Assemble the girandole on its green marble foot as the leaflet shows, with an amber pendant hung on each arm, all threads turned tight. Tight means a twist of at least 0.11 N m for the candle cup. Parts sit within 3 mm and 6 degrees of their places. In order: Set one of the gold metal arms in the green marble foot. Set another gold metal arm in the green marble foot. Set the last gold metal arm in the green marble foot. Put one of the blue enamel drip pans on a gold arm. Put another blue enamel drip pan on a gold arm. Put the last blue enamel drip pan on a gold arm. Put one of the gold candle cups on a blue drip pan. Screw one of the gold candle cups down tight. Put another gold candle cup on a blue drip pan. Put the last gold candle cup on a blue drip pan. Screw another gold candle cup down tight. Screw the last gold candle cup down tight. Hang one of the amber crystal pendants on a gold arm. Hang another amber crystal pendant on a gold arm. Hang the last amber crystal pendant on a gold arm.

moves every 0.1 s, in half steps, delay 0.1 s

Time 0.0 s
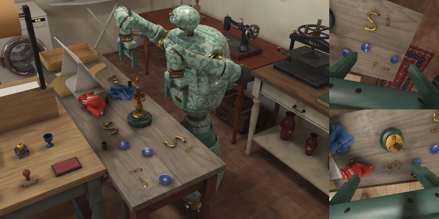C533 R454689651500600501559501419110e443645722 L514694569500600500558500419110e582664574

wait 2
L497502501
L492506503501502503500
L487510504502504505500
R502498501 L482514504501504507500e498502499
L477518506500504509500e498502499
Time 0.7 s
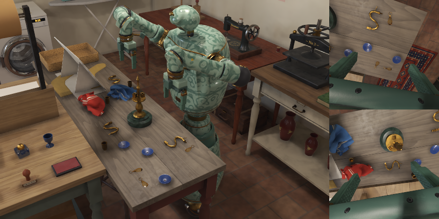C533 R454690651500600501559501419110e443645721 L512696570497600501557503418110e581665574

R501498503 L470520507499506511500e496504498
L461524505500510513500e493508496
L455528504498512517500e493508496
L449530503496514521500e496514495
L441532501494518526500e494516495
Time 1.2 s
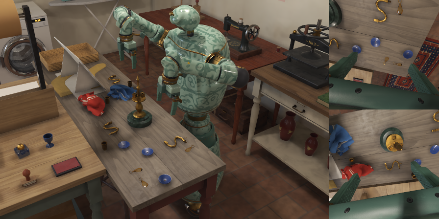C533 R454689651500600501559501419110e443645722 L501703571485599501549508413110e579666573

L435532500490522529500e494516495
L430528500486526531500e494516495
L425526502482528536500e494518495
L419522504478532538500e492522494
L419516506475538541500e494520495
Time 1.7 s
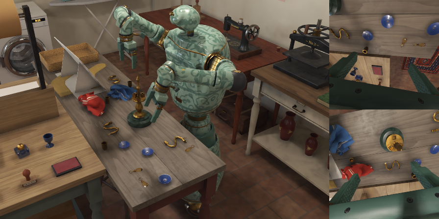C533 R454689651500600501559501419110e443645722 L482711571458591496525508403110e577670572

L417508509471542544500e496518495
L418500516465546547500e496524494
L418490523458550551500e495526493
Re498502499 L422478530449554552500e493526496
L428468535439556554500e491526495
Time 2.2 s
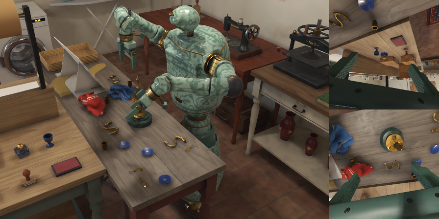C533 R454689651500600501559501419110e443645721 L457711576420560498481471406110e573677570

L434456541427560559500e488524496
L443450545416558558500
L456448547410554557500
L467454551407550556500
L478464552405546555500
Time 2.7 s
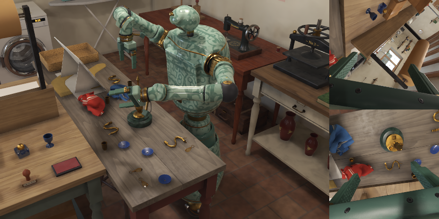C533 R454689651500600501559501419110e443646721 L444700587403520515476411462110e569682569

L488474554406544553500
L497488559409540550500
L506502564415538548500
L514514561420538547500
L517526558424538544500
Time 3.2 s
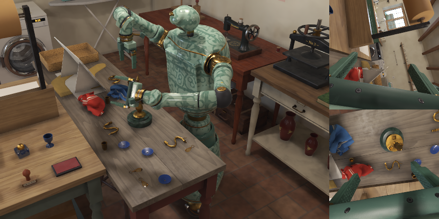C533 R454689651500600501559501419110e443646721 L443697604413498549530419550110e563691570

L520536553430536541500
L523542548438534538500
L526544542444532534500
L527544536451530529500
L526546529456528525500
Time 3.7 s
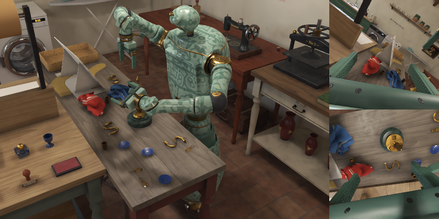C533 R454689651500600501559501419110e443646721 L450708616432506573569472567110e559696570

L522542523462526521500
L520538517469522518500e489514503
L518532514475518514500e494516504
L514524512481514511500
L510518507487510509500
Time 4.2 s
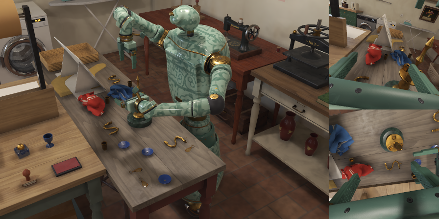C533 R454689651500600501559501419110e443645721 L455718621445517582583503555110e557700571

L507510504493506505500
L504504502
hold
hold
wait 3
L501496503
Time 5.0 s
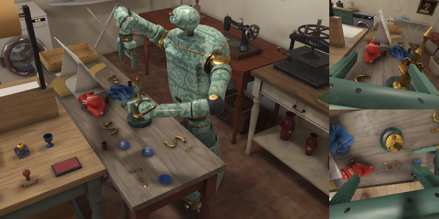C533 R454689651500600501559501419110e443645721 L456720621447518583585506553110e556700571

hold
L502498501
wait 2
B500500502
B501502512
B501504527
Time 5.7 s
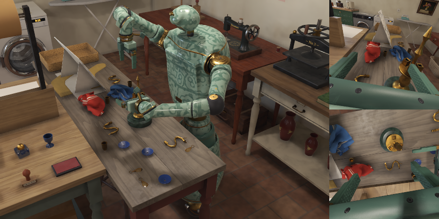C533 R454689651500600501559501419110e443645721 L456719621447518583585506553110e557700571

B501506541
B502508553
B503509563
B503510569
B502510570
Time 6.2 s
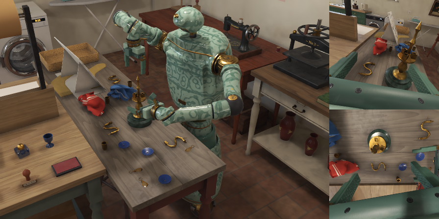C533 R469689629500600501574501432110e444645692 L476719600432518571573506568110e589700571

B502510568
B502509563
B502507554
B502506541
B501504526
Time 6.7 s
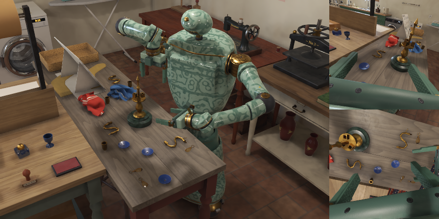C533 R492689607499600501587501451110e452645665 L505719580417518553555506583110e619700578

B500502512
hold
hold
hold
hold
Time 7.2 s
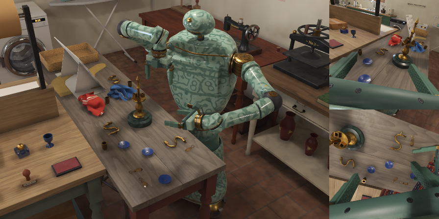C533 R495689605499600501589501454110e453645662 L510719579416518550552506585110e622700579

hold
hold
R489512506500520497460 L500514507490504493460
R474526509502546496460 L502530516478510487460
R460542513502570493460 L501546524465518479460
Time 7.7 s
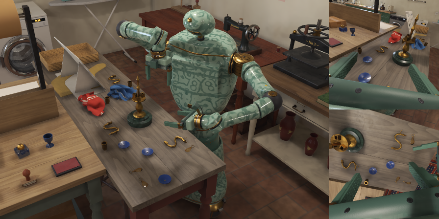C533 R493692605501600501580500440071e450648663 L510723580418526552556511582080e621698578

R449554515503590490460 L503558528455524473460
R444560519506598491464 L504564529453528470460
R444560519508600491500 L507566530455532469485
R446558518511600492500 L507564530457534469500
R446558518513598490500 L509562528457536469500e433452497
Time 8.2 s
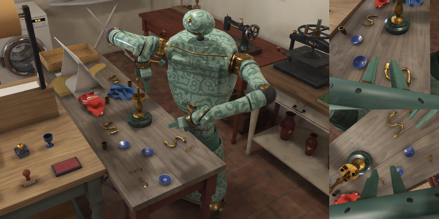C533 R480707609510600502512501401026e438658669 L511739587441563552577523560026e613689576

R446560518513598490500 L509562528459540468500e424454502
R446560518516598491500 L507560527463540467500e416458507
R446558518518598491500 L509560528466542468500
R446558518520598493500 L509556526469542468500
R446560518522598493500 L508544521477534472500
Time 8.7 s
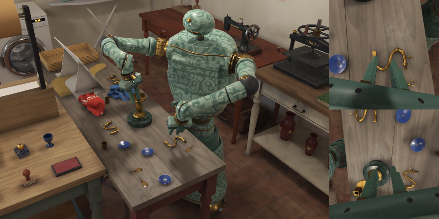C533 R463725614521598503422518440026e425674681 L514758594486592537598509515026e587678578

R446558518524596492500 L506530515485524479500
R446558518527596493500 L505516506492512489500
R446558518528596494500
R446558518530594493500
R446558518530594493500
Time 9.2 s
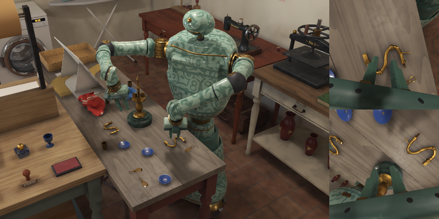C533 R448741619531595504409528530026e421686689 L515762596499595531600500504026e579677581

R446558518532594493500
R446558518535592494500
R447556516536590495500
R449554515536586495500
R460544513529568496500
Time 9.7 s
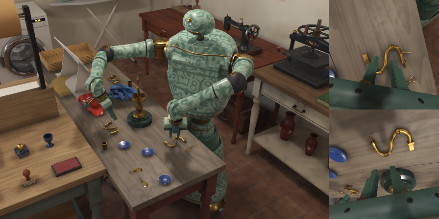C533 R435756623539592505461512591026e420693692 L515762596499595531600500504026e580677581

R473530510520546497500
R486514505510524500500
hold
R501498502500500500500
hold
R501500502 L501502502
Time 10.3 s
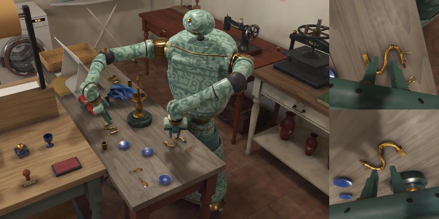C533 R430761625542591504490500599026e420697692 L515762596499595531600500504026e580677581

R504508499500498493500 L504512505
R507518500501498484500 L509524508498502501500
R510526500503500480500 L509532506
R511530502503500480500 L507534502
R507530500500498487500 L504528502
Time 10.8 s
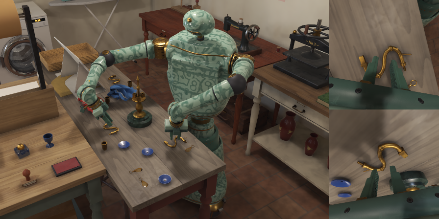C533 R431765625551586506489500599026e421700690 L516767597499595531600500503026e580679580

R503526500 L501520502
R501520502500500500500 L500510500
R501514502
hold
hold
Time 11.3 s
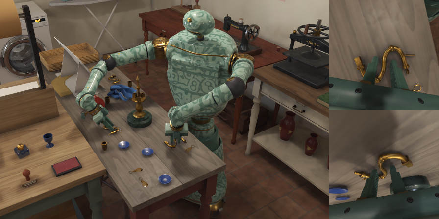C533 R432772625556583506488500599026e422704687 L516771597499595531600500503026e579682580

R500500500500500500474 L501500502500500500474
hold
hold
R501498502
hold
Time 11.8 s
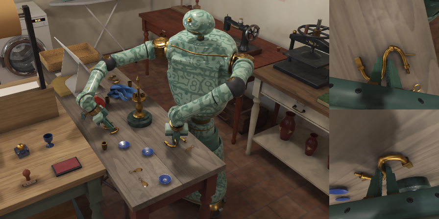C533 R432772625556583506488500599010e422704687 L516771597499595531600500503010e579682580

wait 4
R501496502
hold
hold
hold
R502486499 L501484502
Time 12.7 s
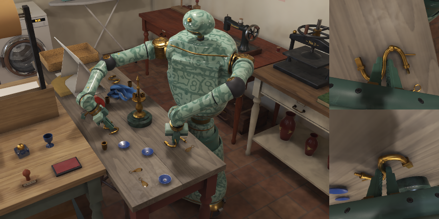C533 R432772625556583506488500599010e422704688 L516771597499595531600500503010e579682580

R502474499 L501468502500496500500
R503456490494500502500 L498452501504484499500
R503442478486500505500 L500444503512466496500
R506432451472496513500 L498448504520442490500
R512428426458494521500 L496456505528424487500e532492493
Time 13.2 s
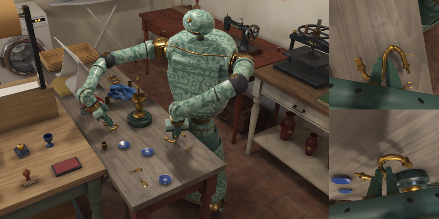C533 R432761621553585500488507599010e421699690 L516761597495593535597497522010e584677579

R516426411451494524500 L496460505533418483500
R514426405449494528500e499476498 L498458504537416480500
R513424403449496532500 L496460505539420476500
R513422403451496534500 L496462505541424475500
R513422403453494537500 L498468504536440478500
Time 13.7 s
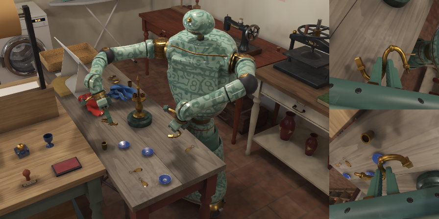C533 R436744598533588467477541588010e421694689 L515751599480583552559468574010e592677578

R513422406454494539500 L498476501527458483500
R513428413459496538500 L498488501514478489500
R510434423465498536500 L500496503505492496500
R508452444473500527500 L501498502
R507468465483500517500
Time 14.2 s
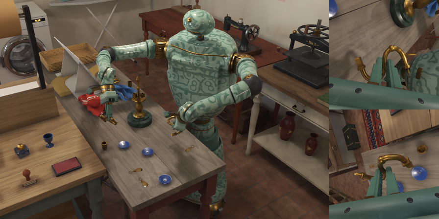C533 R439725574507576436455560566010e423689681 L514746599471575560525446580010e596678577

R503484483492500509500
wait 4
L501498502
hold
hold
B500501499
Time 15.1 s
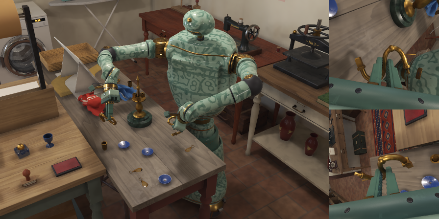C533 R439721569501571430450561561010e424688679 L514746599471575560525446580010e596678577

B499505496
L503498500 B499511492
R504496502 B498516487
B497521482
B497527478
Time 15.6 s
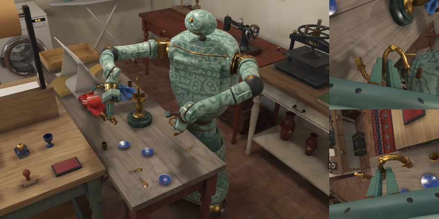C533 R440721570499571430451561563010e428688680 L516746599473575560527446579010e598678575

B496532474
B496537470
B496542466
B495546463
B495549460
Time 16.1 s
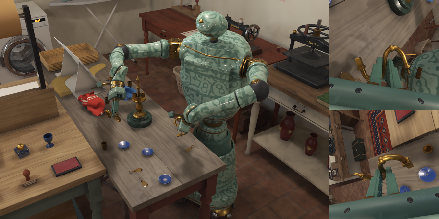C533 R444721577492571430458561567010e444688687 L523746597479575563535446576010e601678564

B495553457
B494556454
B494558453
B494560451
B494562449
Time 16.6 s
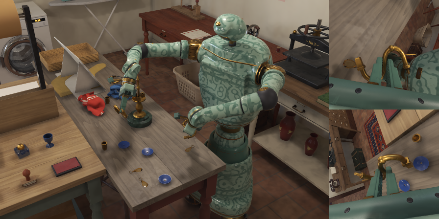C533 R454721586479571433471561574010e477688695 L535746591491575566549446568010e606678543

B494563449
B494564449
B494564449
B495563448
B495562449
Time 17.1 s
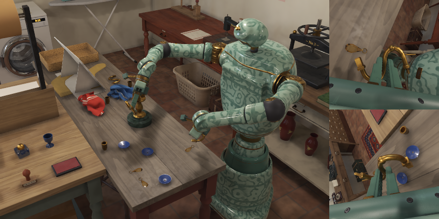C533 R465721594466571439486561578010e509688696 L546746583504575566561446557010e606678522

B494561451
B494559453
L502498501 B494556454
B495553456
B495549460
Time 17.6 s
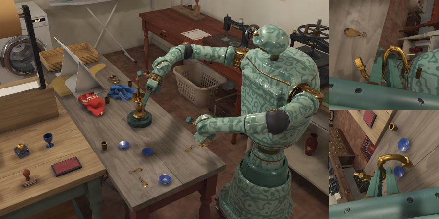C533 R476721599456571445500561579010e533688693 L553746575515575565570446546010e603678506

B495546463
B496542466
B496538469
B496533473
B497527478
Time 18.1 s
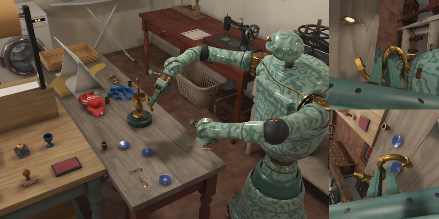C533 R485721601449571452511561579010e555688687 L558746567524575562576446536010e598678492

B497522482
B498517486
B499512491
B499506495
hold
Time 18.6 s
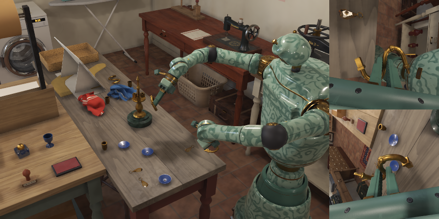C533 R489721602446571455515561578010e564688683 L560746563528575560578446531010e595678486

hold
hold
hold
R477496525503500516500
R449494554508500532500
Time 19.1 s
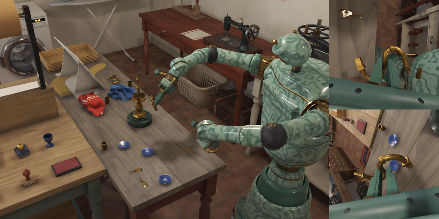C533 R489721602445571455515561578010e565689684 L561746563528575560578446531010e595678486

R430492577512500545500
R424490582516502549500
R439492567514502541500
R460492544509502528500
R481494525505502514500
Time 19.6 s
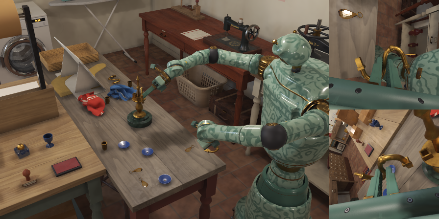C533 R471720621423551462493553585010e569694690 L560746563528575560578446531010e595678486

hold
R502498500500500502500
hold
R502498500
hold
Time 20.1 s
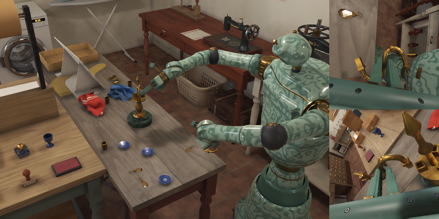C533 R470719623420548463492552585010e569694690 L560746563528575560578446531010e595678486

hold
R500506506
R497514512502498500500
R497518514
R497516514502498498500
R500508508
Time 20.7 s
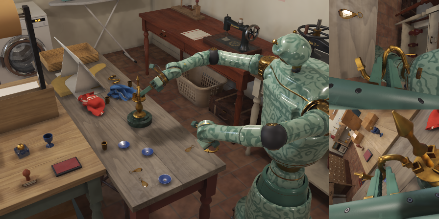C533 R469722625421548463491551586010e569695691 L560746563528575560578446531010e595678486

hold
hold
R502498500
hold
hold
R502498500
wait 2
R502500500
R502502500498502502500
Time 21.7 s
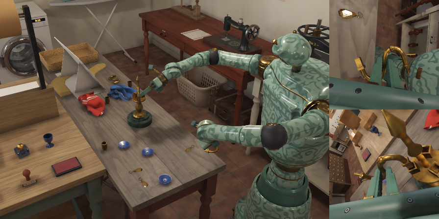C533 R469724626421549463491550586010e569696691 L560746563528575560578446531010e595678486

R500504500
R500506500
R502506500
R502508500
R502510500
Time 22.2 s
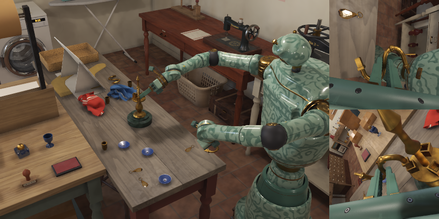C533 R469726625421548463491551585010e569697691 L560746563528575560578446531010e595678486

R502510500
R502508500
R502508500
R502508500
R502506500
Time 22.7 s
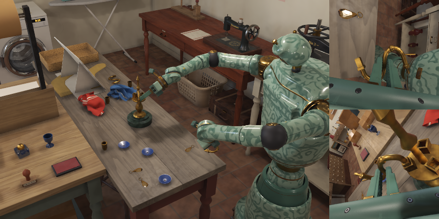C533 R469729625421548463491551585010e570699691 L561746563528575560578446531010e595678486

hold
hold
R502502500500500500512
hold
hold
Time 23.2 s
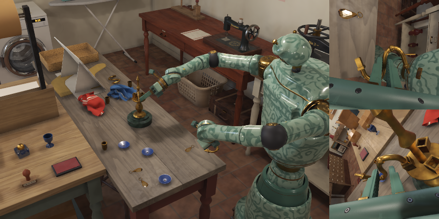C533 R469730625421548463491551586022e570699691 L561746563528575560578446531010e595678486

hold
R508494504 L496488498500494494500
R518488509 L486470495501482484500
R533482518500500498500 L472444493503468470500
R551478529504500494500 L459420488504456456500
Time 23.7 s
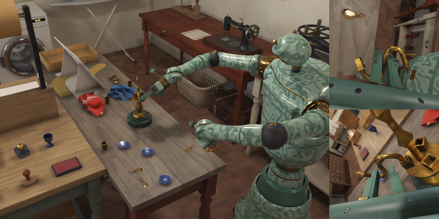C533 R471729627421548463491551586022e571699692 L558742562528572563570439538010e596678486

R568484545511498483504 L451406488505448446500
R581498562520496469500 L449402487505448442500
R587508570524494461500 L447402485505450438500
R587510570524494459500 L447402485505452436500e484480531
R573508558520494463500 L451406488505458436500
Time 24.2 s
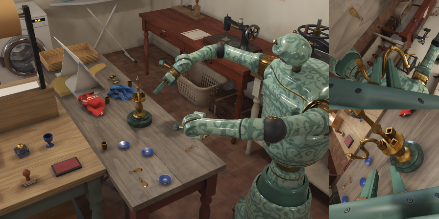C533 R493727644438573471500537593026e583690706 L542714558529552581498416555010e594672491

R550506541515496473500 L454412490505464440500
R529504521509498484500 L462430490504472452500
R512502509 L474454493504482466500
R504500502 L488474497503490480500
L496488500
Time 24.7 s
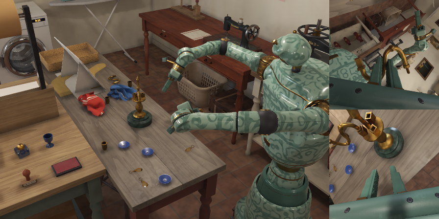C533 R500728650448582476503530595026e585688708 L533697556527538588454425547010e590672498

hold
hold
hold
hold
B502498500
B503496500
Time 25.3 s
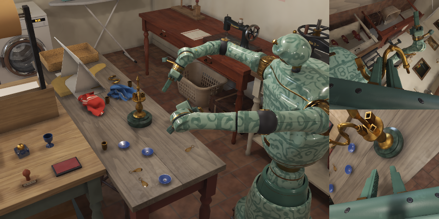C533 R500728650448582476503530595026e585688708 L533697556527538588454425547010e590672499

B505494500
B507492500
B508490500
B510489500
B512487500
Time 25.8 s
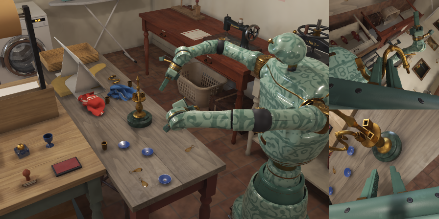C533 R495728653448582476503530595026e580688712 L528697560527538588454425547010e585672503

B513484500
B515482500
B516481500
B517480501
B519479501
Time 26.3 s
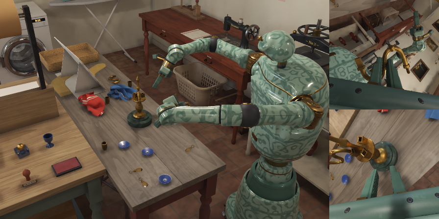C533 R485728661448582476503530595026e570688720 L518697568527538588454425547010e575672510

B520477500
B520476500
B521475501
B523474501
B523473500
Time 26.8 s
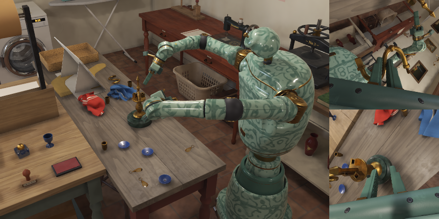C533 R471728671448582476503530595026e555688731 L504697578527538588454425547010e561672521

B523472500
B524472500
B525471500
B524471501
B524472501
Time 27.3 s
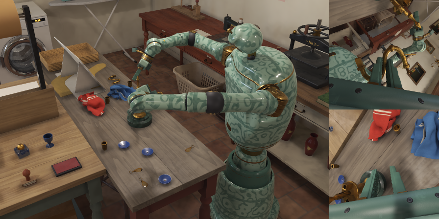C533 R454729684449582476502530595026e539688743 L488697591527538588453425547010e545672533

B524472500
B525471500
B524472501
B523472501
L504498498 B523473500
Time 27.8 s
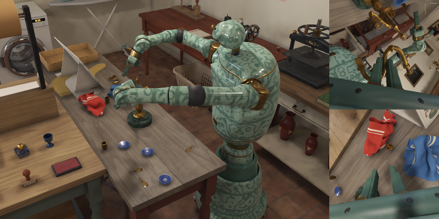C533 R440729695449582476502530595026e526688753 L473697602527538588453425547010e532672543

B522474500
B522475500
B521476501
B519477501
B518479500
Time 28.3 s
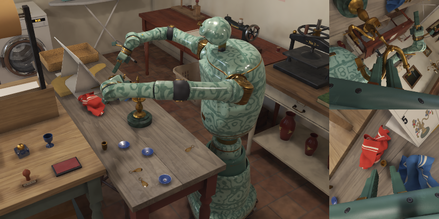C533 R425729705449582476502530595026e511688764 L459697612527538588453425547010e517672554

B517480500
B516481500
B515483500
B513485500
B511487500
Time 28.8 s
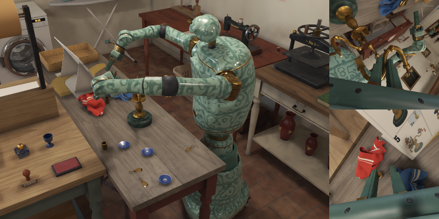C533 R414729714449582475502530595026e500688772 L448697621527538588453425547010e506672563

B509489500
B508490500
B507492501
B505495501
B503497500
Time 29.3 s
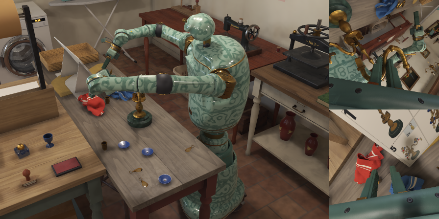C533 R408729718449582475502530595026e493688777 L442697625527538589453425547010e500672568

hold
hold
hold
hold
R505512518504500494500 L505514520500496492500
R510528541507498486500 L511534545501492484500
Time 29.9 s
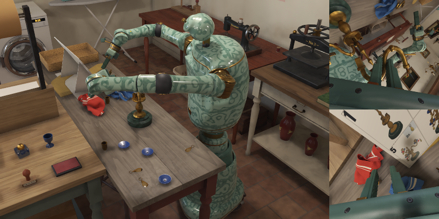C533 R408729718449583476502529596026e493688778 L442697625526538589453425546010e499672568

R514546565511496479500 L516554569504490474500
R517558583516496473500 L519568585504486468500
R519566591518496471500 L519572589504486466500
R521566593518494469500 L519564579502488468500e487526521
R522564595518494469500 L517548559501492476500
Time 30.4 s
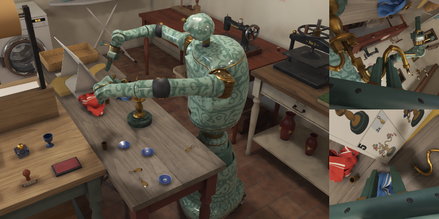C533 R412744739470594486504516599026e494690779 L446714646526529592430440539010e497680570

R521562593516496469500 L510530539501494486500
R519558583516496471500 L505514516
R516550571514496475500 L502502504500498498500
R513534553511496483500
R508522535509498488500
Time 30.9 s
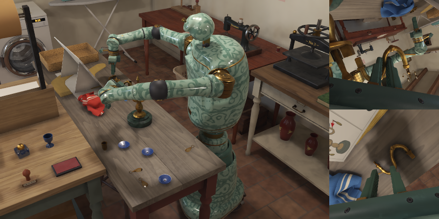C533 R417758760495600497502503600026e490692776 L448720652525526593423447536010e496682572

R505510516
hold
hold
hold
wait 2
R500498500
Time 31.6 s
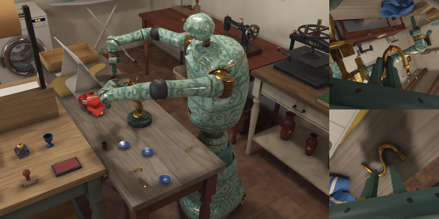C533 R418761765500600501501499600026e489692774 L448720653525526593423447536010e496682572

hold
R500498500
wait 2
L510502501500502500500
L518504501498502500500
L520504501496502500500
L520502499
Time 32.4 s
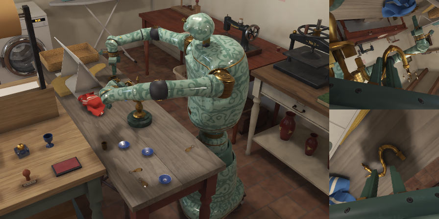C533 R418761765500600501501499600026e489692774 L450721653526527593423448537010e496681570

hold
hold
L502498500
hold
hold
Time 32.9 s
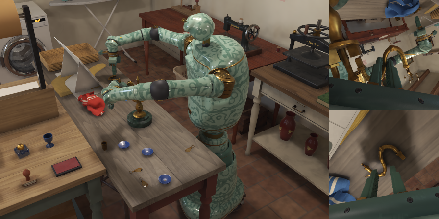C533 R418761765500600501501499600026e489692774 L452721653527528592423448538010e497680569

L502500500498502502500
L502502502
L502506502
L502510500
L502510500
L502508500
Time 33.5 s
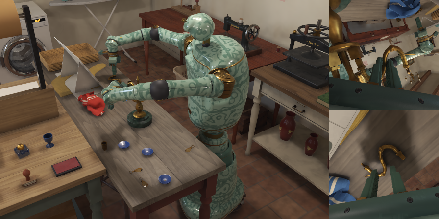C533 R418761765500600501501499600026e489692774 L452723653527529592424448539010e496681570

L500508500
L500510500
L502510500
L502510498
L502508498498500500500
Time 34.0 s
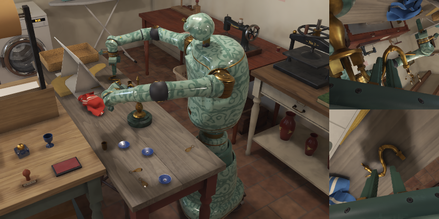C533 R418761765500600501501499600026e489692774 L452726653527529592424448539010e496683570

L502504500
hold
hold
L502502500500500502512
hold
hold
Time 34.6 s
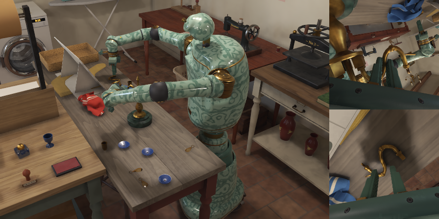C533 R418761765500600501501499600026e489692774 L453727653527530591424448540022e496683570

hold
R500504500 L498496494
R498514500500498500500 L495492482
R498526498 L492488463498500502500
R496534496498498500500 L491486443494502506500
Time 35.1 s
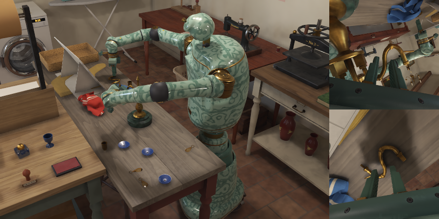C533 R417763765500600501500499600026e488693774 L452726650527530591425448540022e496683570

R498536498 L494492428483504513540
R500532498 L499504416473508524540
R500524500 L503516410462512532535e526462465
R500516500 L506526406458514536500e528470462
R500508500500500502474 L506534406456518535500e526470469
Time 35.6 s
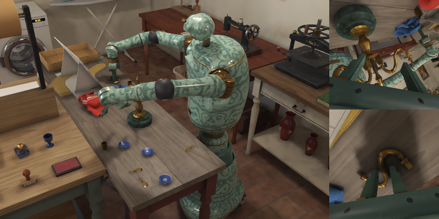C533 R417772764500600500499500600026e486698771 L451729626523559577441445560078e503674560

L505538406454520533500e521476475
L505546410454522531500e521486475
L503552412452522531500e517486481
L503560416452524529500e515490485
L502566424450526525500e506500492
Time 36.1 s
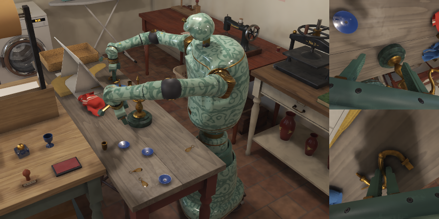C533 R417773764500600500499500600010e487698772 L452740604513588545468460586078e508670554

L502572432451526521500e500510496
L501572444453526519500e496516500
R502500500 L502564460461522516500e490518505
L499548476471516512500e490514507
L501532488482510507500e492510508
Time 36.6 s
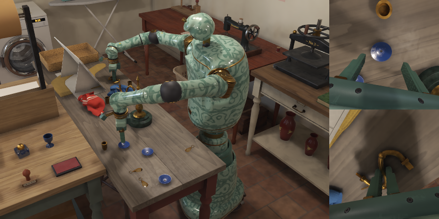C533 R417773764499600500499500600010e486698772 L452758589502600506493494600078e508673553

Le498504502
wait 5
L500500500
hold
hold
hold
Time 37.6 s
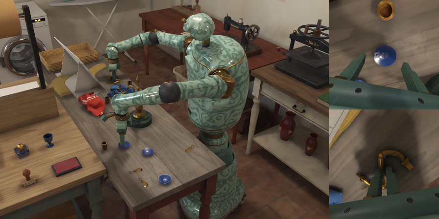C533 R417773764500600500499500600010e487698772 L451761588500600500496500600078e507674554

R500488500 L502508502
R502472498500498500500 L502520504
R504448492496494498500 L502528502498500500500
R511428485492490494500 L502532502
R522414465483478489500 L502530502
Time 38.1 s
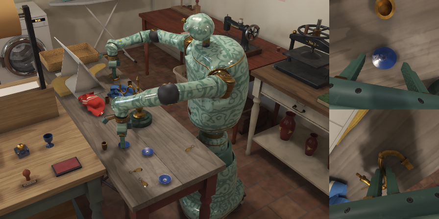C533 R417765763501600498496502600010e487695773 L452766588500600499496501600078e506677554

R535408444471468486500 L502526500
R546410429465462484500 L502518498
R555414417461460484500e506470504 L502512500500500500472
R560424407459460486500e506480504 L502506500
R562434401457460489500e508490506
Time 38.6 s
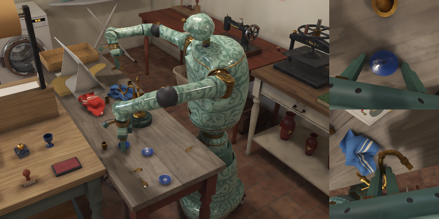C533 R430741743520593470465535587010e490686775 L452772588500600499496501600056e504681555

R566440398454462491500e512498509
R566446398452464493500e512504509
R566452396452466495500
R568456394450468497500 L500500500500500500504
R568460394448470501500
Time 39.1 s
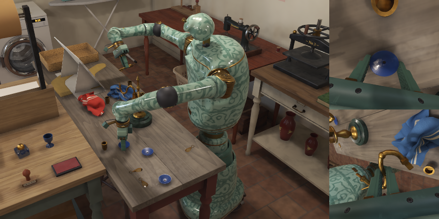C533 R446728718537576446446565553010e492687777 L452772588500600499496501600056e504681555

R568462394446472503500
R570466394446476503500
R568470394446478505500
R568472396444482507500e494526494
R568476396444484507500e487524487
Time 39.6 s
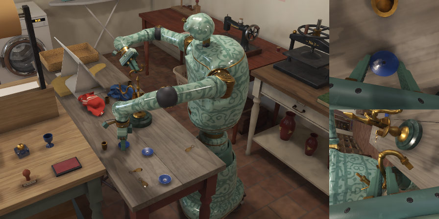C533 R464720689551545427436577503010e492693777 L452772588500600499496501600056e504681555

R568480396443486509500e483536481
R566486396443490509500e480550473
R560492403445494509500e480556469
R555500415451496507500e480560465
R540504438464498506500e486550471
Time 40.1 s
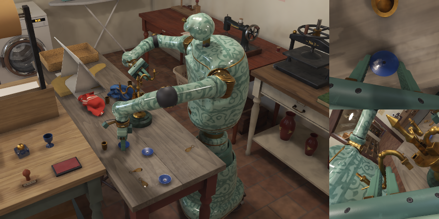C533 R483717660557507418432559457010e486707769 L452772588500600499496501600056e504681555

R524504463478500503500
R511502483488502501500
R504500494
hold
hold
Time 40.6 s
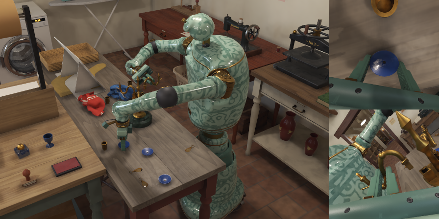C533 R486717655556499417430553451010e485712766 L452772588500600499496501600056e504681555

R494508496 L502486500
R488516493500502502500 L502470500
R486518493 L500450500500498500500
R488518493500502502500 L502430502502494500500
R492510496 L504406504502488500500
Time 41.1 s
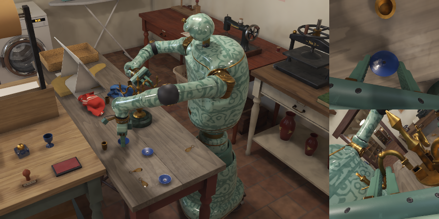C533 R483721654556499417429552452010e484713765 L452764588500600499495501600056e506677554

R498502498 L506392506502482500500
L509382513502478498500
L515380517502476498500
L521382525504476498500
L528386534504476498500e527436514
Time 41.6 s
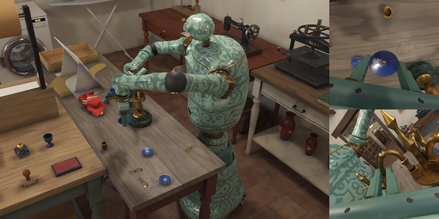C533 R483722653555499417429552452010e484714764 L454734591499600501477498597056e512662553

L537394546502476498500
L547404559502476498500
L556424571504476498500
L561448580504478498500
L560486578504478498500
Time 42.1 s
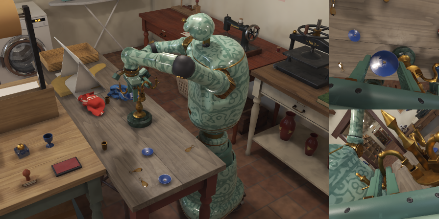C533 R483722653555499417429552452010e484714764 L468708608499600504454496589056e521645558

L552520567504480498500
L533534544504486498500
L517532523502490498500
L506520508
hold
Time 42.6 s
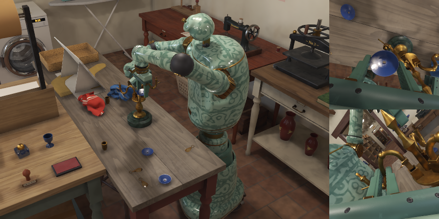C533 R483722653555499417429552452010e484714764 L476715618499600505443496582056e519646559

hold
L502498500
R502500500498500500500
R502500500498498500500
R500502500498496498500
R500504500
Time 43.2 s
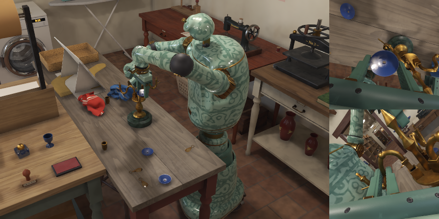C533 R483722653557498418430552451010e484715763 L476715618499600505443495582056e519646559

R502508500
R502510500
R502510500
R502510500
R502510500
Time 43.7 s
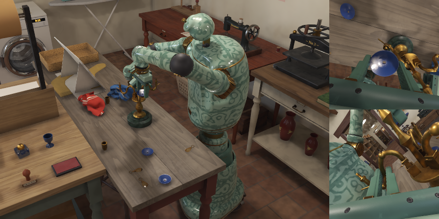C533 R483725653557498418430552451010e484716763 L476715618499600505443495582056e519646559

R502510500
R502508500
R502506500
R502506500
hold
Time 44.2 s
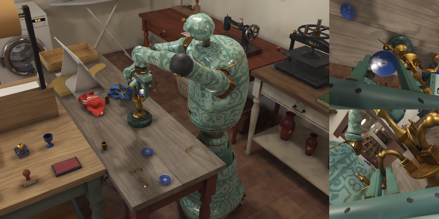C533 R483728653557498418430552451010e484717762 L476715618499600505443495582056e519646559

hold
R502500500502498500512
hold
R498500502500500500500 L500500498
R491500514 L492504494
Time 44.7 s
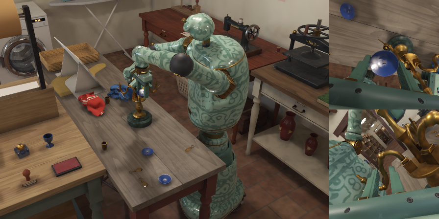C533 R483728653557498418431552450022e484717762 L476715618499600505443495582056e519646559

R482500527 L485510487500498498500
R468500538508500500500 L481512485498498498500
R453504545520500499526 L481512487498498498500
R441508543538502500500 L488506491
R436514536554504501500
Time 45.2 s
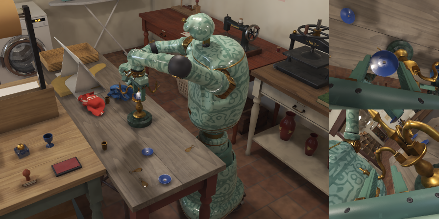C533 R472729663557511418430559459048e484711765 L471718615501600505442497581056e517648559

R430518532562508502500
R428524532564512504500
R428528532564516504500e475440479
R428530532564518506500
R428532534562522508500
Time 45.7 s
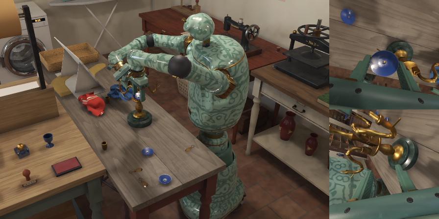C533 R452736672547557433427568507048e477695761 L471718615501600504442497581056e517648559

R428534534562524510500 L502500500
R428536536559528512500
R428538536557530515500
R430540534557530517500
R430540534555532519500
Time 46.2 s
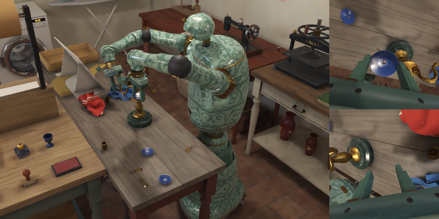C533 R432746682525590465430542558048e472685750 L471718615501600504442497581056e517648559

R432542534553534523500
R436542534549534525500
R450534527537528522500
R467524518525518515500
R483514509514510509500
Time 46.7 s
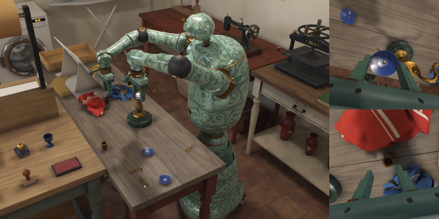C533 R417756691502600498445502584048e468683739 L471718615501600504442497581056e517648559

hold
hold
hold
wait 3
R502500498
hold
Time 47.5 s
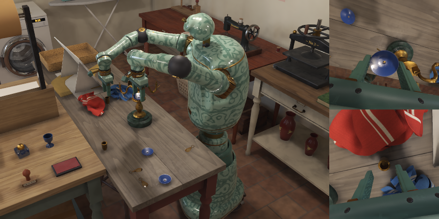C533 R416757691500600500447500585048e468683739 L471718615501600505442497581056e517648559

hold
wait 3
L500500500500500502500
L500504500
L502508500
L502510502
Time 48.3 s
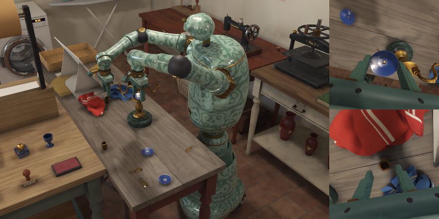C533 R416757691500600500447500585048e468683738 L471718615500600504442497581056e516648559

L500510502
L502510500
L502508500
L502506500
hold
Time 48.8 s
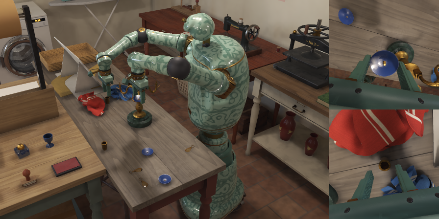C533 R416757691500600500447500585048e468683738 L471721615500600504442497581056e516649559

hold
hold
L500500500500500500516
hold
hold
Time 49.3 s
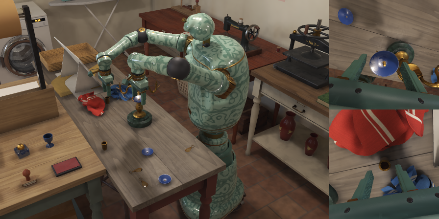C533 R416757691500600500447500585048e468683738 L471722615500600504442497581072e516649559

hold
L502490500
L502474500
L505456490
L509438477
L519430449498500500505
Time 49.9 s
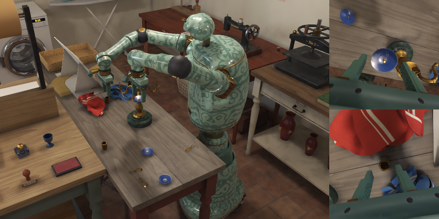C533 R416757691500600500447500585048e468683738 L471717615500600504442496581072e517647559

L529436420
L538454396500498500500
L543476382500496498500e576522426
L543500378496482496500e566544426
L543522378493460490500e558552435
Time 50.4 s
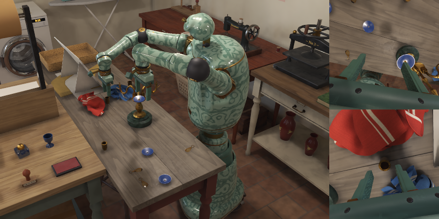C533 R416757691500600500447500585048e468683738 L479703592500600505441496581077e535646544

L545542382489438485500e549556445
L545558386485420485500e541562452
L542570392481412485500e537564458
L542580398479410487500
L540588404477410489500e526558473
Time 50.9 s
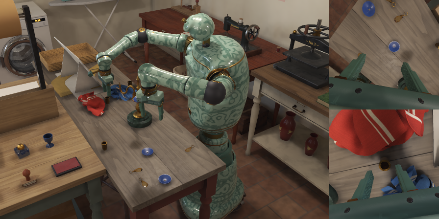C533 R416757691500600500447500585048e468683739 L491716559511599497404511525077e551665527

L537594412475412488500e517558479
Re500494498 L535600418471412490500e513558483
L531604422468412494500e507556486
L530604428468416496500
L530600436466422498500
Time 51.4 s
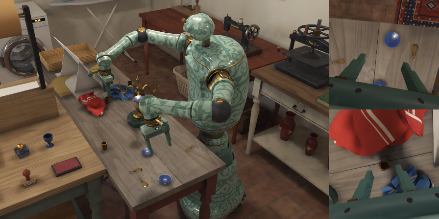C533 R416757691500600500447500585048e468682738 L499740538524596489415516450077e554678523

L523586449470434498500
L516564463478452501500
L509538477486472501500
L507516490
L502502500498498500500
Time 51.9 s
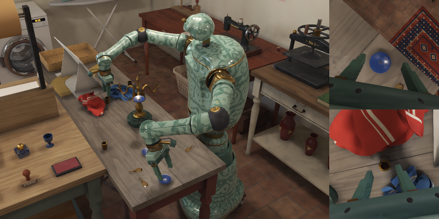C533 R416757691500600500447500585048e468682738 L504760526533593483453500412077e553686523

hold
L500500500
L500506502
L500514508
L497522510
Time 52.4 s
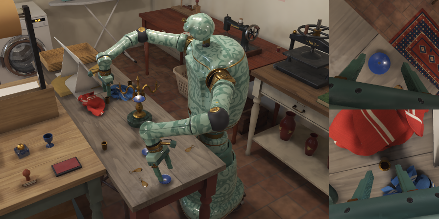C533 R416757691500600500447500585048e468682738 L504761526534593482453500411077e552686523

L495530512
L497534510
L500530506
L500524502
L500516500500502502500
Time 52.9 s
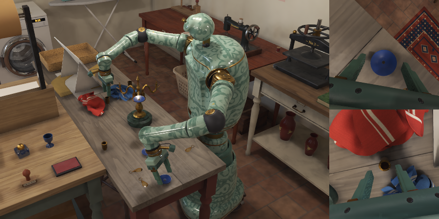C533 R416757691500600500447500585048e468682738 L503769528534592482453500411077e549689524

L502510500
hold
hold
L500500500500500500473
hold
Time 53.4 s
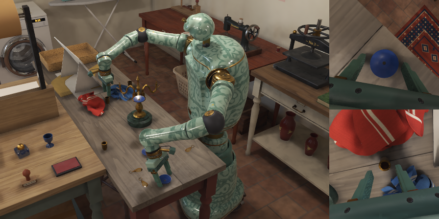C533 R416757691500600500447500585048e468682738 L503771528533593482453500412075e549690524

hold
hold
hold
L502498500
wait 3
L500486500
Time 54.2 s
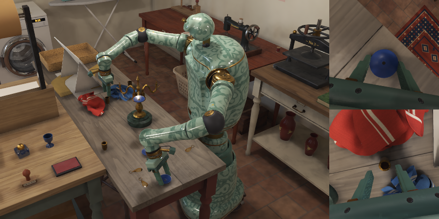C533 R416757691500600500447500585048e468682738 L503771528533593482453500412056e549690523

L500472502
L498452508504508500500
L493436518510520497500
L482418535520542495500
L473408551528562494500e490454505
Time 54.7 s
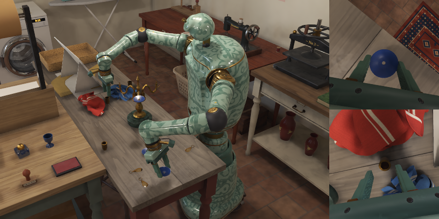C533 R416757691500600500447500585048e468682738 L501757532531594484438507422056e551685523

L470404562534574494500
L468406568536580494500
L464408574536584496500
L461410576536584500500
L461412580534582502500
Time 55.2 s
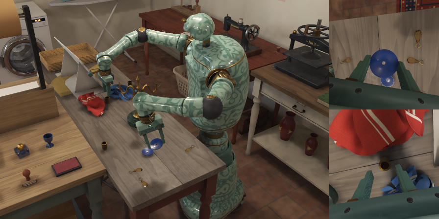C533 R416757691500600500447500585048e468682738 L493734549527596493405525482056e546674526

L459416584534584504500
L457422588534584506500
L455428589532582508500
L452432593529584510500
L452438597529584512500
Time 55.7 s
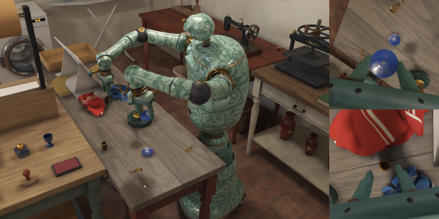C533 R416757691500600500447500585048e468682738 L480711574521598505428512568056e532661537

L450448601529584516500
L448456603527586518500e447476555
L446464607527586518500
L445474611525584519500
L445488611525582523500
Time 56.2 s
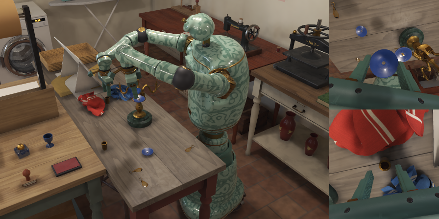C533 R416757691500600500447500585048e468682738 L466699603515598515500485599056e516655553

L443498611525584525500
L444512609522584527500
L444524609520582529500
L446538605520582531500
L450550599518580531500
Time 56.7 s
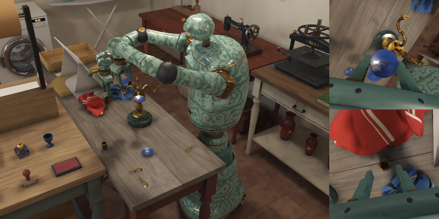C533 R416757691500600500447500585048e468682738 L453702630509596525568476569056e504659568

L455556588516576531500
L459556576514568531500
L471546554511550525500
L482532535507532516500
R502498500 L491518516503514510500
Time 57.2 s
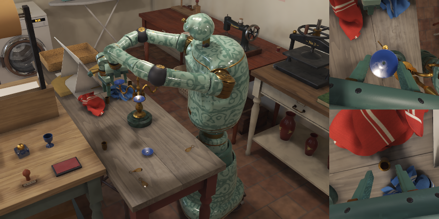C533 R416757691500600500447500585048e468682738 L442716650504594534599492511056e494671584

hold
L500500498500500500500
hold
hold
L503498514
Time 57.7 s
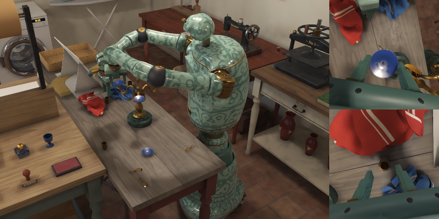C533 R416757691500600500447500585048e468682738 L442717651503594534599493510056e494672584

L502498526500502500500
L502498530
L502498526500502502500
L501498516
hold
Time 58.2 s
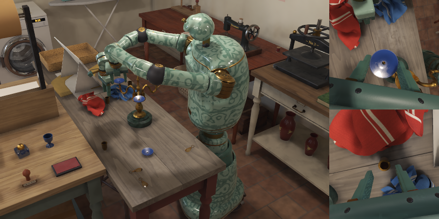C533 R416757691500600500447500585048e468682738 L442717657503594534600494508056e493672589

hold
L502498500
hold
L502500502
hold
L502504500500502498500
L502508500
L502510500
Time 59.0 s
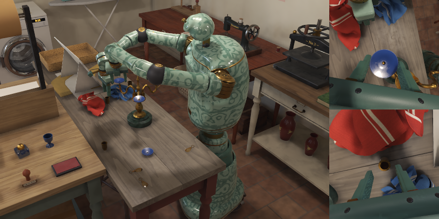C533 R416757691500600500447500585048e468682738 L442717657504594534600494507056e493672590

L502510500
L502510500
L502508500
L502506500
L502504500
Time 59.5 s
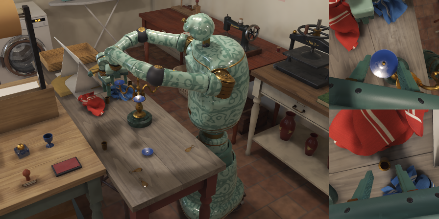C533 R416757691500600500447500585048e468682738 L442720657504594534600493507056e493674589

L502502500
hold
hold
L502500500500500500516
hold
hold
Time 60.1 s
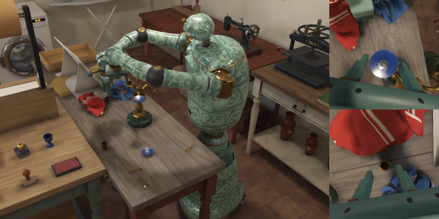C533 R416757691500600500447500585048e468682738 L442721657504594534600493507072e493674589

hold
L502492496
L500478492
L501460484500498500500
L500440474498496500500
L503428456496492498506
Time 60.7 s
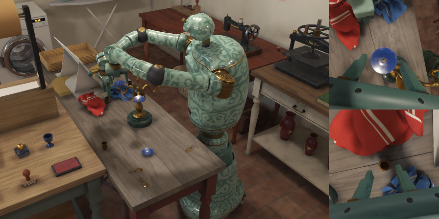C533 R416757691500600500447500585048e468682738 L442716656504594534599493508072e493672588

L506422434494484496500
L509428414492480494500
L512442399490478491500
L519458389490476493500
L525472385490476493500
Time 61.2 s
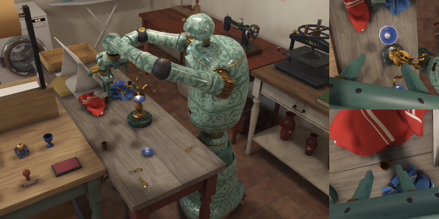C533 R416757691500600500447500585048e468682738 L444697633503596528596490525078e501658575

L535484382490476493500
L545496384488476493500
L554512391488476493500
L562526399490476495500
L565544410490476495500
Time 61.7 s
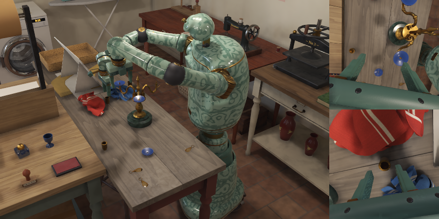C533 R416757691500600500447500585048e468682738 L455696603502598520587489548078e516657552

L569562420490476495500
L566578434490476493500
L559590445490476495500
L551600455490476497500
L544608463490476497500
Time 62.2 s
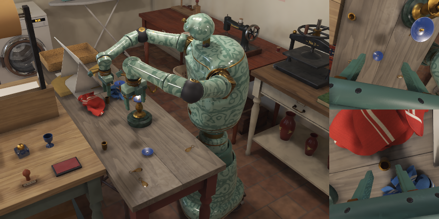C533 R416757691500600500447500585048e468682738 L472716584500599512574491567078e531668534

L538612470490476497500
L531614476490476497500
L523616479490476497500
L519616479492476500500e502540492
L515602483492478502500e498538496
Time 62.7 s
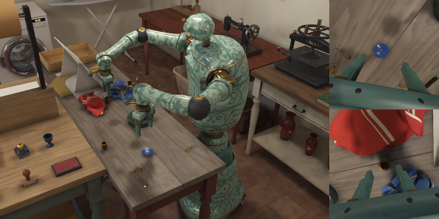C533 R416757691500600500447500585048e468682738 L480747577501600504556497583078e535681529

L511576489494484502500e494532500
L506546494496490500500
L504518496
hold
hold
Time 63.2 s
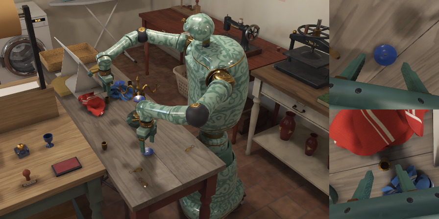C533 R416757691500600500447500585048e468682738 L482762574501600500546500589078e534686529

hold
R500510500 L500512504
R500522502 L500528506500502502500
R500534502 L500536504
R500538502 L502534502
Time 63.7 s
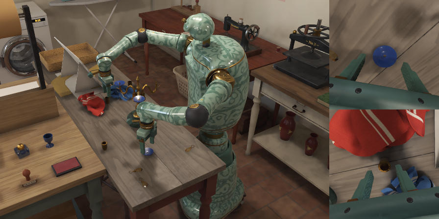C533 R416760691500600500447500585048e467685738 L482766575500600500547500588078e533688530

R500534502 L502528502
R500528500 L502520500
R500522500 L502510500
R502516500 L500502500
hold
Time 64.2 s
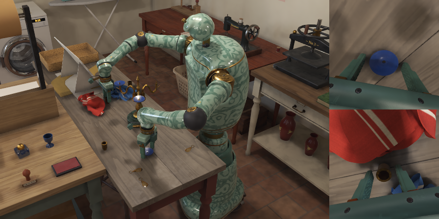C533 R416769691500600500447500585048e467689737 L482772575500600500547500588078e532690530

hold
R500498500500500500474 L502500500500500500472
hold
hold
hold
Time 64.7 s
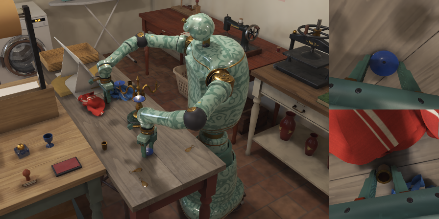C533 R416769691500600500447500585027e467689737 L482772575500600500547500588055e532691530

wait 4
R500498502
hold
hold
hold
R502486500 L500484500
R502468500 L500468500
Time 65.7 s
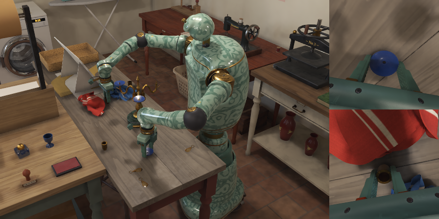C533 R416769691500600500447500585027e467689737 L482772575500600500547500588055e532691530

R506446496500496500500 L502446502500502500500
R511428491500492498500 L502426504500508500500
R517406483498484498500 L502404508500516500500
R525392475498478498500 L503388512500522500500
R530384468498474498500 L505378522500526500500
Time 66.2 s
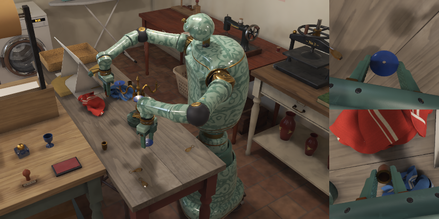C533 R418750688501600499439501580027e469676739 L482752576499600500555501584055e535680529

R534384462498472496500 L506378530498528500500
R539386456498472496500 L505382544498528500500e491432521
R543392452498472498500 L507386558498528500500
R551400447498472498500 L510396571498530500500
R556410439498474496500 L513406583500530500500
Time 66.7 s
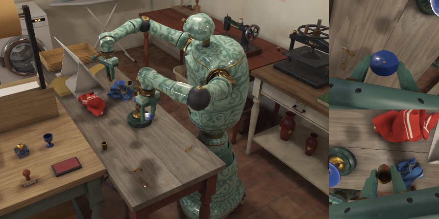C533 R428720677503600498421504562027e472660734 L484720587498600498574503567055e532663536

R560438431498474496500 L514418595500528500500
R560466431498476498500 L514428605500528500500
R547492447496482498500 L515442613500528500500
R530506468496490498500 L517454617500528500500
R515508485 L517468623500528500500
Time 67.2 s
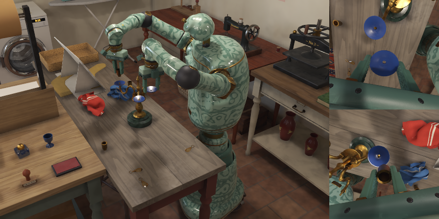C533 R442709661506600497410507544027e473656726 L488701614497600497589504545055e520650553

L517482625500528500500
L517502625500528502500
L517520621500528502500
L514544601500528500500
L509562579500524500500
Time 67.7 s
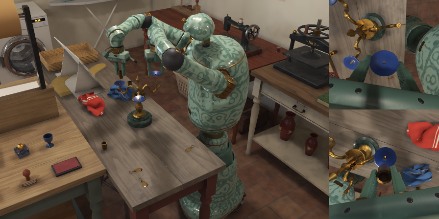C533 R443710660506600496410507543027e473656726 L492700643496600496597505522055e509646575

L503558546502518500500
L501542522502512500500
L502522508
L502508502
hold
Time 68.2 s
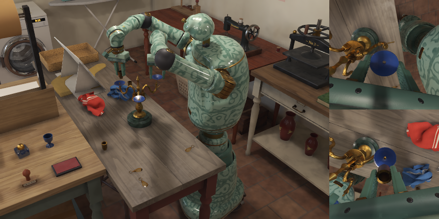C533 R443710660506600496410507543027e473656726 L493712655496600496600505507055e502652585

hold
L500504506
L497510512
L497514518498500502500
L497516522
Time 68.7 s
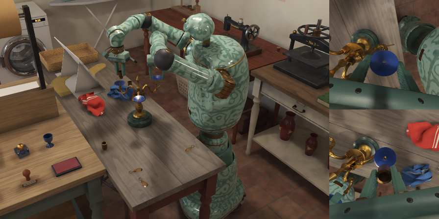C533 R443710660506600496410507543027e473656726 L492714657495600496600505507055e501653588

L497516520
L497514514500498500500
hold
L502500502
hold
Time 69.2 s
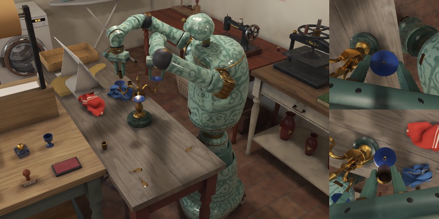C533 R443710660506600496410507543027e473656726 L491717660495600495600505508055e500654591

hold
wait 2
L502502498502502500500
L502504498
L500506498502500500500
L500510500
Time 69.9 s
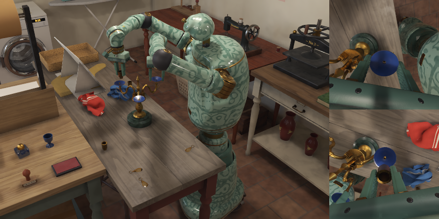C533 R443710660506600496410507543027e473656726 L491718660495600496600505508055e499655590

L502510500
L502510500
L500510498
L500508500
L500504500
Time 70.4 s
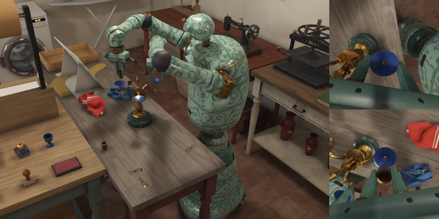C533 R443710660506600496410507543027e473656726 L491721660495600497600505508055e499657590

L502502500
hold
hold
hold
L500498500500500500517
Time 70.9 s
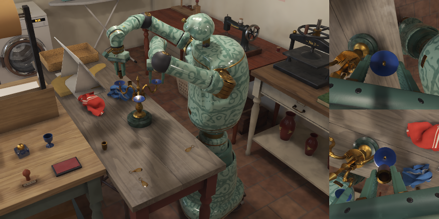C533 R443710660506600496410507543027e473656726 L491722660495600497600505508055e498657590

hold
hold
hold
R498502498 L502492500
R494510494502498502500 L504480500
R493516490 L502460500500496500500
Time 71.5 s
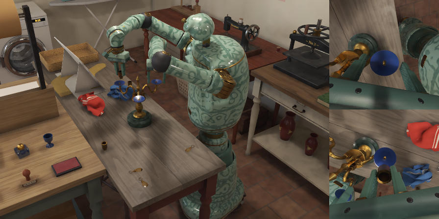C533 R443710659506600497410507543027e473656725 L491720660495600497600505508072e499656590

R491518485502498502500 L502438498502490500500
R493516490 L497422488502476500476
L490412471502456500500
L477416449502440500500
L464430426504432498500
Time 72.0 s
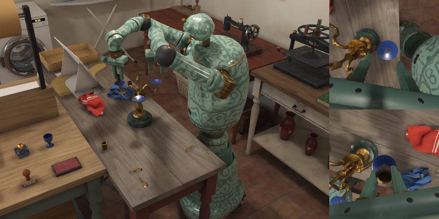C533 R441714657505600498410505542027e472658723 L489701655495600497594505533048e506646584

L455450411504430498500
L448470401502430498500
L446486397502430500500
L446500397502430500500
L446516399500430498500
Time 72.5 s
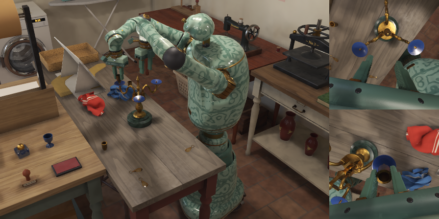C533 R441714657505600498410505542027e472658723 L476691630497600499554502584048e513646567

L448534403500430498500
L455552415500432500500
L466566432500438500500
L477564455500448500500
L487550475500464500500
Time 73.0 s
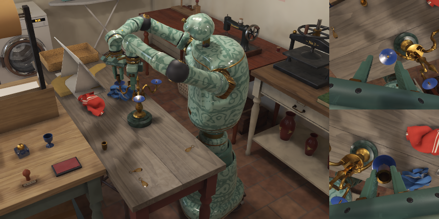C533 R441714657505600498410505542027e472658723 L465701609499600500499500600048e514653557

L496530492500480500500
R502498500 L500514498
hold
hold
hold
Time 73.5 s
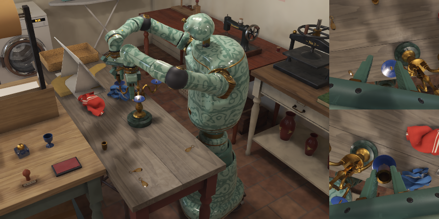C533 R441714657505600498410505542027e472658723 L463709606499600500481500598048e514658554

R502500500502500500500
R502500500502502498500
R502502500
R504506500502500500500
R502508500
R502508500 L502498500
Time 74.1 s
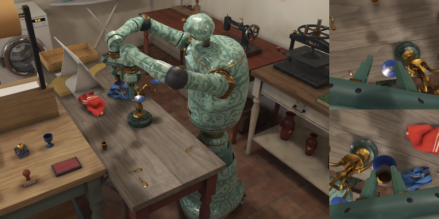C533 R441715657506600499410505543027e472658722 L463709606499600500482500598048e514658554

R504508500
R502506500
hold
hold
R502500500502548498500
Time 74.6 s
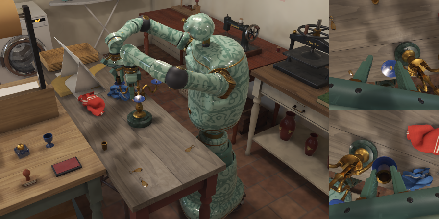C533 R441717657505600499410505543027e471659722 L463709606499600500482500598048e514658554

R502500500506596498500
R504500500506610498500
R502500500506610498500
R502500500506612498500
R502500498506614498500
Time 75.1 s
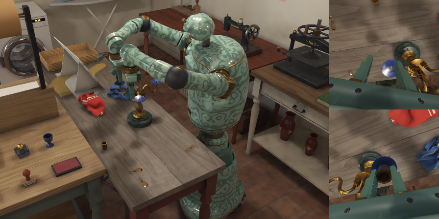C533 R441717657506600499465503594027e471660722 L463709606499600500482500598048e514658554

R502500500508612498500
R502502500508612498500
R502502500506612498500
R502500500506612496500
R502500500506612496500
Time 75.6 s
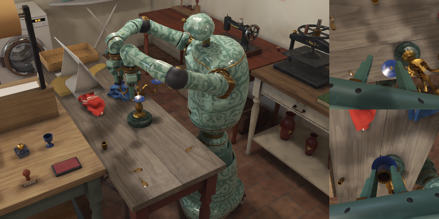C533 R441717657505600499573497568027e470661722 L463709606499600500482500598048e514658554

R502500500506612498500
R502500500506612498500
R500500500506614496500
R500502502506614496500
R502500502506604498500
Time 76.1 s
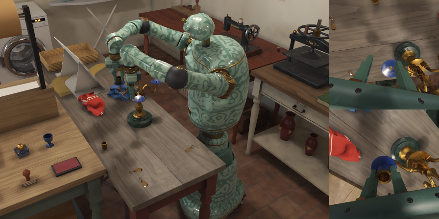C533 R441717657506600499595494469027e470663722 L463709606499600500482500598048e514658554

R502500502504564498500
R502500500502522500500
R502500500502504500500
hold
R502500500500500500510
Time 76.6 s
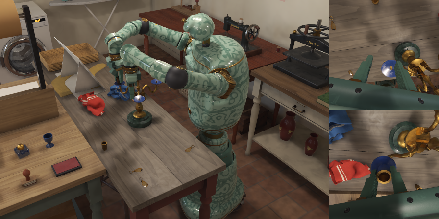C533 R441717657506600499575495434027e470663722 L463709606499600500482500598048e514658554

hold
hold
hold
R500500502500492500500
R500500502498450502500
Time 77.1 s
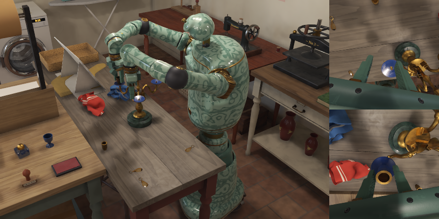C533 R441717657506600499575495434037e470663722 L463709606499600500482500598048e514658554

R502498500496406502500
R502498500494386502500
R502498500494384502500
R502498500494384502500
R502498500494382502500
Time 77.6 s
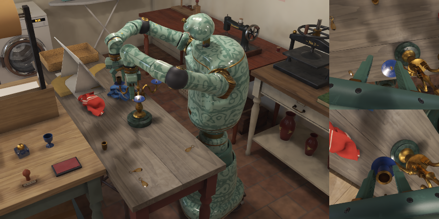C533 R441717657506600499599494509037e470662722 L463709606499600500482500598048e514658554

R500498500492382502500
R500498500492384502500
R502498500494384504500
R502500500494382504500
R502500500494382502500
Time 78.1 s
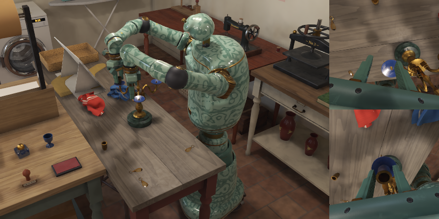C533 R441717657506600499525499597037e471661722 L463709606499600500482500598048e514658554

R502498500494384502500
R502498500492384502500
R502498500492382502500
R500498502494384504500
R500498500494382504500
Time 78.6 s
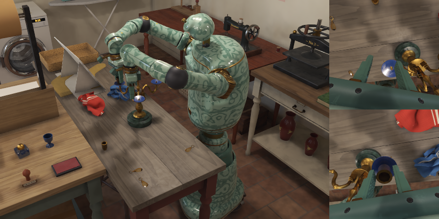C533 R441717657506600499425505565037e471660722 L463709606499600500482500598048e514658554

R500498500494382502500
R502498500494384502500
R502500500494384502500
R502500500492382502500
R502498500492384502500
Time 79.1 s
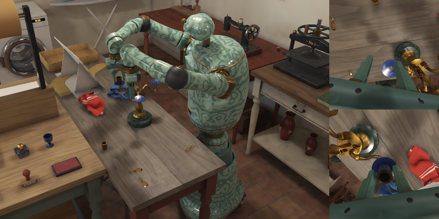C533 R441717657506600499404505472037e471659722 L463709606499600500482500598048e514658554

R502498502494384504500
R500498502494382504500
R500500500494382502500
R502500500494384502500
R502498500496392502484
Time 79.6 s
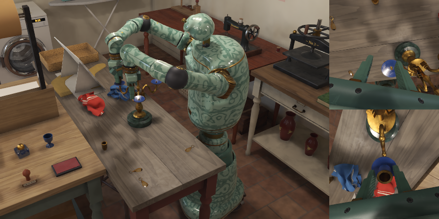C533 R441717657506600499494499400037e471659722 L463709606499600500482500598048e514658554

R500498500498432502500
hold
R502498500500496500500
R502498500500508500500
R502498500502550500500
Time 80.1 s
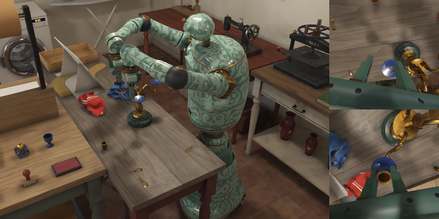C533 R441717657506600499535497406027e471659722 L463709606499600500482500598048e514658554

R502500502504594498500
R500500502506614498500
R500500500506616498500
R500498500506618498500
R502498502506618498500e502492496
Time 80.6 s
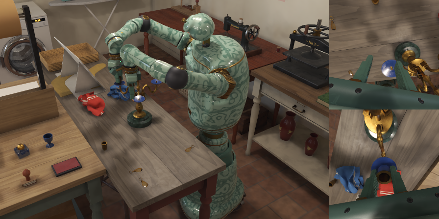C533 R441717657505600499446502416027e471659722 L463709606499600500482500598048e514658554

R502500502506616498500
R502498502506616498500
R502500500506618498500
R502500500506618498500
R502500500506616496500
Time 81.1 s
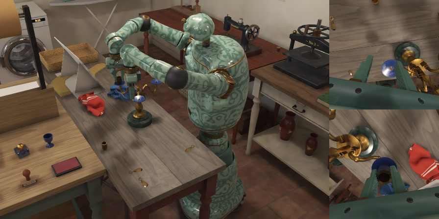C533 R441717657505600499401505511026e471659722 L463709606499600500482500598048e514658554

R502500500506618496500
R502500500506618498500
R502500502506616498500
R502500502506618496500
R502500500506618496500
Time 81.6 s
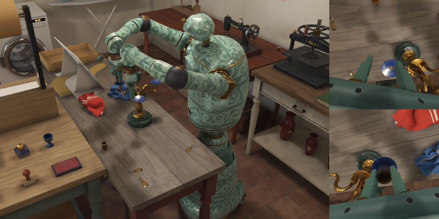C533 R441717657505600498466503594026e471660723 L463709606499600500482500598048e514658554

R502500500508618498500
R502500500508616498500
R502500500506616496500
R502500500506616496500
R504500500506616496500
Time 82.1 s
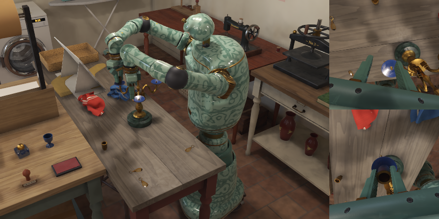C533 R441717657505600499561498579026e471660723 L463709606499600500482500598048e514658554

R504500500506618498500
R502500500506618496500
R502500500506618496500
R502500500506618496500
R502500500506610498500
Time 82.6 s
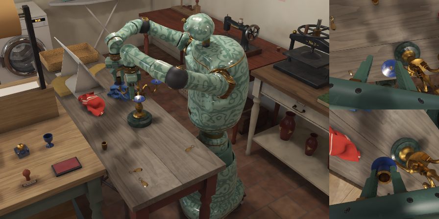C533 R441717657505600499595494469026e470662723 L463709606499600500482500598048e514658554

R502500500504568498500
hold
hold
R502500500500500500500
hold
R502500500500500500510
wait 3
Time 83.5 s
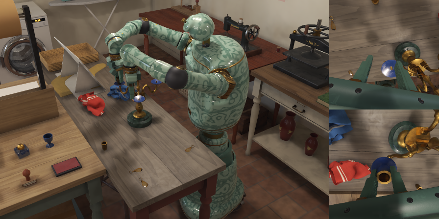C533 R441717657506600499575495434026e470662723 L463709606499600500482500598048e514658554

hold
hold
R502498502500492500500
R502498502498450502500
R500498500496406502500
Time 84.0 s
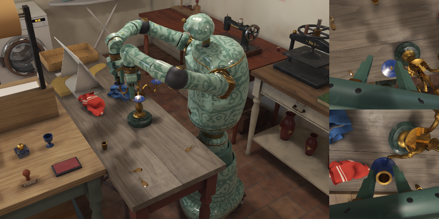C533 R441717657506600499576495435036e470662723 L463709606499600500482500598048e514658554

R500498500494388504500
R500498500494384504500
R502498500494382502500
R502498500494382502500
R502500500494382504500
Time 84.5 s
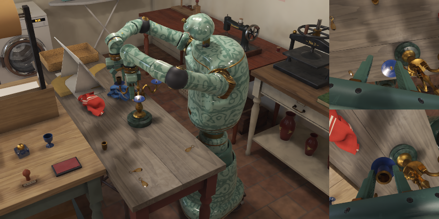C533 R441717657506600499595495530036e470661723 L463709606499600500482500598048e514658554

R502500500494382504500
R500498500494384502500
R500498500494384502500
R502500500494382504500
R502500500494382504500
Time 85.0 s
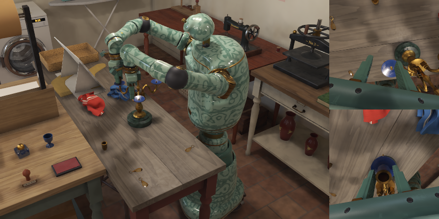C533 R441717657506600499504501600036e471660722 L463709606499600500482500598048e514658554

R500498500494382504500
R500498500494384502500
R502498500494382502500
R502498500494382504500
R502500500494382504500
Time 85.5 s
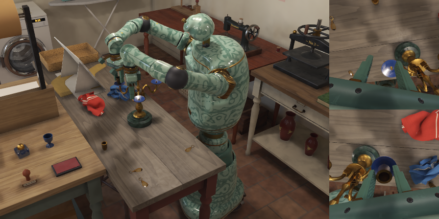C533 R441717657505600499412505547036e471659722 L463709606499600500482500598048e514658554

R502500500494384502500
R500498500494382502500
R500498500494382502500
R502500500494382502500
R502500500494384502500
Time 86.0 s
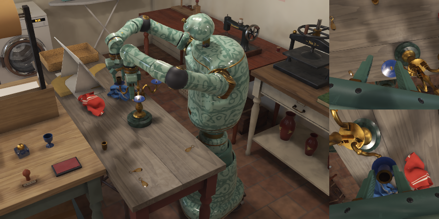C533 R441717657505600499413504450036e471659722 L463709606499600500482500598048e514658554

R500498502494384504500
R500498500494382504500
R502498500494382502500
R502500500496390502485
R502500500498432502500
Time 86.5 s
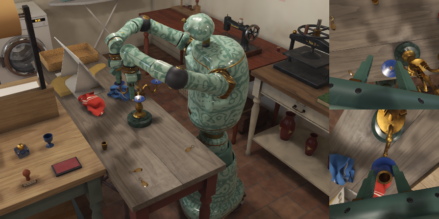C533 R441717657506600499516498401036e471659722 L463709606499600500482500598048e514658554

R502498500498476502500
hold
R500498500500508500500
R500498500504550498500
R500498500506594498500
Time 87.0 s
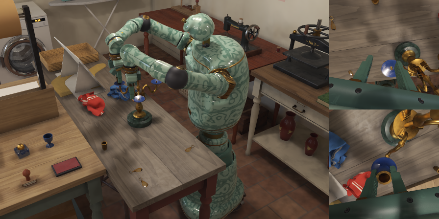C533 R441717657505600499534497406026e471659722 L463709606499600500482500598048e514658554

R500498502506614498500
R500500502504618498500
R500500502506618498500
R502498502506616498500
R502498502506616498500e502494500
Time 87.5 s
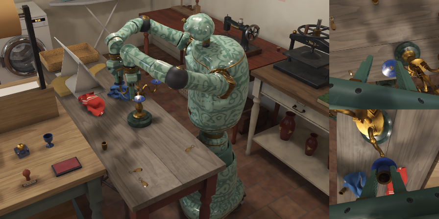C533 R441717657506600499430503429026e471660722 L463709606499600500482500598048e514658554

R500498502506618498500
R500498502506618498500
R502500502506618498500
R502500502506616498500
R502500500506616496500
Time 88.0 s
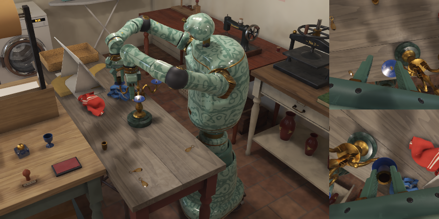C533 R441717657505600499403505522026e471659722 L463709606499600500482500598048e514658554

R502500500506618496500
R502500500506618498500
R502500500506618498500
R502500500506616496500
R502500500506616496500
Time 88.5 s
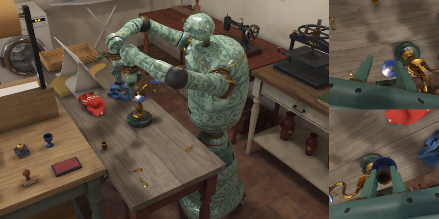C533 R441717657505600498487502599026e471660723 L463709606499600500482500598048e514658554

R504500500506618496500
R504500500506618496500
R504500500506616496500
R502500500506616496500
R502500500506618496500
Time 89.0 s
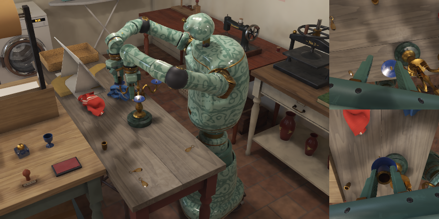C533 R441717657505600498583497556026e470662723 L463709606499600500482500598048e514658554

R502500500506618496500
R502500500506616498500
R502500500506616498500
R502500500506610498500e500498498
R502500500504568498500
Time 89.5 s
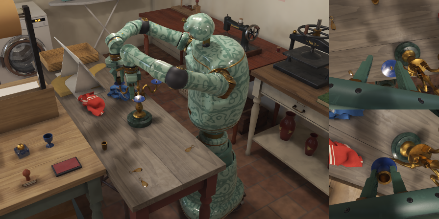C533 R441717657505600499587495451026e470663723 L463709606499600500482500598048e514657554

R502500500502524500500
R502500500500504500500
hold
R502500500500498500510
hold
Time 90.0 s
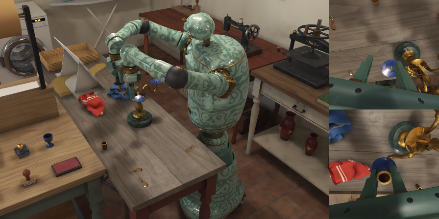C533 R441717657505600499575495434026e470662723 L463709606499600500482500598048e514657554

R500498500500492500500
R500498500498452502500
R502498500496410502500
R502498500494390502500
R500498500494388504500
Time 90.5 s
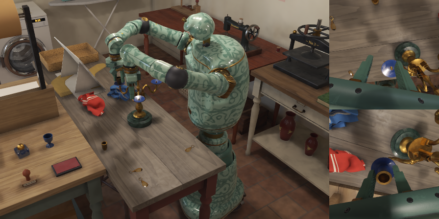C533 R441717657506600499593494465036e470662723 L463709606499600500482500598048e514657554

R500500502494386504500
R502500502494386504500
R502498500494386502500
R502498500496386502500
R500498500494388504500
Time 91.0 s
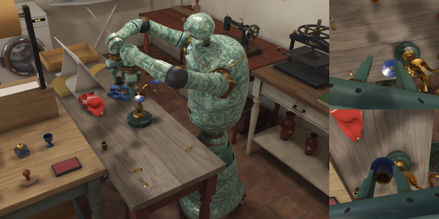C533 R441718657506600498575497566036e470661723 L463709606499600500482500598048e514657554

R500498500494388504500
R502500500494386504500
R502500500494386502500
R502498500494386502500
R500498500494388504500
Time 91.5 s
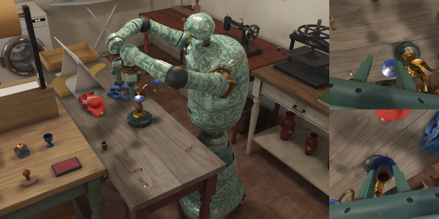C533 R441718657506600499468503595036e471660722 L463709606499600500482500598048e514657554

R500498500494386504500
R502498500494386502500
R502500500494386502500
R502500500494388504500
R502498500494388504500
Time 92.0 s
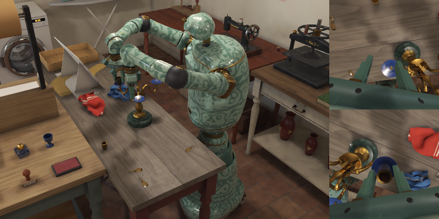C533 R441718657506600499401506516036e471659722 L463709606499600500482500598048e514657554

R500498500494386502500
R500500500494386502500
R502500500494386504500
R502498502494388504500
R502498502494388502500
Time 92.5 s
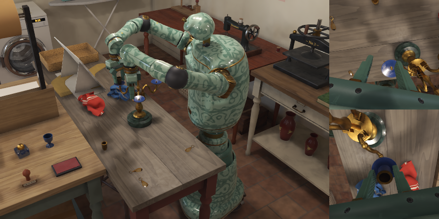C533 R441718657505600498431503428036e471659722 L463709606499600500482500598048e514657554

R500498500496386502500
R500500498496394504485
R502498500496434502500
hold
hold
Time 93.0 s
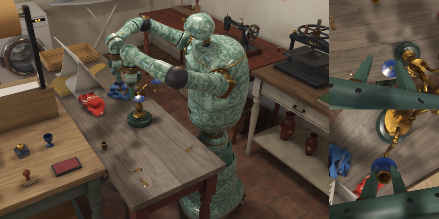C533 R441717657505600498518498402027e471659722 L463709606499600500482500598048e514657554

R502498500502508500500
R502500500504548498500
R502500500504592498500
R502500500506612498500
R502500500506614496500
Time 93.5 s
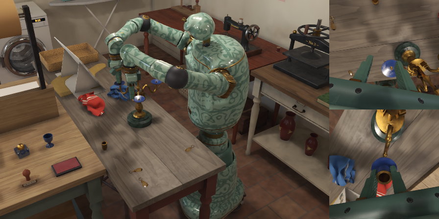C533 R441717657505600499471500404027e471659722 L463709606499600500482500598048e514657554

R502500500506614498500
R502500500506614498500
R502500502506616498500
R502500502506616496500
R502500500506614496500
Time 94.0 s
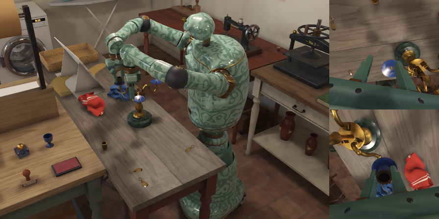C533 R441717657505600499402505481027e471660722 L463709606499600500482500598048e514657554

R502500500506614498500
R502500500506616498500e502496498
R502500500506616496500
R502500500506616496500
R502500500506614498500
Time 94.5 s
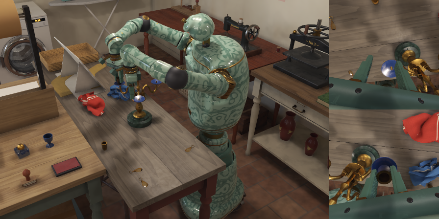C533 R441718657506600498430505571027e471660722 L463709606499600500482500598048e513658554

R504500502506614498500
R504500500506616496500
R502500500506616496500
R502500500506606496500
R502500500504566498500
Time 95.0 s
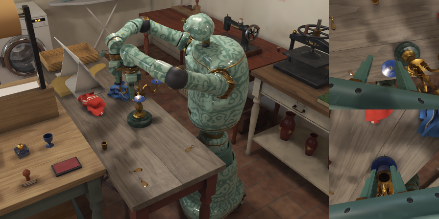C533 R441718657505600498531500595027e471660723 L463709606499600500482500598048e514658554

hold
hold
R504500500500500500500
hold
hold
R502500500502516500500
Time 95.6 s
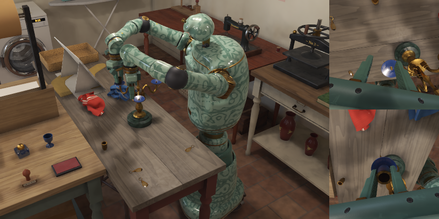C533 R441718657505600498558498582027e471661723 L463709606499600500482500598048e514658554

R502500500502530498500
R502500500502536498500
R502500500502536498500
R502500500502536498500
R504500500502536500500
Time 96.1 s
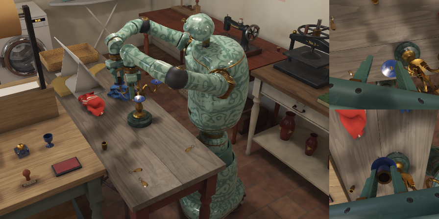C533 R441718657506600498578497562027e470661723 L463709606499600500482500598048e514658554

R504500500502536500500
R502500500502534498500
R502500500502526498500
R502500500502518500500
R502500500500514500500
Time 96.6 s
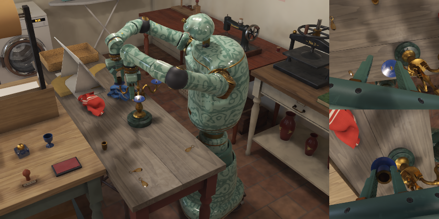C533 R441718657505600499593495537027e470661723 L463709606499600500482500598048e514658554

R502500500500512500500
R502500500500512500500
R502500500500512500500
R500500500500512498500
R500500502502512498500
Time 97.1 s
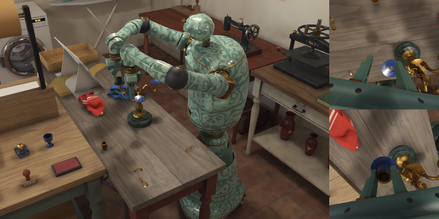C533 R441718657506600498597495525027e470662723 L463709606499600500482500598048e514658554

R502498502502514500500
R502498500500512500500
R502498500500512500500
R502500500500514500500
R502500500500514500500
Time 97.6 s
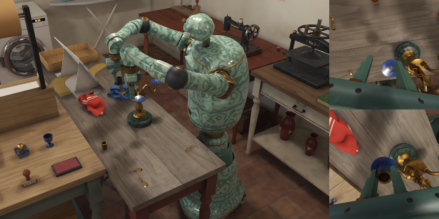C533 R441718657505600499599495515027e470662723 L463709606499600500482500598048e514658554

R502498500500498500500
hold
hold
hold
hold
R502498502502514500500
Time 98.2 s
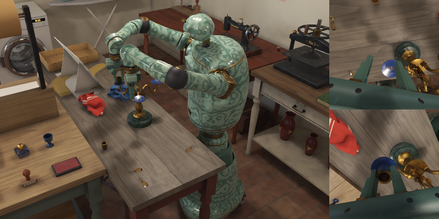C533 R441718657505600498599495514026e470662723 L463709606499600500482500598048e514658554

R502498502502526498500
R500500500500520500500
R500500500500508500500
hold
hold
R500500500500502500513
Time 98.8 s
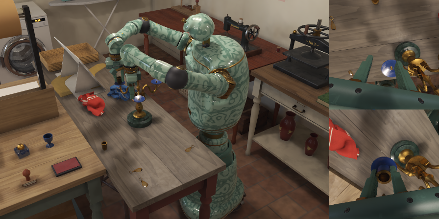C533 R441718657505600499600495502026e470662723 L463709606499600500482500598048e514658554

hold
hold
R502498500
R502490500 L492494494500498500500
R500476500 L475488481500494500500
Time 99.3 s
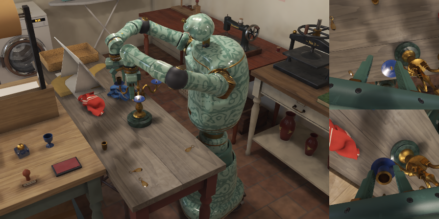C533 R441718657505600499600495501039e470661723 L463709606499600500481500598048e513658555

R499462510 L454496465500490500500
R500450528 L435514452500486500500
R502456560500500502508 L425538448500484500500
R506478595 L429566450498484500500
R507504617502498502500 L438586456498482500500
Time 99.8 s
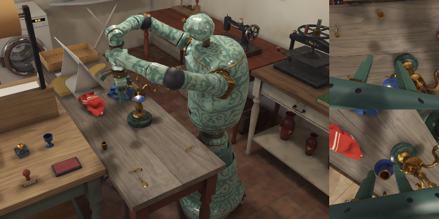C533 R441708666504600498600496501048e474656734 L447713595500600500470500595048e508663558

R509522623502498502500 L446596461500482502500
R509536619502500502500 L452602465500482502500
R509548615502500502500 L460606468498482502500
R509560615502498502500 L465604474498484502500
R508568611 L469598478500484502500
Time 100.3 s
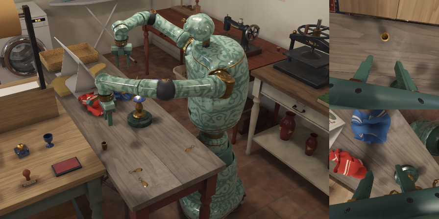C533 R443716698502600499600498502047e484664762 L433740585501600500455500589048e500680562

R508572605504500502500 L475582483500486502500
R508576599 L485560487500490502500
R508582595502500502500 L492536492
R507588591e545544549 L496514498
R505588584
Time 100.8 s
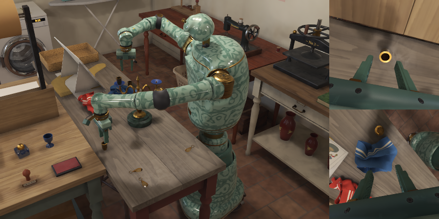C533 R445737725500600499600500503047e496678779 L428757582500600500447500585048e498690566

R506584574
R507570558
R504552542
R503530524
hold
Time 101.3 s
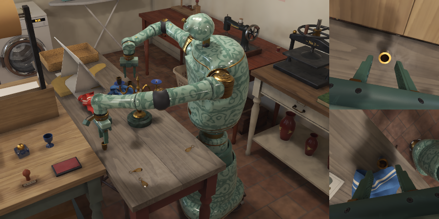C533 R446757742500600500600500503047e503685785 L428757582500600500447500585048e498690566

hold
R500498500
hold
R500504498 L500506500
R498514496 L500520500498500498500
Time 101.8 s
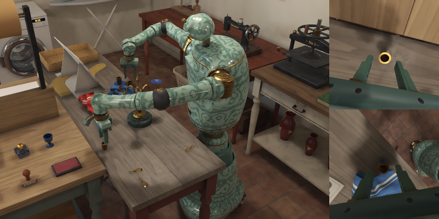C533 R446757742500600500600500503047e503685785 L428757582500600500447500585048e498690566

R496524494500498500500 L500530502
R496532494 L500534502
R498534496 L500530500
R500530498 L502524500
R500524498 L502514500
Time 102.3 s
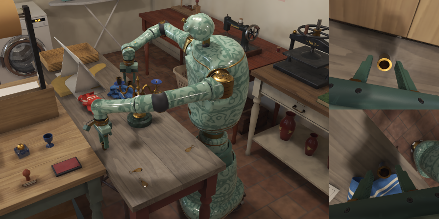C533 R445766741500600500600500504047e500687783 L428766582501600500447501585048e496695568

R500516500
R500510500
hold
hold
R502498500502500500474 L500500500500500500474
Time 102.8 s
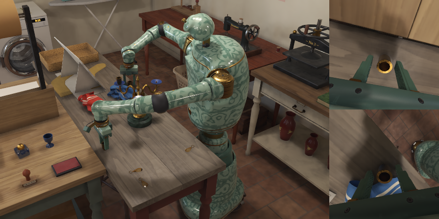C533 R445769741500600500600500503047e499688782 L428766582501600500447501585048e497695568

hold
hold
hold
hold
hold
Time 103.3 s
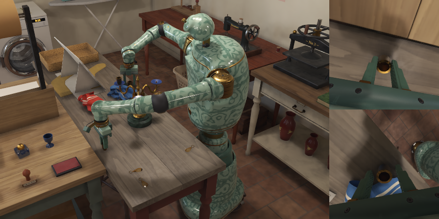C533 R445769741500600501600500503043e499688782 L428766582501600500447501585027e496695569

hold
hold
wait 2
R500484500 L502486500
R502468500500498502500 L502470500500498500500
R504446496500484502500 L504450502500492500500
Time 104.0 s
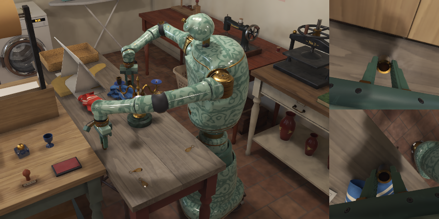C533 R445766741500600501600500504027e499687782 L428765582501600499447501585027e497695568

R509430490500468500500 L510432509502484500500
R513414479500440500500 L519412517502466500500
R520408467500414500500 L529400526504448500500
R527410457500402500500 L536394532504438498500
R531414450502398502500e497462490 L542394537504434498500
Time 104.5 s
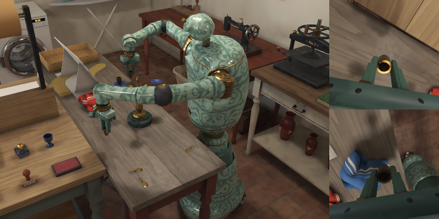C533 R448746735499600500585501553027e502683784 L432743586500600501423499564027e500683562

R536420440502396502500e491454485 L546394543504432498500
R542428432502398500500 L549398545504432496500
R544436426500398502500 L557404551504432496500
R545442424500398502500 L563414558506432496500
R547448421502396502500 L570428564506432494500
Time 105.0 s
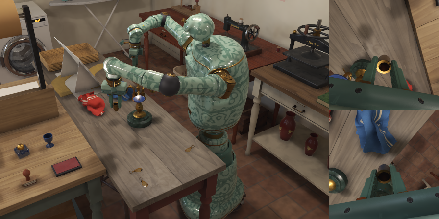C533 R458726718498600499504501600027e500673780 L446716599499600503400499506027e506668558

R549454417502396502500e473448456 L576446569504432494500
R551460415502398502500 L576474569504436494500
R551462413500398502500 L570498564504442494500
R551468411500396502500 L551512547504458494500
R551472411502398502500 L532514530504474496500
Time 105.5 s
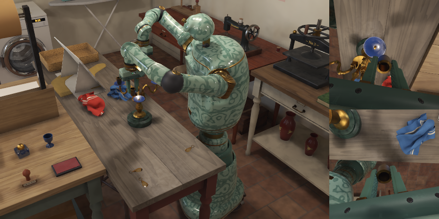C533 R471714696497600498420498560027e492660768 L465708615500600506414503450027e509663556

R553476411502398504500 L515510515
R555480409502398504500e473460420 L506504504502496500500
R553488411502400502500e475464416
R549494417502406502500 L502498500500500500500
R538500434500426502500
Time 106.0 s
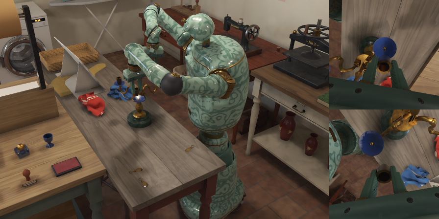C533 R486710670495600498407495463027e483647743 L468710618500600507418504443027e509665555

R527502457500452500500
R513502479500476500500 L500498502
hold
hold
hold
L508504494
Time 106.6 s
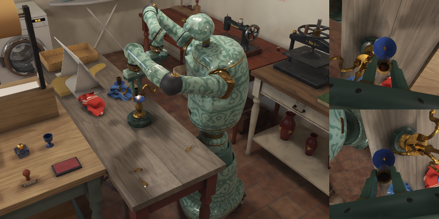C533 R489710664496600497418495443027e481647737 L468710618500600507418504443027e509665555

L513508489500500502500
L515510485
L515510487
L510506493500502500500
hold
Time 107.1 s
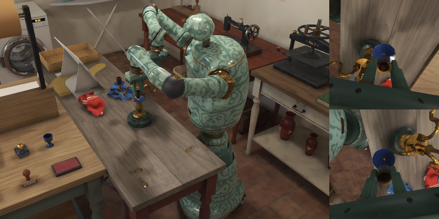C533 R490710664496600497418495443027e481647737 L471713615499600507418503443027e511667551

hold
hold
hold
L502498500498498500500
L504500500
L504504500
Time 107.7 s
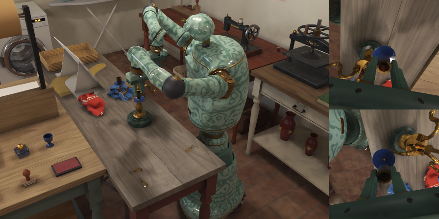C533 R489710664496600497418495443027e481647737 L471713615499600506418503443027e511667552

L502506500498500500500
L502508500
L502508502
L502506502
L502502500
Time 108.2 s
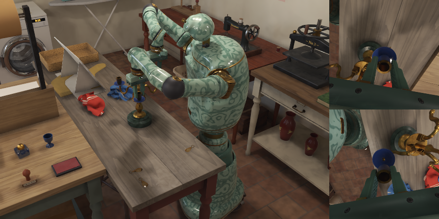C533 R490710664496600497418495443027e481647737 L471715615499600505418503443027e511668552

hold
L502502500500500500500
hold
R502500500
R504506496
R505512490498498502500
R505516488
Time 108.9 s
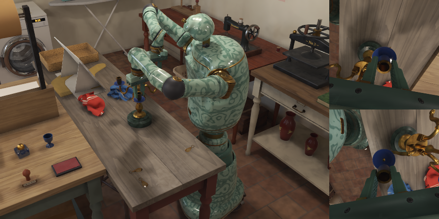C533 R490711664495600497418494443027e480647736 L471715615499600506418503443027e511668551

R505514488
R504508492
hold
hold
hold
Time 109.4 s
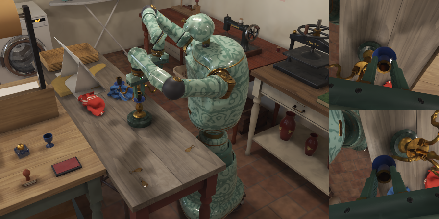C533 R491714662495600496419493442027e479648734 L471715615499600506418503443027e511668551

hold
R500500500502500500500
R500502500
R500506498
R500508498
R500508500
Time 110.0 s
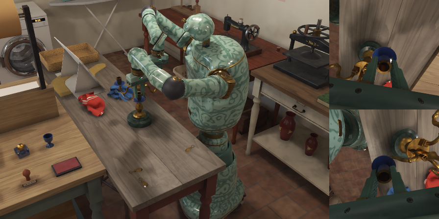C533 R491715661495600497419494442027e479648733 L471715615499600506418503443027e511668551

R500508500
R500506500
R500502500500500500500
hold
hold
R500502500498532498500 L500500500500548502500
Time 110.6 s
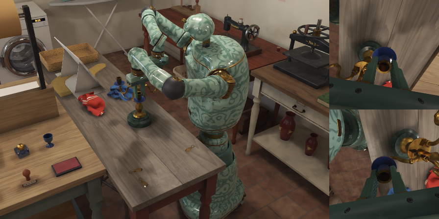C533 R491716661495600497419494442027e478649733 L471715615499600506418502443027e511668551

R500502500496562498500 L500500500498596506500
R500502500496574498500 L500500502498610508500
R500502500496576498500 L500502502500612506500
R498500498496576498500 L500502502500612506500
R498500500496574498500 L500502502498612508500
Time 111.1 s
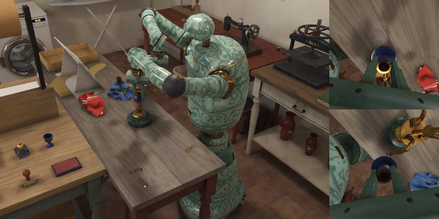C533 R491716661495600497400496504026e478650733 L471715615500600506407498537027e511665552

R500502500496574498500 L500500502498612508500
R500502498496576498500e502496498 L502500502500612508500
R500500498496576498500 L502502502500612508500
R498500498496574498500 L502502502500612508500
R498502500496574500500 L500500502498614508500
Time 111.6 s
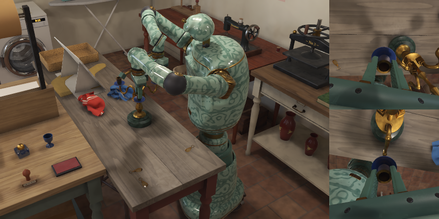C533 R491716661496600498422498562026e478649733 L471715615499600505476494597027e512663552

R498502500496576500500 L500500502498614506500
R498500500496576498500 L502502500500612506500
R498500498496574498500 L502502500500612506500
R500500498496574500500 L502500500500612506500
R500502500496574500500e502496498 L502500502500612506500
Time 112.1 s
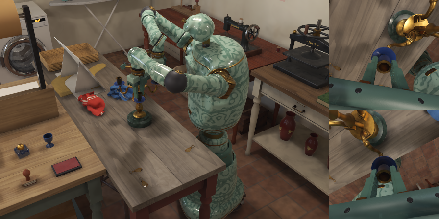C533 R491716661495600497487502599027e478650733 L471715615499600505581498559027e513661553

R500502500496576498500 L502500500500612506500
R500500500496574498500 L502500500500612508500
R500500500496574498500 L500500500500612508500
R500500498496574498500 L500500500498612506500
R500500500496574498500 L502500500498612506500
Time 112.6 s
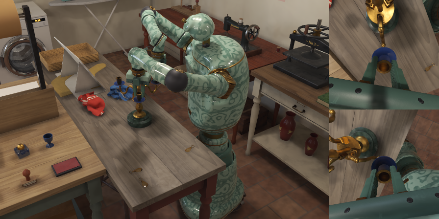C533 R491717661495600497555505583026e478650733 L471715615499600505591503458027e513660553

R498500500496574498500e502496500 L502500500498612506500
R498500500496574498500 L502500500500612506500
R500500498496574498500 L500500500500612506500
R500500498496574498500 L500500500500612508500
R498500500496568498500 L500500500498604508500
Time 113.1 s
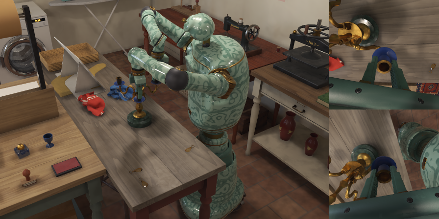C533 R491717661495600498596505527026e478649732 L472715615499600506507506400027e514659553

R498500500496542500500 L500500500500566504500
R500500500498516500500
hold
L500500500500500500500
R500502500500500502510 L502502500500500500510
hold
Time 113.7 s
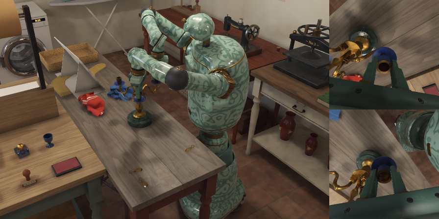C533 R491717661496600497600505508026e478650733 L471715615500600505478505403027e514658554

hold
R500498500 L500498500
R500498500500490500500 L500498502500492500500
R502498500502450502500 L500498502500450498500
R502500500506408502500 L502500500502408494500
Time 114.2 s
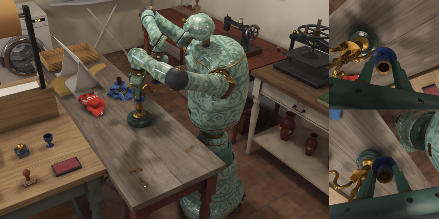C533 R490717661495600497599505516036e478650733 L471715615499600505485505401037e514659554

R500500500506386504500e504496500 L502500500502388492500
R500500500506382504500 L500500500502384492500e500498502
R502498502506384504500 L500498500502384494500
R502498500506382504500 L502498500502382494500
R502500500506382504500 L502500500502382492500
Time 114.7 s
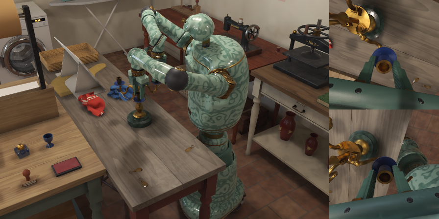C533 R490717661495600497533504594036e478649733 L471715615499600506579504439037e514659553

R500500500508384504500 L500500500502384492500
R500500500506384504500 L500500500502384492500
R502500500506382504500 L502500500502384492500
R502498500506382504500e504494500 L502500500502384492500
R500498500506384504500 L502500500502384492500
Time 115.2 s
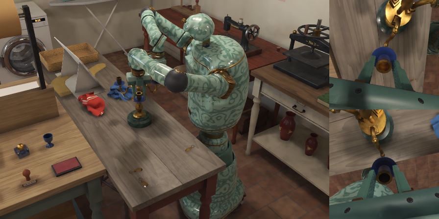C533 R490717661495600497438499579036e478650732 L471716615499600506594499534037e513661553

R500500500506384504500 L502500500502384492500
R502500500506382504500 L500500500500384492500
R502500502506382504500 L500500500500384492500
R500498502506384504500 L502500502502384492500
R500498500506382504500 L502500502502382492500
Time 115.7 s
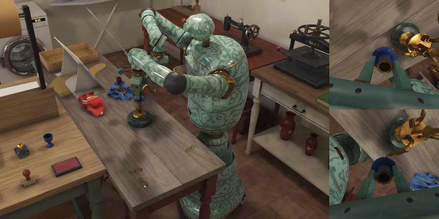C533 R490717661495600497402494479036e478649733 L471716615499600506512494599037e512663552

R502500498506382504500e504494498 L502500500502382492500
R502500500508382504500 L500500500502384492500
R502498500508384504500 L500500500502384492500
R500498500506384504500 L502500500503384490500e498502502
R500500502506384504500 L502500500503384490500
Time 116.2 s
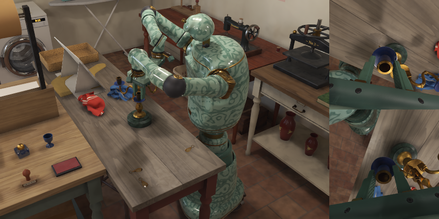C533 R490717661495600497487497401036e478649733 L471716615499600506411496545037e512666551

R502500502506382504500 L500498500500384492500
R502500500508382504500 L502500500500384492500
R500500500508384504500 L502500500502384492500
R500498500506392504485 L500500500502392492484
R502498500504432502500 L500500500502432494500
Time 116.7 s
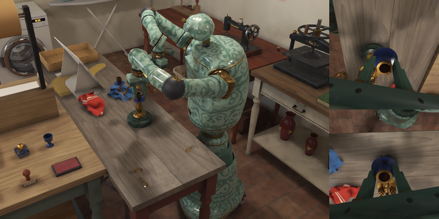C533 R490717661495600497582503443036e478650733 L472716615499600506419503441035e511669551

hold
hold
R500500500500508500500 L502498500500508500500
R500500500498550500500e504492498 L502498500500550504500
R500500500494594498500 L502498500498594506500
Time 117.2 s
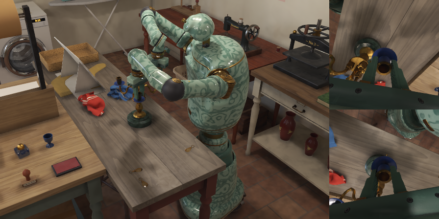C533 R490717661495600497589503455026e478649732 L471716615499600506427504431027e511669551

R502500500494614496500 L502498502498614508500
R500500500494616496500 L502500502498618508500
R502500500492616496500 L502500502500618508500
R502500500492618496500 L502500502499618510500
R500500500492618496500e504496500 L502500502499616510500
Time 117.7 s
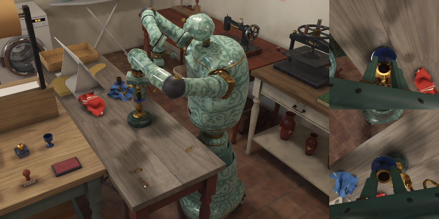C533 R490717661495600497503498400026e478650732 L471716615500600506405498531027e512666552

R500500500492618498500 L502500500498618508500
R500500500492618498500 L502498500498618508500
R500500500492618496500 L502498500500618508500
R500498498492616496500 L502498500500618508500
R500500498492616498500 L502498500499616510500
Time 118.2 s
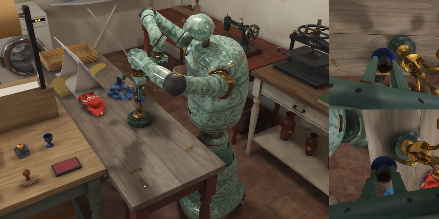C533 R490717661495600498417495444026e478649733 L471716615499600506475494597027e512664552

R500500498492618498500 L502498500499616510500
R498500498492618498500e504494500 L502498500500618508500
R498500498494616498500 L502498500500618508500
R498500498494618498500 L500498498500618508500
R498500498492618498500 L500498498500616506500
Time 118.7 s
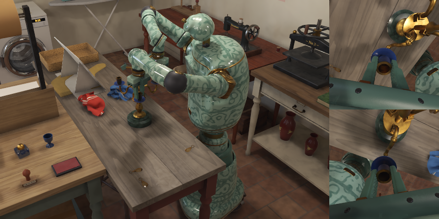C533 R491717661495600498419498559026e478649732 L472716615498600505583498556027e513661553

R498500498492616498500 L500498498500616506500
R498500498494618498500 L502498498500618506500
R498500498494618498500 L502498498498618508500
R498500498492616498500 L500498498498616508500
R498500498492618498500e502498500 L500498498498618508500
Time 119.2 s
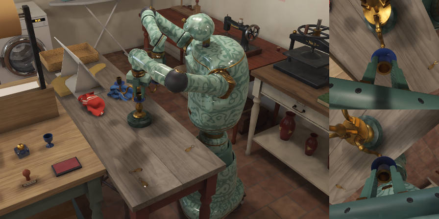C533 R491717661495600498517503598026e478650733 L472716615499600506587504451027e513660553

R498500498492618496500 L500498498498618508500
R498500498492618496500 L500498498498616508500
R500500498492616498500 L500498500498616508500
R500500498494608498500 L500498500500610508500
R500500498496568500500 L500498500500568506500
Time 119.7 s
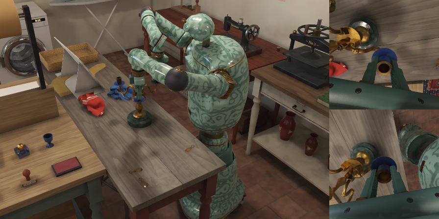C533 R491717661495600497592505538026e478650733 L472716615499600506505506400027e514659553

R498500500498524500500 L500498500502524502500
hold
hold
R500500500500500502510 L500498500502500500510
hold
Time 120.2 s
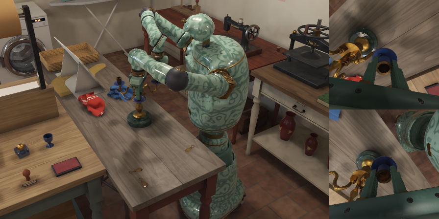C533 R490717661495600498600505508026e477650732 L472716615499600506474505403027e514659553

hold
hold
R502498500500490500500e504494500 L502500502500490500500
R502498500502450502500e504494500 L502500502500450496500
R500498500504408504500 L502500500502408494500
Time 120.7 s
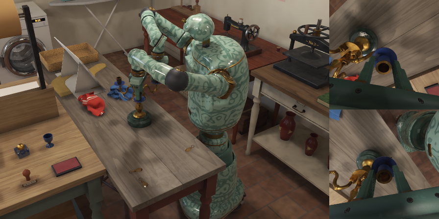C533 R490717661495600497599505511036e478650732 L471716615499600506477506403037e514659553

R500500500506386504500 L500500500502386492500
R502500500508382504500 L500500500502382492500e500500500
R502500500508382504500 L502498500502384492500
R502498500506382504500 L502498500502384492500
R500498500506384504500 L502498500503382490500
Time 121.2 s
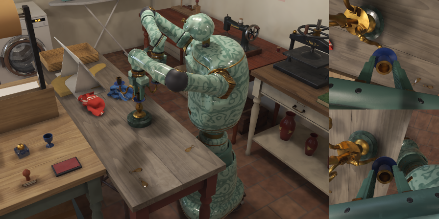C533 R490717661495600497543505590036e478650732 L471716615499600506570505429037e514660553

R500500500506384504500e504494500 L500500500503382490500
R500500500506382504500 L500500500502382492500
R502498500506382506500 L502500500502384492500
R502500500506384506500 L502498500502384492500
R502500502508384504500 L502498500502384492500
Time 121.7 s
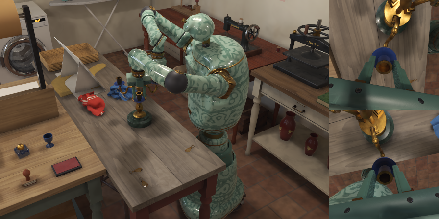C533 R490717661494600497430498571036e478649733 L472716615499600507591498541037e513662552

R500500500508382504500 L502500500503382490500
R500498500506384504500 L500500500503384490500e500500500
R502498500506384504500 L500498500500384492500
R502498500508384504500 L502498502500384492500
R502500500508382504500e504492498 L502500502503382490500
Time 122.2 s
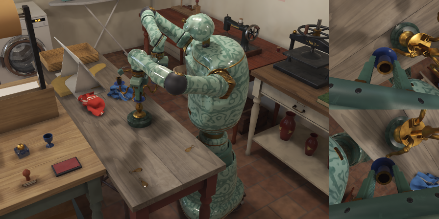C533 R490717661495600497405494469036e478650732 L471716615499600506503494600037e512663552

R500500500506382504500 L500500500503382490500
R500500500506382504500 L500500500500382492500
R502500502506384504500 L502500500500384492500
R502498500508384504500 L502498500503384490500
R500498500508382504500 L502498500503384490500
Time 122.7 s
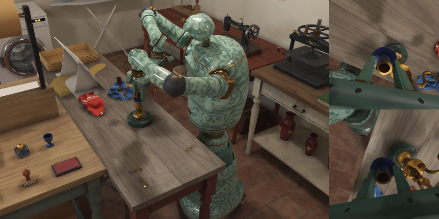C533 R490717661495600497486496401036e478649733 L471716615499600506412496547037e512666551

R500500500508382504500 L502500500502382492500
R502500500506384504500 L500500500500382492500
R502498500506382506500e504494500 L500500500503384490500
R500498500506392506485 L502500500503392490485
R502500500506432502500 L502498500500432494500
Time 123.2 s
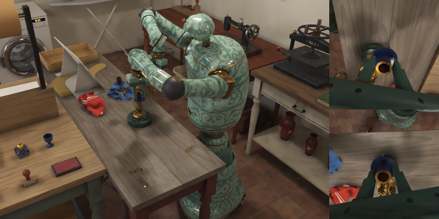C533 R490717661494600496576502435036e478649733 L471716615499600507413503451037e511669551

R502500500502476500500 L502500500500476498500
hold
hold
hold
hold
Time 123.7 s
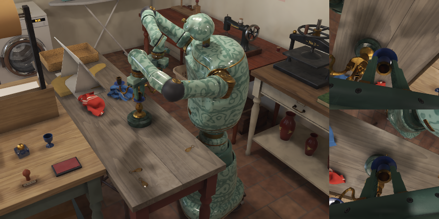C533 R490717661495600497592504461026e478649733 L472717615499600507432504427027e510670551

hold
R500500500500508500500 L502498502500508500500
R500500500498550498500 L502498502500550504500
R500500502494594498500 L500498500500594506500
R500500500494614496500 L500498500500614508500
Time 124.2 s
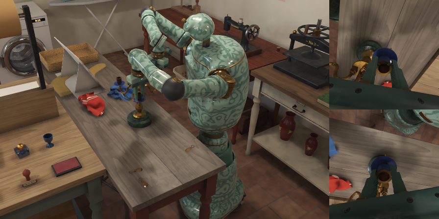C533 R490717661494600497572502431026e478649733 L471717615499600506410502456027e511669551

R502500500492616496500e502498500 L502498502500618508500
R502500500492616496500 L502498500500618508500
R502500500492618496500 L502498502499618510500
R500500500492618496500 L502498502499616510500
R500500500492616496500 L502500500497616510500
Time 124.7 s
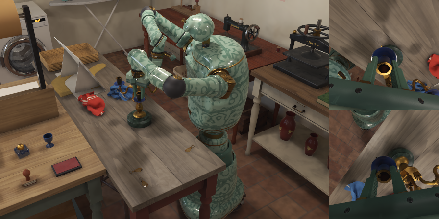C533 R490717661495600497480496402026e478649732 L471716615499600507415496552027e511666551

R500500498492616496500e502496504 L502500500497616510500
R500500498492618498500 L502498500500618508500
R500500498492618498500 L500498500500618508500
R500500498490618497500 L500498500499618510500
R498500498490616497500 L500498500499616510500
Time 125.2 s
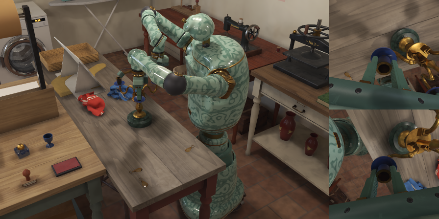C533 R491717661495600498403495475027e478649732 L471717615500600506509494599027e512664552

R498500498492616498500 L500498500501616510500
R498500498492618498500 L500498500502618508500
R498500496492616498500e502496500 L502498500500618506500
R498500498492616498500 L502498500500616506500
R498500498492618498500 L500498498500616508500
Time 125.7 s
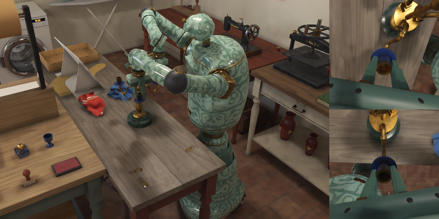C533 R491717661495600497443499582027e478649733 L472717616499600506597500526027e513662553

R498500498492618496500 L500498498500618508500
R498500498492618496500 L500498498498618508500
R498502498492616496500 L500498498498616508500
R498500498492616498500e502498498 L500498498498616508500
R498500498494616496500 L500500498498618508500
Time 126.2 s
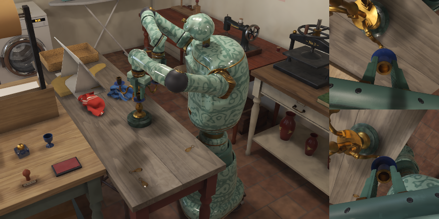C533 R491717661495600497549505587026e478650733 L472717615499600507565505425027e513660553

R498500498492618496500 L500498498498618508500
R498500498492618498500 L500498500499616510500
R498500498492608498500 L500498500499608510500
R498500498496568500500e502494502 L500498500500568506500
L500498500502524502500
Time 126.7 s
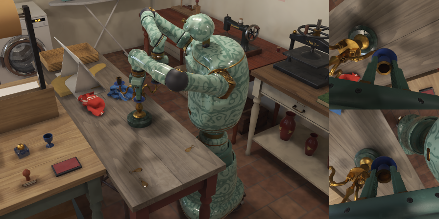C533 R491717661495600497599505513027e477651733 L472717615499600506478506403027e514660553

L500498500502504500500
R500500500498500502500
hold
hold
L502498502502500500510
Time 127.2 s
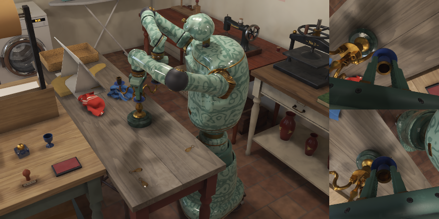C533 R491717661495600497599505508026e478650733 L471717615500600506474506404027e514659553

hold
L500500500502492500500
L500500500502452496500
L500500500502410494500
L502500500500390492500e500500500
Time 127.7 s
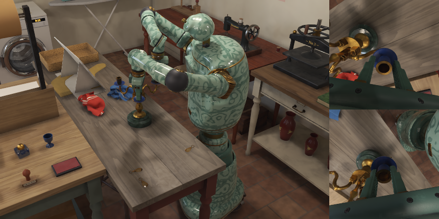C533 R491717661495600497599505509026e478650733 L471717615499600507509507401037e514660553

L502500500501386490500
L500498500503386490500
L500498500502386492500
L502500500502386492500
L502500500502386492500e500500500
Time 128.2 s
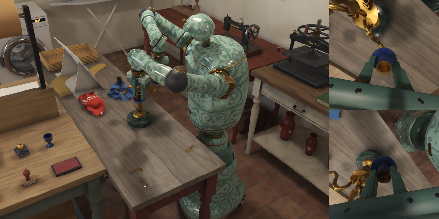C533 R491717661495600497599505509026e478650733 L472717615499600507592503462037e513661552

L500500500502388492500
L500498500502388492500
L502500500503386490500
L502500500503386490500
L500500500500386492500
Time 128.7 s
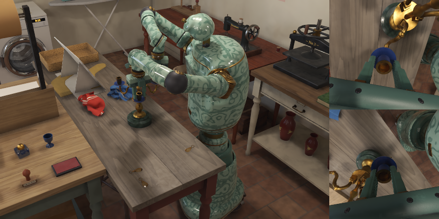C533 R491717661495600497599505509026e478650733 L472717615499600507578496562037e513662552

L500498500500386492500
L500498500502386492500
L500500500502394492484
L502500500500434494500
hold
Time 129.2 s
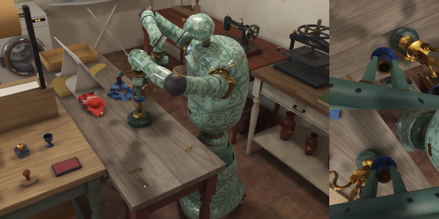C533 R491717661495600497599505509026e478650733 L471717615499600507499493600027e512664552

hold
L500500500500508500500
L500500500500540504500
L502500500500576506500
L502500500500592506500
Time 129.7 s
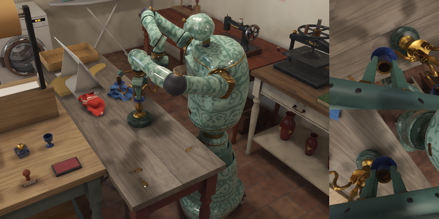C533 R491717661495600497599505509026e478650733 L471717615499600506515494599027e512664552

L502500502500594506500
L500498502500594508500
L500500502500594508500
L502500502500594506500
L502500502500596506500
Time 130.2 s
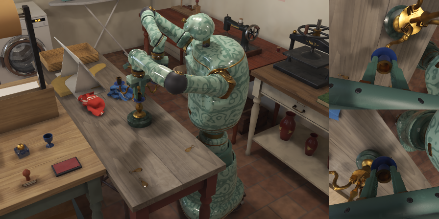C533 R491717661495600497599505509026e478650733 L471717615499600506591498542027e513662552

L502500502500594506500
L502500502500588506500
L502500502500556504500
hold
hold
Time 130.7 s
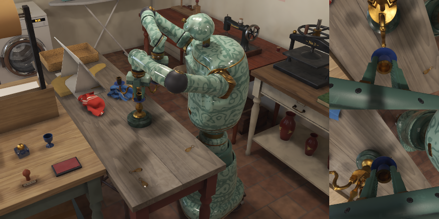C533 R491717661495600497599505509026e478650733 L471717615499600507598502482027e513661552

hold
R500500500500500502510
hold
hold
hold
R500498500502474500500
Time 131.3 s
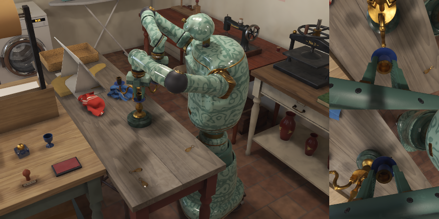C533 R490718661494600497599506509036e478650732 L471717615499600507598502482027e513661552

R500498500504426502500
R502500500506394504500
R502500502506384504500
R502498502508382504500
R500498500508384504500
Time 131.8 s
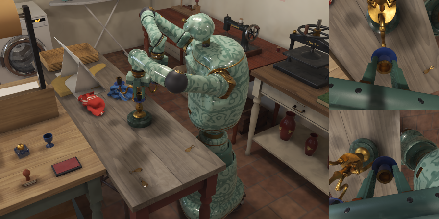C533 R490717661495600497570506571036e477650733 L471717615499600507598502483027e513661552

R500500500506384504500
R502500500506382504500e504494500
R502498502506382506500
R502498502506384506500
R500500500508384504500
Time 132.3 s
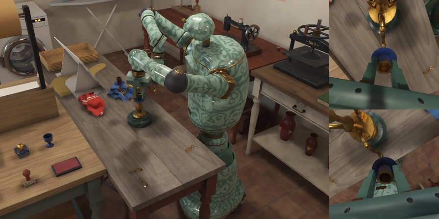C533 R490717661494600497457501590036e478650733 L472717615499600507598502483027e513661552

R500500500508382504500
R500500500506382504500
R502498502506384504500
R502498502508382504500
R502500500508384504500e504492500
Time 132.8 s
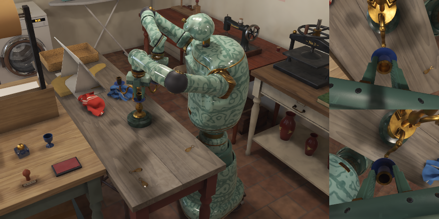C533 R490717661495600497400495501036e478650732 L471717615499600507598502483027e513661552

R500500500506384504500
R500498502506382504500
R502498502508384504500
R502500500508382504500
R500500500508382504500
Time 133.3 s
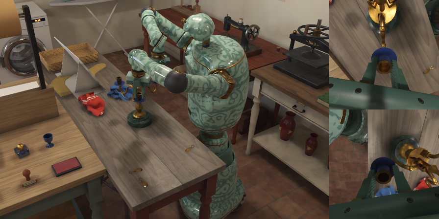C533 R490717661494600497445495417036e478649732 L471717615499600507598502483027e513661552

R500500500506384502500
R502500500506384502500
R502498502508384504500e504494498
R502498502506408504485
R500500500502456502500
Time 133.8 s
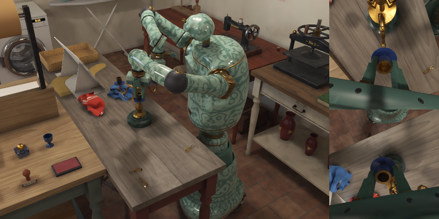C533 R490717661495600497557501418036e478649732 L471717615499600507598502483027e513661552

R500500500
R500500500500500500500
R500500500498524500500
R500500500496568498500
R500500500494598496500
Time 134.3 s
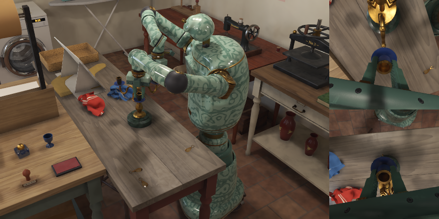C533 R490717661495600497561501421027e478649733 L472717615499600507598502483027e513661552

R500500500494606496500
R500500500494606496500e502496500
R500500500494608498500
R500500500494608498500
R500500500492606498500
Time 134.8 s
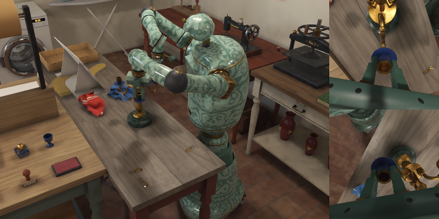C533 R490717661495600498458496409027e478649732 L472717615499600507598502483027e513661552

R500500500492606498500
R500500498492608498500
R500500498492608498500e502498500
R498500498492606498500
R498500498492606498500
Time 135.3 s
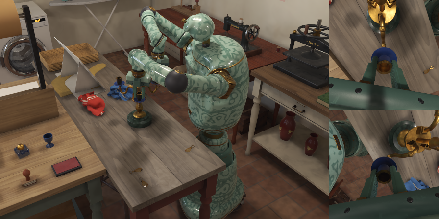C533 R491717661495600498403495478026e478649732 L472717615499600507598502483027e513661552

R498500500492608498500
R498500500494608498500
R498500498494606498500
R498502498494608498500e500498498
R498502498494608498500
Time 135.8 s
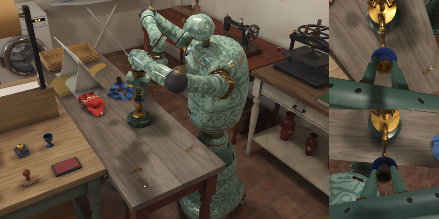C533 R491717661495600498437499578026e478650732 L472717615499600507598502483027e513661552

R498500498494584500500
R498500500498540500500
hold
hold
R498502500498514500500 L500500500500516500500
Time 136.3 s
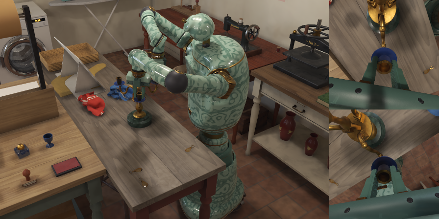C533 R491717661495600498482501598026e478650732 L472717615499600507598502483027e513661552

R498502500498530500500 L500500500500532502500
R498500498498536500500 L500500500500536502500
R498500498498536500500 L500500500500536502500
R498500500498536500500 L500500500500538502500
R498500500498534500500 L502500502500536502500
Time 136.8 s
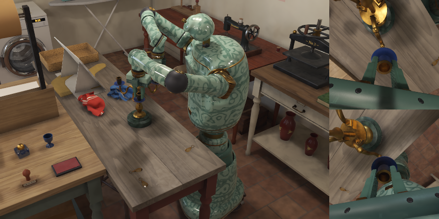C533 R491717661495600498507503600027e477650732 L471717615499600507591504459027e513661552

R498500500498526500500 L502500502500526502500
R498500500498516500500 L502500500500518502500
R498500500500514502500 L502500500500514500500
R500500500500498500500 L500500500500498500500
hold
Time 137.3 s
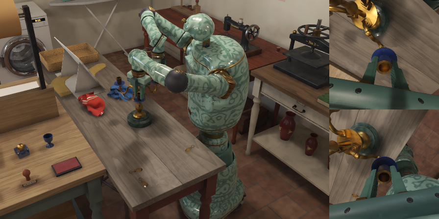C533 R491717661495600498528504596027e477651733 L471717615499600507580505440027e513661552

hold
hold
hold
R500498500498514500500
R500498500498530500500
R500500500498536500500
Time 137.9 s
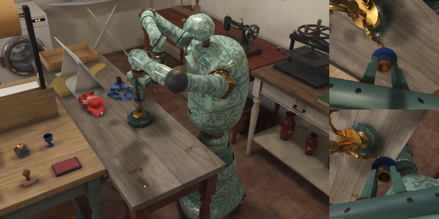C533 R491717661496600497529504596027e477651733 L471717615499600507581505442027e513661552

R500500500500494500500
hold
hold
hold
hold
R500498500498514500500 L500500500500514502500
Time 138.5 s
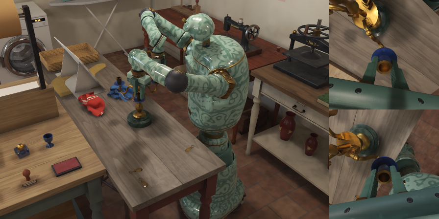C533 R490717661496600497533504594026e477651733 L471717615499600506581505442027e513661552

R500498500498526500500 L500500500500526502500
R500500500500520500500 L502500500500522500500
R502500502500508500500
hold
hold
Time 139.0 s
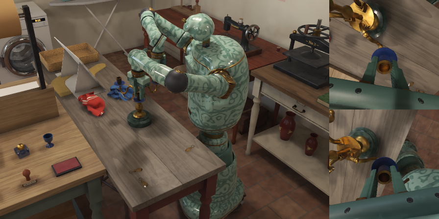C533 R490717661496600497544505590027e477651733 L471717615499600507573506432027e513661552

hold
hold
L502498500500510502500
L502498500498516502500
L502498500498512500500
L502500502500506500500
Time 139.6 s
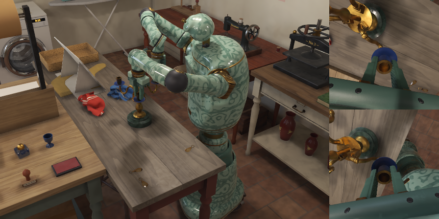C533 R490717661495600496544505590027e477651733 L471717615499600506568506427027e513661552

hold
hold
L502500500500508500500
L502500500500516502500
L502500500500512502500
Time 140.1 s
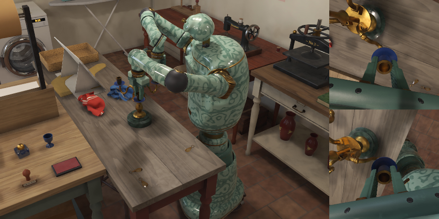C533 R490717661495600497544505590027e477651733 L471717615499600507563506423027e513661552

L502498500500506500500
hold
hold
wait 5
L502498500500508502500
L502498500500516502500
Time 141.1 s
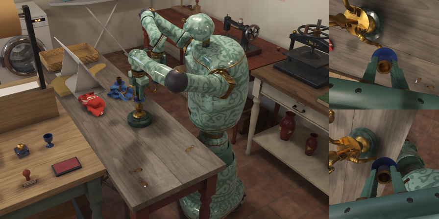C533 R490717661495600497544505590027e477651733 L471717615499600507561506421027e514661552

hold
L502498500500504500500
hold
hold
L502498500500514502500
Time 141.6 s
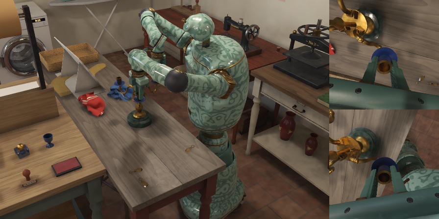C533 R490717661495600497544505590027e477651733 L471717615499600507555506417027e514660552

L502498500500528502500
L502498500500532502500
L502500500498532504500
R502498500500500500500 L502498500500490500500
hold
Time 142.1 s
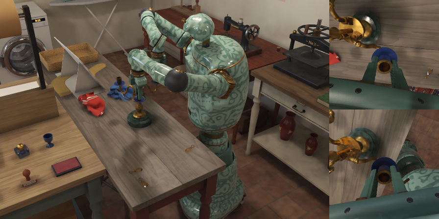C533 R490717661495600497544505590027e477651733 L471717615499600506537506407027e514660553

hold
hold
hold
L500498500500514502500
L500498500500526502500
L504500500500520502500
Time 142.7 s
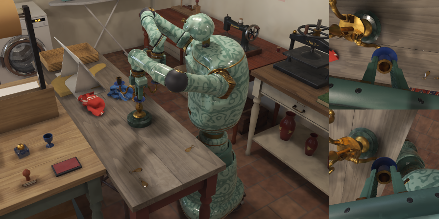C533 R490717661495600497544505590027e477651733 L471717615499600506541506409027e513660553

hold
hold
L502498500
R502500500500500500513 L502498500500502500513
hold
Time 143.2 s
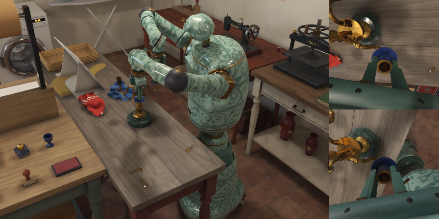C533 R490717661495600497544505590027e477651733 L471717615499600507534507406027e514660553

hold
hold
R500496500 L500496500
R502480502 L502482500
R504462502 L502462498
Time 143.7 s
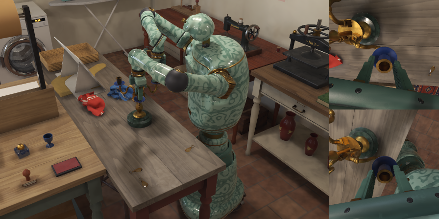C533 R490716661496600497544505590040e477650733 L471715615499600507533507406040e514659553

R504444502500492500500 L502442498500492498500
R504432502502482500505 L502434498500482498505
R504438502502474498500 L500440498500474498500
R504454500502472498500 L502452498500472498500
R502476500502482500500 L502474500500482498500
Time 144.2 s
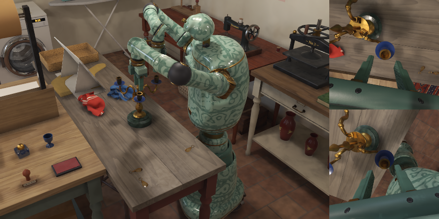C533 R491701662497600497528504596045e482645735 L472700614499600507549506413045e517652555

L500492500
hold
hold
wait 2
B500501501
B499506503
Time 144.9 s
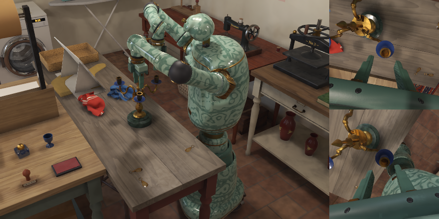C533 R491700662497600498525503597045e482644735 L471699614499600507551506414045e517652555

B497512505
B495518509
B494523512
B493529514
B492534517
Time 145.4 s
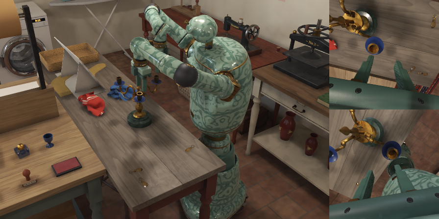C533 R495700651497600497522503597045e485644721 L477699603499600507554506416045e526652543

B490539520
B489543522
B488547523
B488549524
B487551525
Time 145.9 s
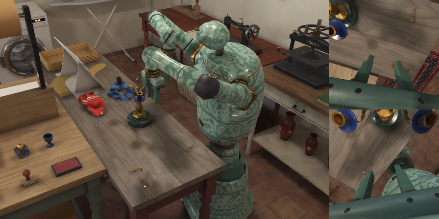C533 R508700623497600497515503599045e492644692 L493699574499600506560506421045e548652517

B486553526
B486554527
B487554527
B487552526
B487551526
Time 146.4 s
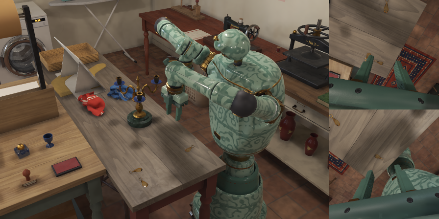C533 R524700593497600497506503600045e501644663 L515699543498600506567506426045e571652494

B487549525
B488546523
B489542521
B490538519
B492534517
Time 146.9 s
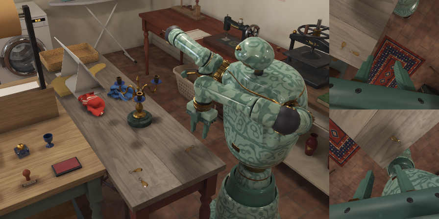C533 R543700565497600497496503600045e514644633 L538699514497600506574506433045e599652471

B493529514
B495523511
B496517508
B497510505
B499504503
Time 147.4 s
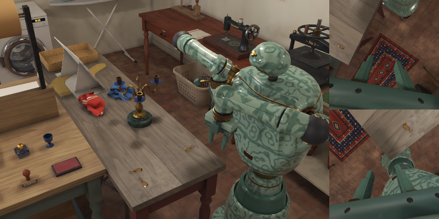C533 R555700550498600497492503600045e522644617 L552699499497600506577506437045e615652459

hold
hold
hold
hold
L502498501
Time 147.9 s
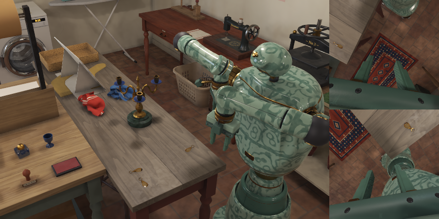C533 R556700549498600497491503600045e523644615 L553699498497600506577506437045e616652458

hold
hold
hold
R481514498500498500500 L501516483501482498500
R455532498500494500500 L501538463501462498500
R428552495500492500500 L499562441500442496500
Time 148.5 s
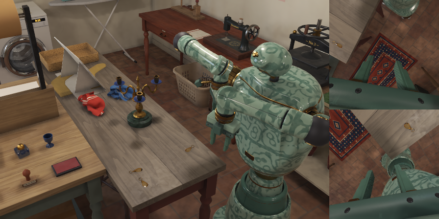C533 R553702550498600497490503599045e521646617 L553702496497600506583506445045e618654456

R410564492502490501500 L499576428501426494500
R401570492502488501500 L500584419500418496500
R401572492502488501500 L502586416498416495500
R402572495502488501500 L503584418498414495500
R400572494499488502500 L501584418499414497500
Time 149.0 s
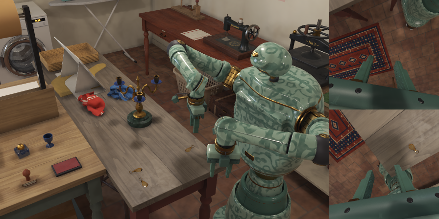C533 R528720548499600498479501598045e514659620 L553723476499600504599501514045e622667448

R398572493499488502500 L501584418499416497500
R398570493501488503500 L503586418497416497500
R398572493501488503500 L501586418497416497500
R399572491499488502500 L501584418496416498500
R401572492500488500500 L503578423496422498500
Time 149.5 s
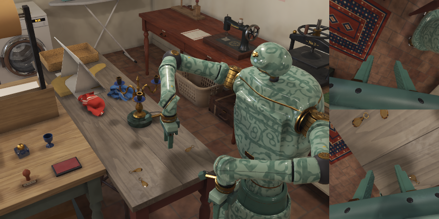C533 R501740546500600499468501595045e509671616 L553747453500600502559498581045e623681444

R402570495500488500500 L501568433497430501500
R405566494499490502500 L500550450497448501500
R415560494501490503500 L500530470497468501500
R437546495501492503500 L499512487497484501500
R460528496498496504500
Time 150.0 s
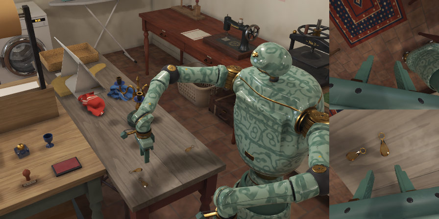C533 R476759544501600501459500591045e508685605 L553761439500600500513500599045e622689444

R481510498
L501498503
R501498498
hold
hold
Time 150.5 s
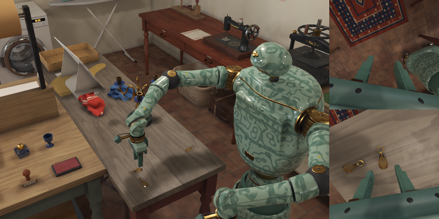C533 R472761544500600500458500591045e508686604 L552761439500600500512500599045e622689444

R500498500
R500504500
R501514498501504498500
R501526498501506498500
R501536498500508500500
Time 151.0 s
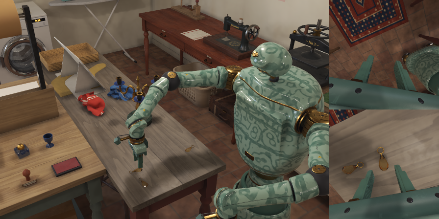C533 R472764543501600500460500592045e508688603 L552761439500600500512500599045e622689444

R503538499500508500500
R503532499
R500526500
R500518500
R502510501
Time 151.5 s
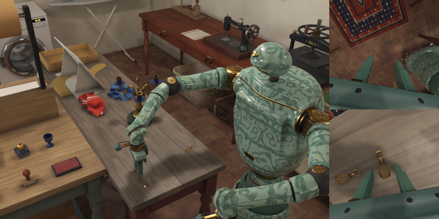C533 R472773543501600500463500593045e509693601 L552761439500600500512500599045e622689444

hold
hold
hold
R500500500500500500473
hold
hold
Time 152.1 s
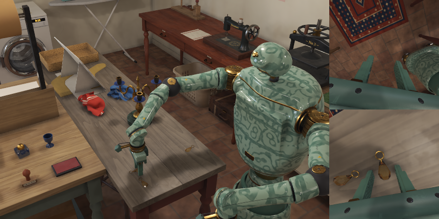C533 R472773543501600500463500593026e509694601 L552761439500600500512500599045e622689444

hold
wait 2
R502488501 L502464501502498501500
R502474501497500501500 L503432499502496501500
R504456502495498502500 L503428499500496500500
R513444501488492502500 L502444501500496500500
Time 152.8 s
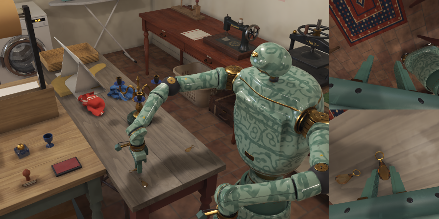C533 R473770543500600499463501593024e508690603 L553752439500600500510500599045e624684444

R526438500477482503500 L499468502
R543440501465474506500e492466599
R558446503457470510500e499480617
R570454504454468511500
R573462503455468513500 L502500501
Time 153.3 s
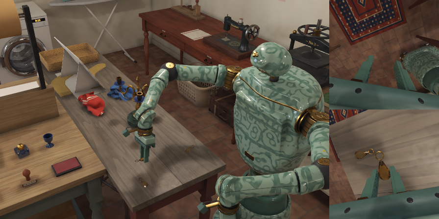C533 R481756543497597475446519582024e507684623 L553746439500600500509500600045e624682444

R568468503457472514500
R553476503467480512500
R535482504479486508500
R517492501490492502500
hold
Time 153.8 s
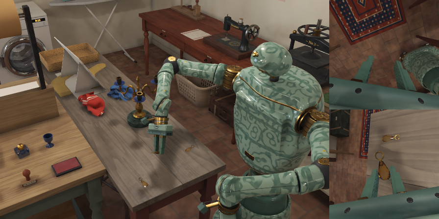C533 R497748544495583444427536559024e511687645 L553746439500600500509500600045e624682444

R500500500
hold
hold
B500501495
B500504485
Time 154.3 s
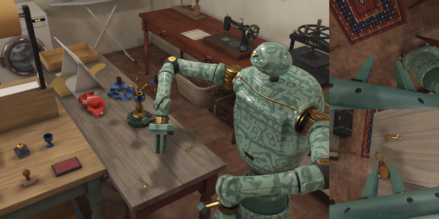C533 R497748544496582443427537557024e511688646 L553747439500600500509500600045e624682444

B500507474
R502498501 B499509464
B499511455
B500513446
B500515439
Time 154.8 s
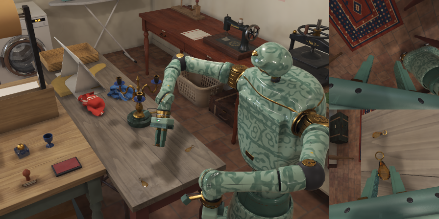C533 R497748558489582444435537566024e521688655 L538746447500600500522500598045e612682442

B500517433
B500518427
B499519424
B499519422
B500519422
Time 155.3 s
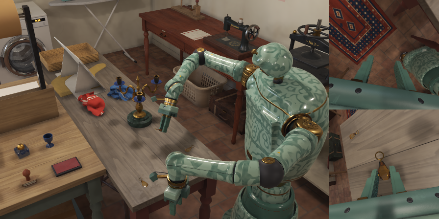C533 R501748587474582449455537581024e550688674 L511747469500600500547500588045e582682445

B500520422
B500519424
B500518428
B500516434
B499515440
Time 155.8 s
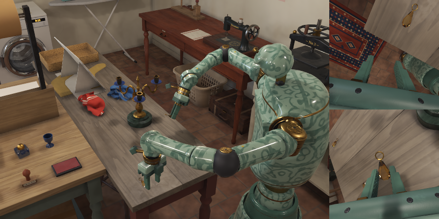C533 R515748618460582459482537591024e591688686 L488747502500600500572500570045e545682459

B499513448
B500510457
B500508467
B500506477
B500503488
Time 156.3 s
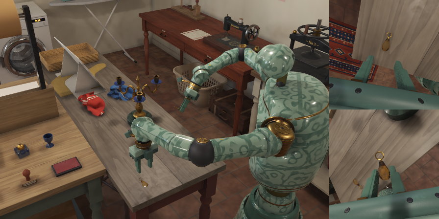C533 R525748631454582466496537593024e611688686 L481747521500600500581500558045e531682469

hold
hold
hold
R502482513497494513500 L501534497
R501464529495488527500 L501566493
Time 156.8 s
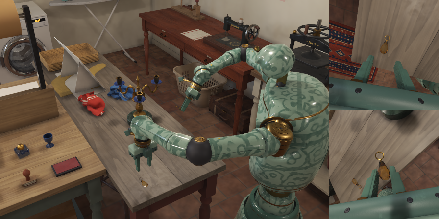C533 R525747632452580465494537593024e614688687 L481749521500600500582500558045e530683470

R494456550494480541500 L501570493500502500500
R484456571492476551500 L500554496
R471466581494478556500 L501530497
R461480584494482556500e532562502
R451490582497486557500e512586492
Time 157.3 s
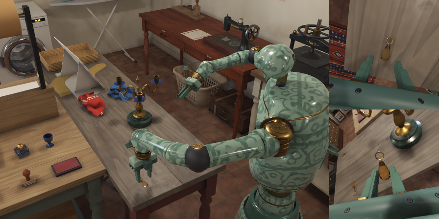C533 R520737648432554450463533587024e627694691 L481761520500600501582499557045e530689470

R445496583499488561500e490602480
R439500575498490563500
R432502561497494562500
R438502537499500552500
R455502513500502536500
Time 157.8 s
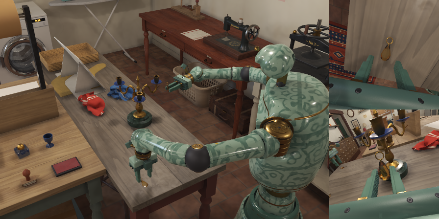C533 R502737668419508442442505582024e617722682 L481761520500600501582500557045e530689470

R473500500499500521500
hold
hold
hold
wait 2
L501500502
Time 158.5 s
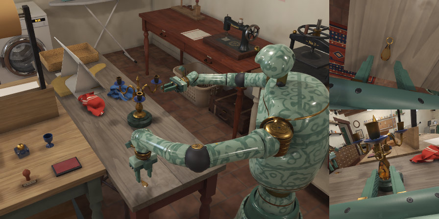C533 R499737668418501442442500582024e612725678 L481761520500600501582500557045e530689470

hold
hold
R499498498 L500498500
R496498491498500501500
R491498487
R489498483497500499500
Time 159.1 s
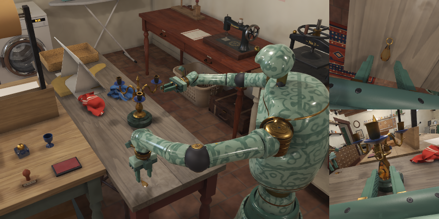C533 R498737667418500442442500582024e611726678 L481761520500600501582500557045e530690470

R489498483497500499500
R495498489
hold
hold
hold
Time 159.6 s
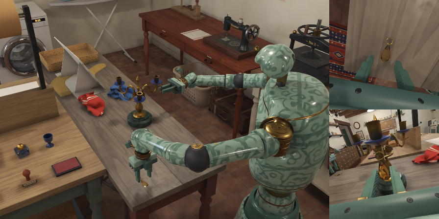C533 R496737664418500442442502582024e610726677 L481761520500600501582500557045e530689470

hold
R500500500
R499502498499500498500
R498502496
R495502494500498500500
R493502495
R492502493
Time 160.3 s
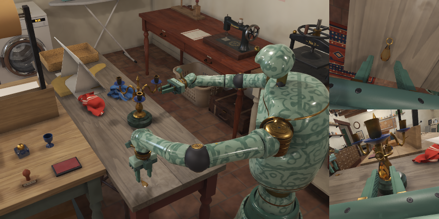C533 R495737663419500442442502581024e609726676 L481761520500600501582500557045e530690470

R493500495
R493500495
R493502495
R492504493
R493504495
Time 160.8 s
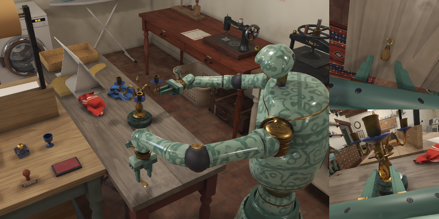C533 R493738662419500441441502581024e607727675 L481761520500600501582500557045e530689470

R493504495
R495504494
R496504496
R498504496
R499504498
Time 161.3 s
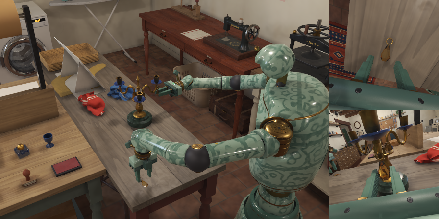C533 R491740660419500441441502581024e604727673 L481761520500600501582500557045e530690470

R502504499
R502504499
R500498500
R501498502
hold
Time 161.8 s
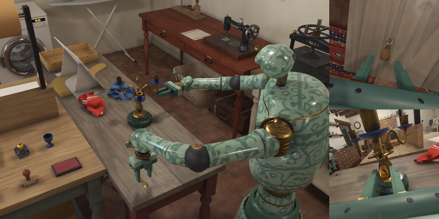C533 R491740660419500441441502581024e604728673 L481761520500600501582500557045e530690470

hold
hold
hold
R503500501500500500518
hold
hold
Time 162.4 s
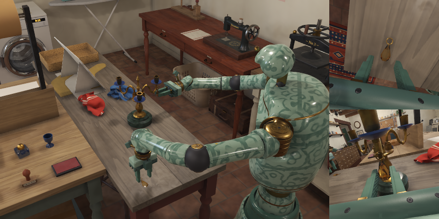C533 R491740660419500441441502581024e604727673 L481761520500600501582500557045e530690470

hold
hold
hold
R503498501 L502500499
R513498507 L503508501
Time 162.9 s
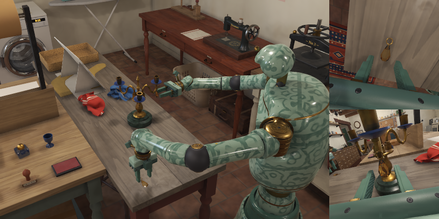C533 R491740660419500441441502581042e604728673 L481761520500600501582500557045e530690470

R526498516 L504518503500502500500
R548498525503500496500 L504526504
R568496529507498492503 L505532502498502501500
R587496508513496487500 L504530500
R596496477519494479500 L502526499
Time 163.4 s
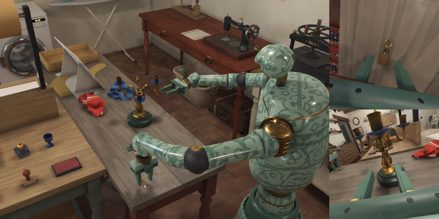C533 R503740666419506441441502581045e614726679 L481768521500600500583500556045e530692471

R587494437523492475500 L502520499
R574494407525490474500 L502512499501500502474
R562496391522490473500 L500506500
R552496385522490473500
R544498382524490472500
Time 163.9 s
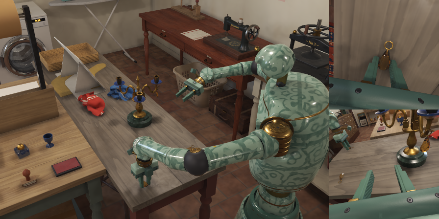C533 R524739645428536440436499577045e634710689 L481772521499600500583500556024e530695472

R538502378524490472500
R533506378522490473500
R529510383522492476500
R522516382521494479500
R516522383515494481500e398502466
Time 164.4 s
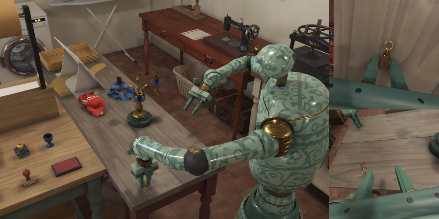C533 R533741612445564446430499571045e622702689 L481772521499600500583501556024e529695472

R507534385510496488500
R499546391
R489556405
R482562424
R483552448
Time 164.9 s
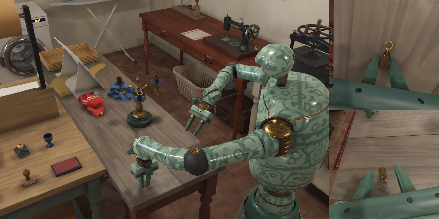C533 R532755582451571449428500569045e594712673 L481772521499600500583500556024e530695472

R488538470
R495520489
hold
hold
hold
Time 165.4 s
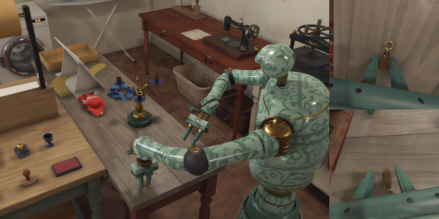C533 R531760578451571449428500569045e592716670 L481772521499600500583501556024e530695472

R499510498499498498500 L502484499
R499522498499496498500 L500466500
R501530497500494500500e499508498 L500456500
R502536499500494500500e501508497 L500460500
R500534500500496500500 L500476500
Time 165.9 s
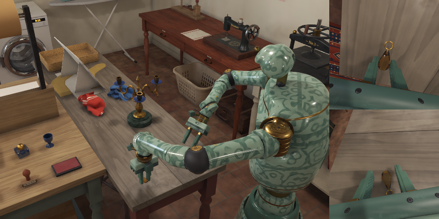C533 R530765578453571447426500567045e592717669 L481765521499600500583501556024e530692471

R500528500
R502522499
R500514500
hold
R503502501
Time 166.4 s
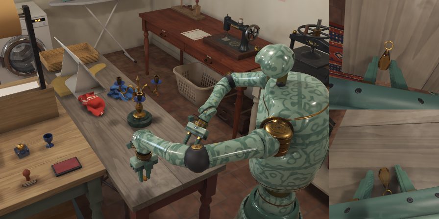C533 R530771577454571447425501566045e592721668 L481763521499600500583500556024e530690470

R503500501500500500473
hold
hold
hold
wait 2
R502484499 L512494510508508494500
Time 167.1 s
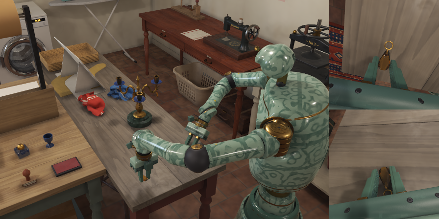C533 R530772578454571447425501566024e593721669 L481763521499600500583500556024e530690470

R503468501 L521488521519520484500
R506448513494506492500 L532482533530530479500
R512432530486514480500 L541478542539538474500
R523422556476526461500 L544472548546542475500
R529416577468538444500 L545470549549542478500
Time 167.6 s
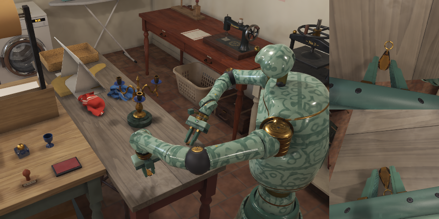C533 R532759582457572445431513571024e596713675 L489759529520596522592474530024e530693469

R534414586466544436500 L546470548552540479500
R536414587467544434500 L545470547554538482500
R537412589471544432500 L543470546557534485500
R536412591474546430500 L543468546558532487500
R536414590478546428500 L543468546562528489500
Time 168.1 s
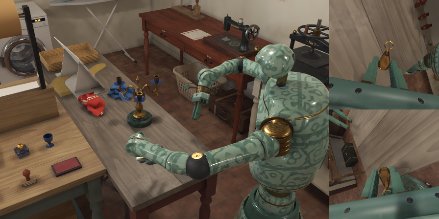C533 R540739604475575438481559579024e609703685 L500752541545574550589457483024e531699469

R538412590481546427500 L543466546564526493500
R538412590486546427500e526450512 L542466544564522495500
R536414591489546425500e517450507 L541466542564518495500
R536412591494546425500 L540466540567514496500
R537412589497544426500 L539466539565510497500
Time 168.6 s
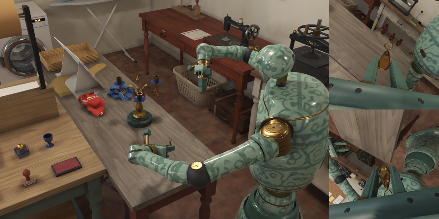C533 R551713631499574433562553558024e619688689 L512741554564529571576478439024e533713471

R536416585500542428500 L531472531552506497500
R532424578503538434500 L522480522537504497500
R525442559504528449500 L512488512520502499500
R516462537504518467500 L505496502506500499500
R508480516503508483500
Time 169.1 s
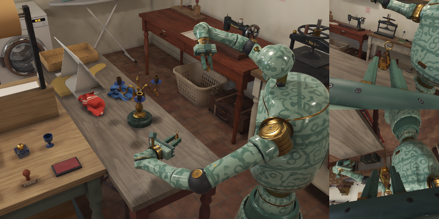C533 R558695650516570431594510531024e618680688 L518736560568502573573500432024e534720474

hold
hold
hold
hold
B501497503
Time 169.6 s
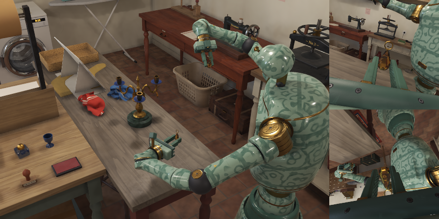C533 R559693653519570431596502528024e617678687 L518736560568501573573500432024e535720474

B503492508
B506486513
B509481518
B511476523
B513470528
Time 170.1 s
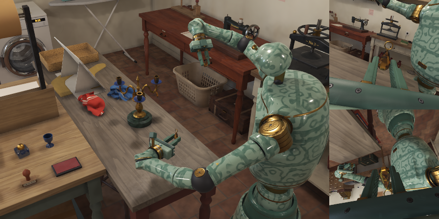C533 R552692657522570432594502534024e609678695 L516736562564501577577500436024e538720477

L501500502 B516466533
B518462537
B520457541
B522453544
B524450547
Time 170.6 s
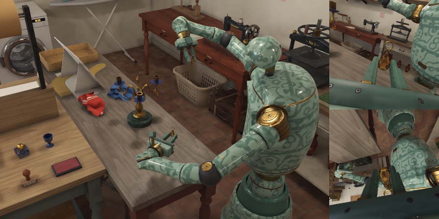C533 R533692667532570436588502547024e584678713 L512736568552501586586500448024e545720487

B525448550
B526446553
B527444554
B528443555
B528442556
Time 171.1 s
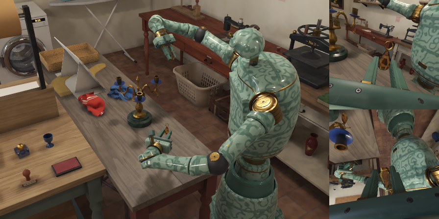C533 R509692675543570443578502562024e554678728 L505736574535501594594500465024e552720499

B528442556
B528443555
B527445553
B526446553
B525447551
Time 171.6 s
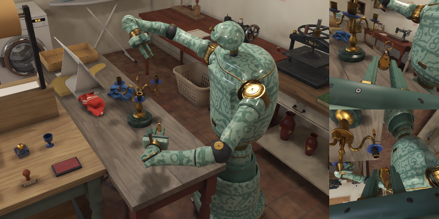C533 R478693679554570453564502577024e512678740 L496736579515501599599500485024e558720515

B524450547
B522454544
B520458540
B518461537
B516466533
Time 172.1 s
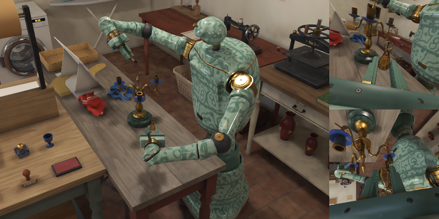C533 R452693677562570464549502587024e469678743 L487736582497501600600500503024e560720532

B514471528
B511476523
B508481518
B506486513
B503492507
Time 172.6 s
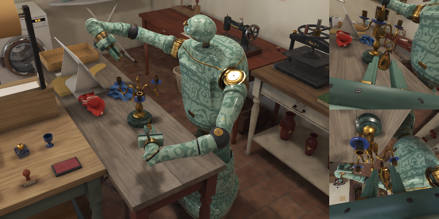C533 R440693675564570469541502591024e452678741 L483736583489501599599500511024e559720539

hold
hold
hold
hold
R487516501 L486500529
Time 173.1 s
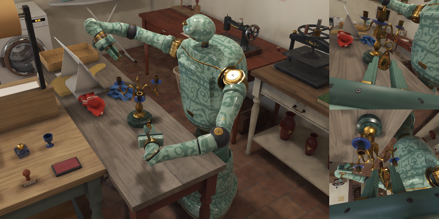C533 R440692674564570469541502591024e451678741 L483736583488501599599500512024e559720539

R471536501 L471500557
R451558499 L460500579497500501500
R436574492 L456500583497498501500
R437582480 L464500569
R451586468 L476500546499498502500
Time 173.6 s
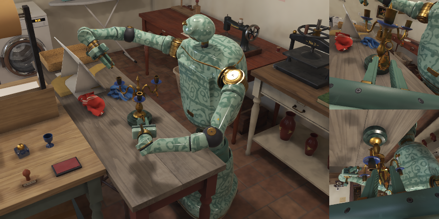C533 R426709672565569469541502591024e448681733 L473736601489502599599501511024e551724545

R473590460 L488498523
R498592458
R519588460
R529580467500500500500
R527560477
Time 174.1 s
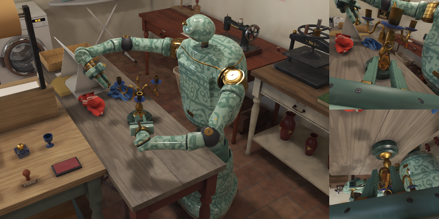C533 R426731663565570470540502592024e445691727 L472736604488502599599501512024e550725546

R521540485 L502500501
R511518494
hold
hold
L500496511502502501500
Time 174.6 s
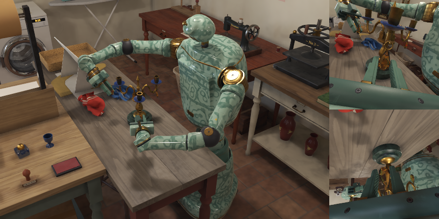C533 R429739660565570470540502591024e445696727 L472736604488502599599501512024e550725546

L497494523506504502500
L495492526507504503500
L496492524507504503500
L498496514
hold
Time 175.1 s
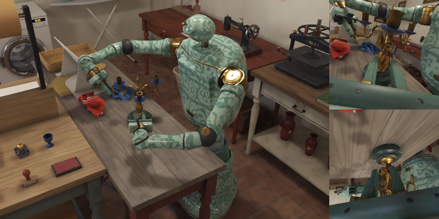C533 R429739660565570470540502591024e445696727 L471735610491497600600503509024e547727549

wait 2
R502500501 L501500503
L502500505500498500500
L503500508
L502502510
L500502511
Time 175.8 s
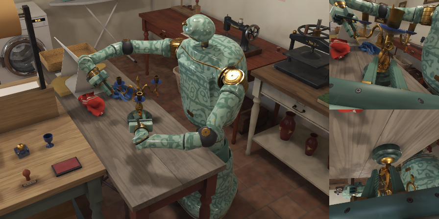C533 R429739660565570470540502591024e445696727 L471735611490497599599503510024e548727549

L500502511
L500502511
L500502511
L500504511
L500504511
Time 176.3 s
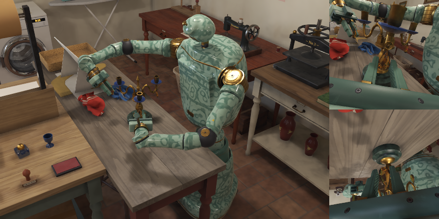C533 R429739660565570470540502591024e445696727 L471736614490497599599503510024e547728550

L500504511
L501504509e498498499
L501504509e498498499
L501504507e499502502
L501504507e501502503
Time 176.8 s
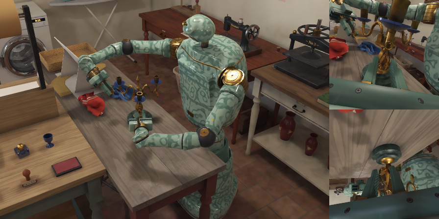C533 R429739660565570470540502591024e445697728 L470737616490497599599503510024e547729550

hold
L502502501
L502504501
L502506501
L502498501
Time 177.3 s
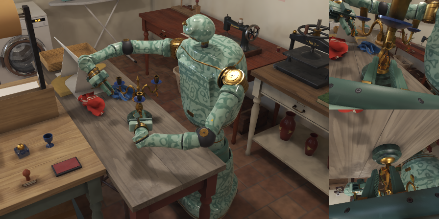C533 R429739660565570470540502591024e445697727 L470738617490497599599503510024e547729551

L500498500
hold
hold
hold
hold
L502500501500500500518
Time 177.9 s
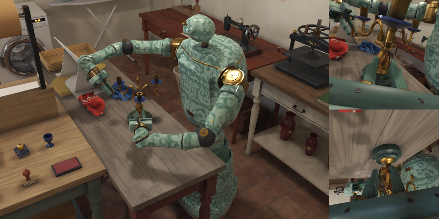C533 R429739660565570470540502591024e445697727 L470738617490497599599503510024e546729551

hold
hold
R506496501 L503498488
R513494501502502501500 L504500469
R517492501 L505500457
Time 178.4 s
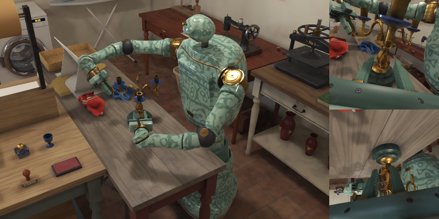C533 R430738660565570470541502591024e446697728 L471738615490497599599503510042e547729550

R520490500502502501500 L506500455
R515492500502502501500 L505498467
R506496501 L504498486
hold
hold
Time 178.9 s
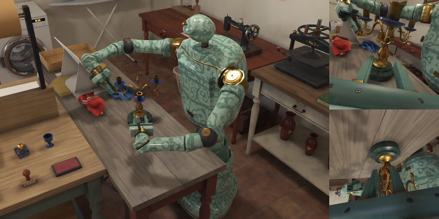C533 R433737660564571470542501591024e446696731 L472738607490497599599503510042e548727548

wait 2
R503500499
R506502496
R509502495
R510502496
R510502496
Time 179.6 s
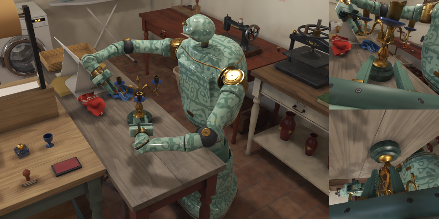C533 R434738659564571470542501591024e446697731 L471738607490497599599503510042e548727549

R510502496
R510504498
R510504498
R510504496
R510504496
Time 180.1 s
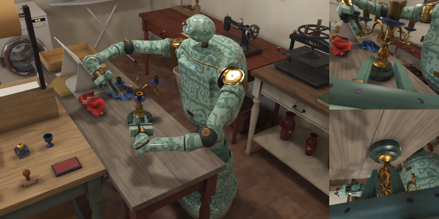C533 R437739658564571470542501591024e447698732 L471738607490497599599503510042e548727549

R510504498
R510504498
R508504497
R506504496
R505504498
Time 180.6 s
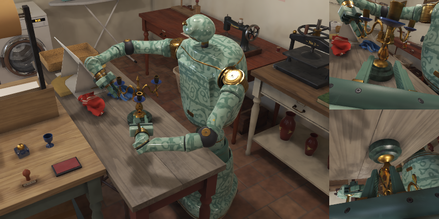C533 R439740657564571470542501591024e447699732 L471738607490497599599503510042e548727549

R502504501
R502504501
R502504501
R502502501
R500502500
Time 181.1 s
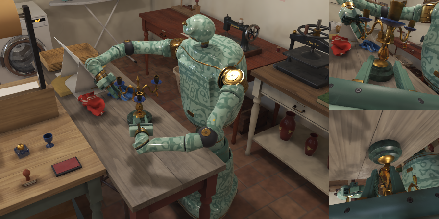C533 R439741657564571470542501591024e447700732 L471738607490497599599503510042e548727549

R500504500
R500506500
R500498500
hold
hold
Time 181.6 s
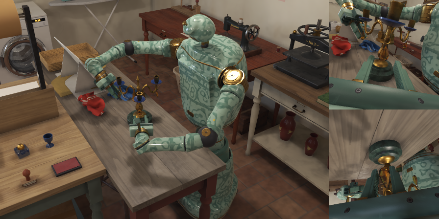C533 R439742657564571470542501591024e447700732 L471738607490497599599503510042e548727549

R502500501
hold
hold
R502500501500500500518
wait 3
R500498500 L503498497
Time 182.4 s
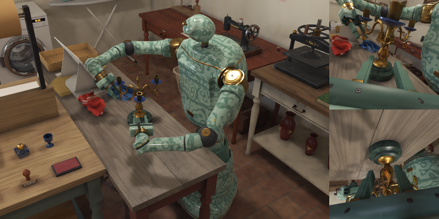C533 R439742657564571470542501591042e447700732 L471738607490497599599503510042e548727549

R494490504 L512490477
R486482507 L523480451
R474472515 L534472430
R461464525 L541470419
R447460538 L533474433
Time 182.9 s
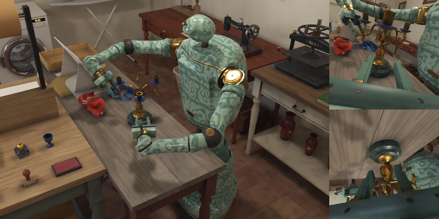C533 R436738659564571470542501591042e447698732 L476735597490497599599503510042e553724544

R438462550 L521480455
R435466555 L511490479
R441472551502498501500
R456480538
R473486523
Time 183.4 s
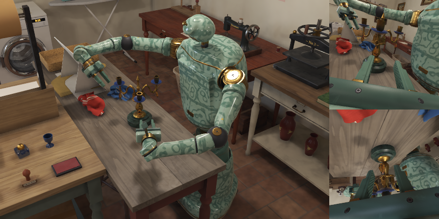C533 R418728672564571470542501591042e445688726 L481731587490497599599503510042e557721541

R488492512 L502498501
L502498501
hold
R500500500
hold
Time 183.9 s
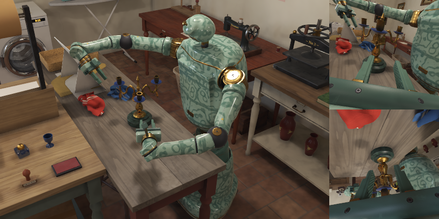C533 R416727674564571471541500591042e445687725 L481731587490497599599503510042e557721541

hold
hold
hold
hold
hold
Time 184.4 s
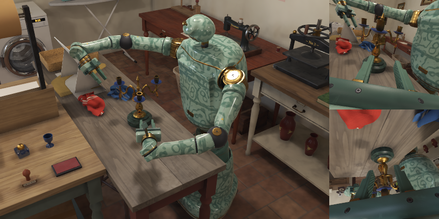C533 R416727674564571471541500591042e445687724 L481731587490497599599503510042e557721541

hold
hold
hold
hold
hold
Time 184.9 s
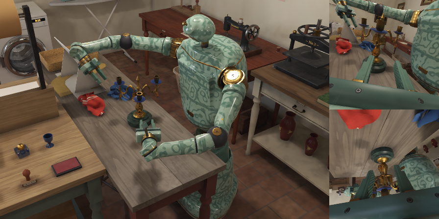C533 R416727674564571471541500591042e445687724 L481731587490497599599503510042e557721541

done
